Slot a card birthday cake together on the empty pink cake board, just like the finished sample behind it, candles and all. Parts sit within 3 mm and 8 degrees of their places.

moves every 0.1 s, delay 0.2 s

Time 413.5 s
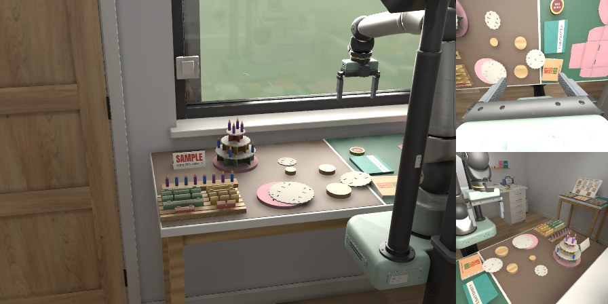C524 R607634666500600500598500520110e634558581

hold
B500505500
B500518500
B501533500
B501545500
B500550500
B500548500
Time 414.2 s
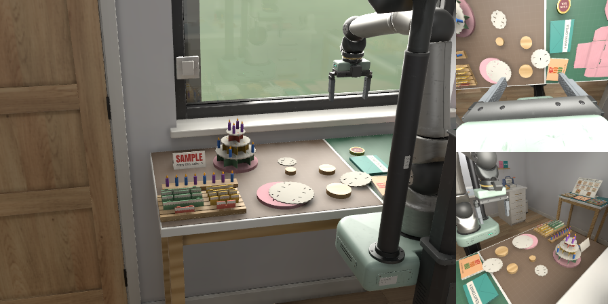C524 R594634664500600500598500520110e622558579

B501538500
B501522500
hold
hold
hold
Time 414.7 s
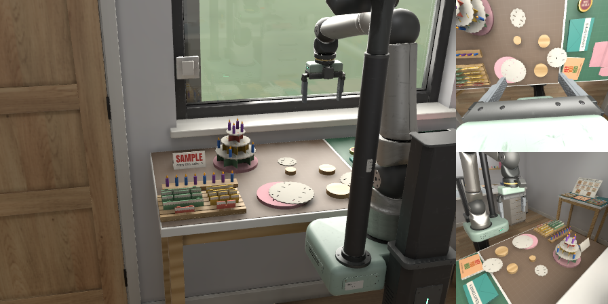C524 R577634660500600500598500520110e605558576

hold
hold
hold
R500491500
R498484499500499500500
R488494495500494500500
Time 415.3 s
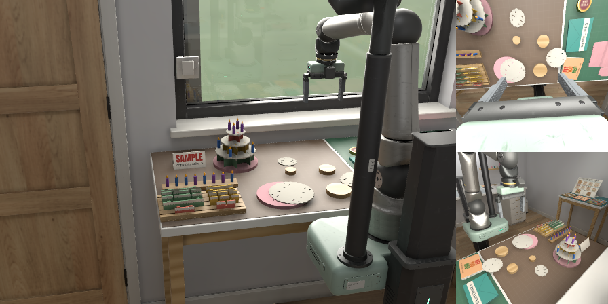C524 R578632660500600500598500520110e606558575

R477512490500489500500
R469532487500485500500
R467545486500484500500
R467551486500483500500
R468552486500484500500
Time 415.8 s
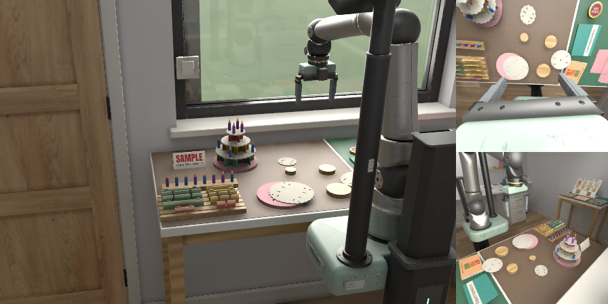C524 R567639656500600500593500537110e603559577

R469552487500485500500
R470554487500485501500
R472555487500486501500
R474554488500487500500
R476554490501488500500
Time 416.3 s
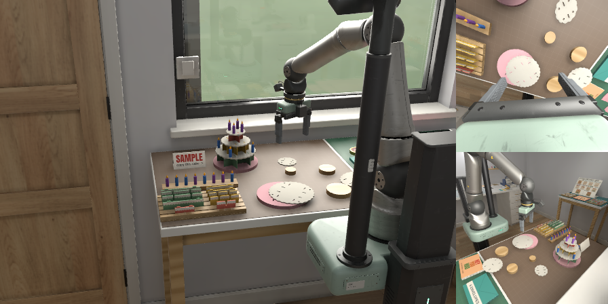C524 R548672648500600499576500565110e595563589

R479553491501490501500
R487541494500494501500
R494526497500497500500
R498512499
hold
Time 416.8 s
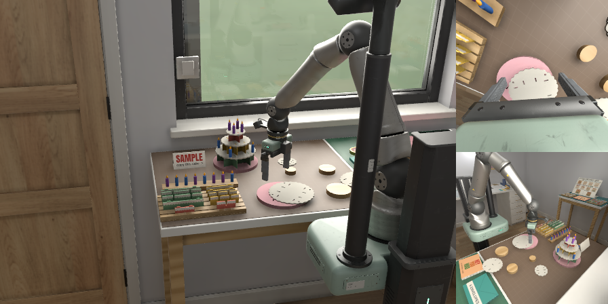C524 R539697644500600500565500576110e584571603

hold
hold
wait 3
R501500501
hold
hold
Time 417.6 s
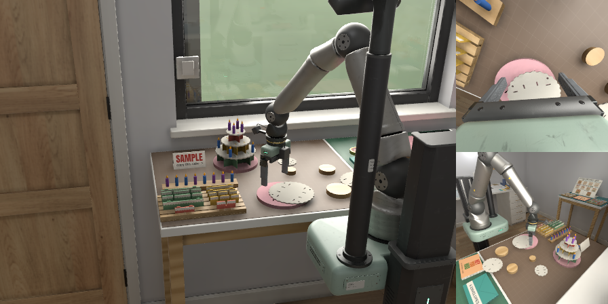C524 R539697644500600500565500576110e584572603

hold
R499508498500499500500
R498515497500497500500
R499515498
R500511500
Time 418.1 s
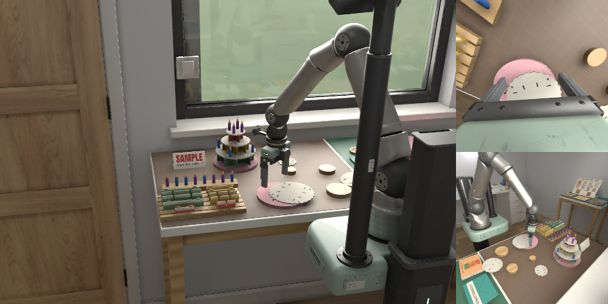C524 R539701644500600500563500578110e583573605

R500507500
R500504500
R503502498
R505501496
R506500495
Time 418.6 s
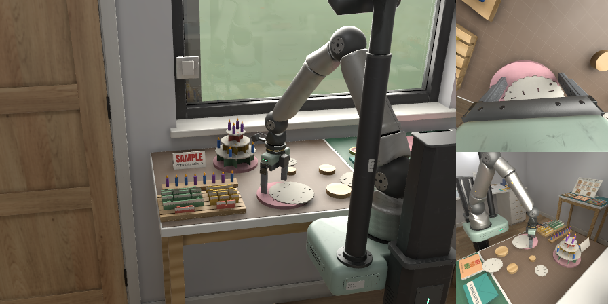C524 R539704643500600500563500578110e581575606

R507500494
R511500491500499500500
R516500487500499500497
R518499484500497500500
R519500483499495500500
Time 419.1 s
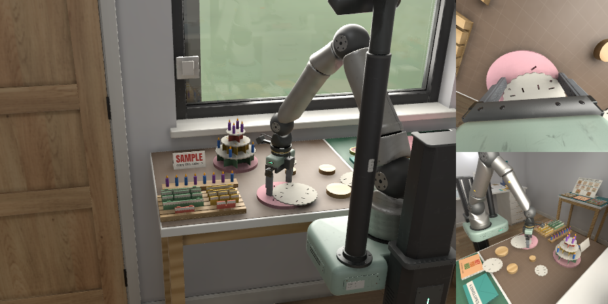C524 R546704638500600500561500579107e584572604

R519500483499494500500
R520500483500494500500
R520500483500494500500
R520500484500494500500
R520500486500495500500
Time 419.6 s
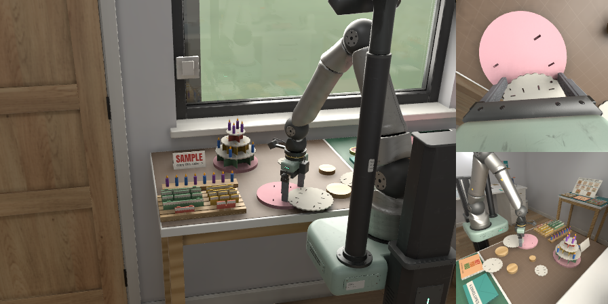C524 R555704629500600500553500585107e590568598

R518500488500497500500
R514501491
R508501495500499500500
R504501497
hold
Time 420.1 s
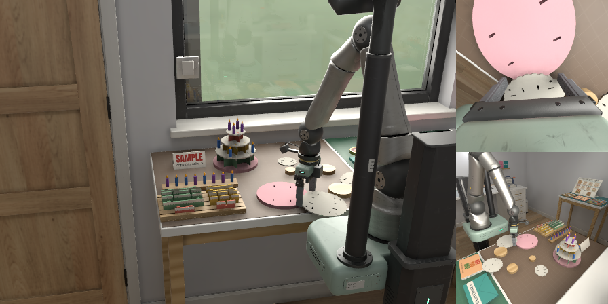C524 R563705623499600500548500588107e594565595

R500500500
hold
hold
hold
hold
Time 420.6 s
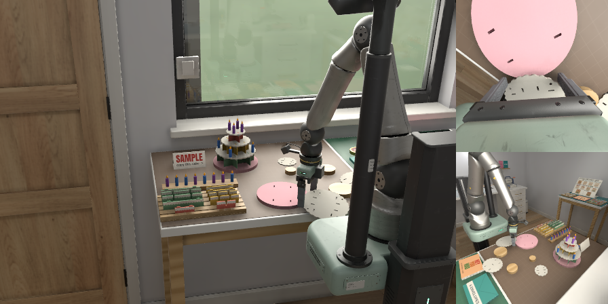C524 R564705623500600500548500588107e594565595

hold
hold
R500490500
R500479500
R498470500500499500500
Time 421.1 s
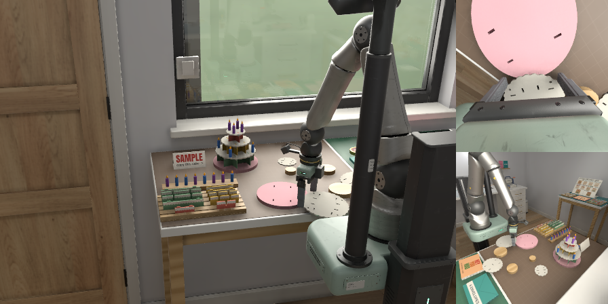C524 R564703623500600500548500588107e595565593

R492468499500498500500
R474477497500495500500
R454489495500491500460
R442497495499489499460
R438498493499488500460
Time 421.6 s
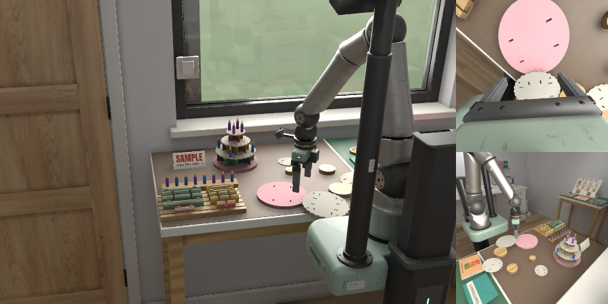C524 R552690622500600500541500591095e597561584

R437499493500487500460
R437499493500487500460
R437499493500488501485
R438500493500488501500
R438500493500488501500
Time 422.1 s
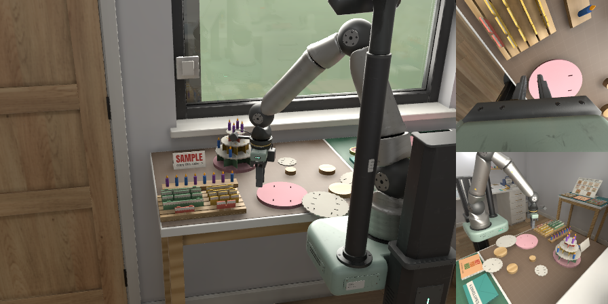C524 R514689618500600500516500599016e580569595

R437501493500488501500
R437501493501488501500
R437501493501487500500
R439502493500488500500
R443504494500489501500
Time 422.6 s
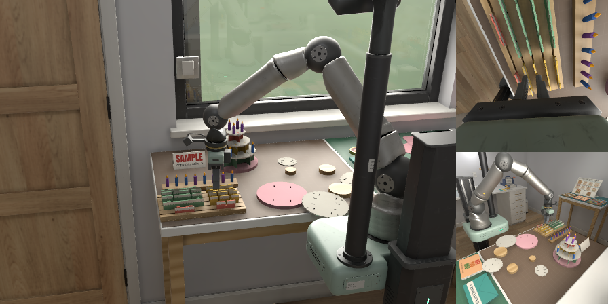C524 R479690615501600500492500600016e559584601

R458505496500492501500
R474505497500495501500
R488503499
R497502500
hold
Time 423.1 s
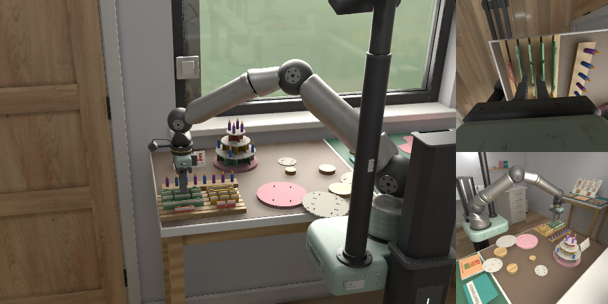C524 R463692613500600499481501598016e545597602

hold
R501505500
R501511500
R500515501
R500516500
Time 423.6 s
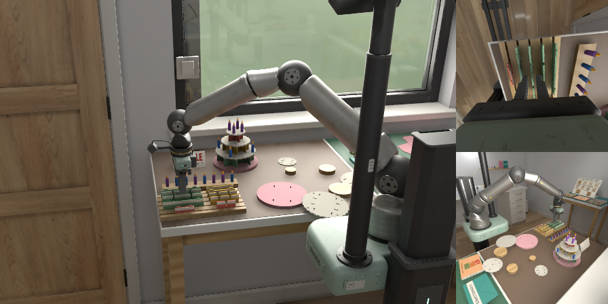C524 R463695613500600500481500598016e545598602

R500511500
hold
hold
R500499499500500500484
hold
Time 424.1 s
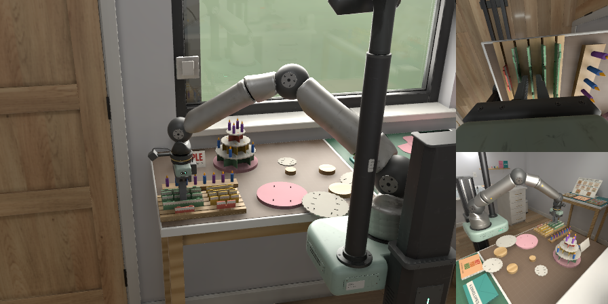C524 R463699613500600500481500598016e544600603

R500500500
hold
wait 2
R500491500
R500480500
R500468500
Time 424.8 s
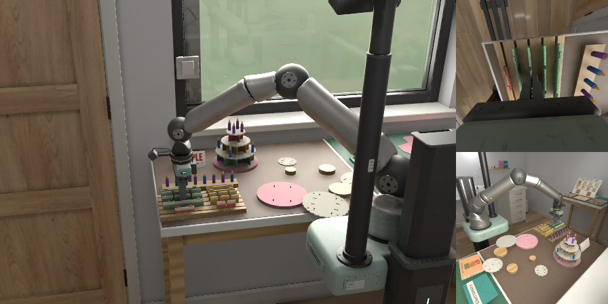C524 R463698613500600500481500598002e544599603

R503463501500501500500
R518472504500510499500
R535484507500521499500
R548493511500529500500
R555498512500534500500
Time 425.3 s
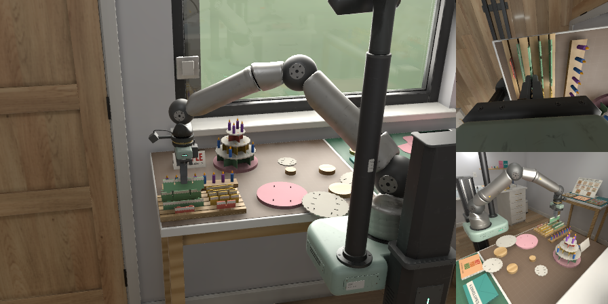C524 R471683615500600500497500600002e553588600

R558501513500536500500
R558502513500536499500
R558504513499535499500
R558505513499535500500
R557506512500535500500
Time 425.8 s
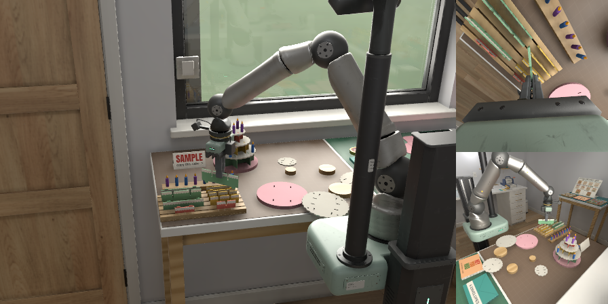C524 R503683621500600500561500580002e571572594

R557507512500535499500
R557508513500535499500
R557509513500535500500
R555512512500534500500
R551514511500531499500
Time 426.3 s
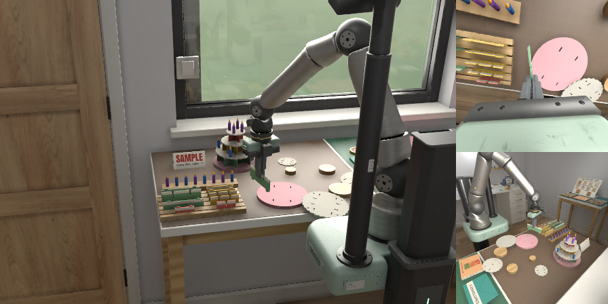C524 R531687627500600500595500530002e585565588

R535514508500521499500
R519512504500511500500
R508507502500505500500
hold
R500500500
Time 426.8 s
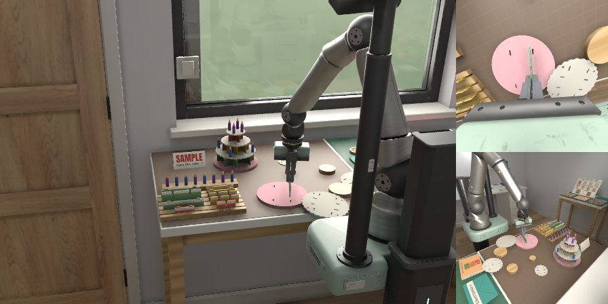C524 R551694631499600500599501488002e588564588

hold
R500501500
R500504499
R500507499
R500505500
R500502500
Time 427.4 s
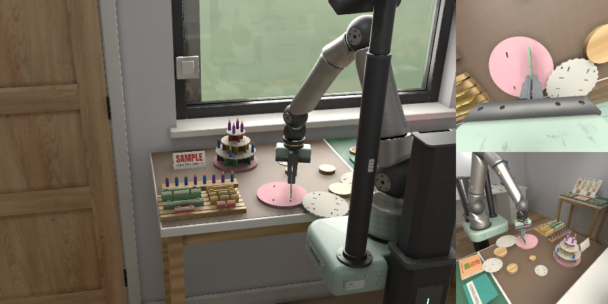C524 R551695631500600500599500488002e587565590

hold
hold
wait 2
R499500500500500501500
hold
hold
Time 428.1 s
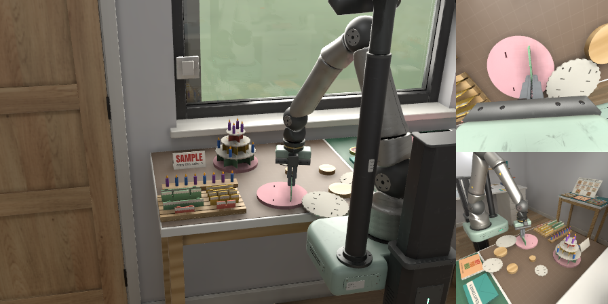C524 R551696631499600500599501488002e587565590

R501501500
hold
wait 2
R500503500
R500506500
hold
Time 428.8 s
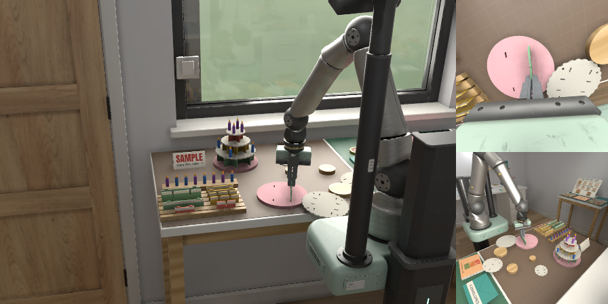C524 R552697631499600500599501488002e587565590

hold
hold
R500502500
R500504500500500500514
hold
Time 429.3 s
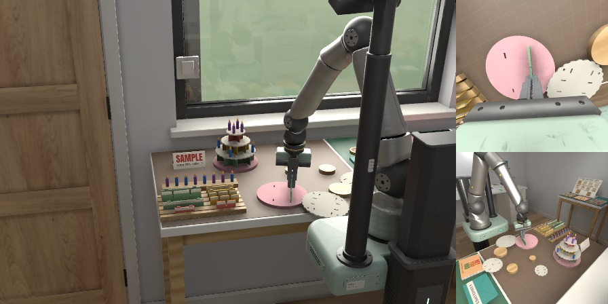C524 R551698631499600500599501488002e586566591

hold
hold
hold
hold
R500491500
R500480500
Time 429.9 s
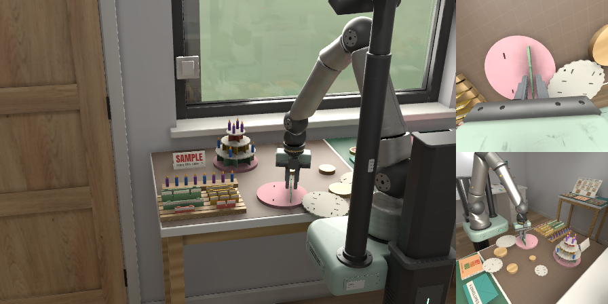C524 R551699631499600500599501488016e586566592

R500468500
R497461500500499500500
R485471498500491500500
R470487495500481499500
R454498495500473499500
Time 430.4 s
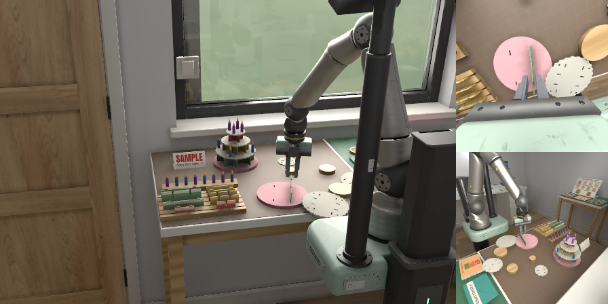C524 R550684631498600501600502491016e593561582

R444502493500467500500
R441504492500464500500
R440504491500464500500
R441505491500465500500
R441506492500465500500
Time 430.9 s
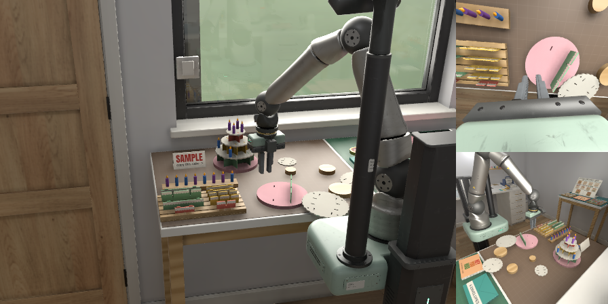C524 R523684628500600500588500547016e579568591

R440506492500464501500
R441506492500465501500e469527520
R441507492500465500500
R441508492501465500500
R443508491501466501500
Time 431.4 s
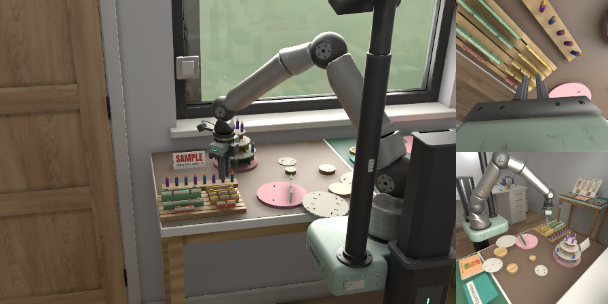C524 R486687623500600499532500595016e561583602

R448508493500469501500
R461509496500477501500
R477509497500486501500
R490504498500493501500
hold
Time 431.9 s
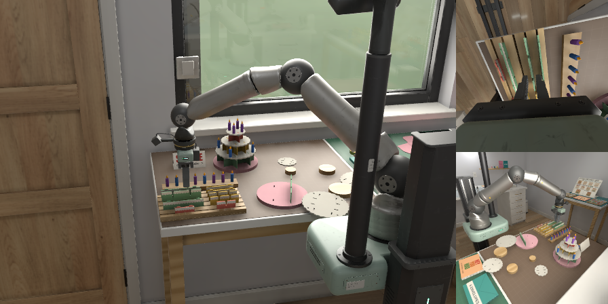C524 R463691620500600500484500599016e545600605

hold
hold
R500505500
R500511499
R500516499
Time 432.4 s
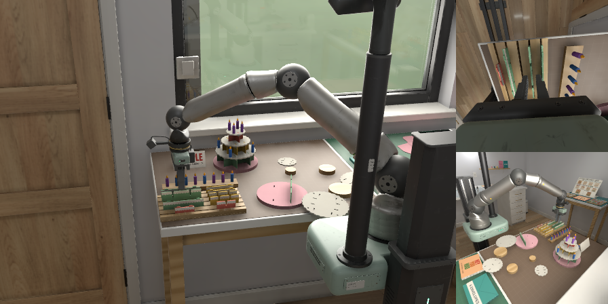C524 R461692620499600500481500598016e544601605

R500517500
R500511500
hold
R500500500
R500500500500500500484
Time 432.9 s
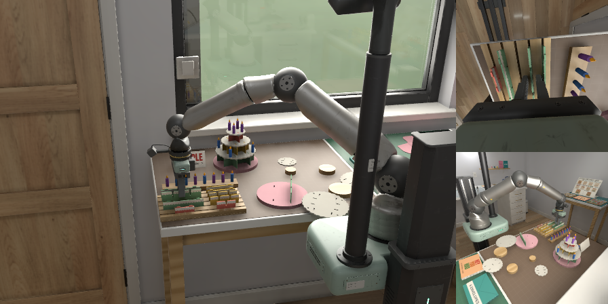C524 R461699620500600500481500598016e543603606

hold
hold
hold
hold
hold
R500491500
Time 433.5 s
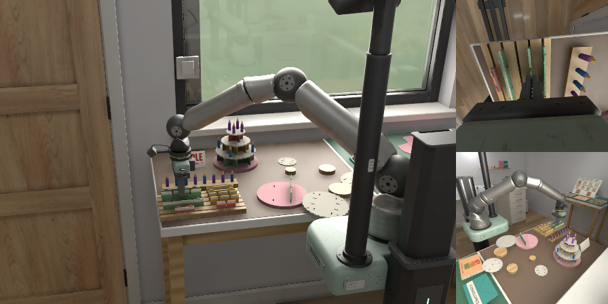C524 R461699620500600500481500598002e543603606

R500480500
R501467500
R504460501500498499500
R519464504500491499500
R536475507500483500500
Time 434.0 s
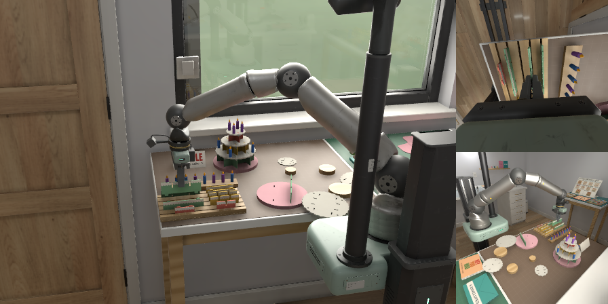C524 R463684620500600500478500597002e546597604

R549485510500477500500
R556493511500473500500
R559500512500471499500
R561503512500471499500
R560506511499471499500
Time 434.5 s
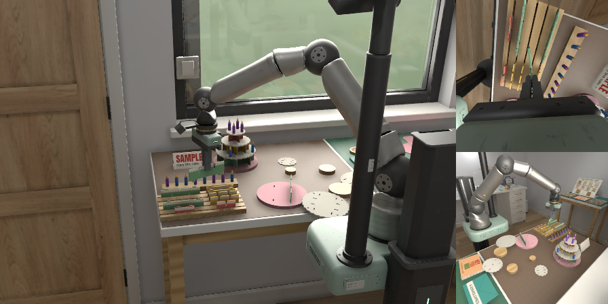C524 R489679625500600500439499579002e569581607

R559508511499472500500e543485505
R558512511500472500500e541488504
R558515511500472500500
R554519511500474499500
R548523510500477499500
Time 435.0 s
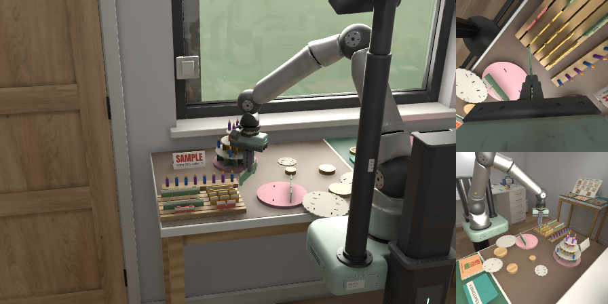C524 R525685631499600500405499532002e592572608

R531523506500484500500
R515519502500492500500
R505511501
hold
hold
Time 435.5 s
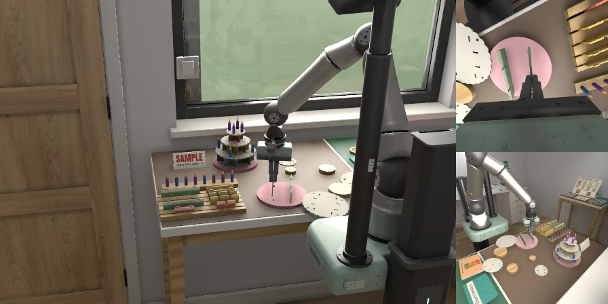C524 R537695633500600500401500512002e599573612

hold
R501503499
R502506499
R502504499
hold
R500500500
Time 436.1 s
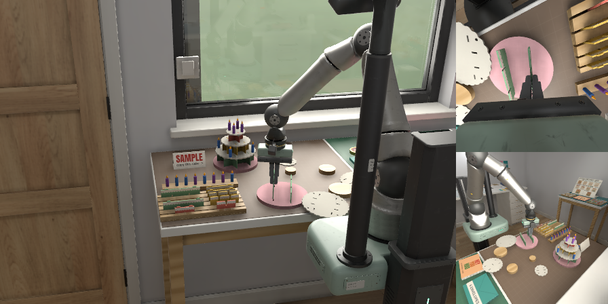C524 R537696633500600500401500512002e598574612

hold
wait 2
R500502500
R500504500
R500505500
R500504500
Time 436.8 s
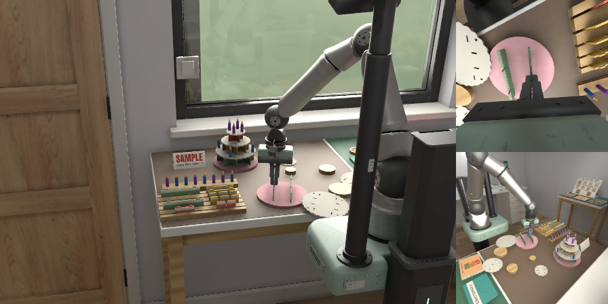C524 R537697633500600500401500512002e598574613

hold
hold
hold
R500502500
R500504500500500500514
hold
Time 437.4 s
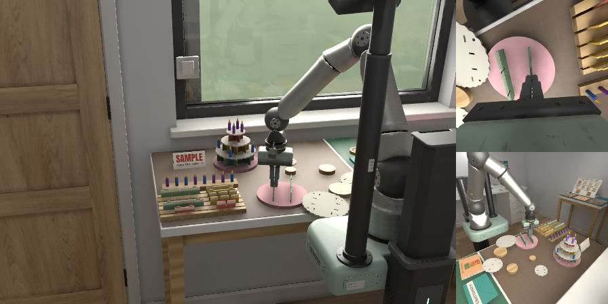C524 R537698633500600500401500512002e597575613

hold
hold
hold
hold
R500491500
R500481500
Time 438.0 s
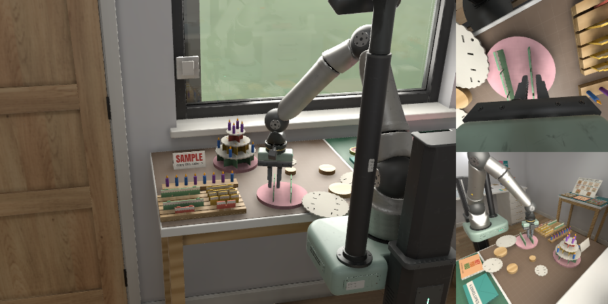C524 R537699633500600500401500512016e597575614

R500470499
R496465500500502500500
R481473498500509500500
R463486497499517500500
R449495495499523500500
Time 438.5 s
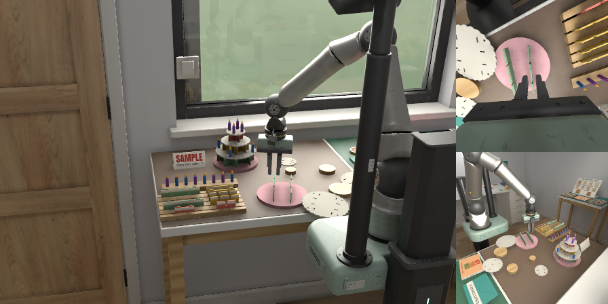C524 R532684632500600500402500522016e600570606

R444499495500526500500
R441501494500528500500
R440503494500528500500
R441505494501528500500
R442507494501528500500
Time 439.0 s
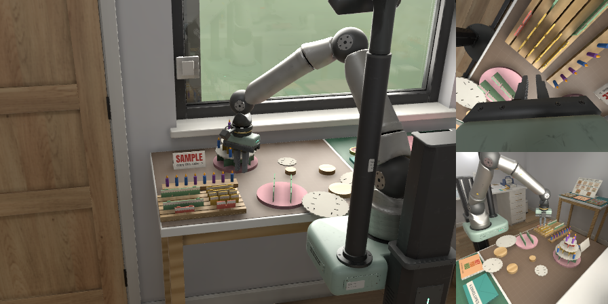C524 R500684630500600499425500567016e578578610

R441508494500528500500
R442509495500527501500
R444512495501526501500
R449514495501524500500
R464515497500517500500
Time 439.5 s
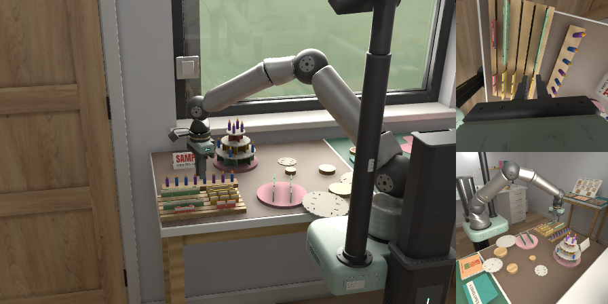C524 R471688627500600500464500593016e552595608

R481513499500509501500
R493507500500504501500
hold
R500501501
hold
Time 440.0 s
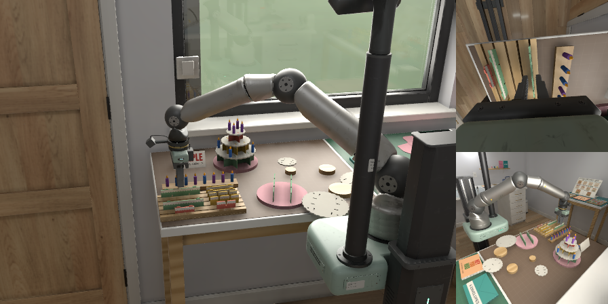C524 R460694626500600500481501598016e543604607

hold
hold
R500505500
R499511499
R499516499
R500516500
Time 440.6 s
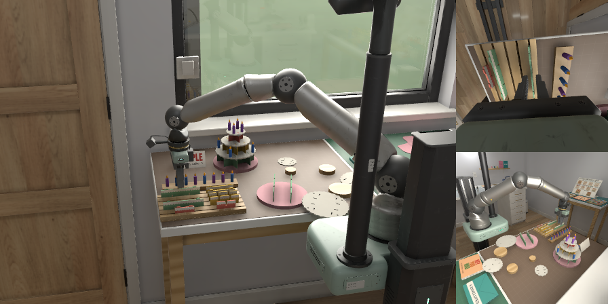C524 R460695626500600500481500598016e542605607

R500510500
R500504500
hold
R500500500500500500484
hold
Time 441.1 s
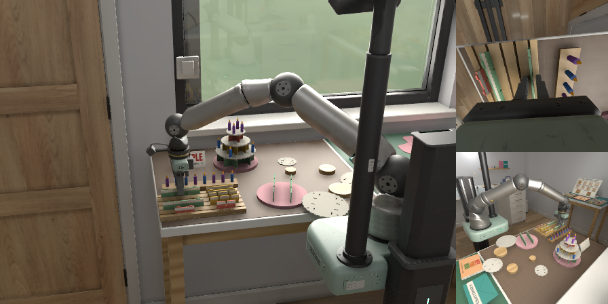C524 R460701626500600500481500598016e541607607

hold
hold
hold
hold
R500489500
R501478500
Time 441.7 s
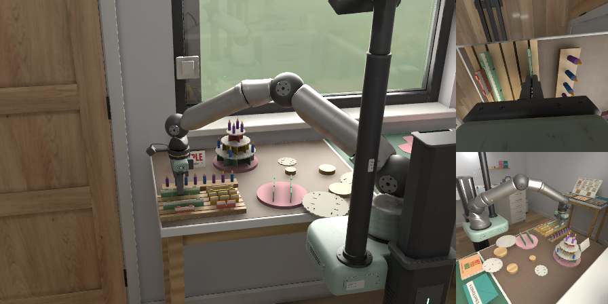C524 R460701626500600500481500598002e541607607

R502467500
R505462501
R523469504500502500500
R542481507500504500500
R555488510500506500500e543463504
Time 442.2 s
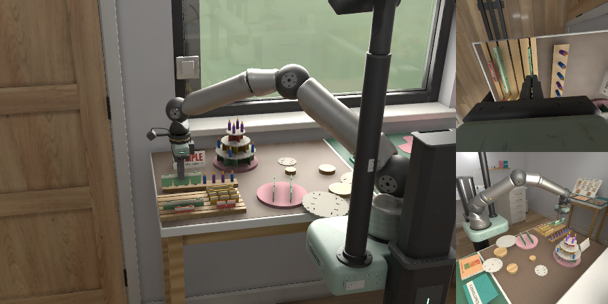C524 R465685627500600500482500598002e548597606

R560492510500507500500
R563495510500507499500
R563497510499506499500
R563499511499506499500
R563500511500507500500
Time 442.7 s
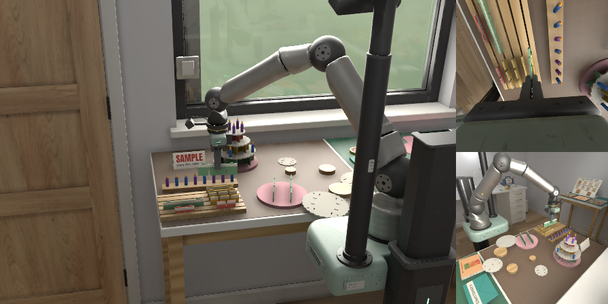C524 R498681632500600500494500600002e572578604

R563501510500507500500
R563502510500506499500
R561505511499506499500
R557508510500506500500
R542511507500505500500
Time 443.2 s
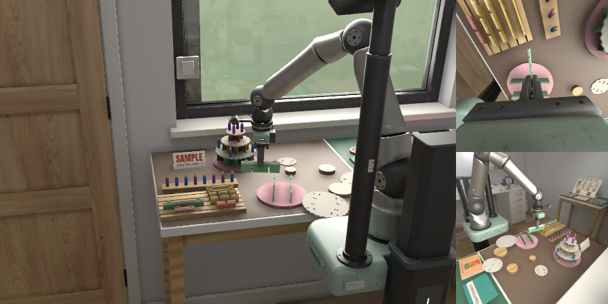C524 R532682637500600500507500600002e591567597

R524511503
R509508502500501499500
hold
R500500500
hold
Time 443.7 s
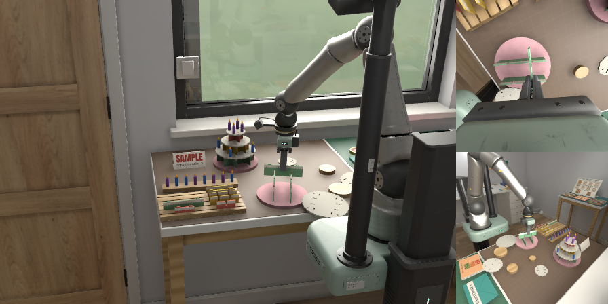C524 R545686639500600500512500599002e595566596

hold
R500503501
R499506501
hold
R500501500
hold
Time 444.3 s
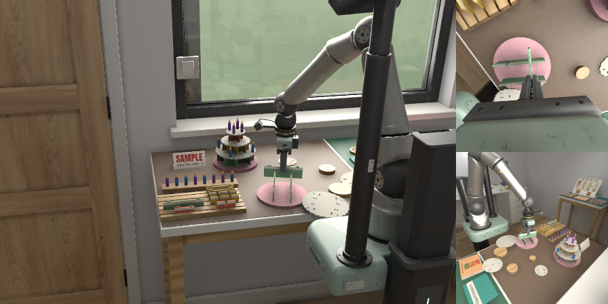C524 R545688639500600500512500599002e595566597

hold
R500506500
R500512500
R500516500
R500516500
R500516500
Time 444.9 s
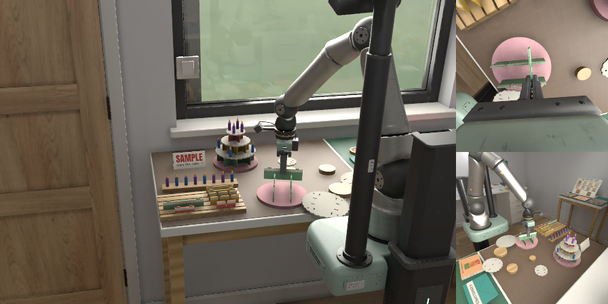C524 R545691640500600500512500599002e593568600

R500514500
R500508500
hold
hold
hold
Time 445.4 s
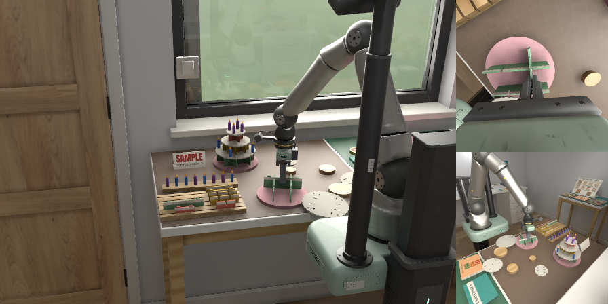C524 R545698639500600500512500599002e591570603

R500502500
R500504500500500500514
R500504500
hold
R500500500
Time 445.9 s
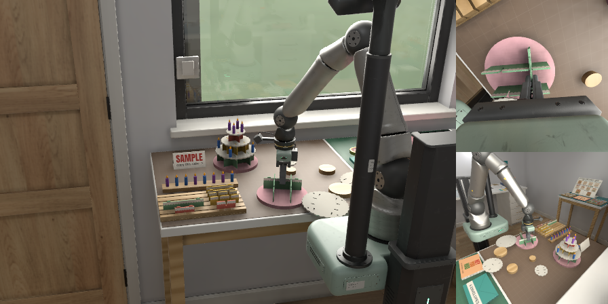C524 R545699639500600500512500599016e591571604

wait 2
R500489500
R500477500
R500465500
R496460499
R480473491500497500500
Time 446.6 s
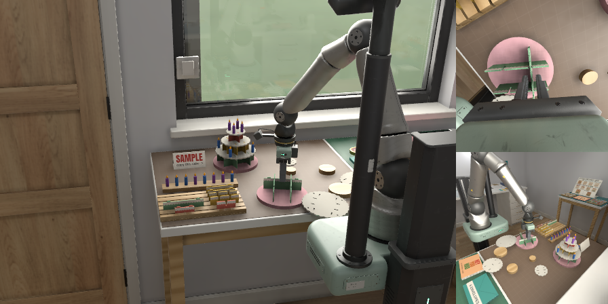C524 R545690640500600500512500599016e594567598

R461492484500495500500
R447503478499494500500
R442505476500494500500
R441506475500494500500
R440507474500493500500
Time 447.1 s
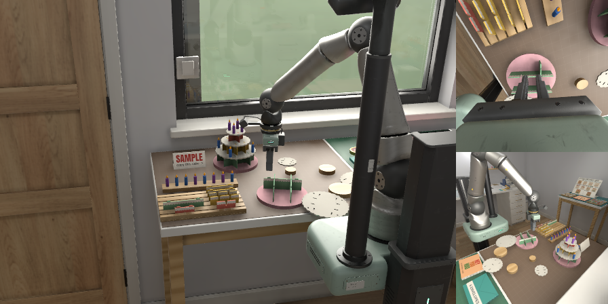C524 R523684631500600500503500600016e586569598

R441508474500493500500
R440508474500494501500
R440508475500494501500
R441509475500493500500
R442510476500493500500
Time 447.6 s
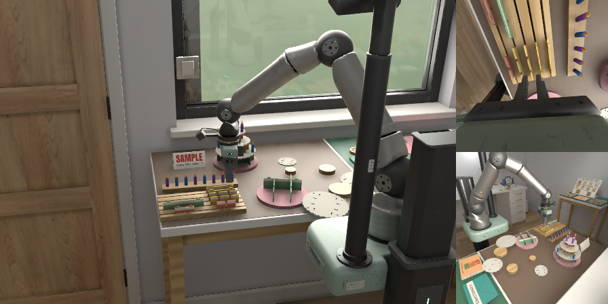C524 R490688617500600500491500600016e564580601

R446511477500494501500
R460510483500496501500
R476509490500497501500
R489505496
R497502499
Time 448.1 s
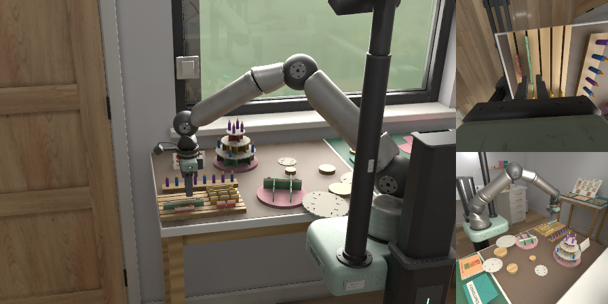C524 R465693607500600500481500598016e546595600

hold
hold
R500505500
R500511500
R500515500
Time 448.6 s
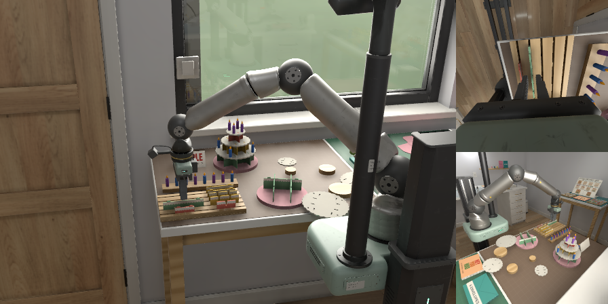C524 R464695606500600500481500598016e545596600

R500516500
R500511499
hold
R500500500
R500500501500500500484
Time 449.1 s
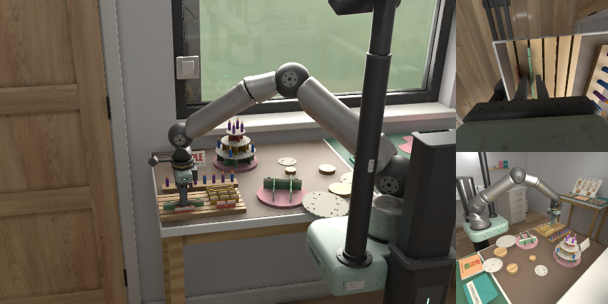C524 R464701606500600500481500598016e543598600

hold
hold
hold
hold
hold
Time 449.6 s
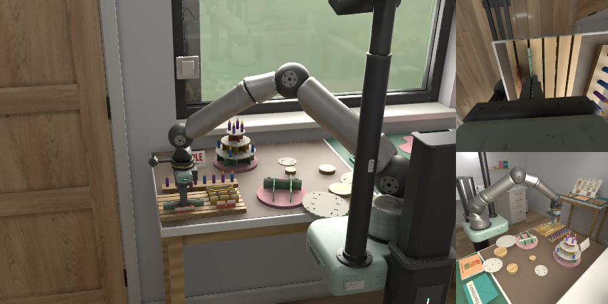C524 R464701607500600500481500598002e543598600

R500490500
R500479500
R500468500
R504465501
R520474505500502500500
R538487509500505500500
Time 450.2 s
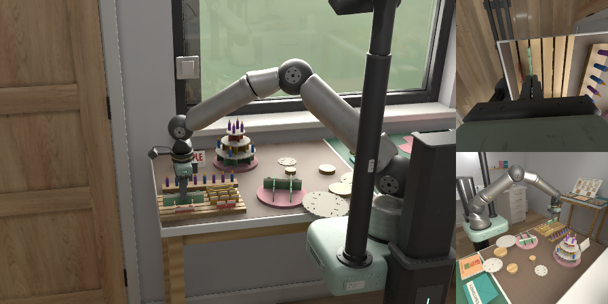C524 R465688607500600500481500598002e547593599

R551494513500506499500e537471505
R557497515500506499500
R559498516500506500500
R559498515500507500500
R559498515500507499500
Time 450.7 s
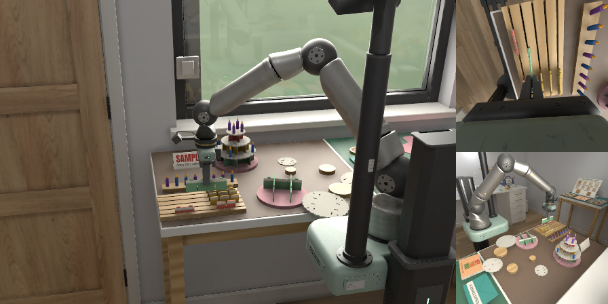C524 R489685613499600500490500600002e568577599

R559499515499507499500
R559500515499507499500
R559501515500506499500
R557502515500506499500
R553503514500506500500
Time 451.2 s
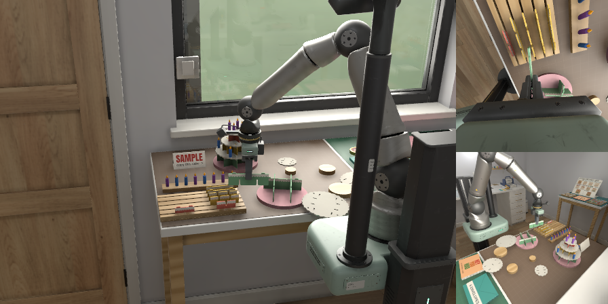C524 R522684620500600500503500600002e587566593

R539504510500504500500
R524505505500503499500
R510504503
hold
R500500500
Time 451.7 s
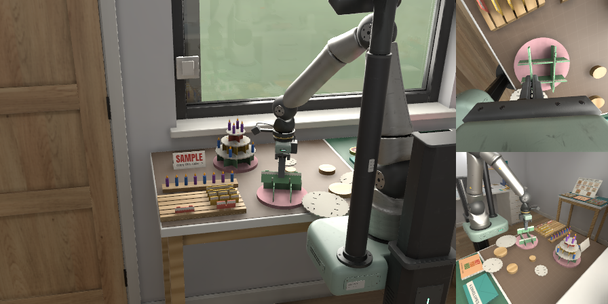C524 R544686626500600500512500599002e595563589

hold
R500501500
R500505500
R500510500
R500513500
R500514500
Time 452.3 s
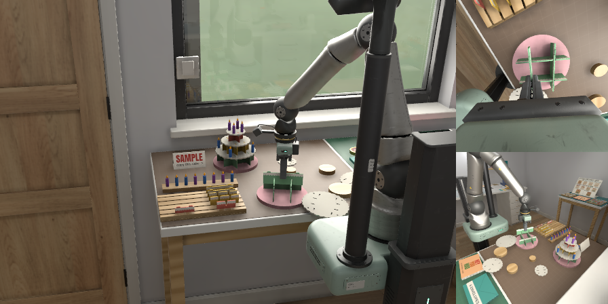C524 R544688626500600500512500599002e594564591

R499514500
R500514500
R500513500
R500511500
R500507500
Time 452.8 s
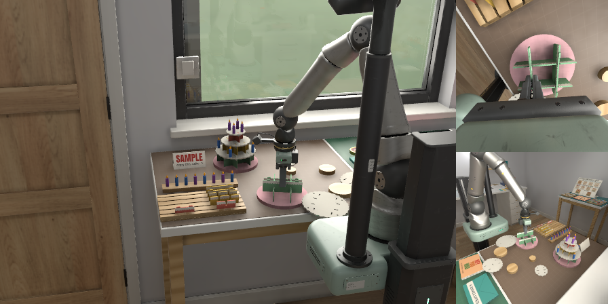C524 R544696626500600500512500599002e591566596

hold
hold
hold
R500502500
R500504500500500500514
hold
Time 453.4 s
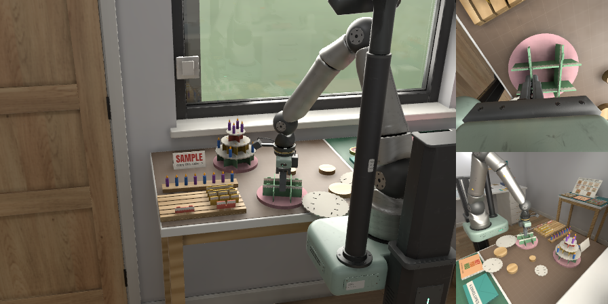C524 R544698626500600500512500599002e590567597

R500501500
hold
hold
hold
R500494500
R500486500
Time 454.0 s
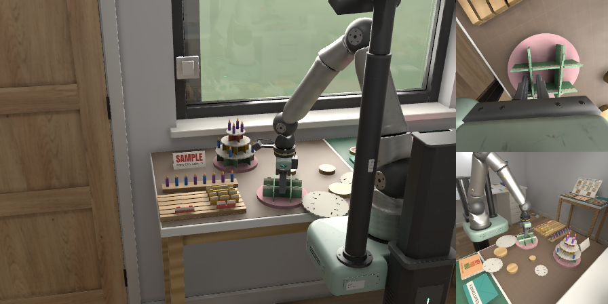C524 R544699626500600500512500599016e589568598

R500476500
R500470500
R500477500
R500489500
hold
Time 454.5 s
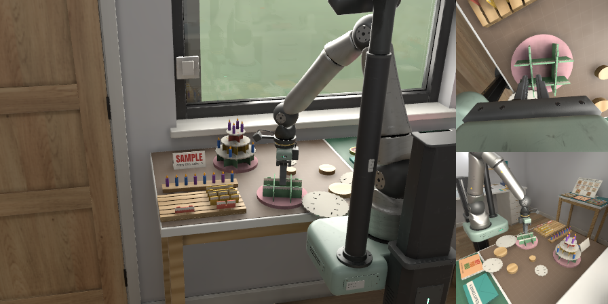C524 R544688626500600500512500599016e595563590

R500499500
hold
hold
B500499500
B500494500
B500485500
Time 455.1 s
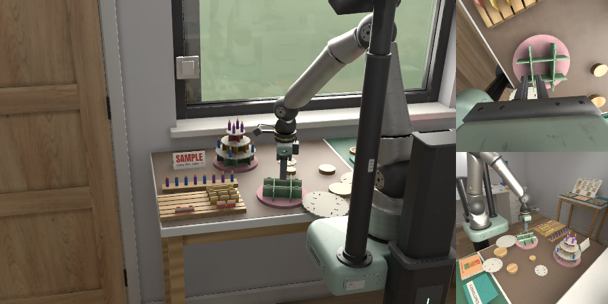C524 R544687626500600500512500599016e595563589

B499474499
B499463499
B500454499
B500447499
B499442499
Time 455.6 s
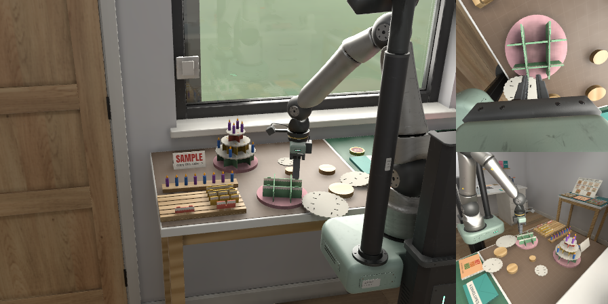C524 R560687629500600500512500599016e611563592

B499438499
B500435498
B499434498
B499436499
B500440499
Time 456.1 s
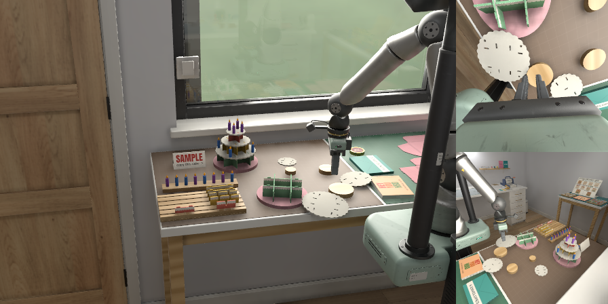C524 R594687636500600500513500599016e645563599

B500445499
B500451499
B500458499
B500467499
B500478499
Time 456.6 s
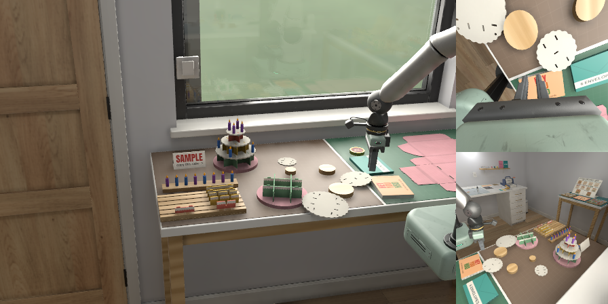C524 R626687642500600500513500599016e674563604

B500489500
hold
hold
hold
hold
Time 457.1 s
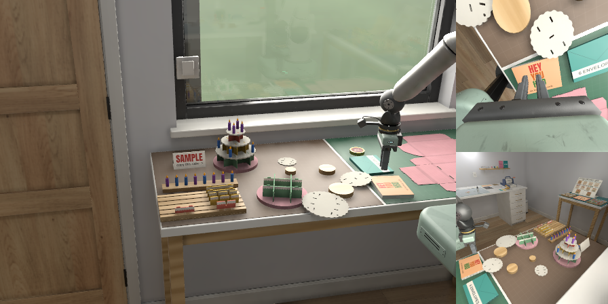C524 R629687643500600500513500599016e680563605

hold
R501500498499500498500
R502500496499500494500
R505500492499499488500
R507499489499499483500
R507499489501498481500
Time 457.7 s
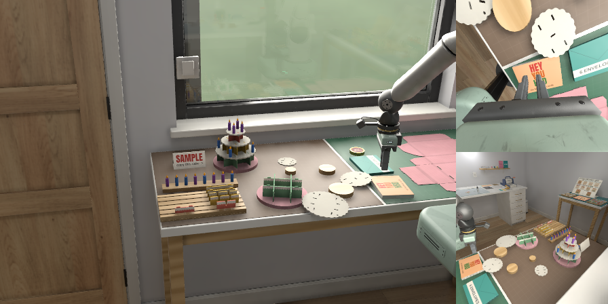C524 R631687641510599498513500599016e678564606

R508500490504498480500
R507500491508497480500
R505499493510496481500
R503499495513496482500
R502499496516495484500
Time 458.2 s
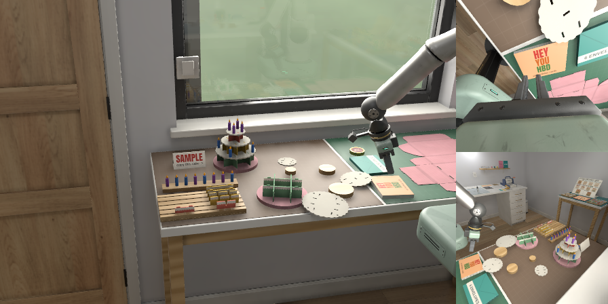C524 R634686635545589509506487599016e666568608

R499500496518493486500
R496500497520491488500
R492500497522490491500
R489500497523488494500
R485500496523486496500
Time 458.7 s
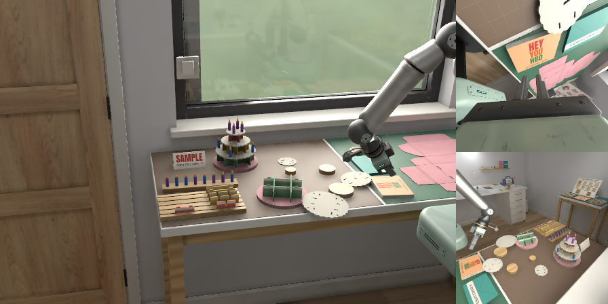C524 R634686634561568540488457590016e649574604

R482500494523485499500
R478501491523484503500
R475502489523482506500
R473503486522480508500
R471504483520478510500
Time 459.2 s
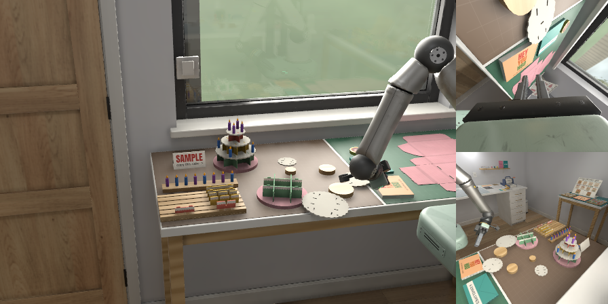C524 R624686630545539580467424556016e633582593

R469505479518476513500
R467507474516475515500
R466508470513473517500
R466509466511472518500
R468511462507471518500e484530458
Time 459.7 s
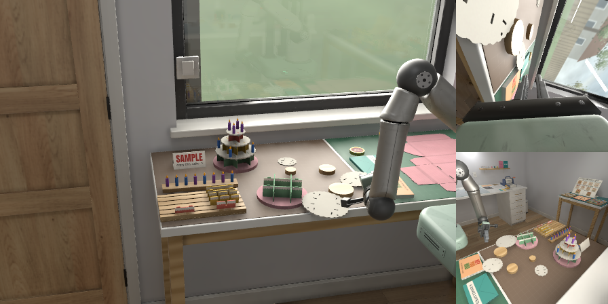C524 R606689619498511599473404510016e618596575

R470514460504470518500e490530445
R477518466502475514500e493531447
R484521475500483510500e495532458
R492524487500491505500e496530468
R498524495e495526482
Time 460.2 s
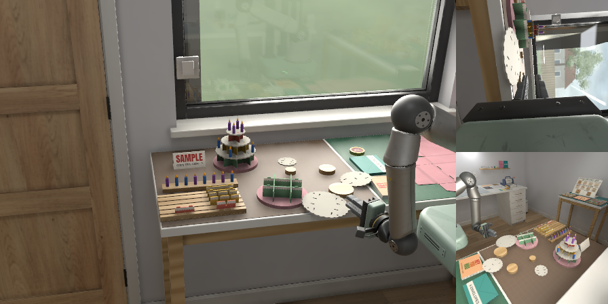C524 R590697600449493586504400494016e612613550

R500518500
R500511501
hold
hold
hold
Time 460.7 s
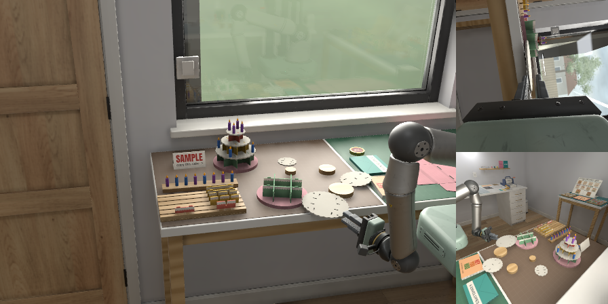C524 R589706598445491583507400494016e610622545

hold
hold
R499501500
hold
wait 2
R499501502
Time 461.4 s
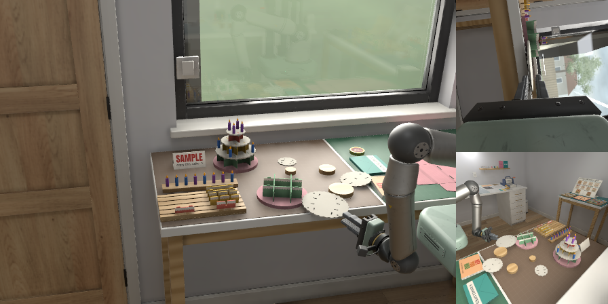C524 R589707598445491583507400494016e610622545

R497503505
R494503510
R491501512
R493500510
R496500505
R498500502
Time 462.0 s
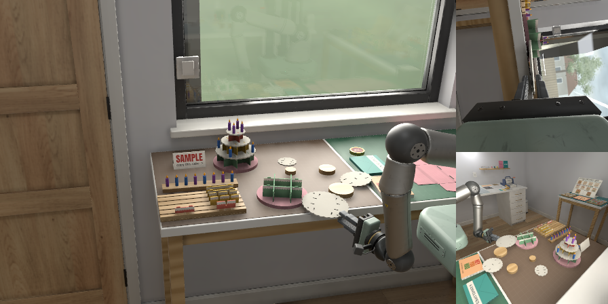C524 R586708603445491583507400494016e609623548

hold
hold
R500499500500500500484
hold
R501500500
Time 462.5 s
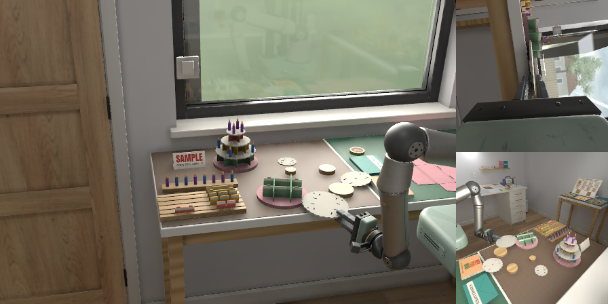C524 R585707603445491583507400494004e609623548

hold
hold
R500501500
hold
hold
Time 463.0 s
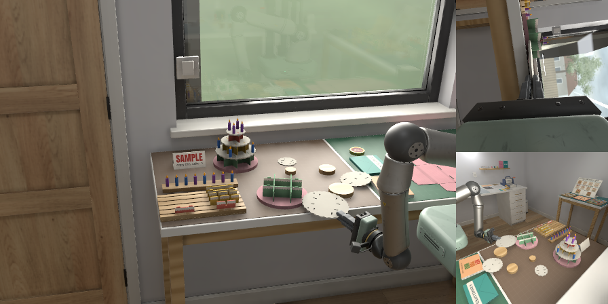C524 R585707603445491583507400494003e609623548

R500498500499500500500
R500496500499501500500
R497496498499506501500
R494499497499511501500
R492500496499518501500
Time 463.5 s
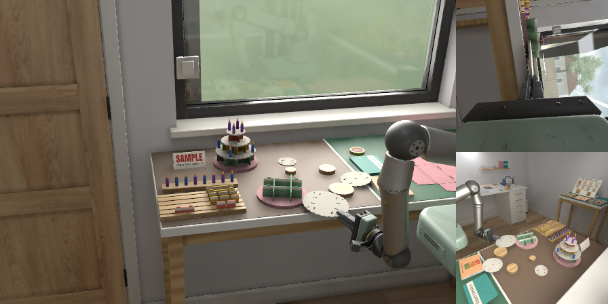C524 R585706603451492587507400495003e609621549

R489499496499523501500
R487499496498524501500
R488499497498524502500
R488499499498525502500
R488499500499524501500e493516506
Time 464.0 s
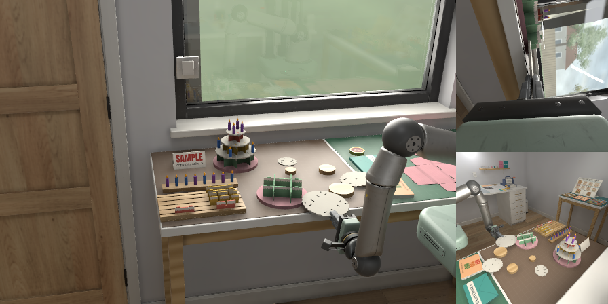C524 R578706601493494600507400495003e608622553

R490499501499519501500e496515497
R492500500499513501500e498513492
R496501500500507500500e500509491
R499503500500503500510e501505492
R500501500500500500508e501502494
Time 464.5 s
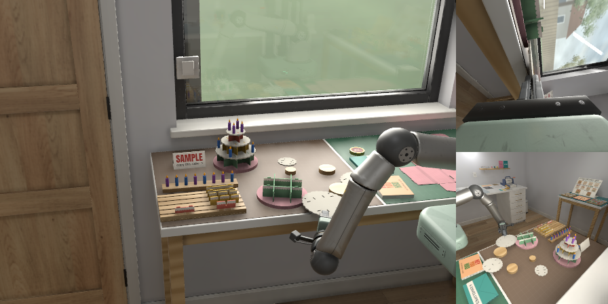C524 R574706601520496598507400494006e606629552

R500499501e501499498
R500499500
hold
hold
hold
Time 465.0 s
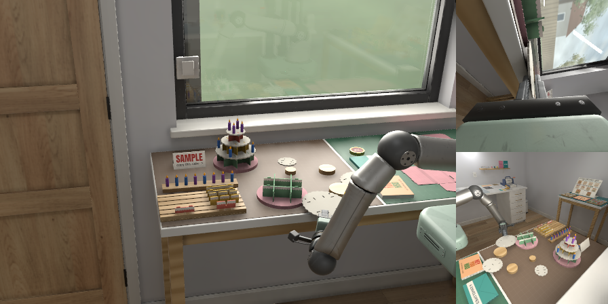C524 R574706601520496598507400494011e606629551

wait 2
R499501496501500500505
R499501491
R500501487501498500500
R502501487502495500500
R506501489502490499500
R509500493502486499500
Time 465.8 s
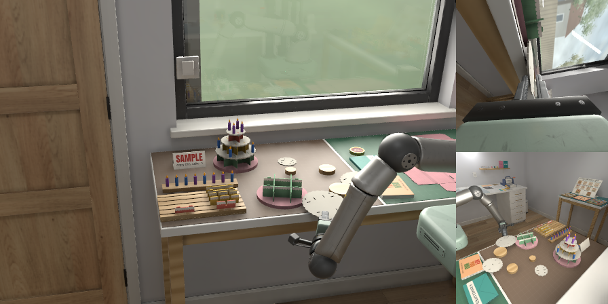C524 R574706597518494598507400493016e607630547

R513499497501483499500e507486491
R515499500501480498500e507484494
R516500502501478498500e505486498
R515500502502478498500e502491502
R514500504502480499500e502495500
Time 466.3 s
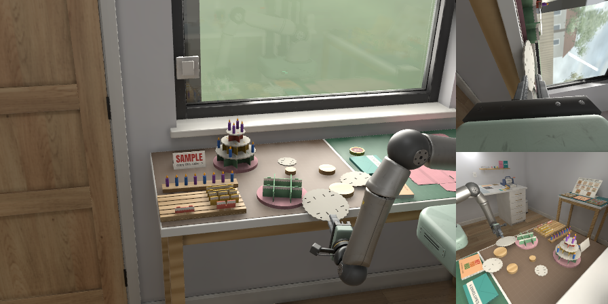C524 R581706594486491599507401492016e610623542

R513501505501481499500e500498502
R511501505501484498500e499501502
R508501505501488499500
R504500502
R501499500500499500500
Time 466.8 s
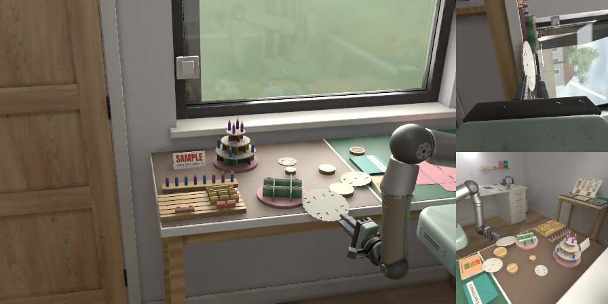C524 R588707597450490586507401492016e611623543

R500500500
hold
hold
hold
R498505503509500499500e493519501
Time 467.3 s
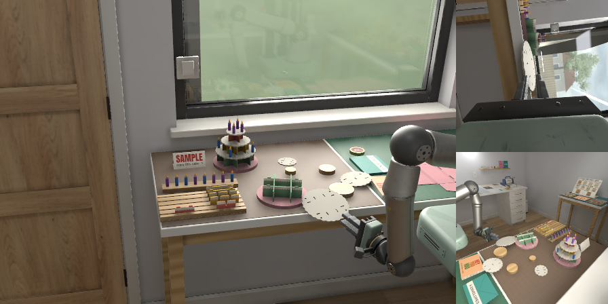C524 R588707597449490586507401492016e611623543

R496509507516501498500
R494507511511501498500e495526496
R493502512e499509498
R494500510
R496500506500500500483
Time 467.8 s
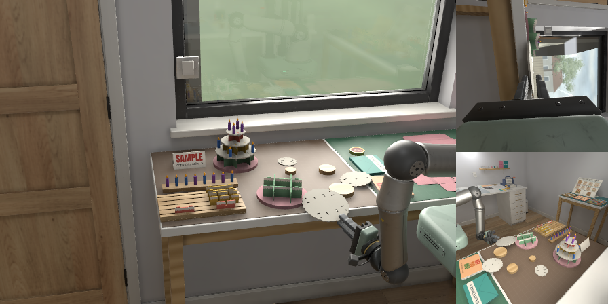C524 R586709601450478584505403477016e608632542

hold
hold
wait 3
R501492499497500499500
R503484497495500497500
R505481496494501496500
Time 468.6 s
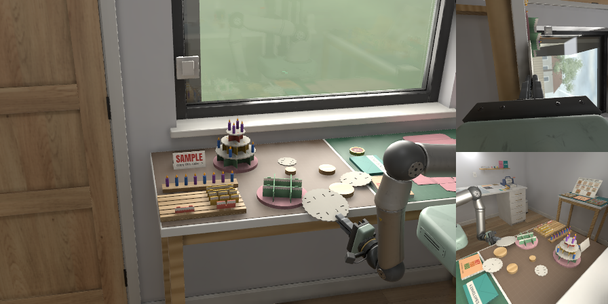C524 R585709603450478584505403478003e608630543

R506482496495501497500
R504481498
R501478500
R495469502499502500500
R489462504499504500500
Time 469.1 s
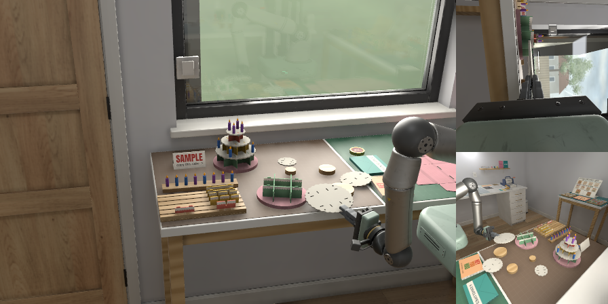C524 R587697601449488585500401486003e613614545

R475465510498509501500
R460473516497514501500
R451481519496517501500
R449489519496518502500
R448497519496518502500
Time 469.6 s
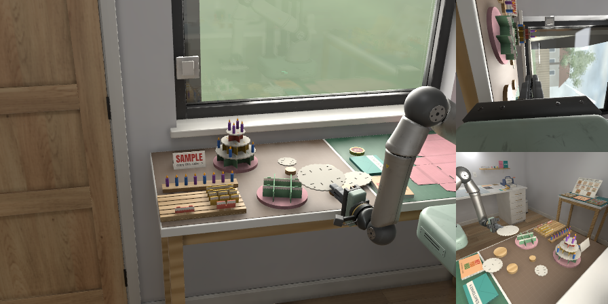C524 R571681608469492595499400491003e618600554

R449504519496517501500
R456515516496515501500
R465524513497512501500
R480526507498506501500
R494522502
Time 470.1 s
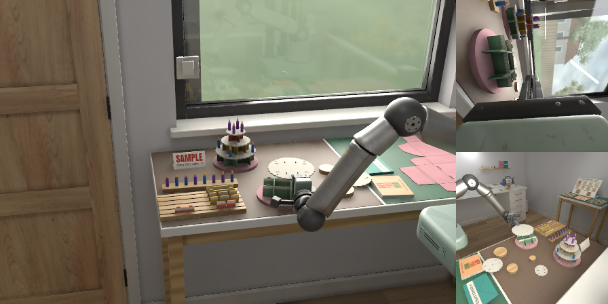C524 R546685617500500600500400500003e607619562

R500513499
hold
hold
hold
R500503499500501500500
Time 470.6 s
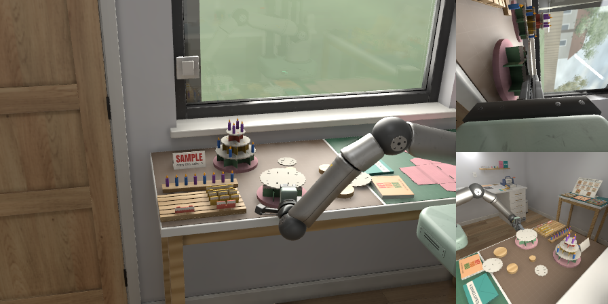C524 R544691618501500600500400500003e605624563

R500505499
hold
hold
hold
R500502500
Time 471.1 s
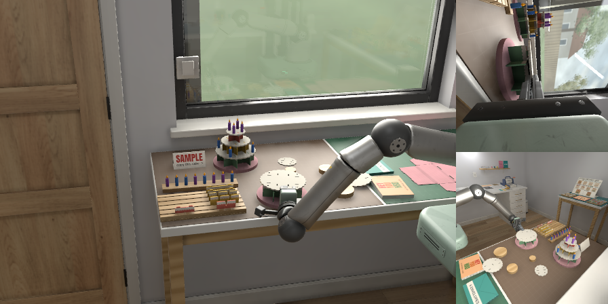C524 R544692618502501600500400500003e604626563

R500504500
R500504500
R500504500
R500503500500500500500
hold
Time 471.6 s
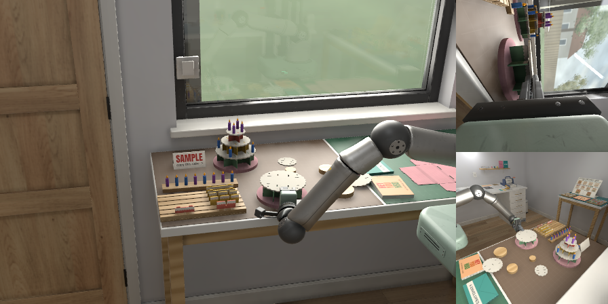C524 R544694618502500600500400500003e604627562

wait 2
R500501500
R500500500
R500501501
hold
R500501502
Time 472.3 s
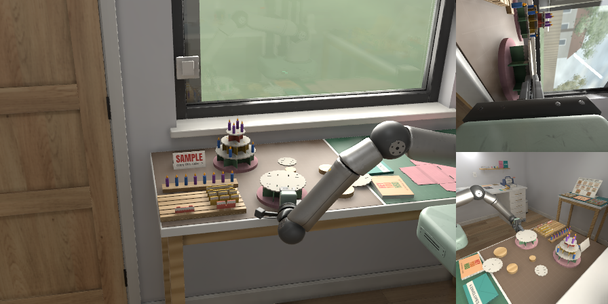C524 R544694618502500600500400500003e604627562

hold
R501501502
hold
R500501502
R500501501
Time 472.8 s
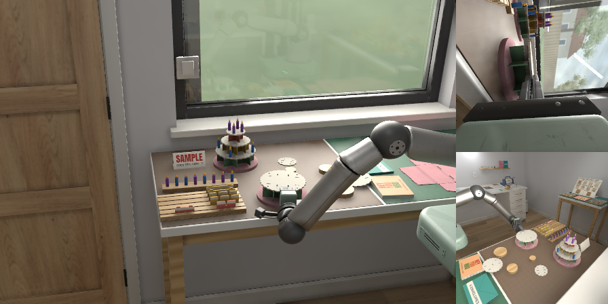C524 R544694618501499600500400499003e604627562

R500501500
R500502500
R500502499
hold
hold
hold
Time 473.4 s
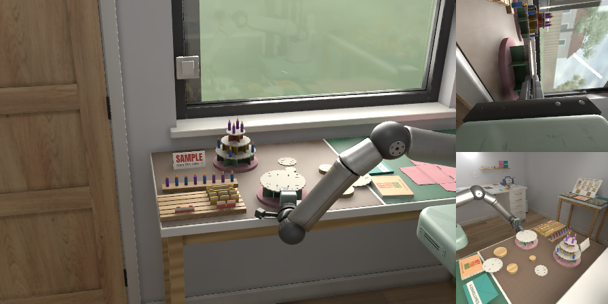C524 R544694618502499600500400499003e604628562

hold
R500500499
hold
R500500498
hold
R500501498
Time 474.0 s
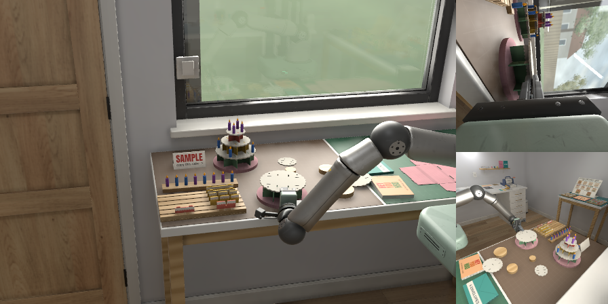C524 R544694617502500600500400499003e604627562

R499501498
R499501498
R500500498
hold
R500500499
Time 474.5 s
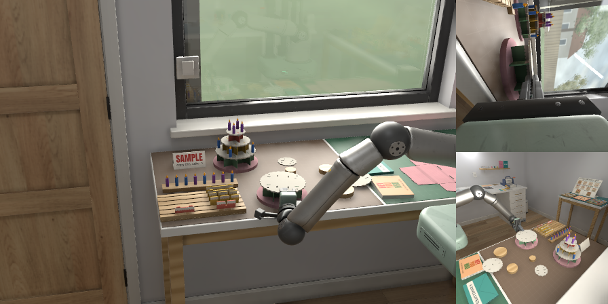C524 R544694617502500600500400500003e604628562

R500500501
hold
R500500502
hold
hold
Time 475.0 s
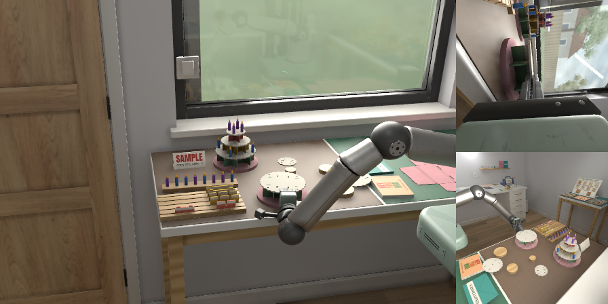C524 R544694617502500600500400500003e604627562

hold
R500500500500500500511
hold
hold
hold
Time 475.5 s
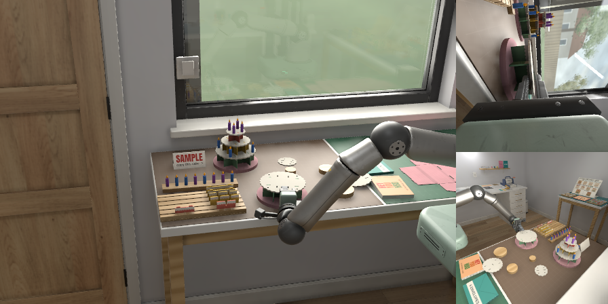C524 R544694617502500600500400500014e604627562

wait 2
R500501495
R500500488
R500500483
R500499482
R500491489
R500482497498500500500
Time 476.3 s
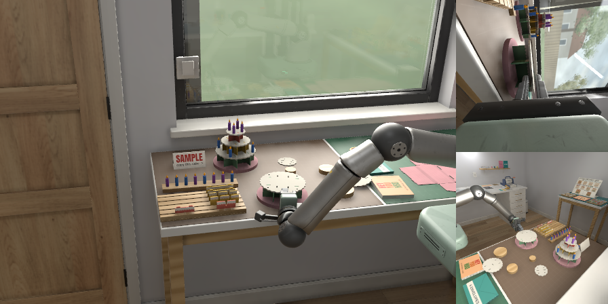C524 R544694611502500600500400500014e604628559

R500476505490500500500
R499474510481501500500
R498479514473501500500
R497486515468500500500
R498491515465500500500
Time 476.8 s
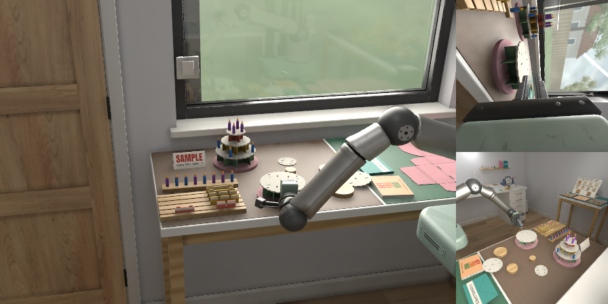C524 R544683613502521598501402521014e611609567

R498493513464500500500
R497496512464500500500
R497498512464500501500
R497500512464500501500
R497502511463500500500e513504555
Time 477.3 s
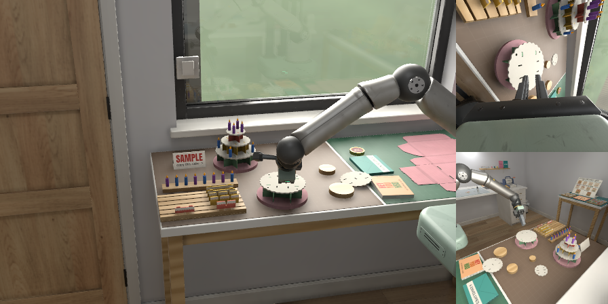C524 R542680620502577564501436577014e623592591

R497508509464500500500e509515555
R497512509468500500500
R498515506478500500500
R500517503488500500500
R500512500
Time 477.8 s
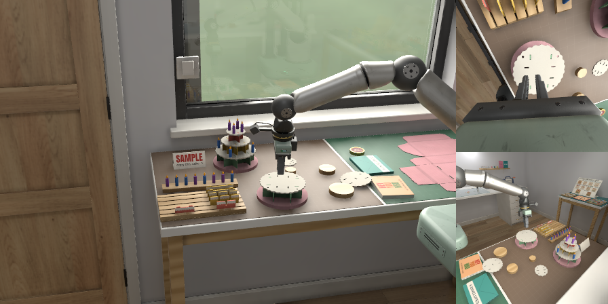C524 R541682625500600507502493600014e627599616

hold
hold
R501501501
hold
hold
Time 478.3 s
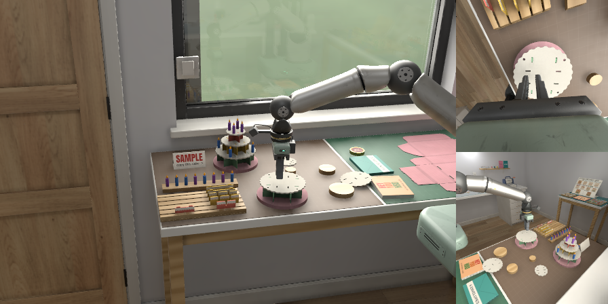C524 R541686626500600500502500600014e627601618

B500503500
B500510500
B500519500
B500529500
B500538500
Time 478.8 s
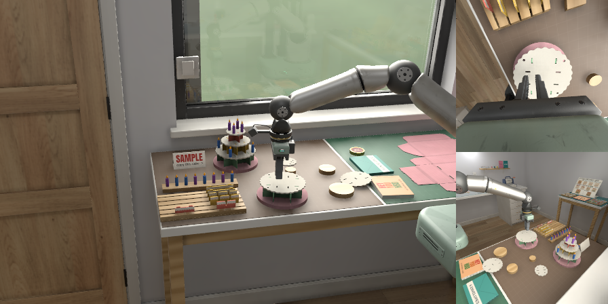C524 R538686625500600500502500600014e623601617

B500546500
B500553500
B500558500
B500562500
B500565500
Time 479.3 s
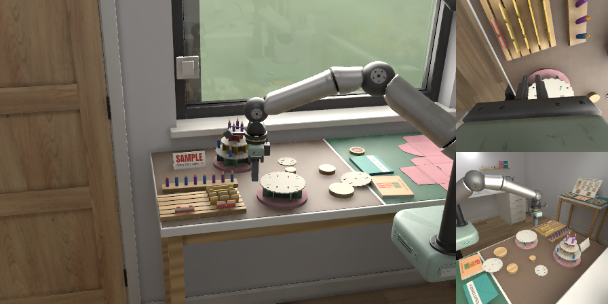C524 R514686621500600500502500600014e597601612

B500567500
B500567500
B500565500
B500562500
B500558500
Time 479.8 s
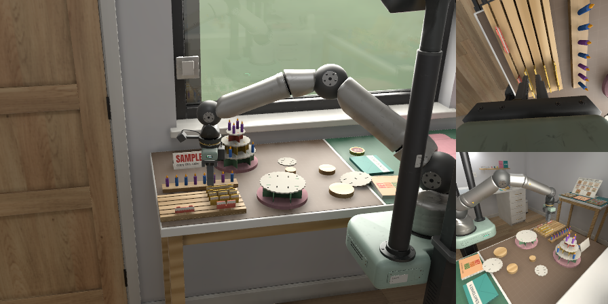C524 R478686614500600500502500600014e561601605

B500552500
B500544500
B500536500
B500528500
B500519500
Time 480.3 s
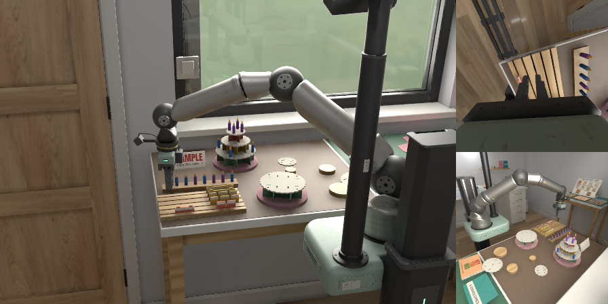C524 R450686608500600500502500600014e534601600

B500509500
hold
hold
hold
hold
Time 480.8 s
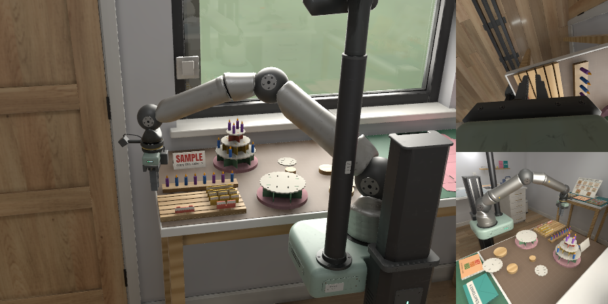C524 R443686607500600500502500600014e529601599

R500492500
R502484502
R513483510500501500500
R526488521500502500500
R537493530500503500500
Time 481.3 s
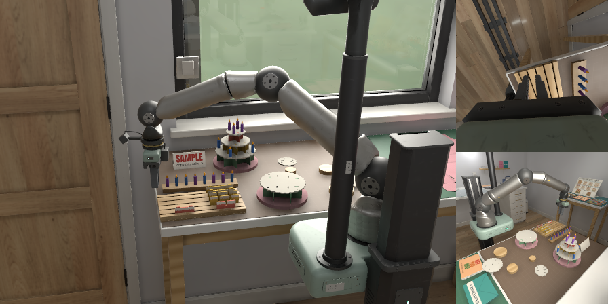C524 R445681609500600500502500600014e532598599

R544498534500504500510
R546501536500504500500
R546503537500504500500
R546505537499504499500
R547506537499504499500
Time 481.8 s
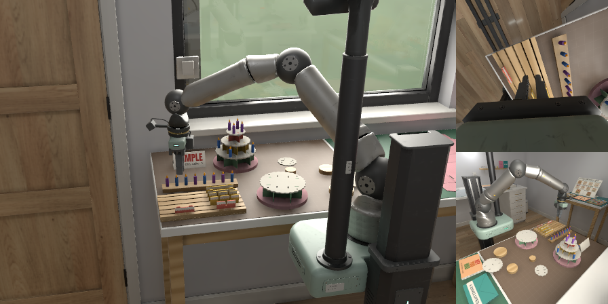C524 R466680625500600501508499600014e550586606

R546508536500504500500
R545510535500504500500
R543513534500504500500
R540514532500503500500e522500513
R529514522500502499500e515503512
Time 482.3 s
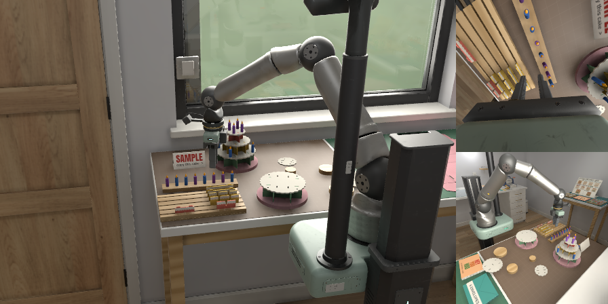C524 R494685647500600500517500599024e565582612

R515513512
R505508505
hold
hold
hold
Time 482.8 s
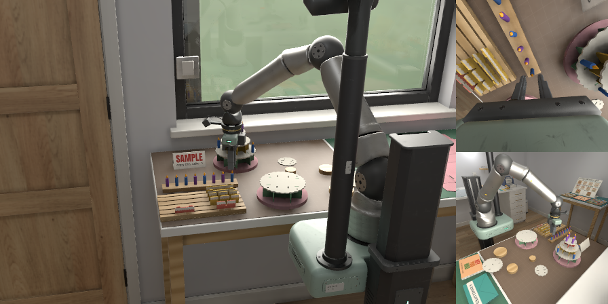C524 R503691653500600500519500598024e569583616

R499509500500501500500
R499518499
R499522499
R500521500
R501517500
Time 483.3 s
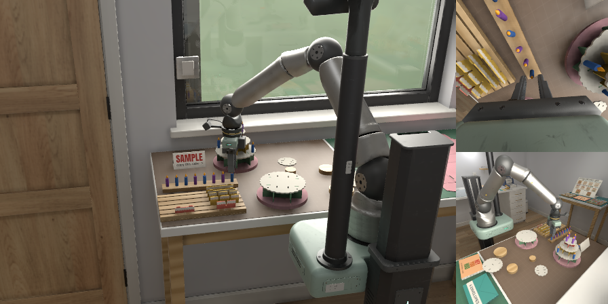C524 R502697653500600500520500598024e567586618

R500510500
hold
hold
R500500500500500501476
hold
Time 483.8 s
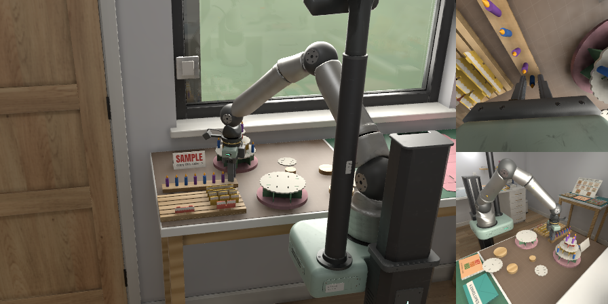C524 R503702653500600500520500598024e565588619

hold
hold
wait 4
R501500500
hold
hold
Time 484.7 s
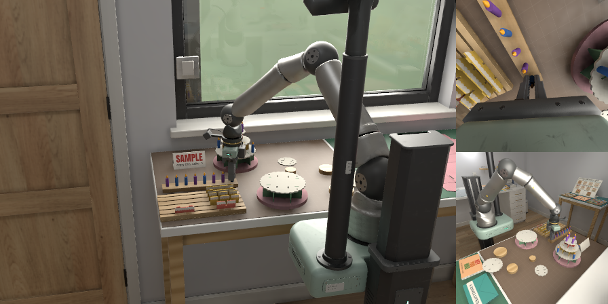C524 R503702653500600500520500598009e566588619

hold
R500489500
R501477500
R502467500
R508464499
R526472494
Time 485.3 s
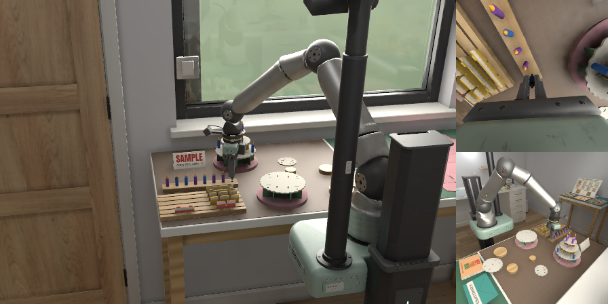C524 R503693653499600500520500598009e569584616

R546485489
R557494487
R557498486
R544503489
R527506494
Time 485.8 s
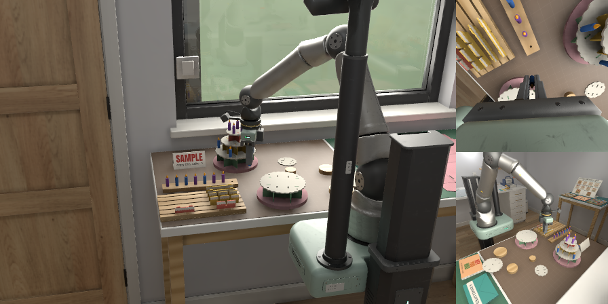C524 R527685647499600500520500598009e584570604

R512505498
hold
R500500500
R500500500
R500501500
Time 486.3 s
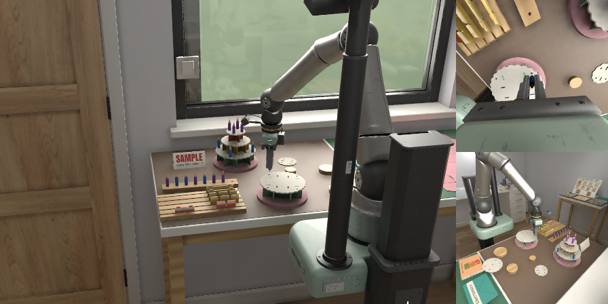C524 R534687645500600500520500598009e587569601

R499504500
R499506500
R499505500
hold
hold
hold
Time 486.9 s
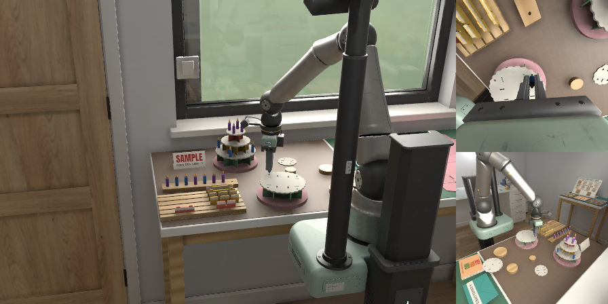C524 R534689645500600500520500598009e586570603

R500502500
R500505500
R500506500
R500505500
hold
hold
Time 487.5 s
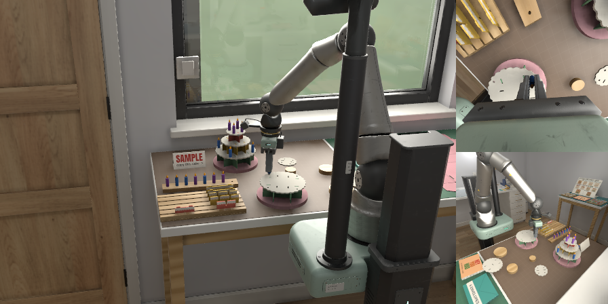C524 R534690645500600500520500598009e586570604

hold
R500502500
R500503500500500500510
hold
hold
hold
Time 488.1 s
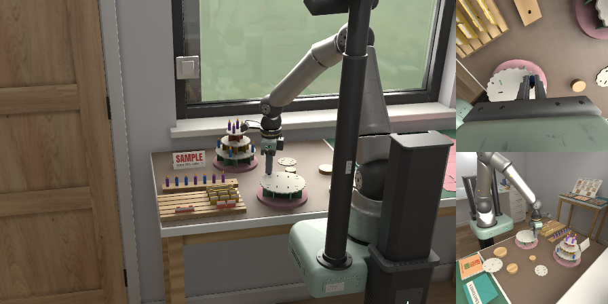C524 R534692645500600500520500598019e586571604

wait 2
R500490500
R500478500
R500465500
R497460500
R480475501
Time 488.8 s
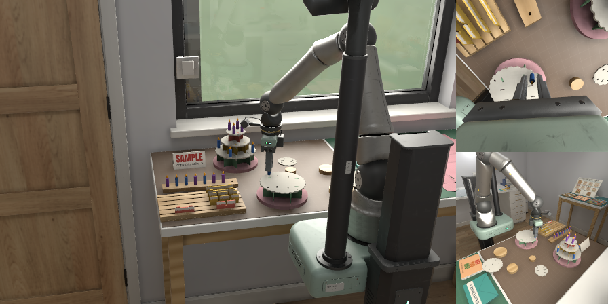C524 R534683645500600500520500598019e588567599

R460496503500500499504
R446510504
R441514503500500500500
R439516504
R438517504e461531526
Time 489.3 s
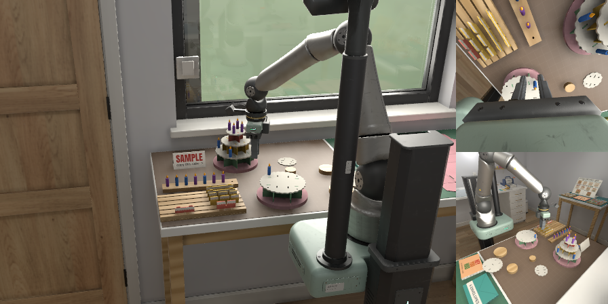C524 R515678647501600500520500598023e577573606

R440518503
R445519503
R459517503
R475513502
R490507501
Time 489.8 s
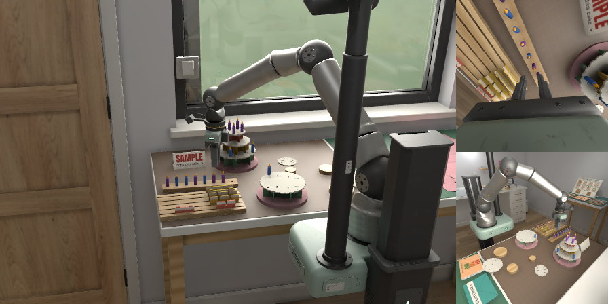C524 R484688649501600499520500598023e556590616

hold
R500500500
hold
R500502500
R500509500
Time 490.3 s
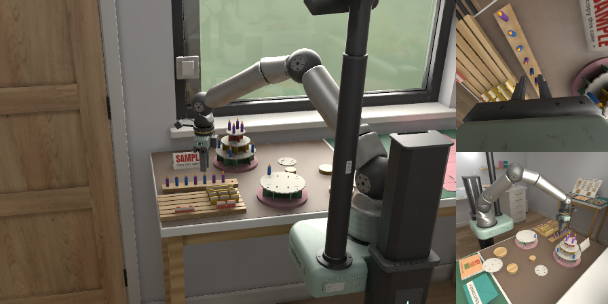C524 R479691649500600500520500598023e554593617

R499517500
R499521500
R500521500
R500516500
R501510500
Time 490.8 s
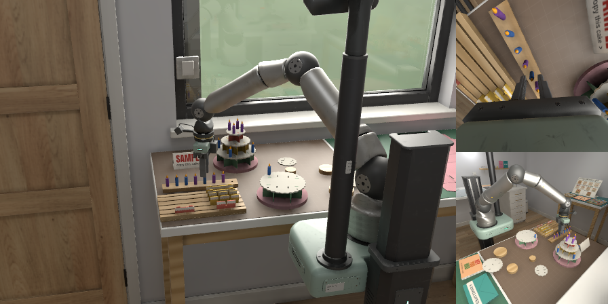C524 R479699649500600500520500598023e552596619

hold
R500501500
hold
R500500500500500500476
hold
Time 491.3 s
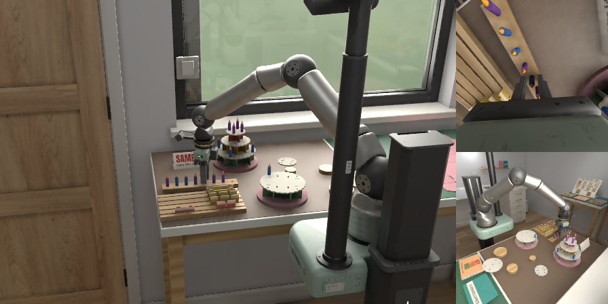C524 R479702649500600500520500598023e551597619

hold
hold
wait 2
R500489500
R500477500
R501466500
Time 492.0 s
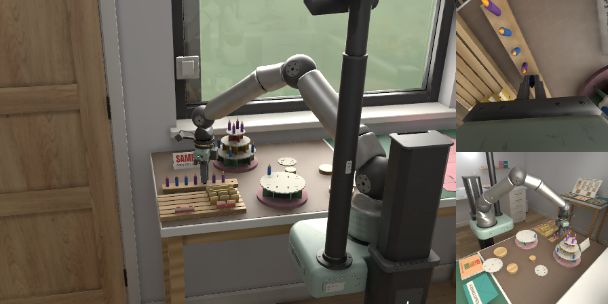C524 R479700649500600500520500598009e552596619

R505462498
R521468489
R539479479
R551487474
R556492471
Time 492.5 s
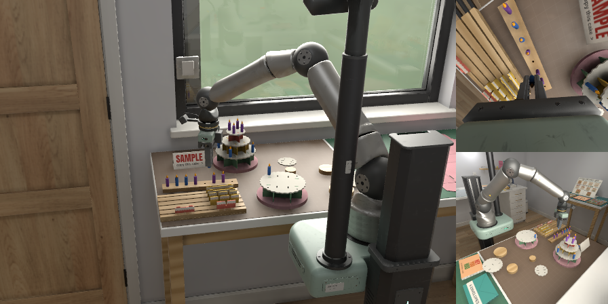C524 R488684645500600500520500598009e562583612

R558497470
R559500470
R558504471
R554507473
R538511480
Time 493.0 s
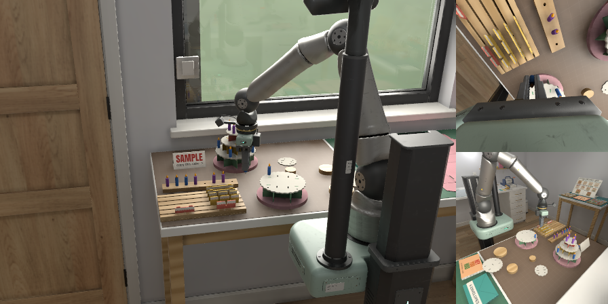C524 R523683627500600500520500598009e581566594

R521513488
R509509496
R503503499
hold
hold
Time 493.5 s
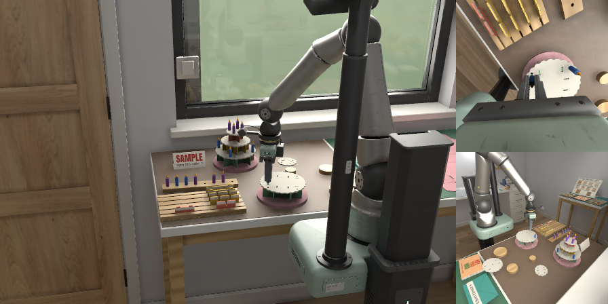C524 R531687622500600500520500598009e585563588

R499503500
R499506500
R499505500
hold
hold
R501500500
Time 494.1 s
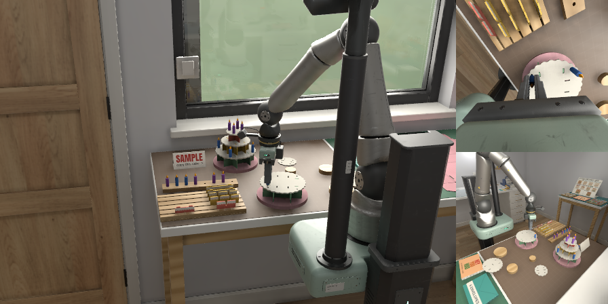C524 R531689622500600500520500598009e584564590

R501501500
hold
hold
hold
R500502500
R500504500
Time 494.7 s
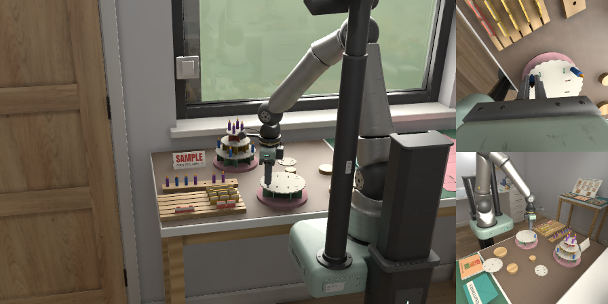C524 R531689622500600500520500598009e584564590

R500505500
R500505500
hold
hold
hold
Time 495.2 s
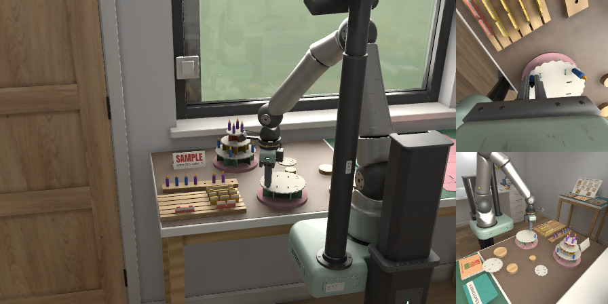C524 R531691622500600500520500598009e583565592

R500502500
R500503500500500500510
hold
hold
hold
R500489500
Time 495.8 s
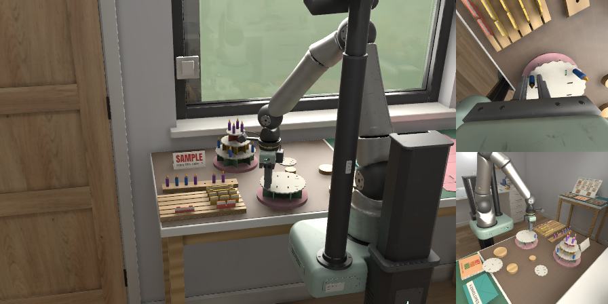C524 R531692622500600500520500598019e583565592

R500477500
R500465500
R496460501
R479475507
R459495515500500500504e486513532
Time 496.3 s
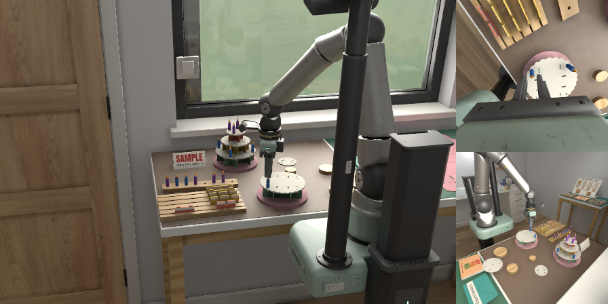C524 R530676622500600501520499598019e587561582

R446508521
R441510521
R439512520
R439514522
R439514522
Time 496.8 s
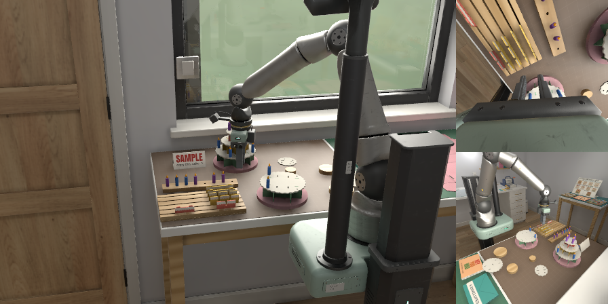C524 R499680634500600500520500598023e573572603

R439514521
R440516521
R444516520
R459515515
R475513509
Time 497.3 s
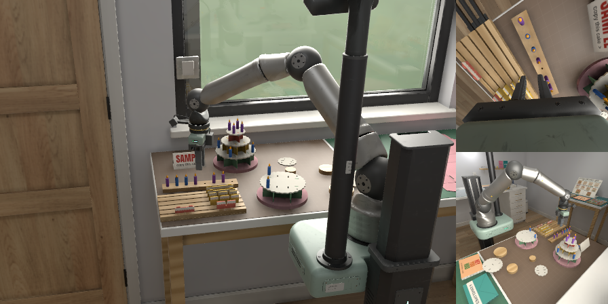C524 R470687645501600500520500598023e548595615

R489507504
R496503502
hold
R500500500
R500501500
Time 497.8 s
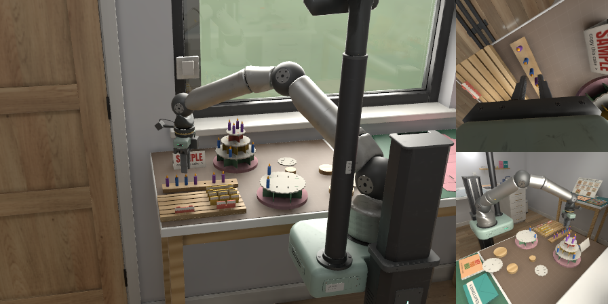C524 R463691647500600500520500598023e543602616

R500508500
R500517499
R500522499
R499521500
R500516500
R500510500
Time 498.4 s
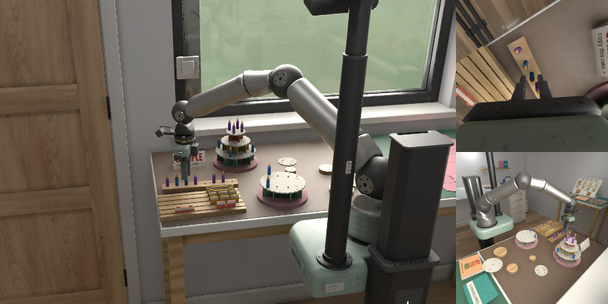C524 R463699647500600500520500598023e541605617

hold
R500501500
R500500500500500500476
hold
hold
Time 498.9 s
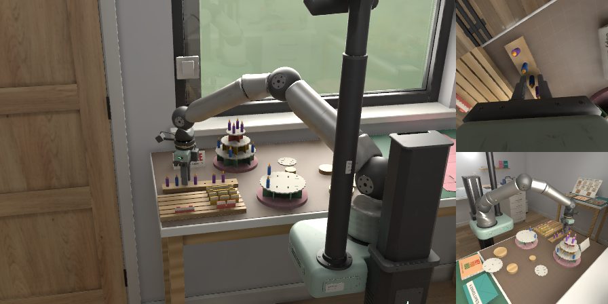C524 R463702647500600500520500598009e541606618

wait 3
R500489500
R501477500
R502465499
R506459498
R522462493e525470495
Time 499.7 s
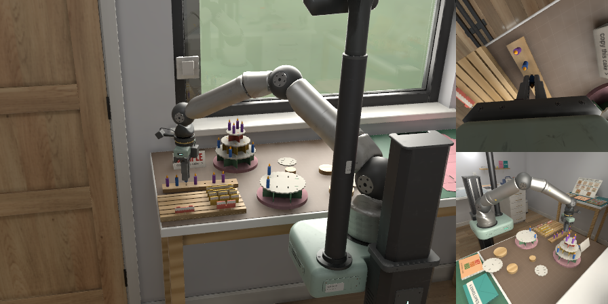C524 R464695647500600500520500598009e543602616

R542471488
R555479485
R559485482
R561490482
R563492482
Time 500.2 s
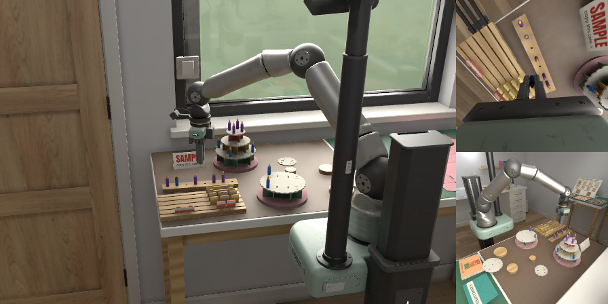C524 R483678641499600501520499598009e563581609

R563495482
R563497482
R563499482
R563501481
R563504481
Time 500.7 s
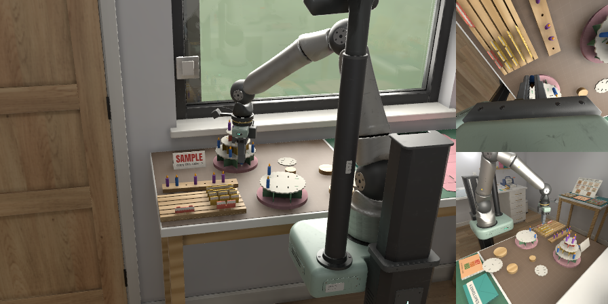C524 R517675631499600501520499598009e584564591

R561507482
R556513484
R547519486
R528522492
R510521497
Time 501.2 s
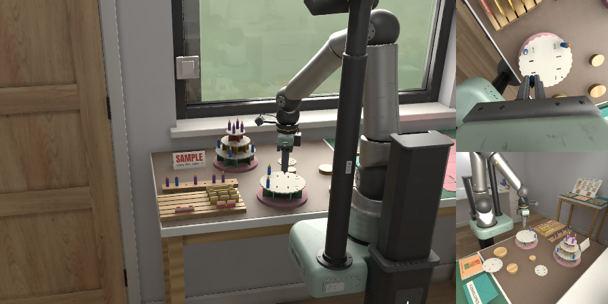C524 R550680620500600500520500598009e592558570

R501513500
hold
hold
hold
R500503500
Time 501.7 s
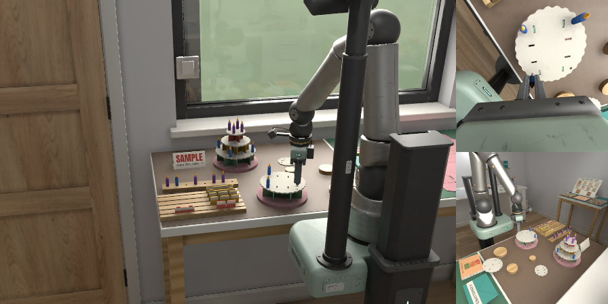C524 R554687619500600500520500598009e592559575

R500506501
R500505501
hold
hold
hold
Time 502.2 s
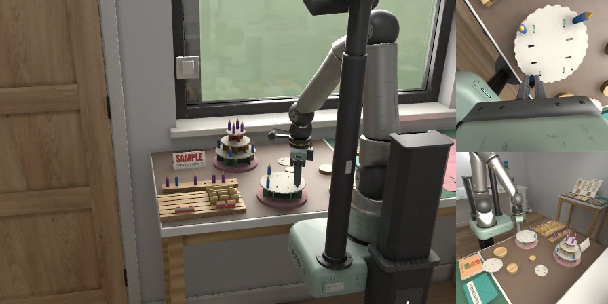C524 R554689619500600500520500598009e592559577

R500502500
R500504500
R500506500
R501506500
hold
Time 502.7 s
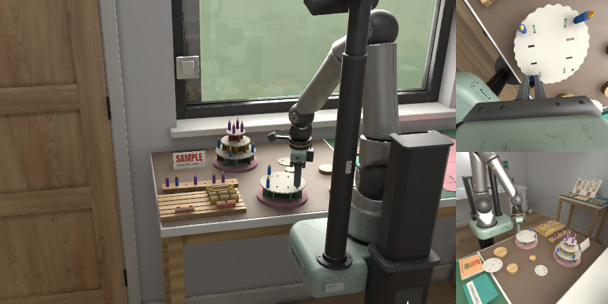C524 R554691619500600500520500598009e592560579

hold
hold
R499501500
R499503500500500500510
hold
hold
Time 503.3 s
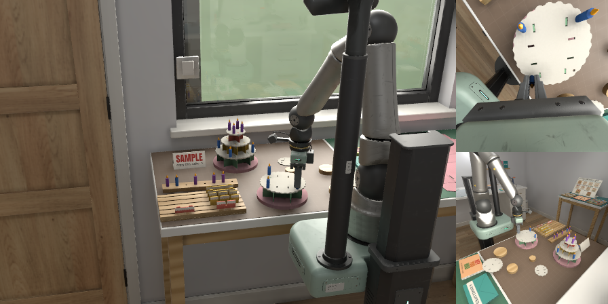C524 R554691619500600500520500598009e592560580

hold
hold
hold
R500491500
R500480500
R500467500
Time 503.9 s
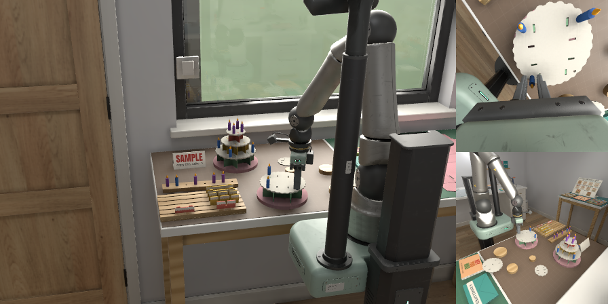C524 R554690619500600500520500598019e592560579

R498460501
R486468503
R471482507499500500504
R456494512
R446500514
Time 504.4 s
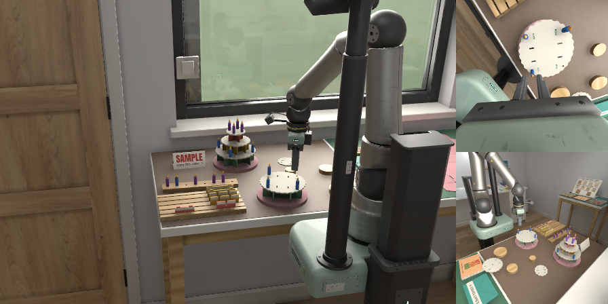C524 R546674622500600500520500598023e592558566

R442504515
R441506515
R441507515
R442507515e470524542
R442508515e467527537
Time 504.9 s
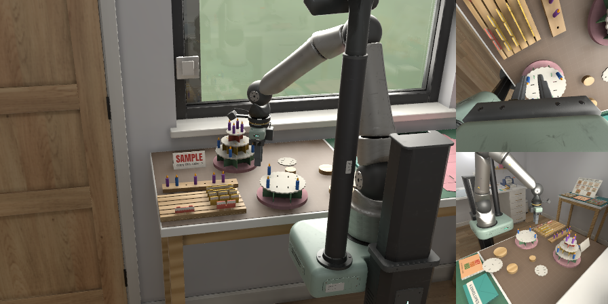C524 R517676629500600499520501598023e582566594

R442509515
R442510514
R443510515
R443512515
R443513515
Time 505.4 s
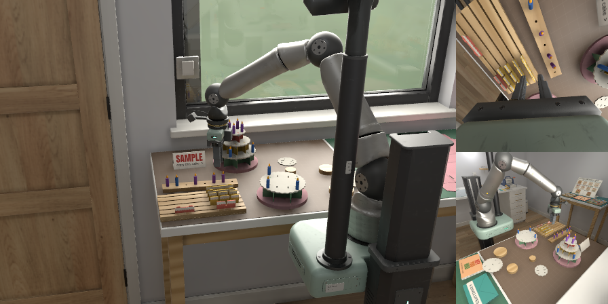C524 R485681638500600499520501598023e561583611

R445514515
R450516513
R464516509501499501500
R480514506
R492507504
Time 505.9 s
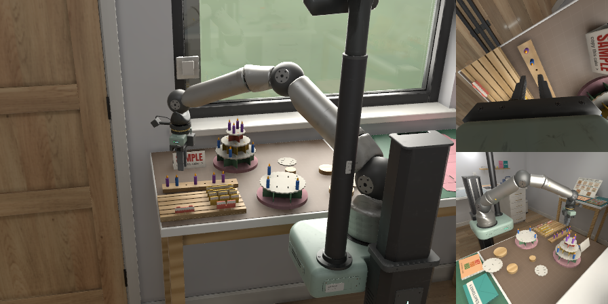C524 R458689645501600499519500598023e539605615

hold
hold
hold
R500508500
R500517500
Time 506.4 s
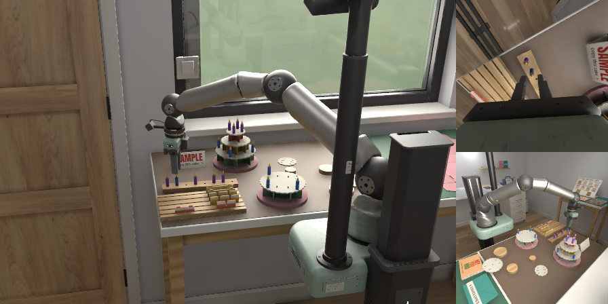C524 R456691646500600500519500598023e537608615

R500522500
R500521500
R500516500
R500510500
hold
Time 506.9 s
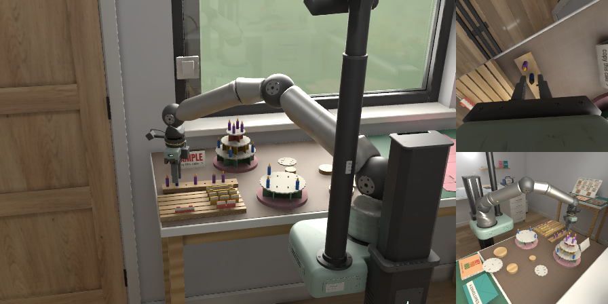C524 R456701646500600500519500598023e536612617

hold
R500500500500500500476
hold
hold
hold
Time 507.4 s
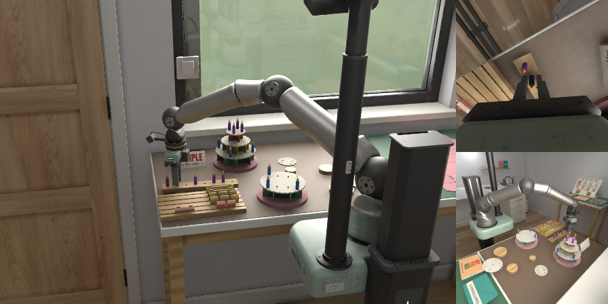C524 R456702646500600500519500598009e536612617

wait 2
R500490500
R500479500
R503469500
R510464500e514480499
R528466499e528468501
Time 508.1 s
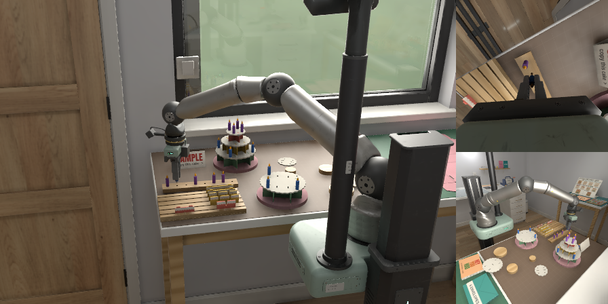C524 R456694646500600500519500598009e537608616

R546472499e540458500
R556478499
R560484499
R562487499
R562489498
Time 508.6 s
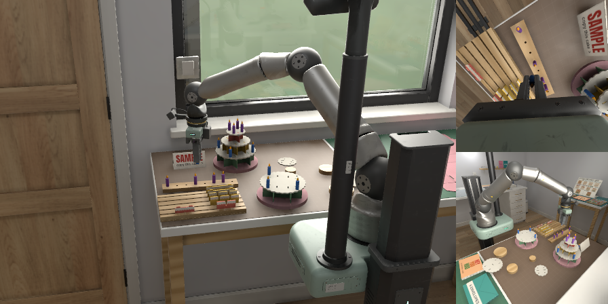C524 R484679645499600501519500598009e559587614

R562491498
R563493499
R563494499
R562495499
R562498499
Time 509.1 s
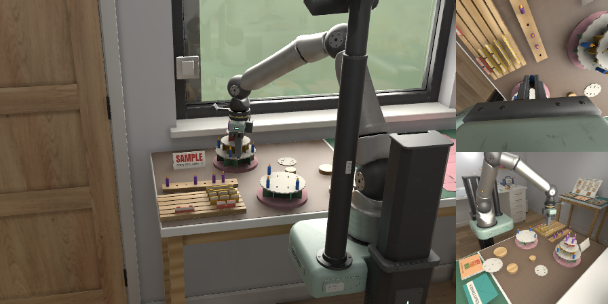C524 R515675644499600500519500598009e582570602

R563500499
R562503499
R559507499
R546516499
R531523499e510502506
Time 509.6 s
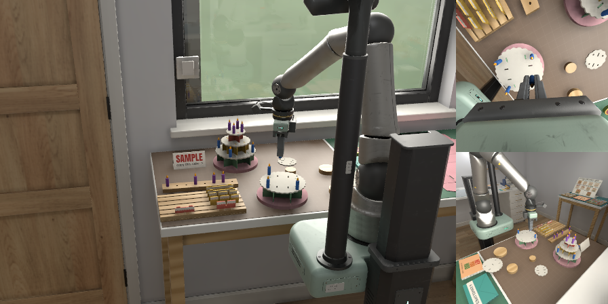C524 R549676643499600500519500598009e595562587

R516525500
R505522500
R499513500
hold
hold
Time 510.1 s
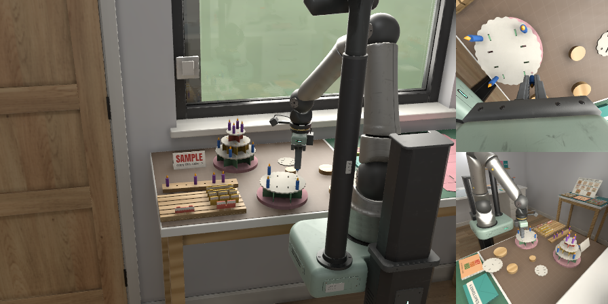C524 R557687643500600500519500598009e598564593

hold
R500502500
R500505500
R500507500
R500507500
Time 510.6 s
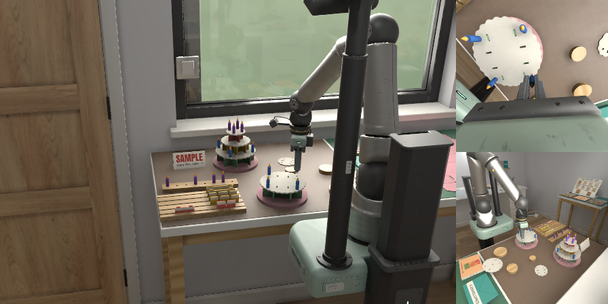C524 R557688643500600500519500598009e598564593

R500506500
R500506500
hold
hold
hold
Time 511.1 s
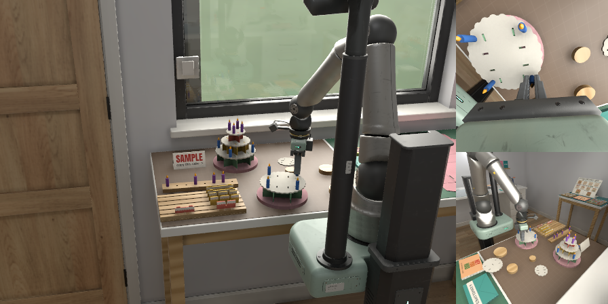C524 R557691642500600500519500598009e597565596

R500501500
R500503500500500500510
hold
hold
hold
hold
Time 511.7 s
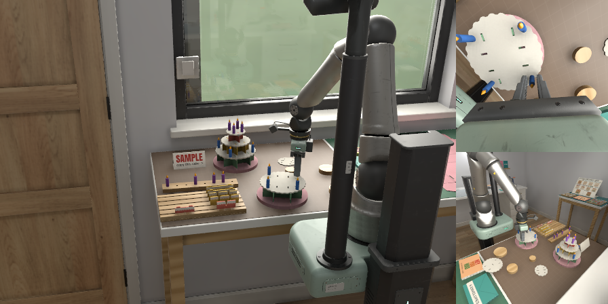C524 R557692642500600500519500598019e597566597

hold
R500490500
R500479500
R501466500
R497461499
R483474493500497500500
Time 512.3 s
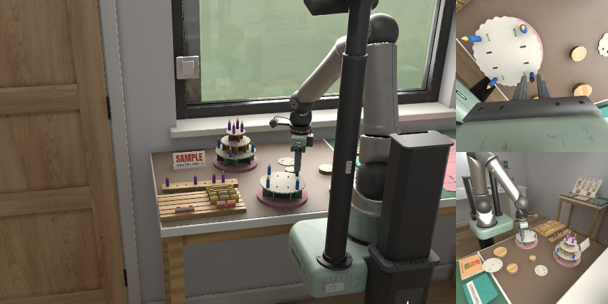C524 R557683643500600500519500598019e598563589

R466494487500494500496
R452507483499491499500
R445512479500490500500
R444515478500490500500
R444515478500490500500
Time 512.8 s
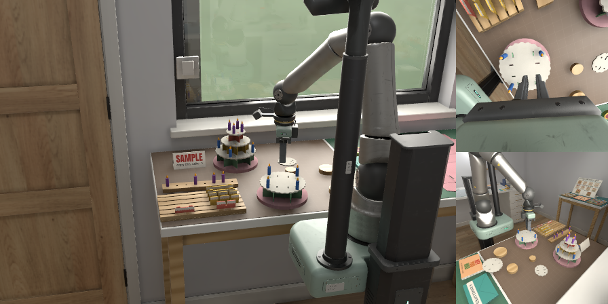C524 R535680634500600500505500600015e592563590

R443516479500490501500
R444517478500490501500
R446517479500490500500
R449517481500491500500
R463515486500494501500
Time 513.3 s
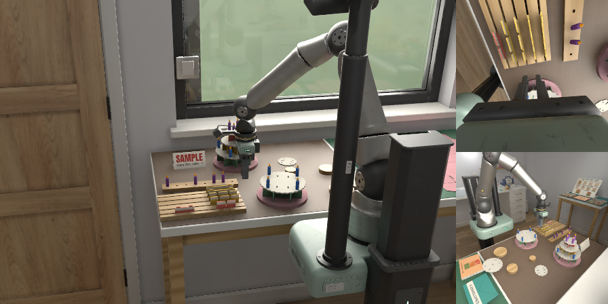C524 R507688624501600500488500599015e574573603

R479512492500496501500
R491507496e493507506
hold
hold
hold
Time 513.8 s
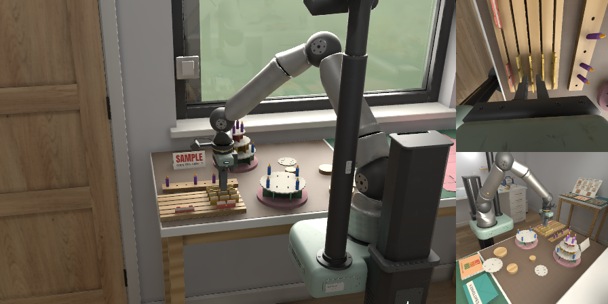C524 R495693619500600500481500598015e565579608

R500505500
R500511500
R500515500
R499516500
R500510500
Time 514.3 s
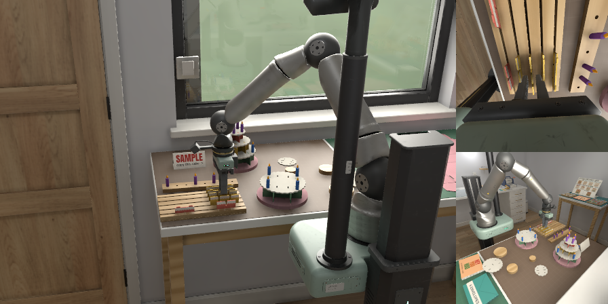C524 R495698619500600500481500598015e563580609

R500504500
hold
R500500500500500500484
hold
hold
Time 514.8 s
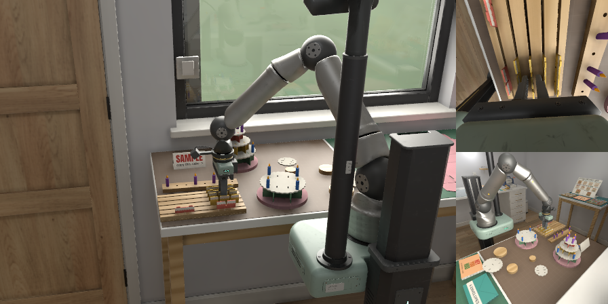C524 R495700619500600500481500598004e562582610

hold
hold
hold
R500490500
R500478500
R501466500
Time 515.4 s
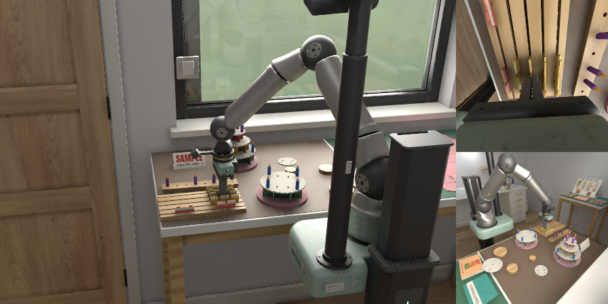C524 R495697619500600500481500598002e563581609

R503459501500503500500
R513462503500513500500
R523470505500524500500
R531479508500531499500
R535485509500535499500
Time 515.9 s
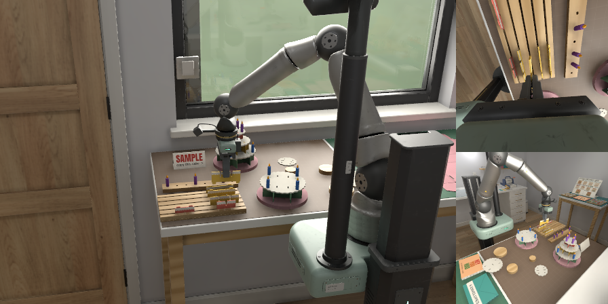C524 R502678621500600500507500600002e573570599

R536490509499537500500
R537492509499537500500
R537494509500537500500
R537496509500537500500
R537498509500537499500
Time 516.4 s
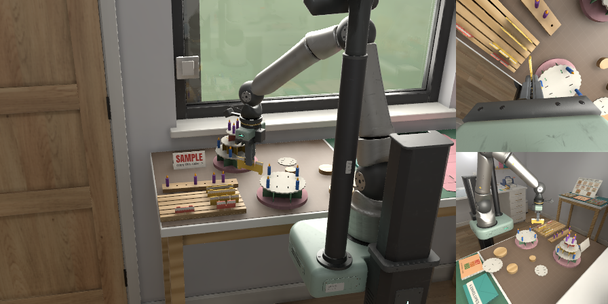C524 R523673626499600500570500571002e583562585

R537501509500537499500
R537504509500537500500
R536507509500536500500
R532513508500532500500
R527519507500527500500
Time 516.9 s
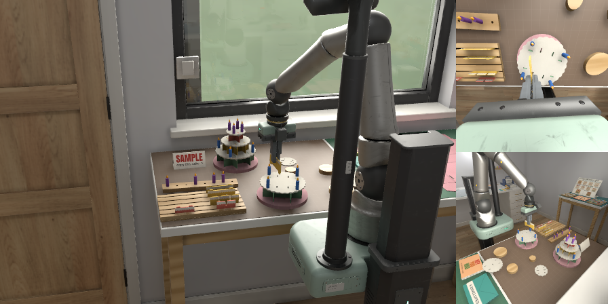C524 R543676630500600500600500508002e589560577

R516522504500516499500
R505521501
R500512499500501500500
R500503500
R500500500
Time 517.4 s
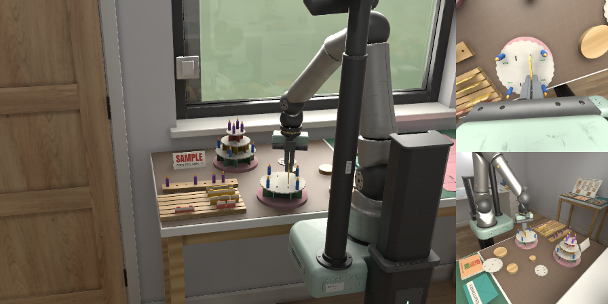C524 R549685632500600500599500488002e588561582

hold
hold
R500503500
R500507500
R500509500
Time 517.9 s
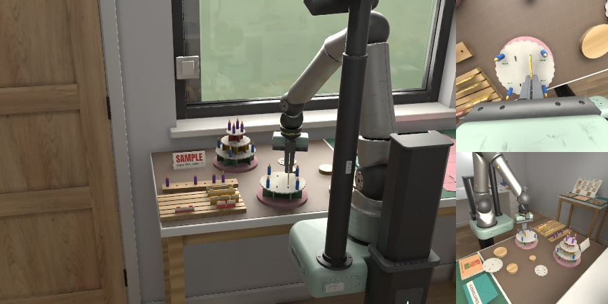C524 R549685632500600500599500488002e588561583

R500508500
R500505500
hold
hold
hold
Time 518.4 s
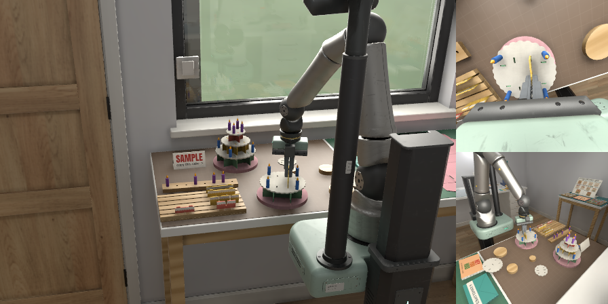C524 R549688632500600500599500488002e587562586

R501501501
R501503501500500500514
hold
R500501500
hold
hold
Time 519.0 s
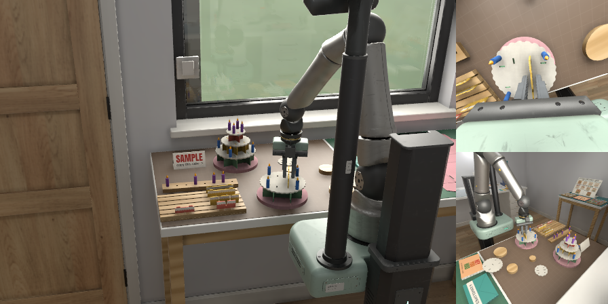C524 R549689632500600500599500488016e587562586

hold
R500491500
R500480500
R500470499
R497466499500497500500
R488475496500487500500
R478489492500477500500
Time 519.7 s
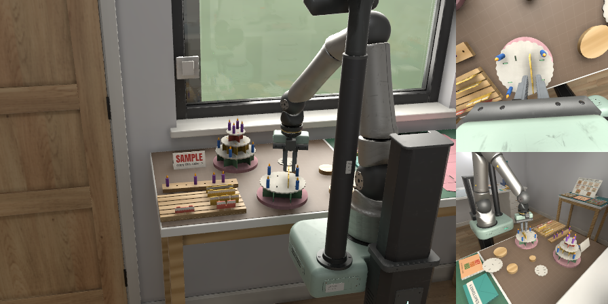C524 R548677632500600500599500490016e590559577

R470499489500470500500
R467504487500466499500
R466507487500465500500e492506519
R465509488500464500500e491507521
R466510488500465500500
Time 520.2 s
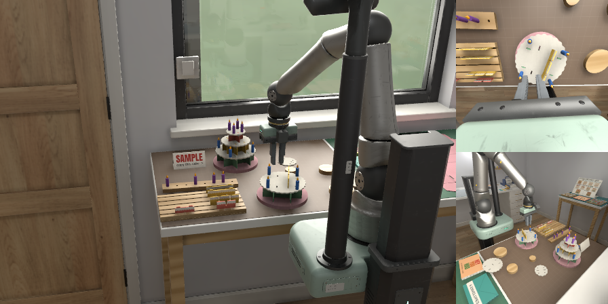C524 R532676626500600500589500545016e586561580

R465510487500465500500
R466511487500465501500
R467512487500465501500
R467513487500466500500
R467514487500466500500
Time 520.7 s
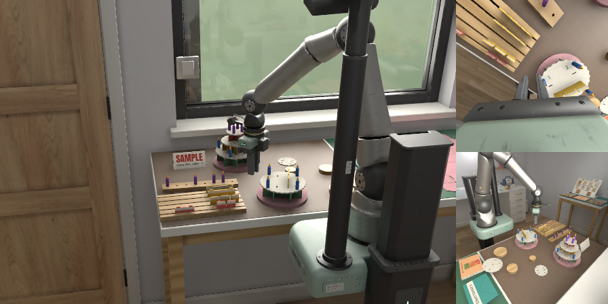C524 R515681620500600500547500588016e578566592

R468517488500467500500
R471518490500470500500
R479517492500479501500
R489514495500489501500
R496508499500495500500
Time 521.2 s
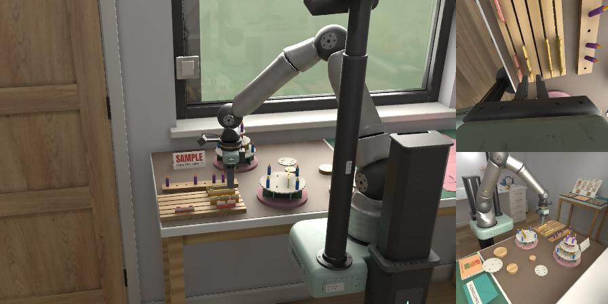C524 R498690614501600500487500599016e567575604

R499502500500499500500
hold
hold
R500506500
R500511499
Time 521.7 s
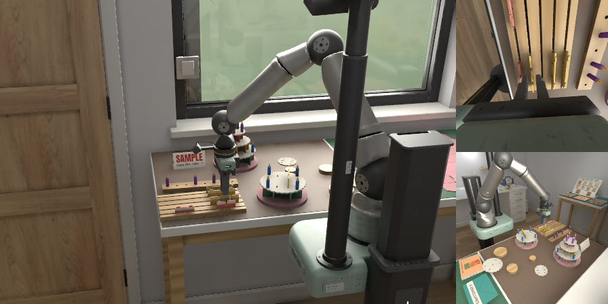C524 R496693613500600500481500598016e566577605

R499515499
R500516500
R500511500
hold
hold
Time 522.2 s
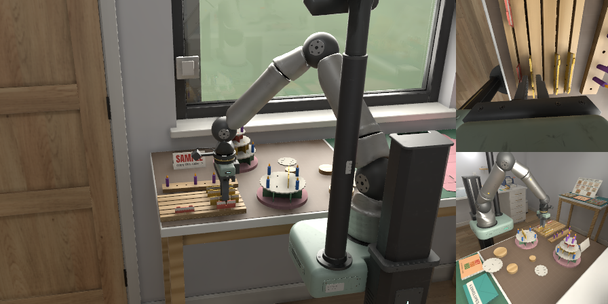C524 R496700613500600500481500598016e562580607

R500500501500500500484
hold
R500500500
hold
hold
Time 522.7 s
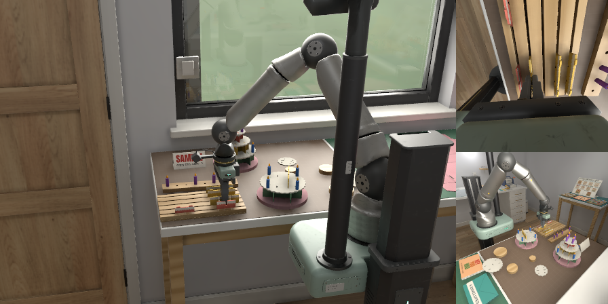C524 R496700613500600500481500598002e562580607

hold
R500490500
R500480500
R500469500
R502462501500502500500
R509467504500511500500
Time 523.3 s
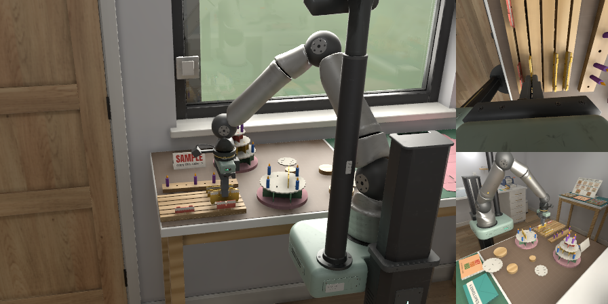C524 R496690613500600500481500598002e566576604

R517477508500521500500
R523484511499528500500
R527486513499533500500
R528489514500535499500
R528491513500535499500
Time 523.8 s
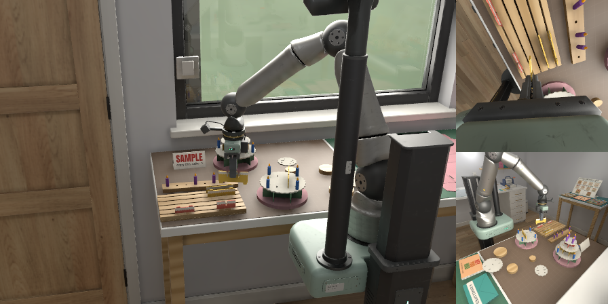C524 R508678618499600500529500596002e576567594

R528491513500536500500
R529492514500536500500
R529493514500535500500
R528494514500535500500
R529495514500536499500
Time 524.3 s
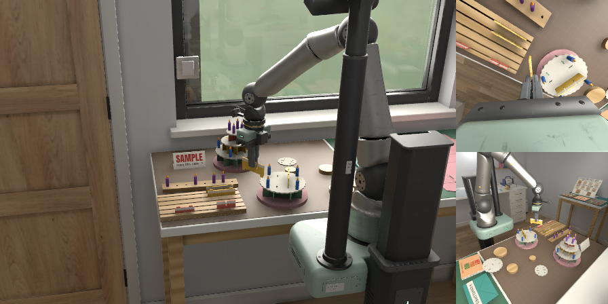C524 R524674625499600500584500555002e583562584

R528497514500536499500
R528500514500534500500
R526505512500531500500
R517515509500522500500
R508524505500511500500
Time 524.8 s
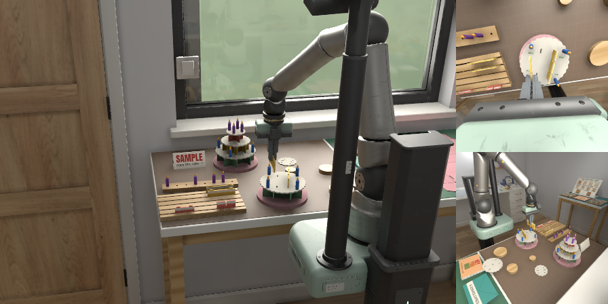C524 R538674632500600500600500498002e587560579

R503525502500504500500e497505518
R501521500e498505516
R500512499
hold
R500500500
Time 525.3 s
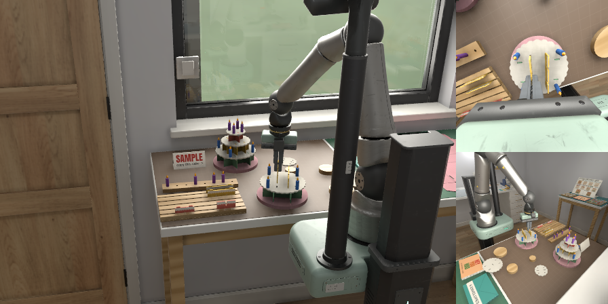C524 R540685633500600500599500488002e586563587

hold
hold
hold
R500503500
R500507500
R500508500
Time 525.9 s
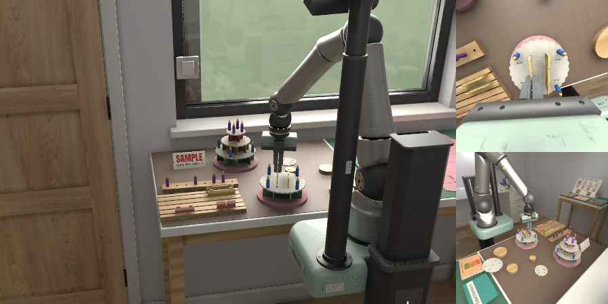C524 R540686633500600500599500488002e585563587

R500507500
R500505500
hold
hold
hold
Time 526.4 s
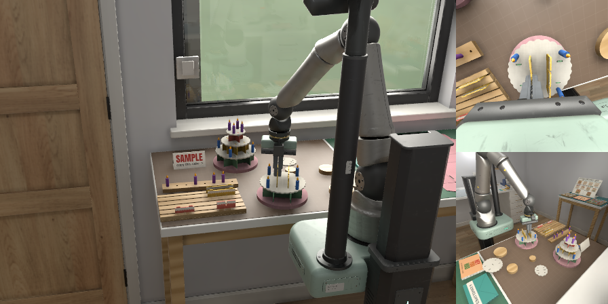C524 R540688633500600500599500488002e584564590

R500501500
R500503500500500500514
hold
R500501500
hold
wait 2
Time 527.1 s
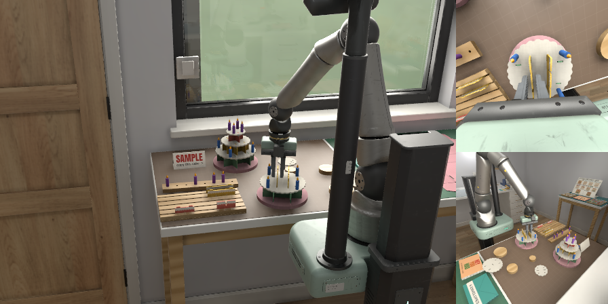C524 R540689633500600500599500488016e584564590

R500491500
R500480500
R500470500
R498466500500497500500
R489475498500487500500
R480490497500477499500
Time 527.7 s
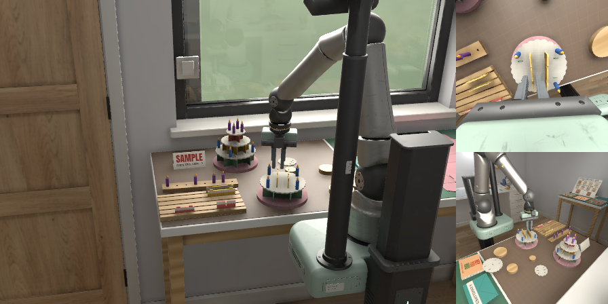C524 R539676633499600500600501492016e587561582

R474501497500470499500
R470505495500466500500
R470508495500465500500
R470510495500464500500
R470510495500464501500
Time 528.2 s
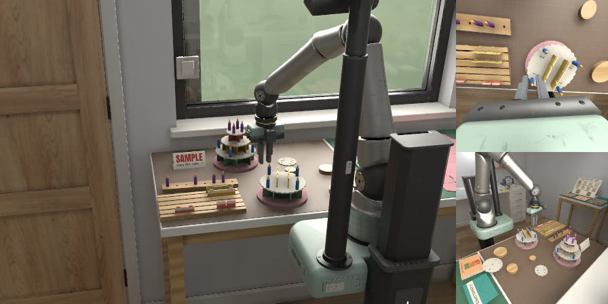C524 R526677631501600500589499545016e583563588

R470511495500465501500
R470513495500466500500
R470514495500466500500e486516526
R471514495500465500500
R471515496500466500500
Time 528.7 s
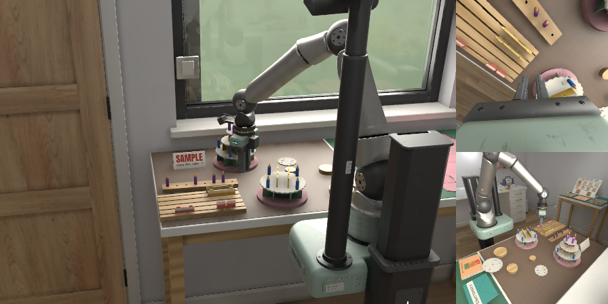C524 R509683628500600500541500591016e576571601

R471517495500467500500
R475519496500470501500
R482518497500479501500
R490514498500489500500
R496508499500495500500
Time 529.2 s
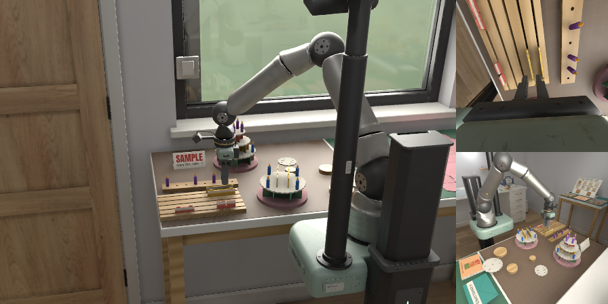C524 R495693626500600500485500599016e567581612

hold
hold
hold
R500505500
R500511499
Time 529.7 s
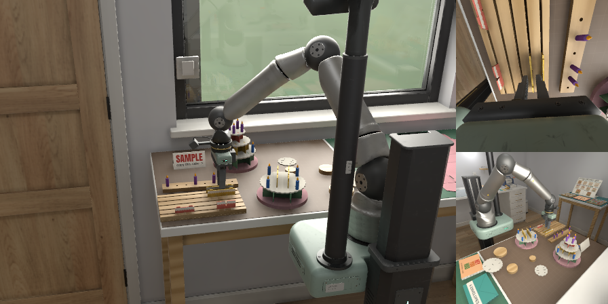C524 R494695626500600500481500598016e565582613

R500516499
R500516500
R500511500
hold
hold
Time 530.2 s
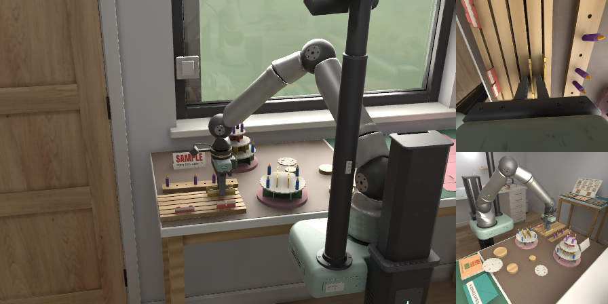C524 R494702626500600500481500598016e562586615

R500499500500500500484
hold
hold
hold
hold
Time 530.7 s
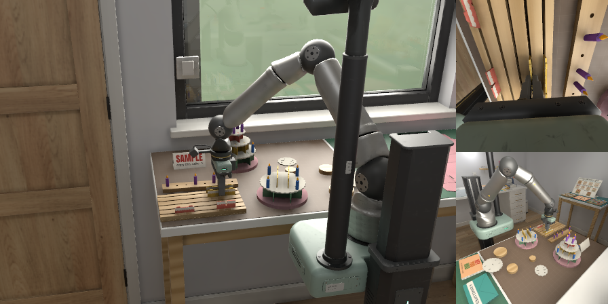C524 R494702626500600500481500598002e562585615

hold
R500491500
R500479500
R500467500
R503462501500501500500
R518465504500503500500
R535472508500506500500
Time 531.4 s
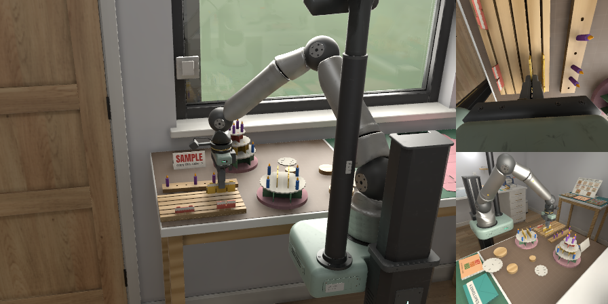C524 R494691626500600500481500598002e568579610

R548478511500508500500e538477481
R554482512500510500500
R558485513500511499500
R559488513499510499500
R558493513499510500500
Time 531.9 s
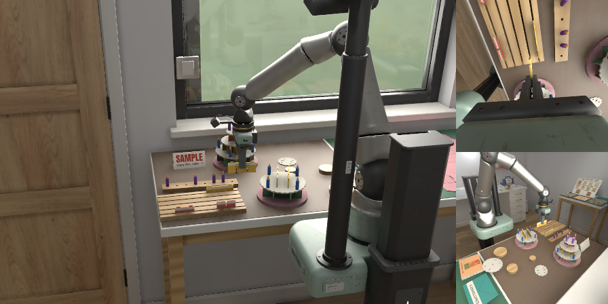C524 R520677631500600501497499600002e587567597

R555498512500510500500
R539504508500507499500
R522508505500503499500
R509507503500501499500
hold
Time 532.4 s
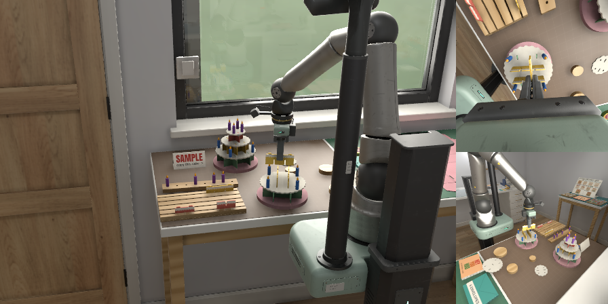C524 R544676636500600500511500599002e595562587

hold
hold
R499503500
R499506500
hold
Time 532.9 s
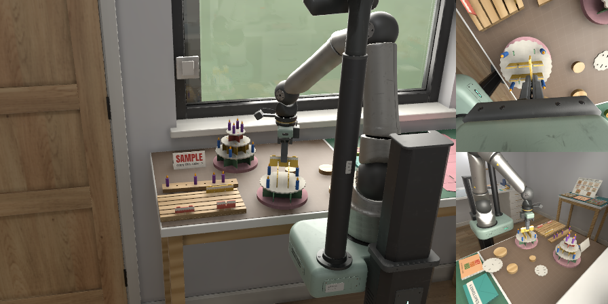C524 R545678637500600500512500599002e595562588

R500502500
hold
R500500500
hold
hold
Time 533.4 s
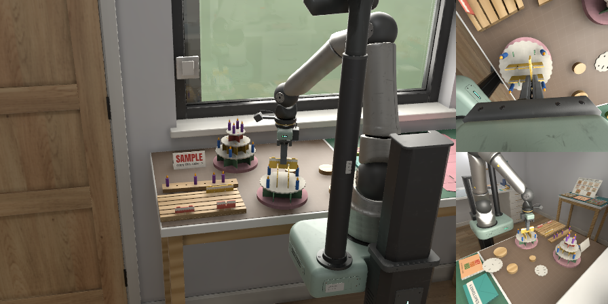C524 R545679637500600500512500599002e595563589

R500501500
hold
hold
hold
R501505500
R501511500
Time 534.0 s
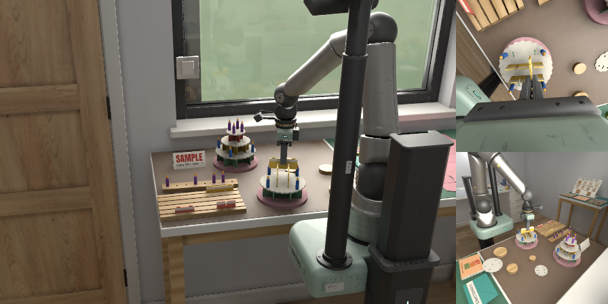C524 R545679637500600500512500599002e595563589

R500514500
R499514499
R500513500
R500511500
R500507500
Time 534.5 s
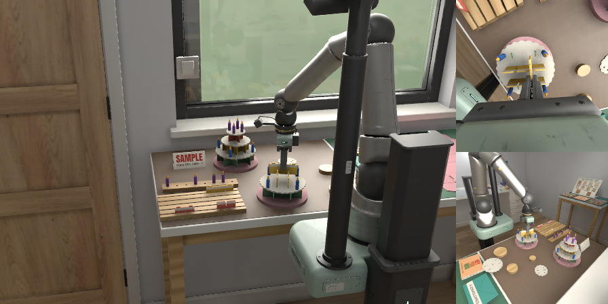C524 R545686637500600500512500599002e595565594

hold
R500500500
hold
hold
R500502500
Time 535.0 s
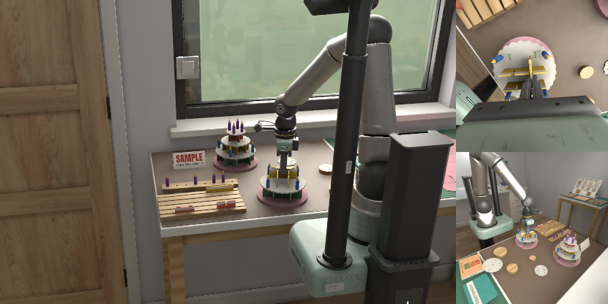C524 R545688637500600500512500599002e594565596

R500504500500500500514
hold
R500501500
hold
hold
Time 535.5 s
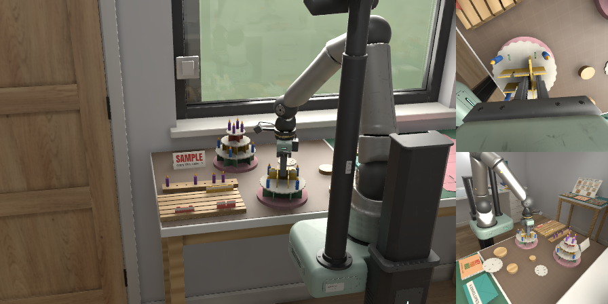C524 R545689637500600500512500599016e594566597

hold
R500490500
R500478500
R500465500
R497460500
R481478498500497500500
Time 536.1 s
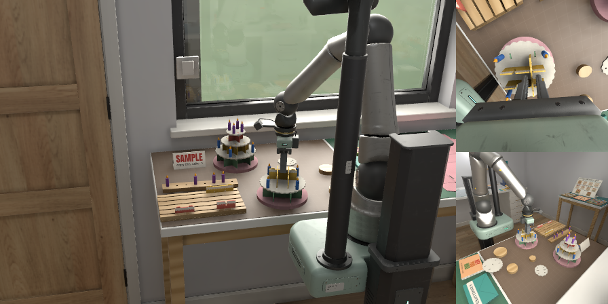C524 R545682636500600500512500599016e595563589

R462501497500493500500e493509523
R448516496499491500500
R443521495500491500500
R440523494500490500500
R441525495500490501500
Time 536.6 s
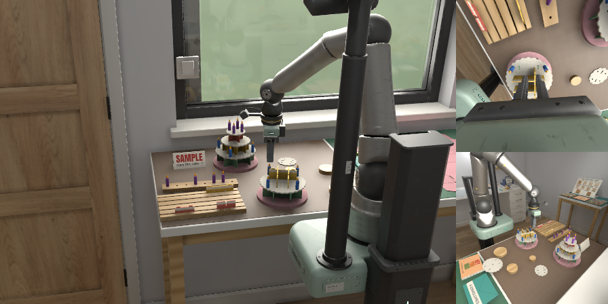C524 R527678635500600500502500600016e588568600

R443526495500490501500
R447525495500491500500
R461522497501493500500
R477516498501496501500
R490508500
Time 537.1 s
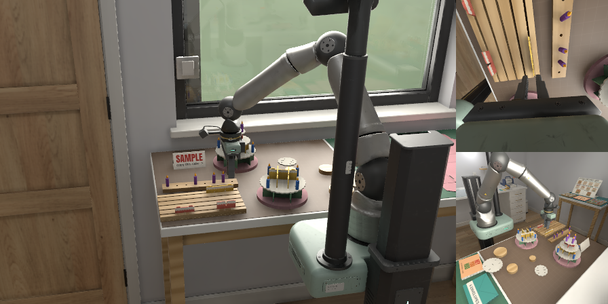C524 R496692633501600499483501599016e567583615

hold
R500500500
hold
R500501500
R500505499
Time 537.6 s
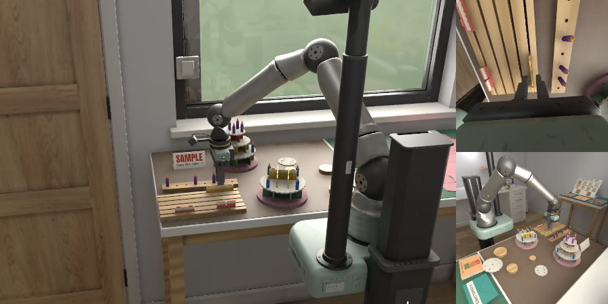C524 R492695633500600500481500598016e565585616

R500511499
R500515500
R500516500
R500511500
hold
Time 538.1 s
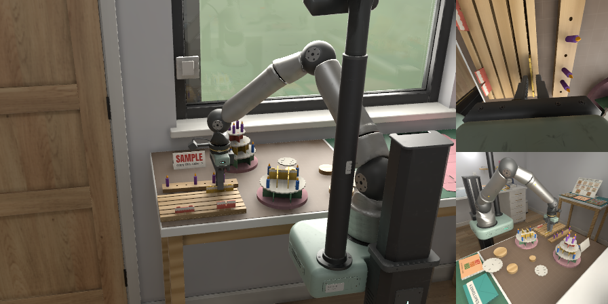C524 R492702633500600500481500598016e563588617

hold
R500500500500500500484
R500500500
hold
hold
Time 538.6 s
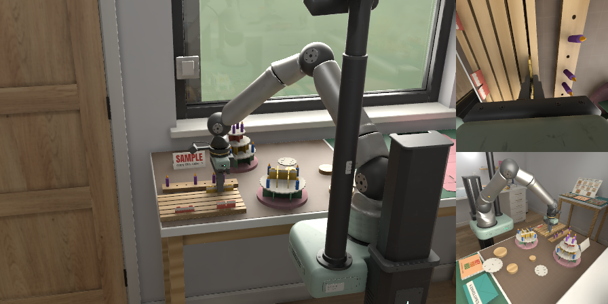C524 R492702633500600500481500598002e563588618

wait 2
R500490500
R500479500
R500468499
R503462500
R518465499500503500500e524479487
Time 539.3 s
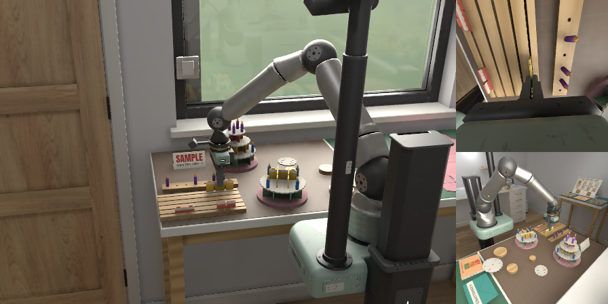C524 R492691632500600500481500598002e565584615

R534472497500506500500
R548478496499508500500
R555481495499509500500
R559485495500510499500
R560488495500510499500
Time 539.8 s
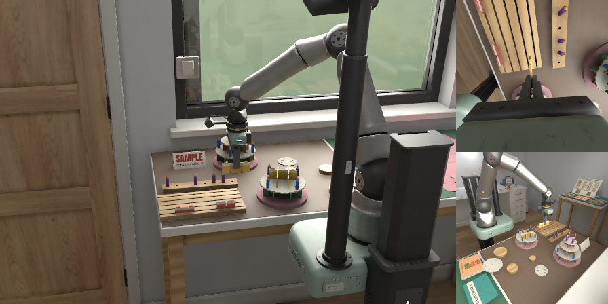C524 R512678631499600500493500600002e583570602

R559493495499510499500
R556498496499510500500
R539504497500507500500
R522508498500504499500
R509507500
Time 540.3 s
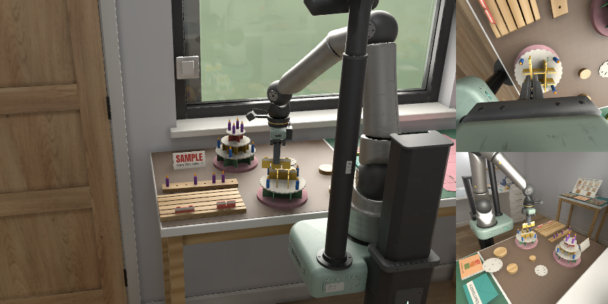C524 R541676628499600500510500599002e594560580

hold
hold
R500500500
R500501500
R500506500
R500513500
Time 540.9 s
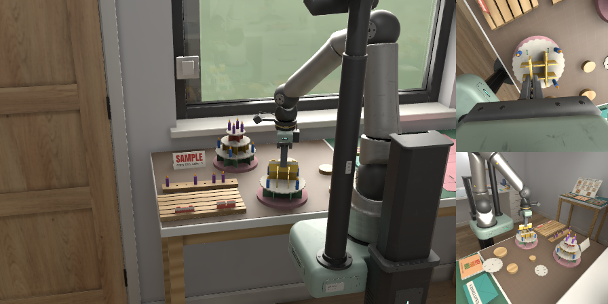C524 R544678628500600500512500599002e594560581

R500516500
R500517500
R500517500
R500515500
R500508500
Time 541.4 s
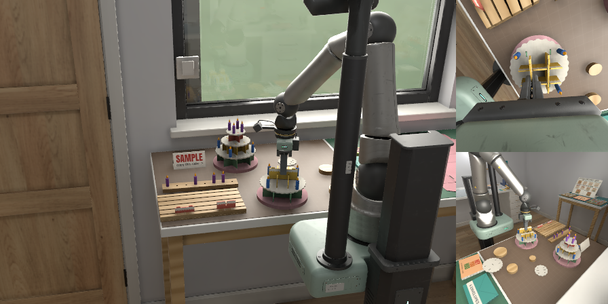C524 R544686628500600500512500599002e594563589

R500502500
hold
hold
R500502500
R500504500500500500514
hold
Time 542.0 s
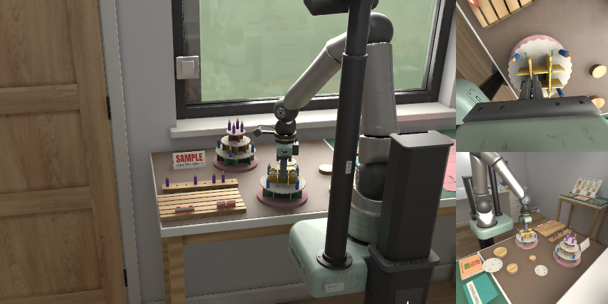C524 R544688628500600500512500599002e593563591

R500501500
hold
hold
hold
R500489500
R500477500
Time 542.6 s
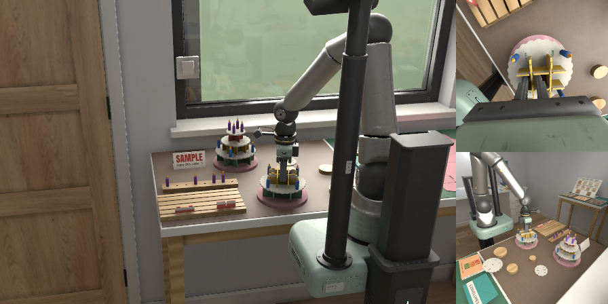C524 R544689628500600500512500599016e593564591

R500465500
R504461502500499500500
R520479510500495499500
R538502518499491498540
R550516526499489497540
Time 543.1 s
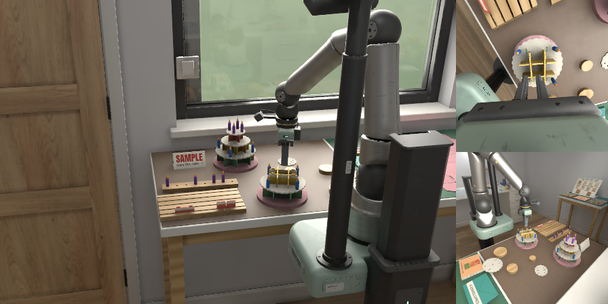C524 R548674629501600501508499600016e594559576

R555520527500488496540e519505521
R556522527500487496540
R557523528500487497534
R557523527500487496500
R556524527500487496500
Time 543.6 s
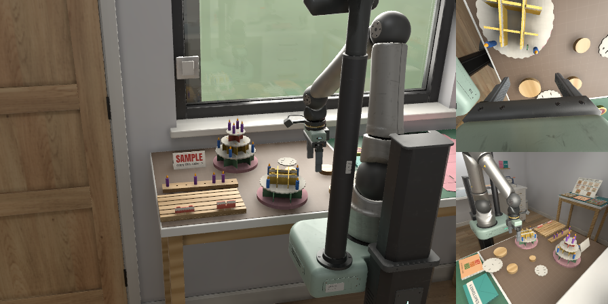C524 R580686645507600500483501598110e605562587

R554525528499487496500
R551524526499488496500
R538521519500492497500
R523516511501495498500
R510508505
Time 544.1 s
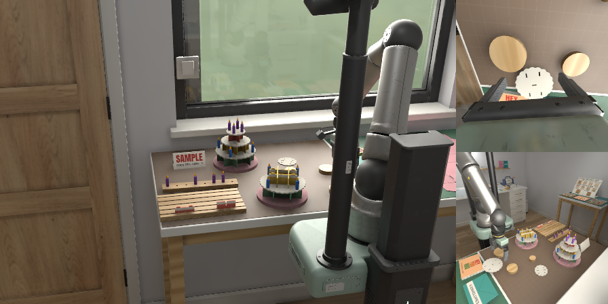C524 R605698656512599500464504593110e618570601

R503502502
hold
hold
R501507500
R502513500
R502514500
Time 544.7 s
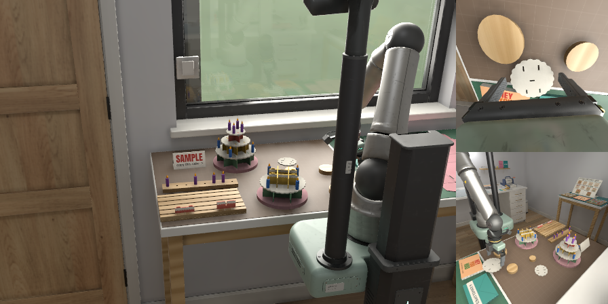C524 R608701658513599501462504593110e619572604

R502511500
R501508500
R500505500
hold
R501501500
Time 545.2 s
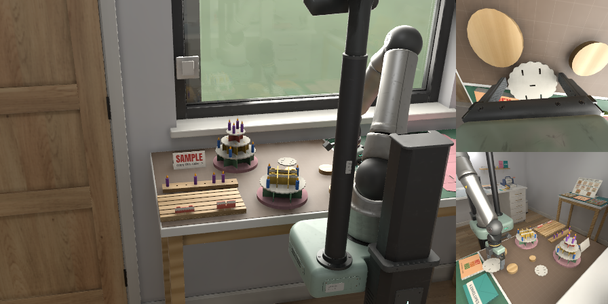C524 R608706658513599501462504592110e619575608

R501501500500500500490
hold
hold
hold
R500500500500500500492
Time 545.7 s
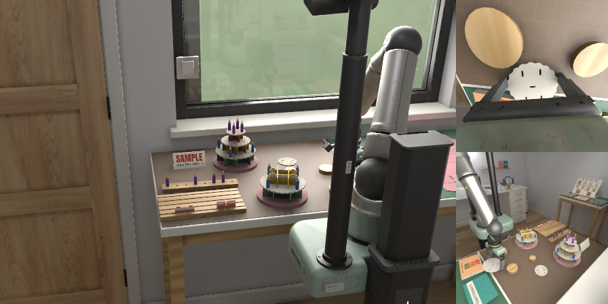C524 R609707658513599501462504593106e620575608

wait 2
R500490500
R500479500
R500468500
R497462499500501500500
R483466494500504501500
R467474488500507502500
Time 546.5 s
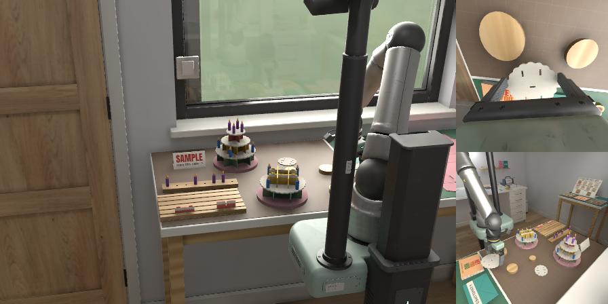C524 R608694658513599501463504593106e618569598

R455479483500509503500
R448482480500511503500
R445484479501512503500
R444486479501512504500e483494486
R443488478500512504500
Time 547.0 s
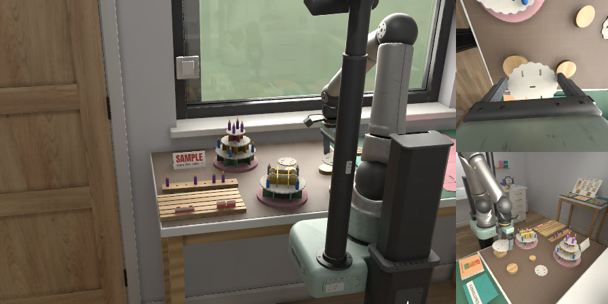C524 R580681648508600501482500598106e606562587

R444490479500512504500
R443491479500512503500
R444493478500512503500
R449499481500511504500
R458505484500509503500
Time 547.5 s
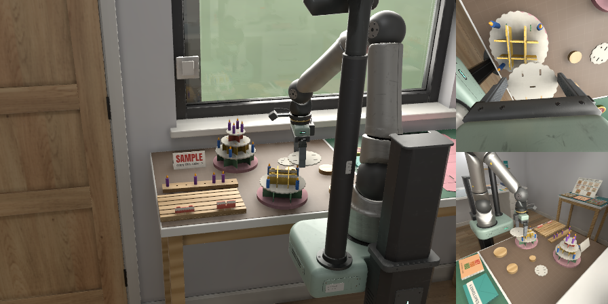C524 R552676637503600501504499600106e597561584

R475512491499505502500
R491515497
R500511500
hold
hold
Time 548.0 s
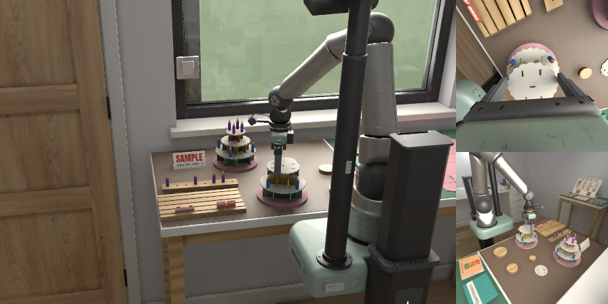C524 R540682633500600500512500599106e594563591

hold
R500502500
R500504500
R500505500
R500505500
R500505500
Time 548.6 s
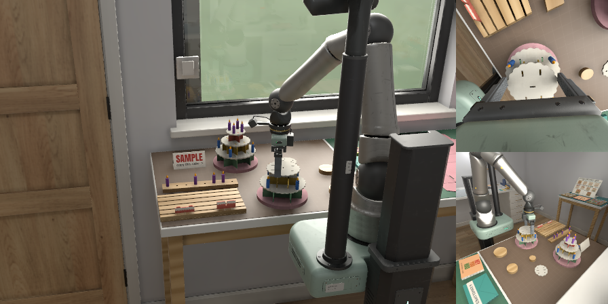C524 R540683633500600500512500599106e593564592

R500505501
hold
hold
hold
R500500499
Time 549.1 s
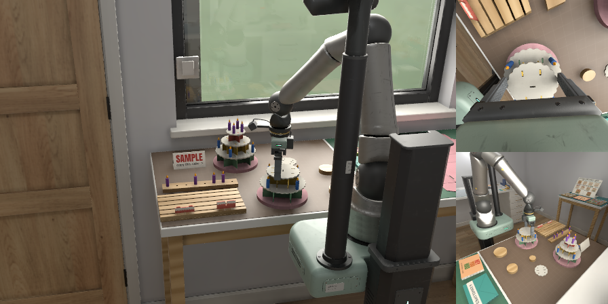C524 R540685633500600500512500599106e593564593

R501500499500500500510
hold
hold
hold
R500491500
R497484498
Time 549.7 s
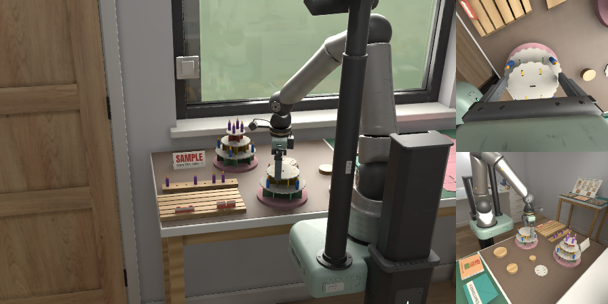C524 R540685633500600500512500599110e593564593

R485485490500497500500
R470492481500493500500
R458500474500491500500
R452508470500490500460
R450513469500489500460
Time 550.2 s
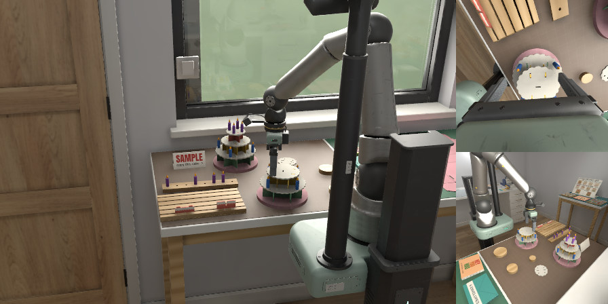C524 R528680625500600500503500600110e589564591

R450516468500489500460e468516523
R453520470500490500460e465519523
R457523473500491501460
R470521481500494501475
R485517490500497501500
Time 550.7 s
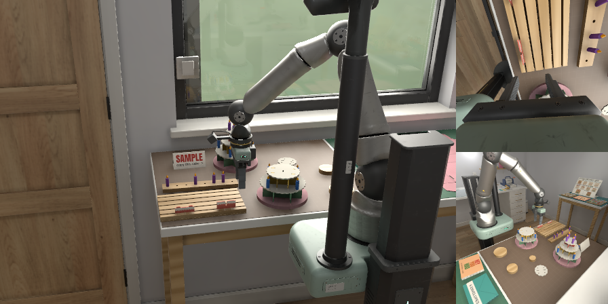C524 R502689609501600500484500599030e571573602

R495510497
hold
R500500500500500500500
hold
R500501500
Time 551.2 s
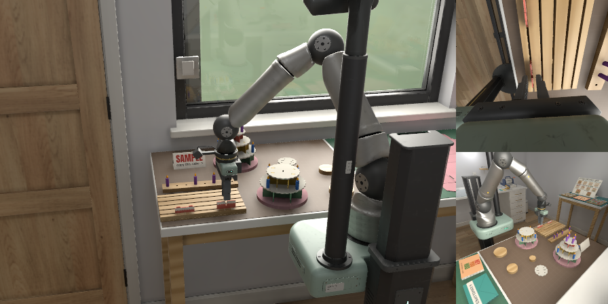C524 R498694606500600500481500598016e566576604

R500505500
R500510499
R500515499
R500516500
R500510500
R501504500
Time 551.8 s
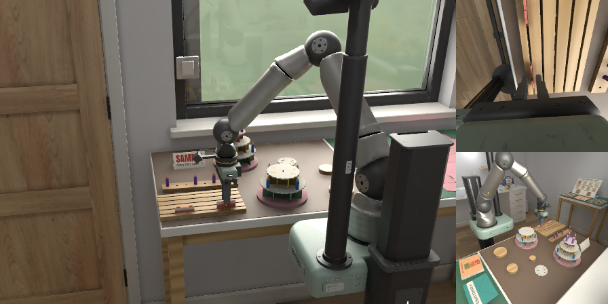C524 R498699606500600500481500598016e563579606

hold
R500500500500500500484
hold
hold
hold
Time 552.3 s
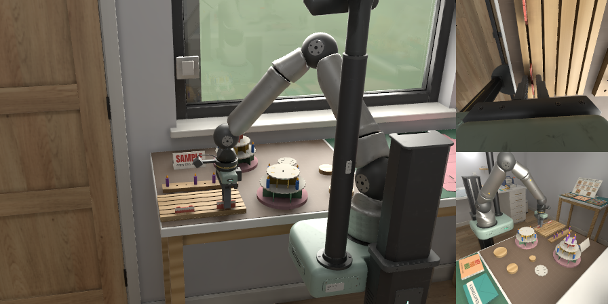C524 R498701606500600500481500598002e562579606

hold
hold
R500491501
R500480501
R500468500
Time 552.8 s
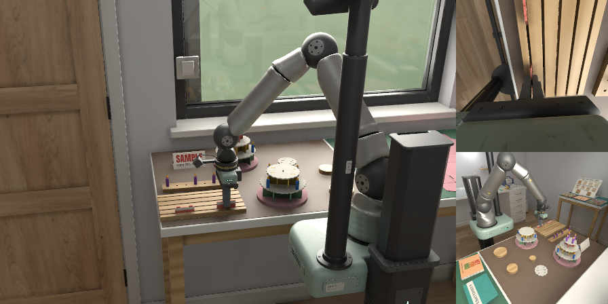C524 R498698606500600500481500598002e563578606

R501462500500502500500
R509468505500510500500
R517477510500520500500
R524483514500528500500
R528486516500533500500
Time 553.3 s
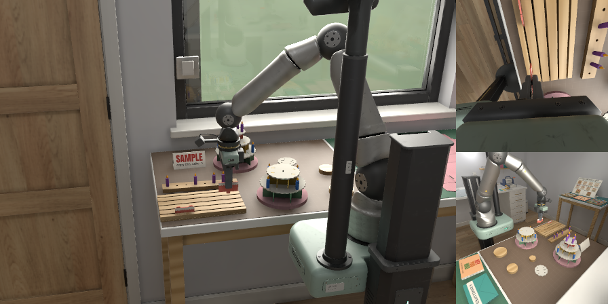C524 R502683608500600500497500600002e573570597

R530488517499535500500
R530489517499535499500
R530490518500535499500
R530492518500535500500
R530492517500535500500
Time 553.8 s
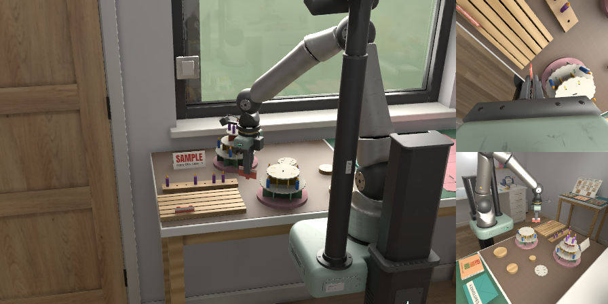C524 R518676617500600500559500581002e583563586

R530493517500535499500
R530495518500535499500
R531497518500535500500
R530498517500535500500
R527501515500532500500
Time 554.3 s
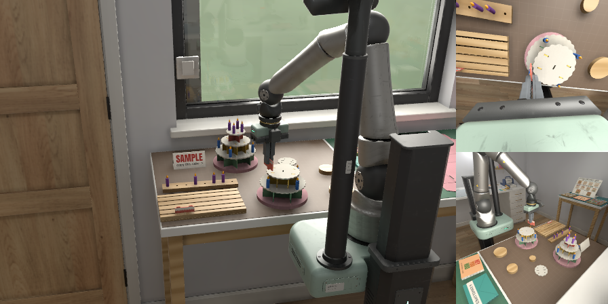C524 R535673627500600500597500525002e588560578

R519506511500523500500
R511509506500513499500
R505506503
R501502501501501500500
hold
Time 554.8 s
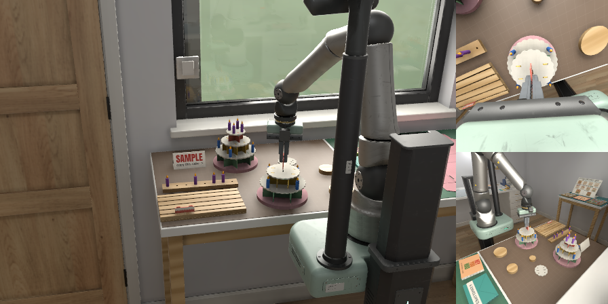C524 R544676632500600499599500488002e589560579

hold
R500503500
R500507500
R500508500
R500508500
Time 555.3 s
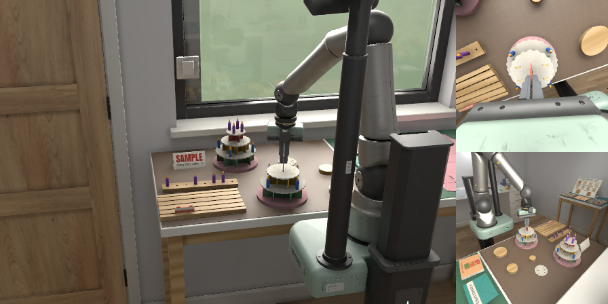C524 R544677632500600500599500487002e589560579

hold
hold
hold
R500502500
R500504500500500500514
hold
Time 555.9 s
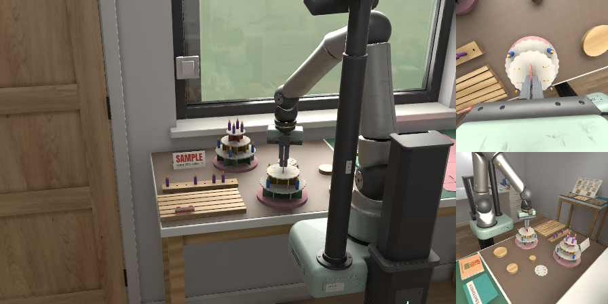C524 R544679632500600500599500488002e589560581

hold
hold
hold
hold
R499490500
R499479500
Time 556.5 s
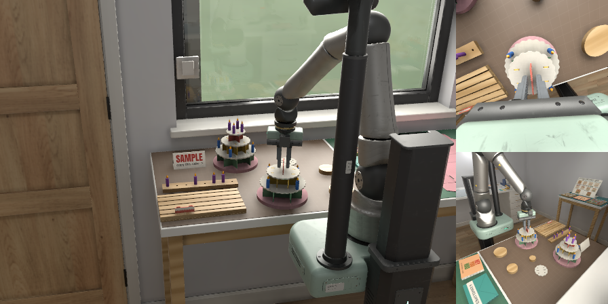C524 R544680632500600500599500488016e588561581

R500466500
R498461499499498500500
R484476493499489500500
R468497487500479500500
R456511483500471500500
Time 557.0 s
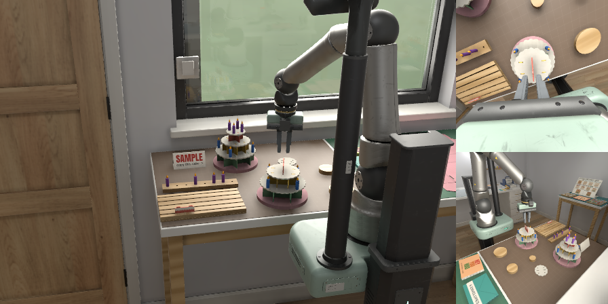C524 R541665631500600500600500495016e590558572

R449516479500466500500e485509530
R446519478500465500500
R447519478500465500500
R447519477500465500500
R447519478500465501500
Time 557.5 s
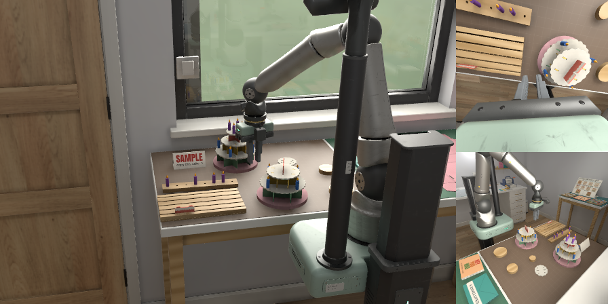C524 R514673620501600500584500554016e581564587

R447520478500465501500
R447520478500465500500
R447521478500465500500
R448521479500466501500
R449521479500467501500
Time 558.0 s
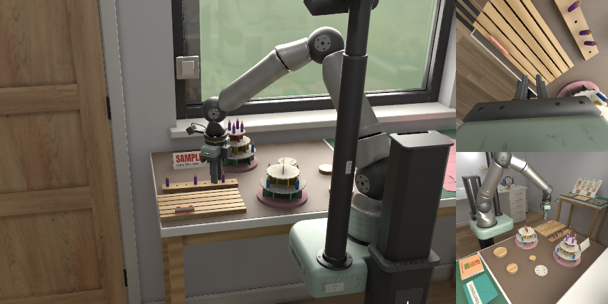C524 R481686607501600500524500597016e560578602

R452521481500469501500e461536512
R465518486500477501500
R480514492500486501500
R491507496
R497502499500499500500
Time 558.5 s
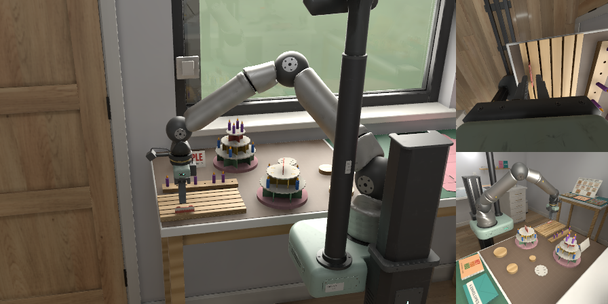C524 R462695599500600500481500598016e542594607

hold
hold
R500505500
R500511500
R500516500
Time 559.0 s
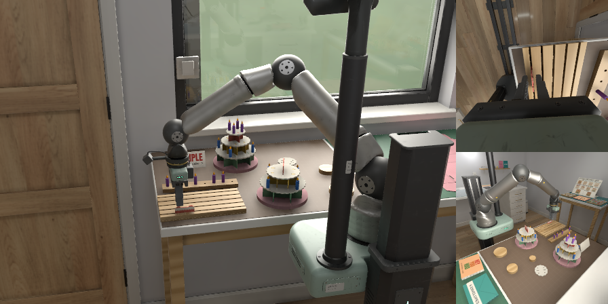C524 R462696599500600500481500598016e541595608

R500516500
R500511500
hold
hold
R500499500500499500484
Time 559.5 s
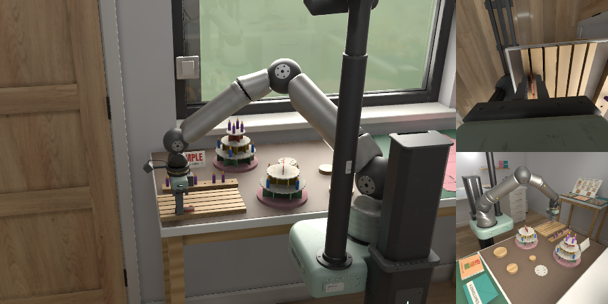C524 R462702599500600500481500598016e539597608

hold
R500500500
hold
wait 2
R500489500
R500477500
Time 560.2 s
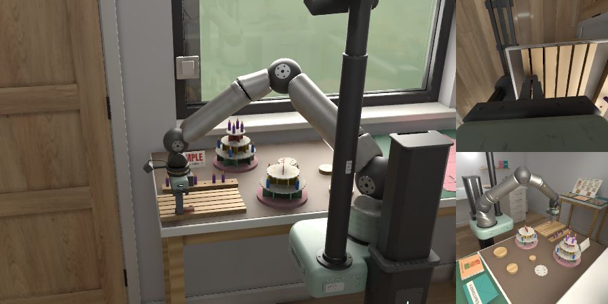C524 R462702599500600500480500598002e539597608

R502466501
R506462503500501500500
R521465509500503500500
R538472517500505500500e539472502
R550477522500506500500e547471502
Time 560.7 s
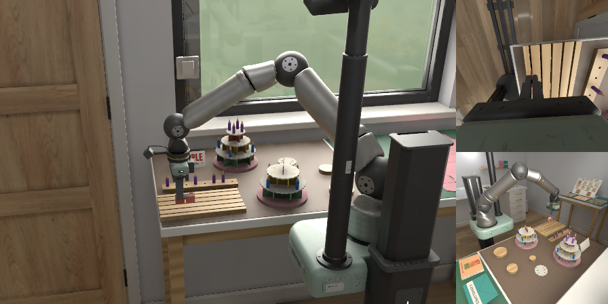C524 R466685601500600500482500598002e548587606

R555480524500506499500
R557482525500506499500
R558483525499507499500
R558485525499507500500
R558486526500506500500
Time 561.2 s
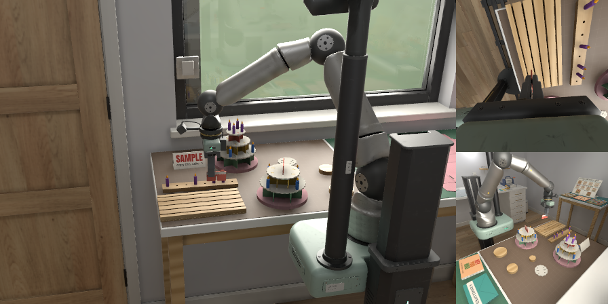C524 R493675612500600501493499600002e574571602

R558487526500507499500
R559489526500507499500
R558491526500506499500
R554494524500506499500
R539501518500505500500
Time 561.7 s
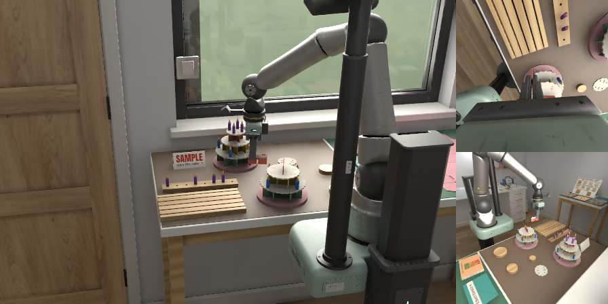C524 R528667628500600500507500600002e593561585

R523507510500503500500
R511506505
hold
hold
hold
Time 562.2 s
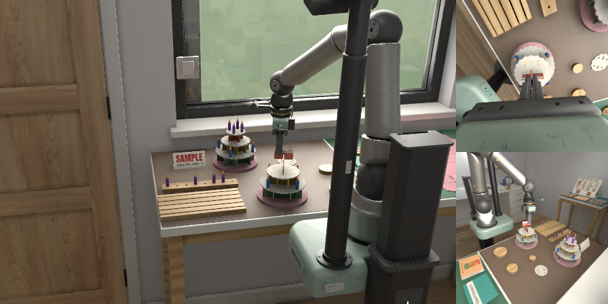C524 R541669633500600500512500599002e596560581

R499503500e503502506
R499506499
hold
hold
R500500500
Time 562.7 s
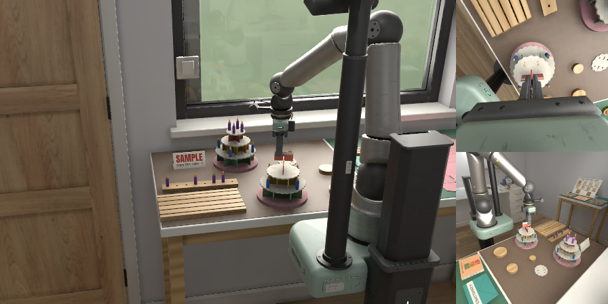C524 R540670633500600500512500599002e597561583

hold
R500501500
R500505500
R500509500
R500512500
R500514500
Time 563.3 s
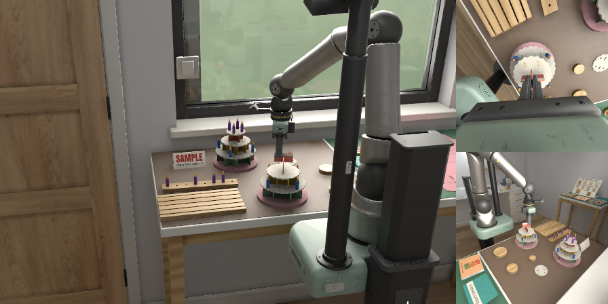C524 R540673633500600500512500599002e597561585

R500513500
R500510500
R500506500
hold
hold
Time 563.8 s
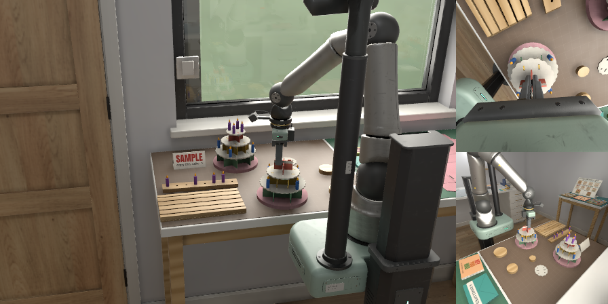C524 R540678633500600500512500599002e596563589

hold
R500502500
R500504500500500500514
R500503500
hold
hold
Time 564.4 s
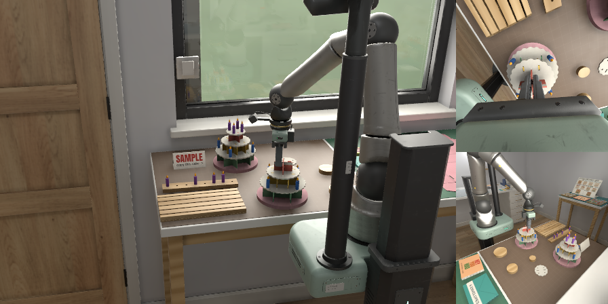C524 R540679633500600500512500599016e596563590

hold
hold
R500491500
R500481500
R500471500
R501467504
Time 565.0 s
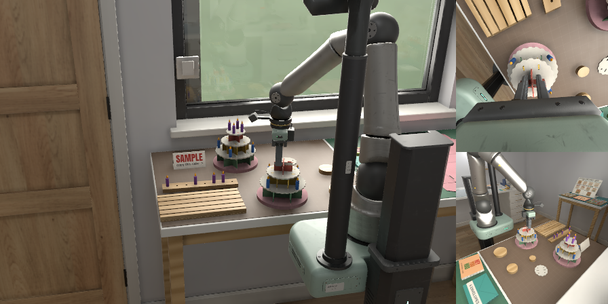C524 R540675633500600500512500599016e596562587

R504480518
R507498534499501500540
R510513547499501500540
R511520551500500500540
R512523553501500500531
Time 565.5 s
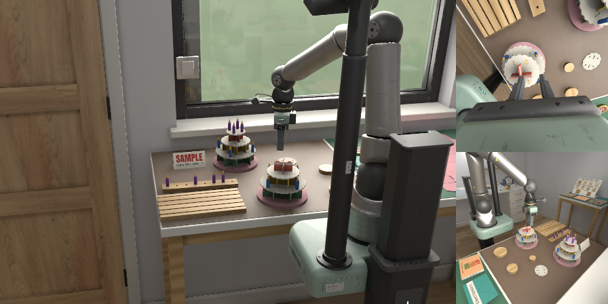C524 R543669646500600500513500599056e599564592

R512525553e508526547
R512526552
R512528552500501500500
R511529551
R511530550
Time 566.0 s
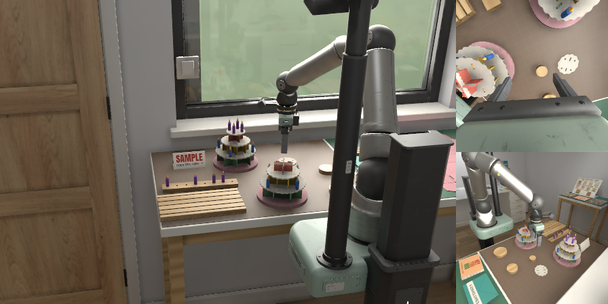C524 R550682675500600499513501599087e603579617

R510531547
R509531543
R506527530501501500500
R503519516
R501509506
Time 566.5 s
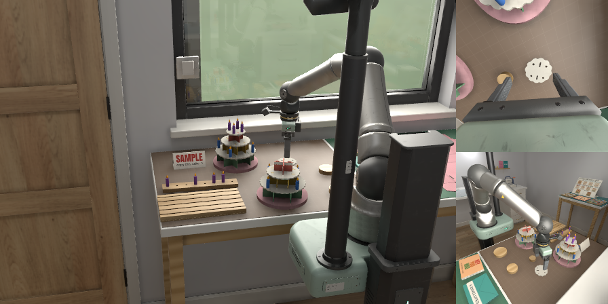C524 R556700699500600499514501599087e603597634

hold
R500501500
hold
R500501500
R500507499
R500513499
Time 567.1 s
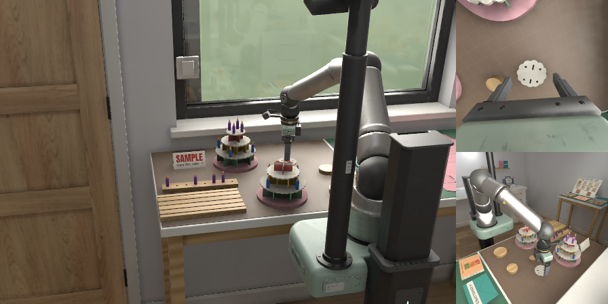C524 R556701700500600500514500599087e602598635

R500514500
R500511500
R500507500
R500504500
R500502500
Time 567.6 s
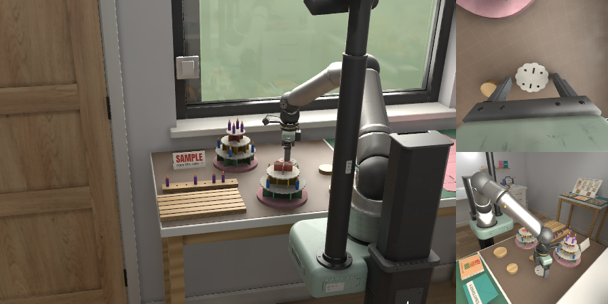C524 R556707699500600500514500599087e602601637

R500502500
R500501500500500500476
hold
hold
hold
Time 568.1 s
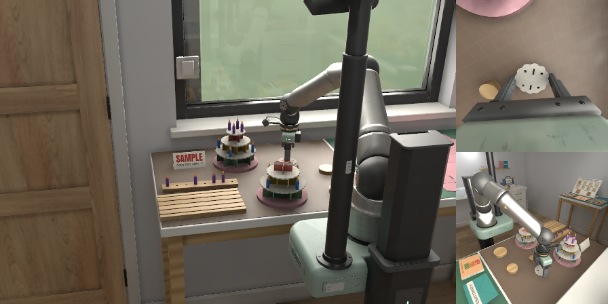C524 R556708699500600500514500599070e602601637

hold
R500501500500500500490
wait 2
R500490500
R500478500e505491494
R500463498e506484489
R499454494500499500500e504477483
R496453478500497500500e504469475
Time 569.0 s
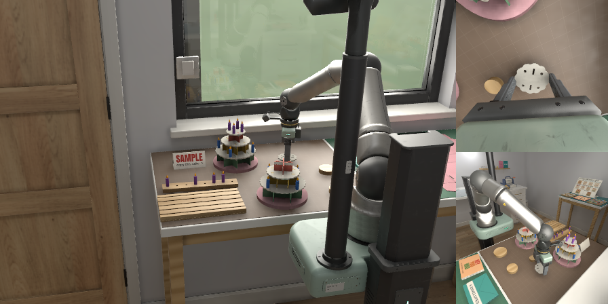C524 R556699699500600500514500599070e603597634

R493459460500495500500e505464467
R492466449500494500500
R491471444499493500500
R490475441499493500500
R490478439499493500500
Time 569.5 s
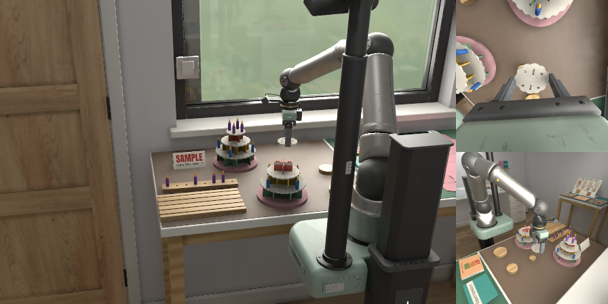C524 R552676674500600501504499600070e605578615

R490481438499493500500
R490486438499492500500
R490493439499492500500
R490499443499493500500
R493508460499496500500e494492478
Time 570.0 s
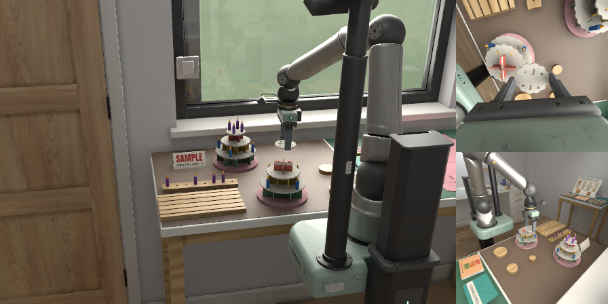C524 R546668644500600501491499600070e601563588

R496514479499498500500
R498511493
R499503498500499500500
R500500499
hold
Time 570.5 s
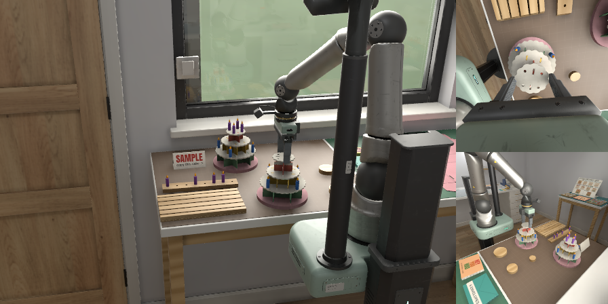C524 R544672632500600500486500599070e599561583

R500501500
R500503500500501500500
R500506500501501500500
R500505500
hold
hold
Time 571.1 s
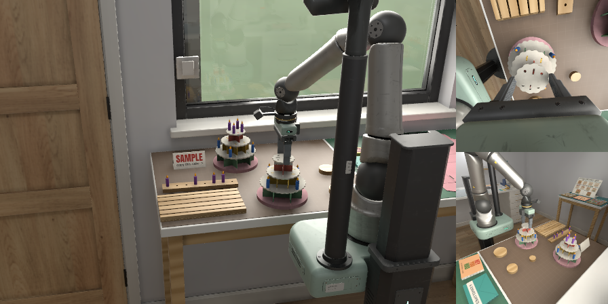C524 R544674632500600501487499599070e599561584

R500500501
hold
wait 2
R500501500499500500500
R500501500498500500500
hold
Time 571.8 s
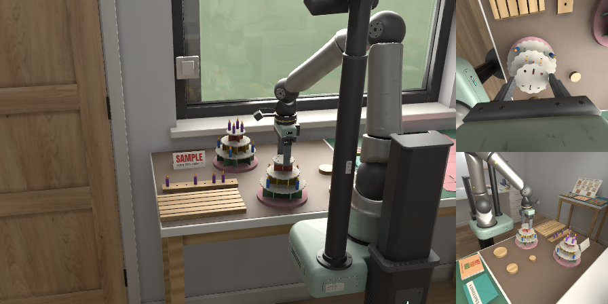C524 R544674632500600500487500599070e599561585

hold
hold
hold
R500500499
hold
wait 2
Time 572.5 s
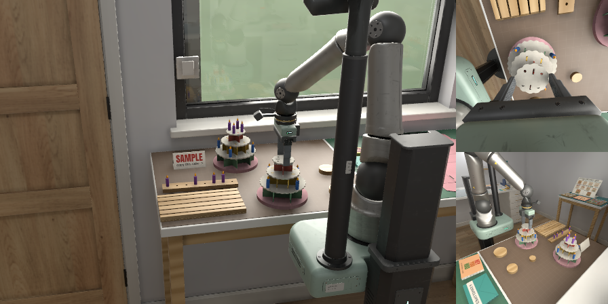C524 R544674632500600499487501599070e599562586

R500503500
R500505500
hold
hold
R500501500
R500500500500500500510
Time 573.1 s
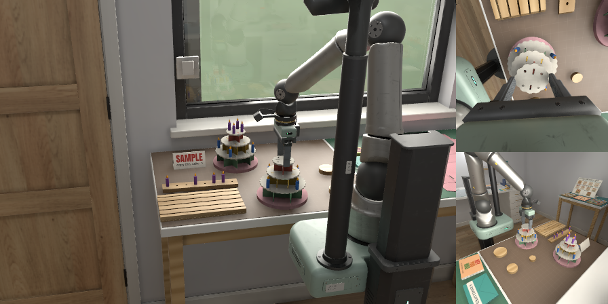C524 R544675632500600499487501599070e599562586

R500500500500500500505
hold
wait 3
R501502501
R501504502
R500504503
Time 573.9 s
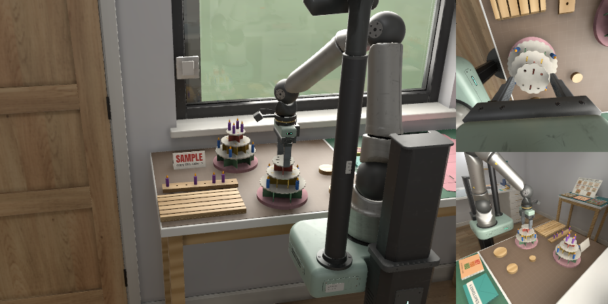C524 R544675632500600499487501599075e599562587

hold
R500500501
hold
R500500498
R500500496
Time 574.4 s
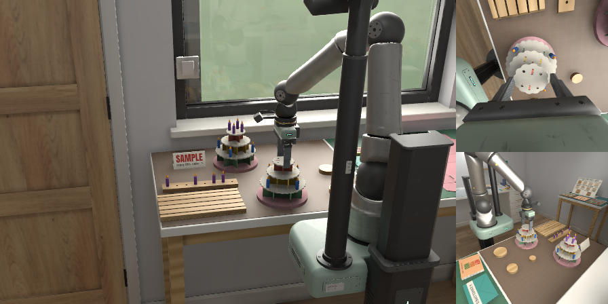C524 R544676633500600499487501599075e600562588

R500500496
hold
hold
R500500501
hold
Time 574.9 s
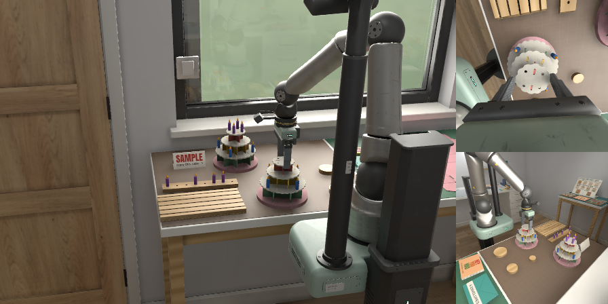C524 R544676632500600499487501599075e599562587

hold
hold
R500491500
R498482500
R492480503
R484484507
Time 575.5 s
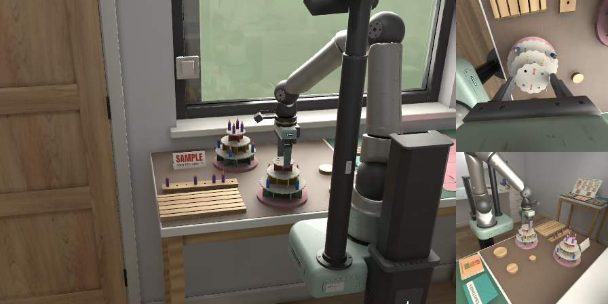C524 R544674632500600499487501599075e599561584

R469495513
R455507517500499500460
R449517520500499500460
R448520520501499500460
R449522520501499500487
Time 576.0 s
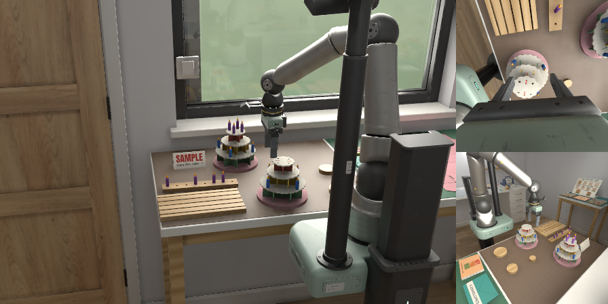C524 R525672640500600499486501599036e593568602

R450525520
R453527518
R458528516
R471524512501499501500
R485518506e489516511
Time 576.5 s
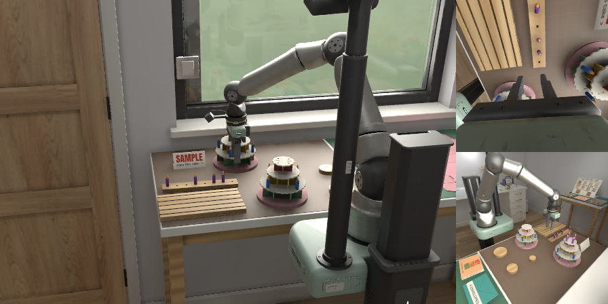C524 R499686650501600499485501599023e574586621

R495509502
hold
hold
hold
hold
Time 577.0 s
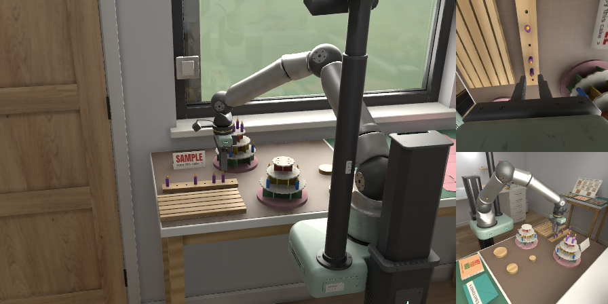C524 R495691652500600500484500599023e570591624

R500508500
R499517500
R499522500
R500521500
R501516500
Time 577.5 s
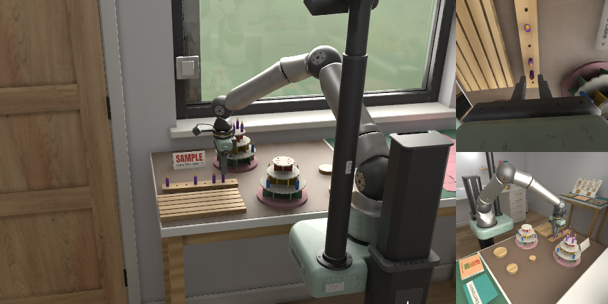C524 R495697652500600500484500599023e569593626

R500510500
R500504500
hold
R500500500500500500476
hold
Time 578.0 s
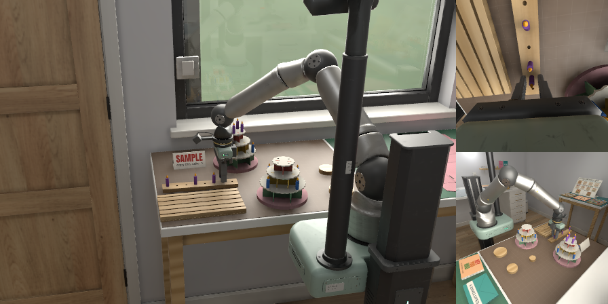C524 R495702652500600500484500599023e568595627

hold
hold
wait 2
R500491500
R501481500
R502472499
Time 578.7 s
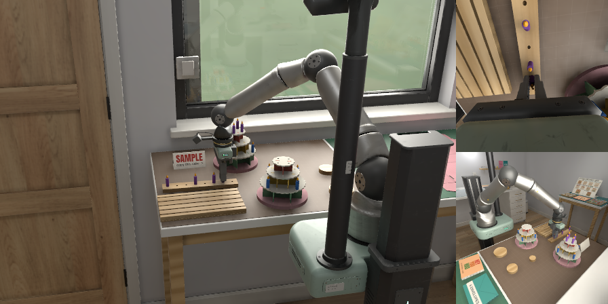C524 R495701652500600500484500599009e568595626

R505466498
R518464494
R533466490
R543468487e538469477
R547470485
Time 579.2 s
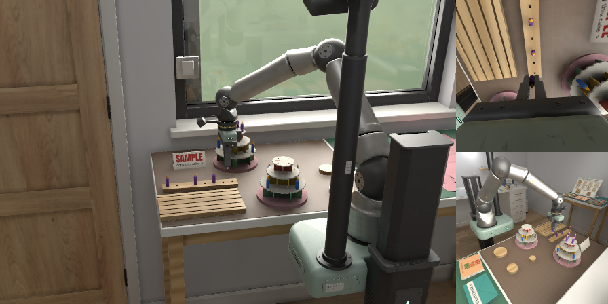C524 R503683649500600500484499599009e578583618

R550472485
R551475484
R551479484
R548484485
R534495489
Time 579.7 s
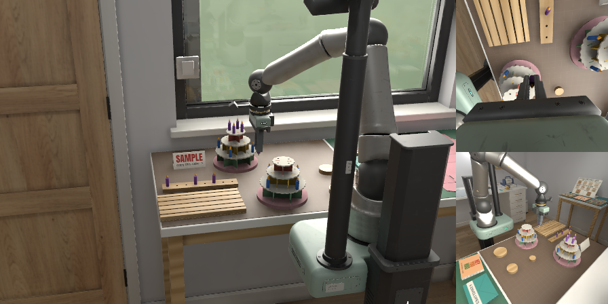C524 R533667640500600501484499599009e597566597

R519504494
R508505498
R503502499
hold
R500500501
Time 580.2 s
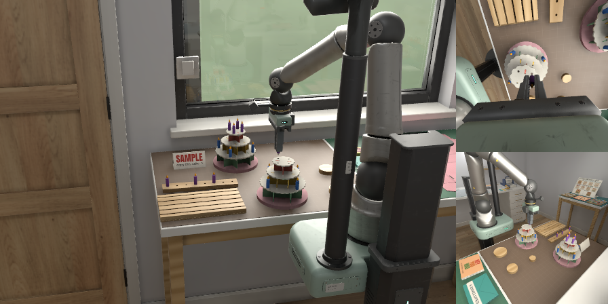C524 R540668637500600500484500599009e599562587

hold
hold
R500503500
R500505500
R500506500
R500507500
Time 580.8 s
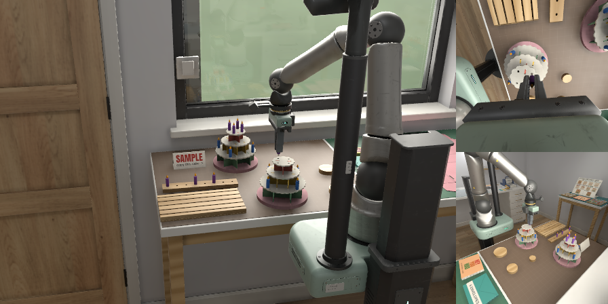C524 R540669637500600500484500599009e599562588

R500507500
R500505500
R500503500
hold
hold
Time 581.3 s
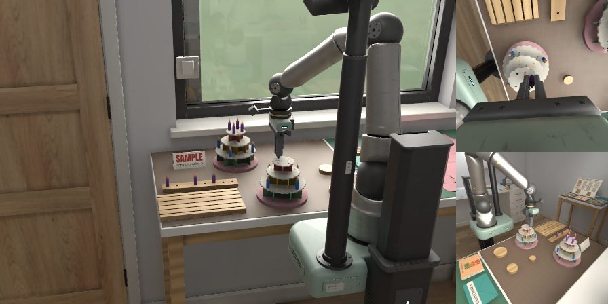C524 R540672637500600500484500599009e599563590

hold
R500501499
R501502499500500500510
hold
R500501500
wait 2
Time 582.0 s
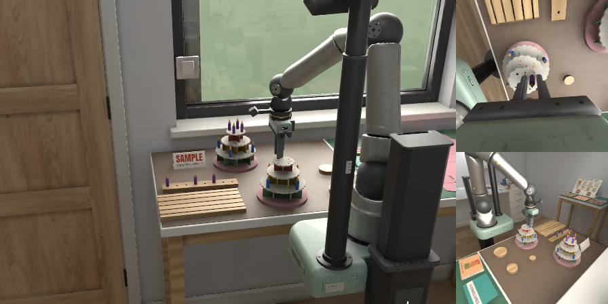C524 R541672637500600500484500599019e599563590

hold
R500491500
R500480500
R500467500
R498462501
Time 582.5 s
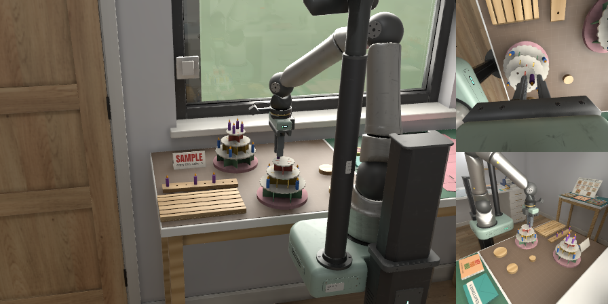C524 R540668637500600500484500599019e599562587

R486478503
R472501507500500500504
R459518511
R452526512
R449531512e473530554
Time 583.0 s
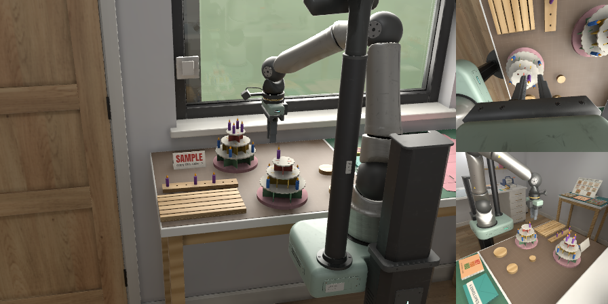C524 R527663641500600500484500599023e597564593

R449532512
R450532512
R450532512
R452533512
R456532511
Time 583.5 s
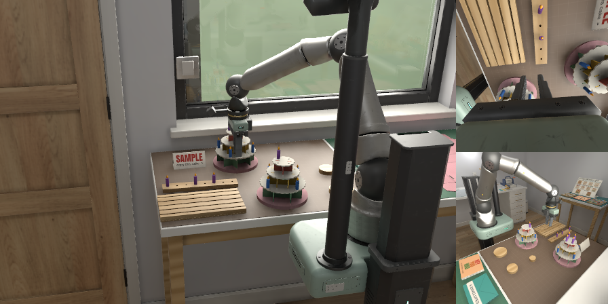C524 R499681648501600500484501599023e578582618

R468525508
R482517505
R493509502
hold
hold
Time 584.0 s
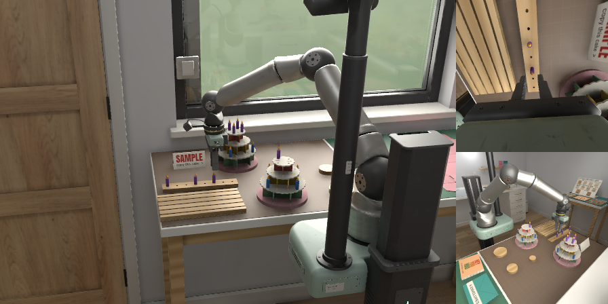C524 R487691651500600500484500599023e565594624

hold
hold
R500508500
R499517500
R499522500
R500521500
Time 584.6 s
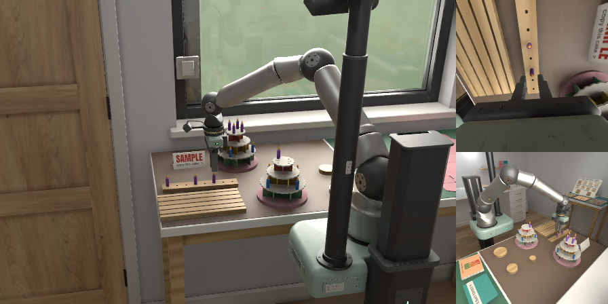C524 R487695651500600500484500599023e564595625

R500516500
R500510500
hold
R501501500
R500500500500500500476
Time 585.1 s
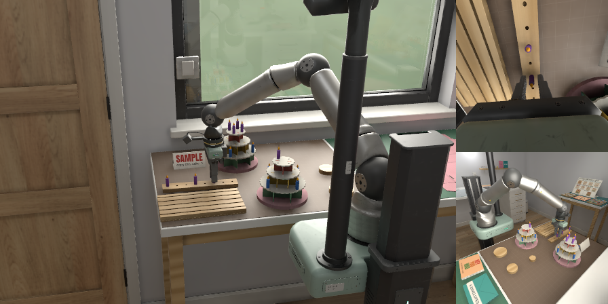C524 R487702651500600500484500599023e562598627

R500500500
hold
hold
hold
hold
R500491500e504498501
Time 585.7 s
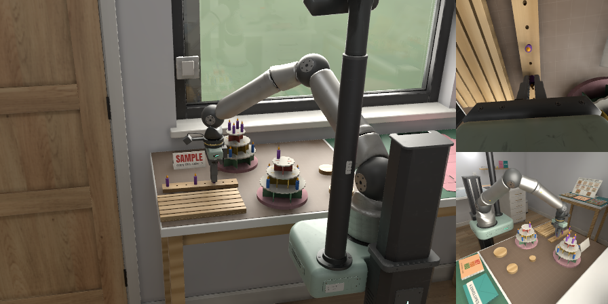C524 R487702651500600500484500599009e562598627

R500481500
R500470500
R502463499
R515464494
R529470488
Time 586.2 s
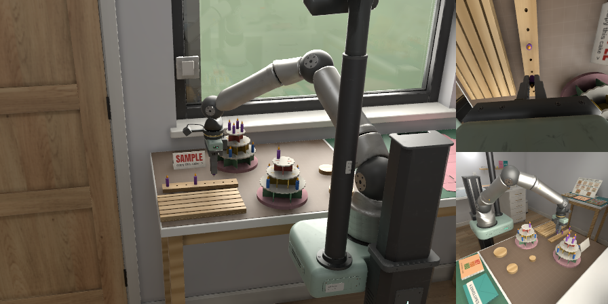C524 R487690651500600500484500599009e565593624

R540472484
R545471482
R548471481
R549472480e539469465
R549473480e536471458
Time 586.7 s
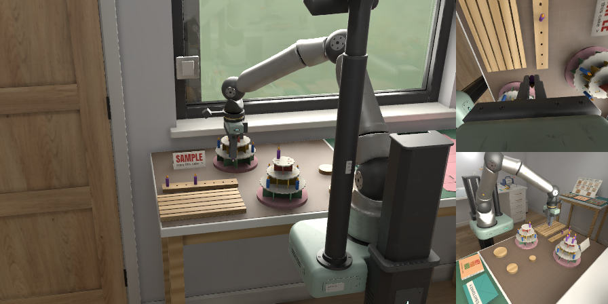C524 R511672641500600501484499599009e584574610

R549474480
R548475480
R545480482
R531497487
R516513493
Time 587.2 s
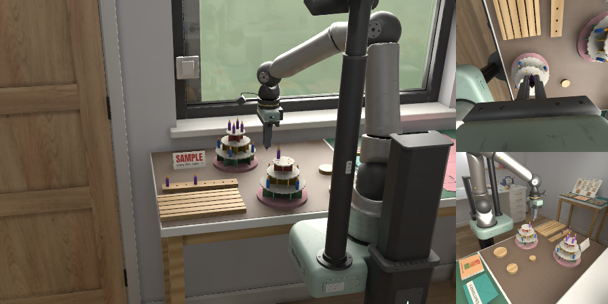C524 R535660631500600501484499599009e597560579

R507520498
R502519499
R500512500
hold
hold
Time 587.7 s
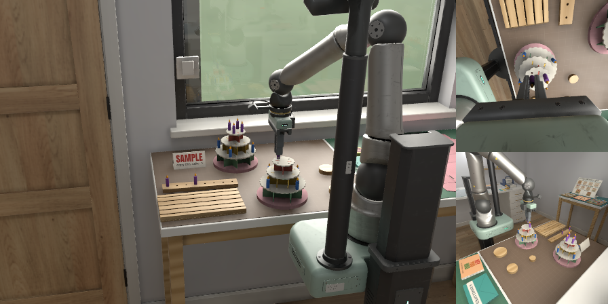C524 R539668629500600500484500599009e598560580

hold
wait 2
R500502500
R500505500
R500507500
R500507500
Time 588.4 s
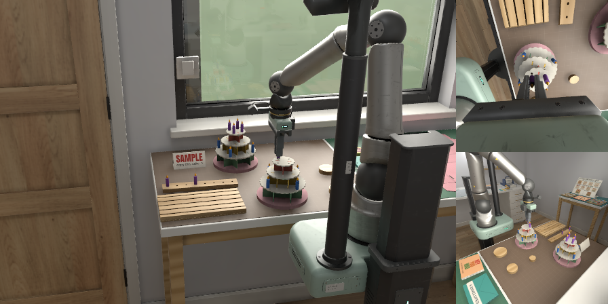C524 R539669629500600500484500599009e598560581

R500506500
R500506500
hold
hold
R500500500
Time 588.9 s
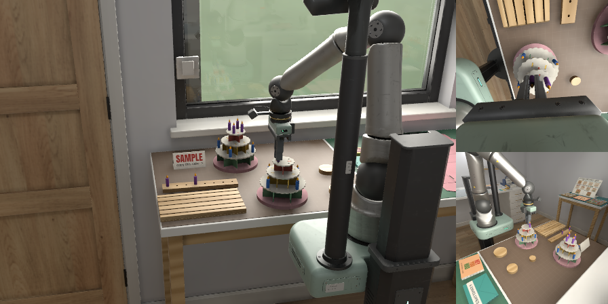C524 R539672629500600500484500599009e598561584

hold
hold
R500501499
R501503499500500500510
hold
hold
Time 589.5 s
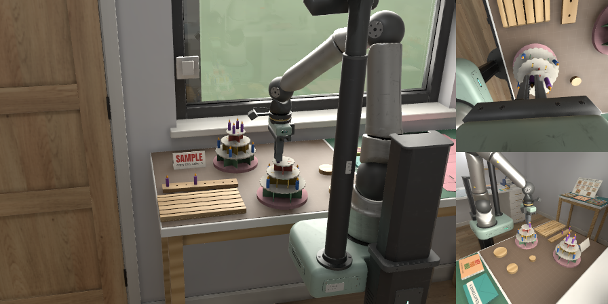C524 R540673628500600500484500599017e598561584

hold
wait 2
R500491500
R500480500
R500467500
R497462501
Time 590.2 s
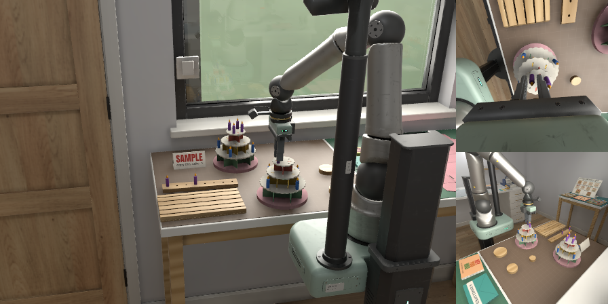C524 R540668628500600500484500599019e598560580

R485477504
R471497508499500500504
R458513513
R449522514
R446526514
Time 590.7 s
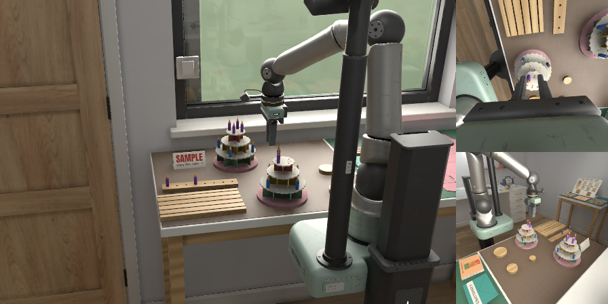C524 R525662633500600499484501599023e596562588

R446526515
R446526514e462533542
R447526515e460534535
R448527515e457535528
R447527514e456537522
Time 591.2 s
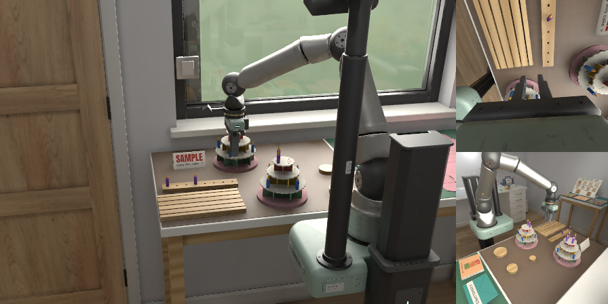C524 R499675640501600499484501599023e577580615

R449527514e456539517
R454526514e460538512
R466522510
R480516506
R492507503
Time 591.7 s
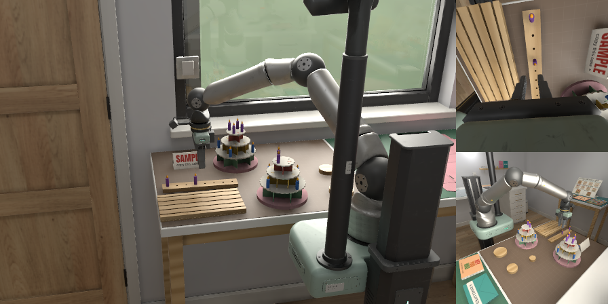C524 R473689647501600499484501599023e555600624

hold
hold
hold
hold
R499509500
R499518500
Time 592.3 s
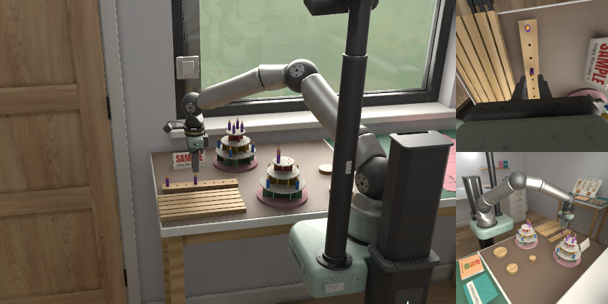C524 R471691648500600500484500599023e553602625

R499522500
R500520500
R500516500
R500510500
R500504500
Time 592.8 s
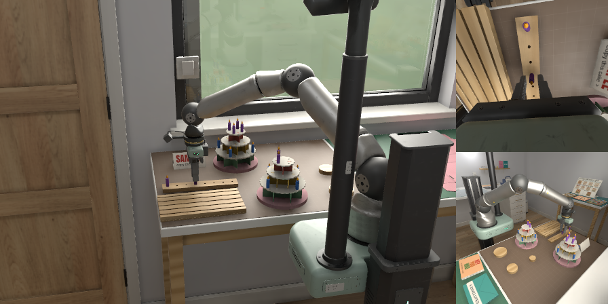C524 R471701648500600500484500599023e551606626

R500501500
R500500500500501500476
hold
hold
hold
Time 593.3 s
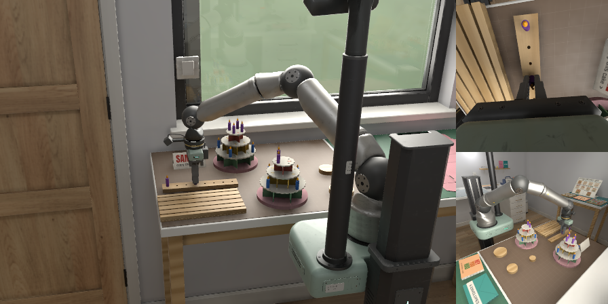C524 R471702648500600500485500599009e551607626

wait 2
R500490500
R500478500
R502464500
R506455499
R521454494e525470492
R537459490e538463491
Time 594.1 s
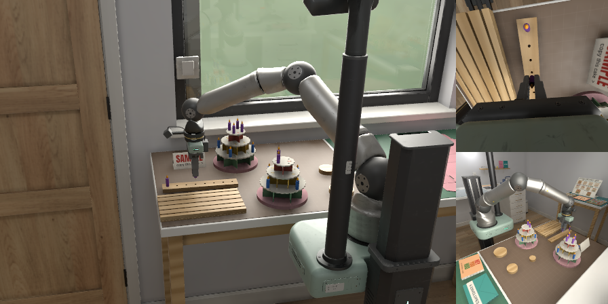C524 R472687648500600500485500599009e554599623

R548464488e545460486
R553468486
R556472486
R558474486
R558477485
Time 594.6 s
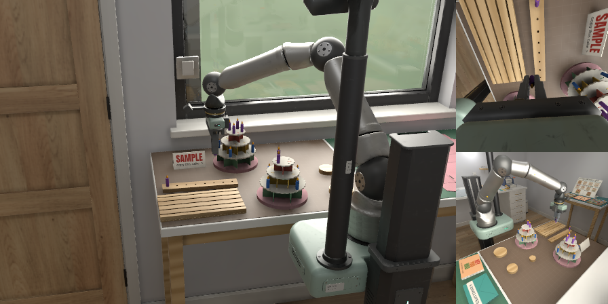C524 R498668641499600500485500599009e578578613

R558479485
R558481485
R556484485e523476440
R551490486
R547496488
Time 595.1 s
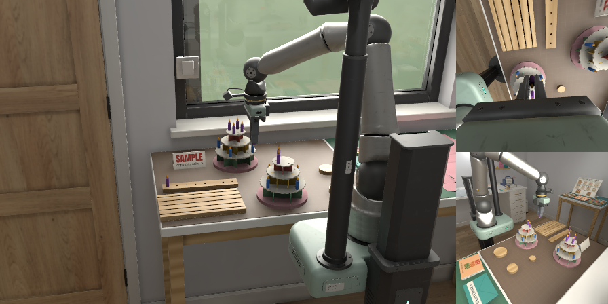C524 R526657634499600500485500599009e597561585

R541503490
R528517493
R515527497
R507528500
R502521499
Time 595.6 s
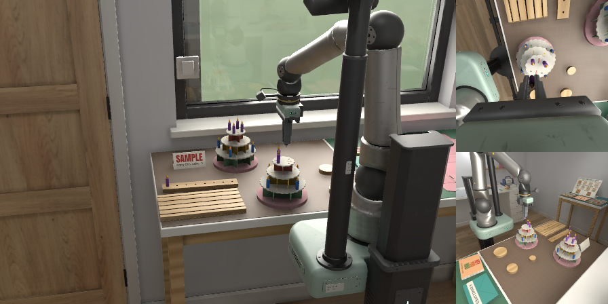C524 R547662628500600500485500599009e592557564

R500511500
hold
hold
R500502500
R499505500
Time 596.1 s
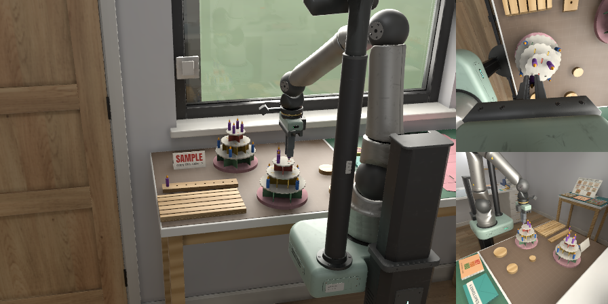C524 R548668628500600500485500599009e596558571

R500507500
R500507500
R500506500
R500505500
R500503500
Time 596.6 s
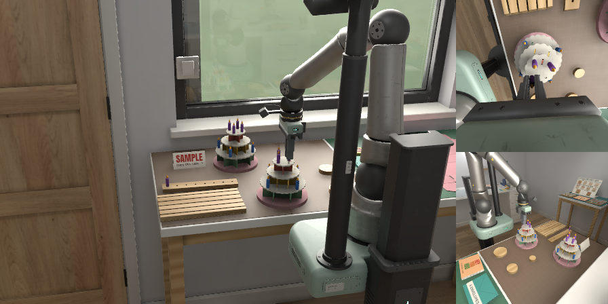C524 R548671628500600500485500599009e598559575

hold
hold
R500502499
R501503499500500500510
hold
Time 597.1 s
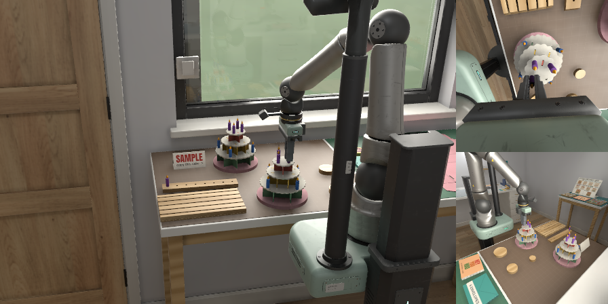C524 R548672628500600500485500599009e598559576

hold
hold
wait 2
R500491500
R500479500
R501467500
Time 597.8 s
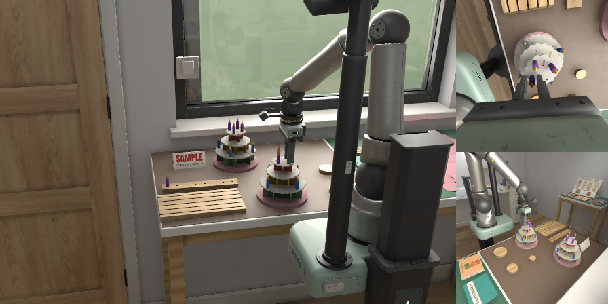C524 R548671628500600500485500599019e598559574

R497462501
R483476502
R468495505500500500504e526503546
R459507508e530510573
R453512507
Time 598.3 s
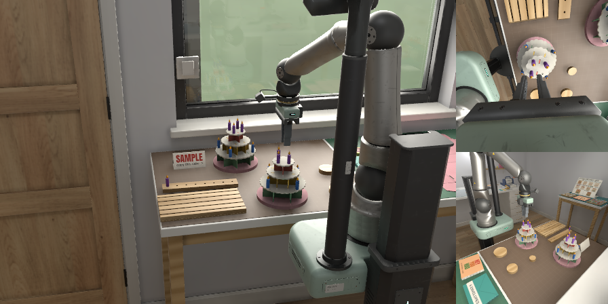C524 R541658629500600500485500599023e595558569

R448516508
R444518509
R442519509
R442519509
R442519509
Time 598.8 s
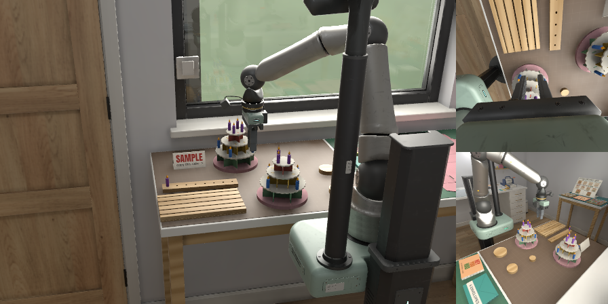C524 R509668634501600500485501599023e588570604

R443518509
R443519509e455535523
R443519510e454538519
R443520510
R442519509
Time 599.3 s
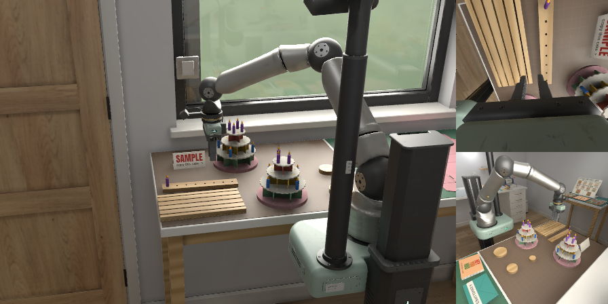C524 R480677639501600500485501599023e563589619

R444520510
R446520510
R457517508
R472514505
R487507504
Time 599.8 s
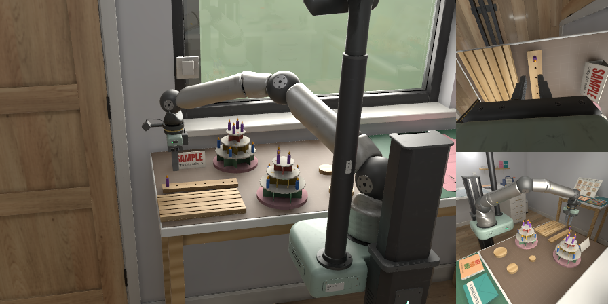C524 R450690644501600500485501599023e536614619

R495502503
hold
hold
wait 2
R500508500
R500517500
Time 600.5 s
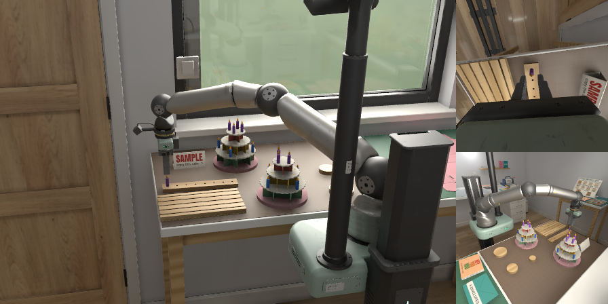C524 R448691645500600500485500599023e533618617

R500522500
R500521500
R500516500
R500510500
hold
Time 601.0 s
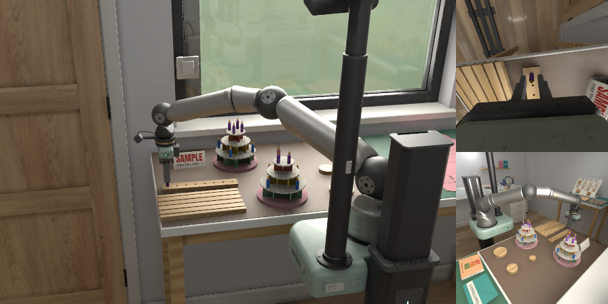C524 R447700645500600500485500599023e532622619

R500502500
R500500500500499500476
hold
hold
hold
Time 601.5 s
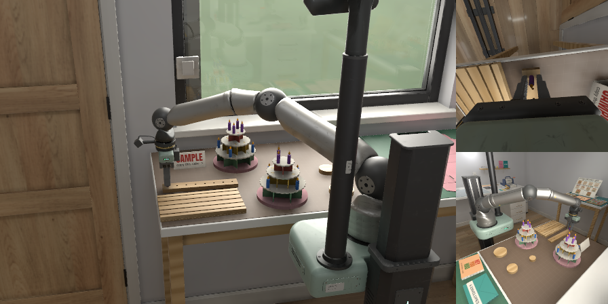C524 R447702645500600500484500599009e532622619

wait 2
R500491500
R500480500
R501466500e505488499
R504458500
R519459499
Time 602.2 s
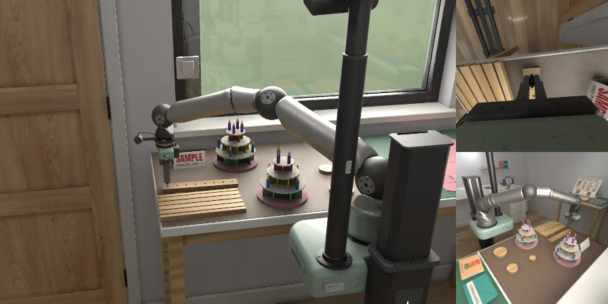C524 R447696644500600500484500599009e533619618

R535463497
R547468497
R553472496
R556475496
R557477496e552462495
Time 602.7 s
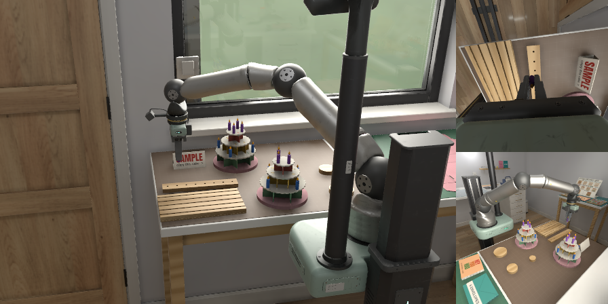C524 R467674643500600501484499599009e553596619

R558479496
R559481496
R558482495
R559483496
R560485496
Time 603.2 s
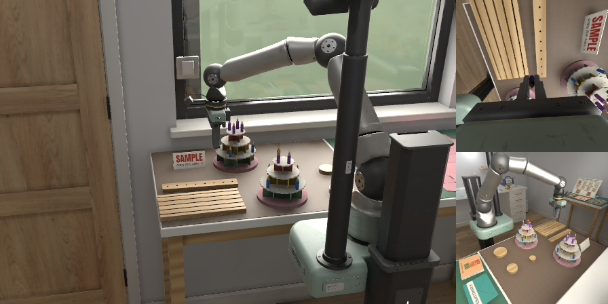C524 R496663641500600501484499599009e580576611

R560486496e539476463
R560488496e534478457
R560491496e524479450
R559495495
R553502496
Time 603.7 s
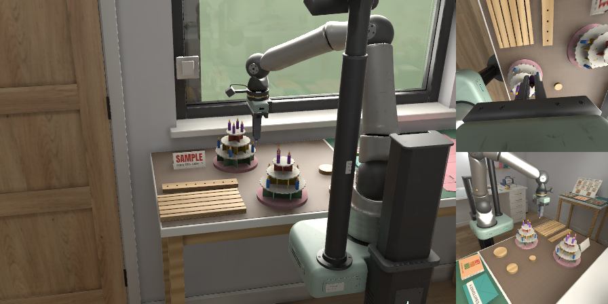C524 R529656638500600501484499599009e599562587

R535516498
R517527499
R506528501
R502522500
R500512500
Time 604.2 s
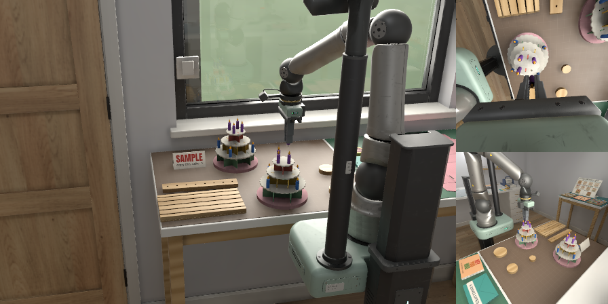C524 R549663636500600500484500599009e601560579

hold
hold
R500503499
R501506499
R501504500
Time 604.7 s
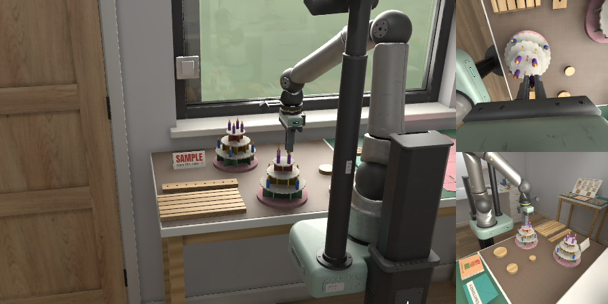C524 R549668636500600500484500599009e602560582

hold
hold
R500503500
R500505500
R500506500
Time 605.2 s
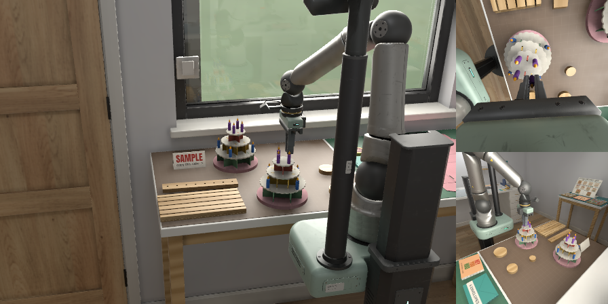C524 R549670636500600500484500599009e602561583

R500505500
R500503500
hold
hold
R500501500
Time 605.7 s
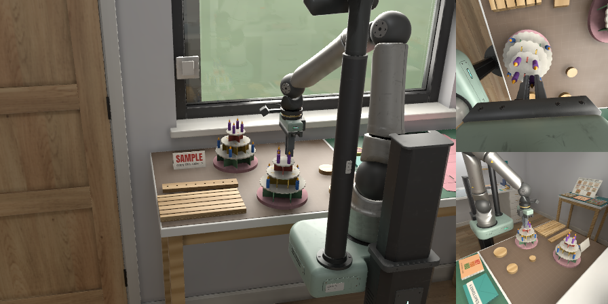C524 R549672636500600500484500599009e602561585

R501502499500500500510
R501502499
R500501500
hold
hold
hold
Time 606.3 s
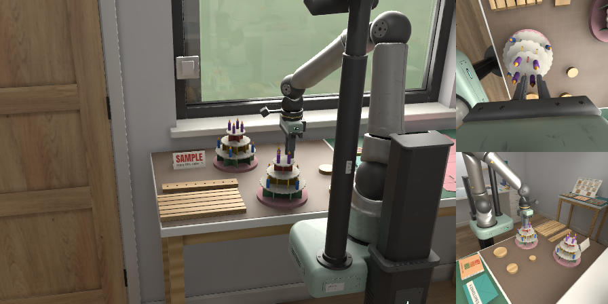C524 R549672636500600500484500599019e603561585

R500490500
R500482500
R500487499
Re494498493
hold
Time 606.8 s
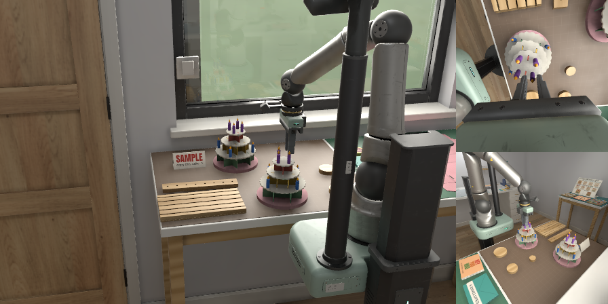C524 R549667636500600500484500599019e601560580

R500487500500500500540e488496483
R501464501500500500540e481493463
R499455499500500500540
R500465500500500500520
R502476493
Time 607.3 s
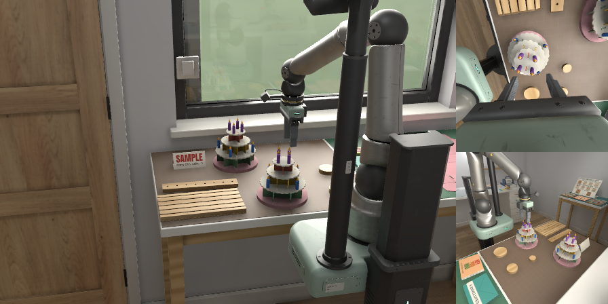C524 R549653636500600500484500599078e594558567

R505478479
R507482468
R507489467
R505495475
R502498488
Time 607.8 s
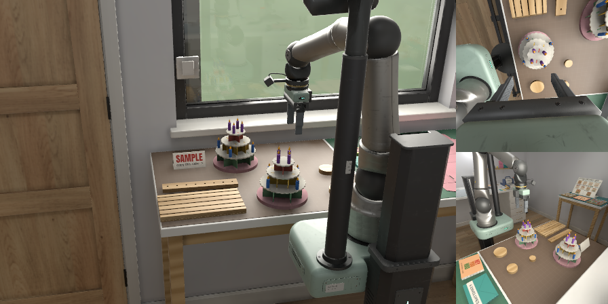C524 R552644623500600501484499599079e582559543

R501500498
hold
hold
hold
hold
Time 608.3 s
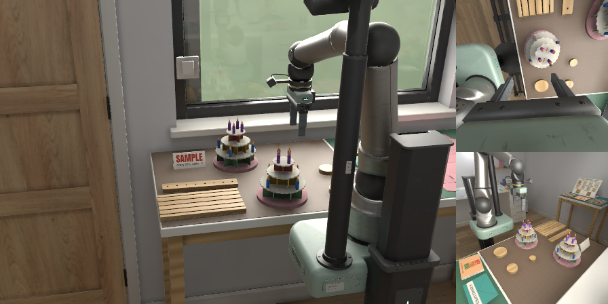C524 R552644621500600500484500599079e581560539

hold
hold
hold
hold
hold
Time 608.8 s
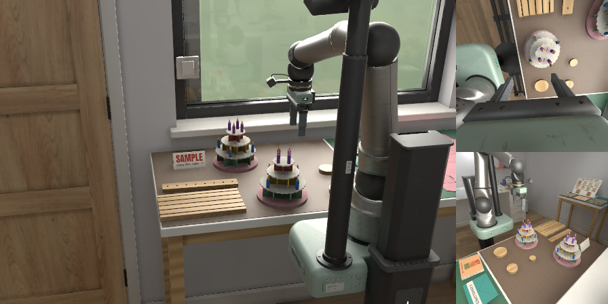C524 R552644621500600500484500599079e581560539

done
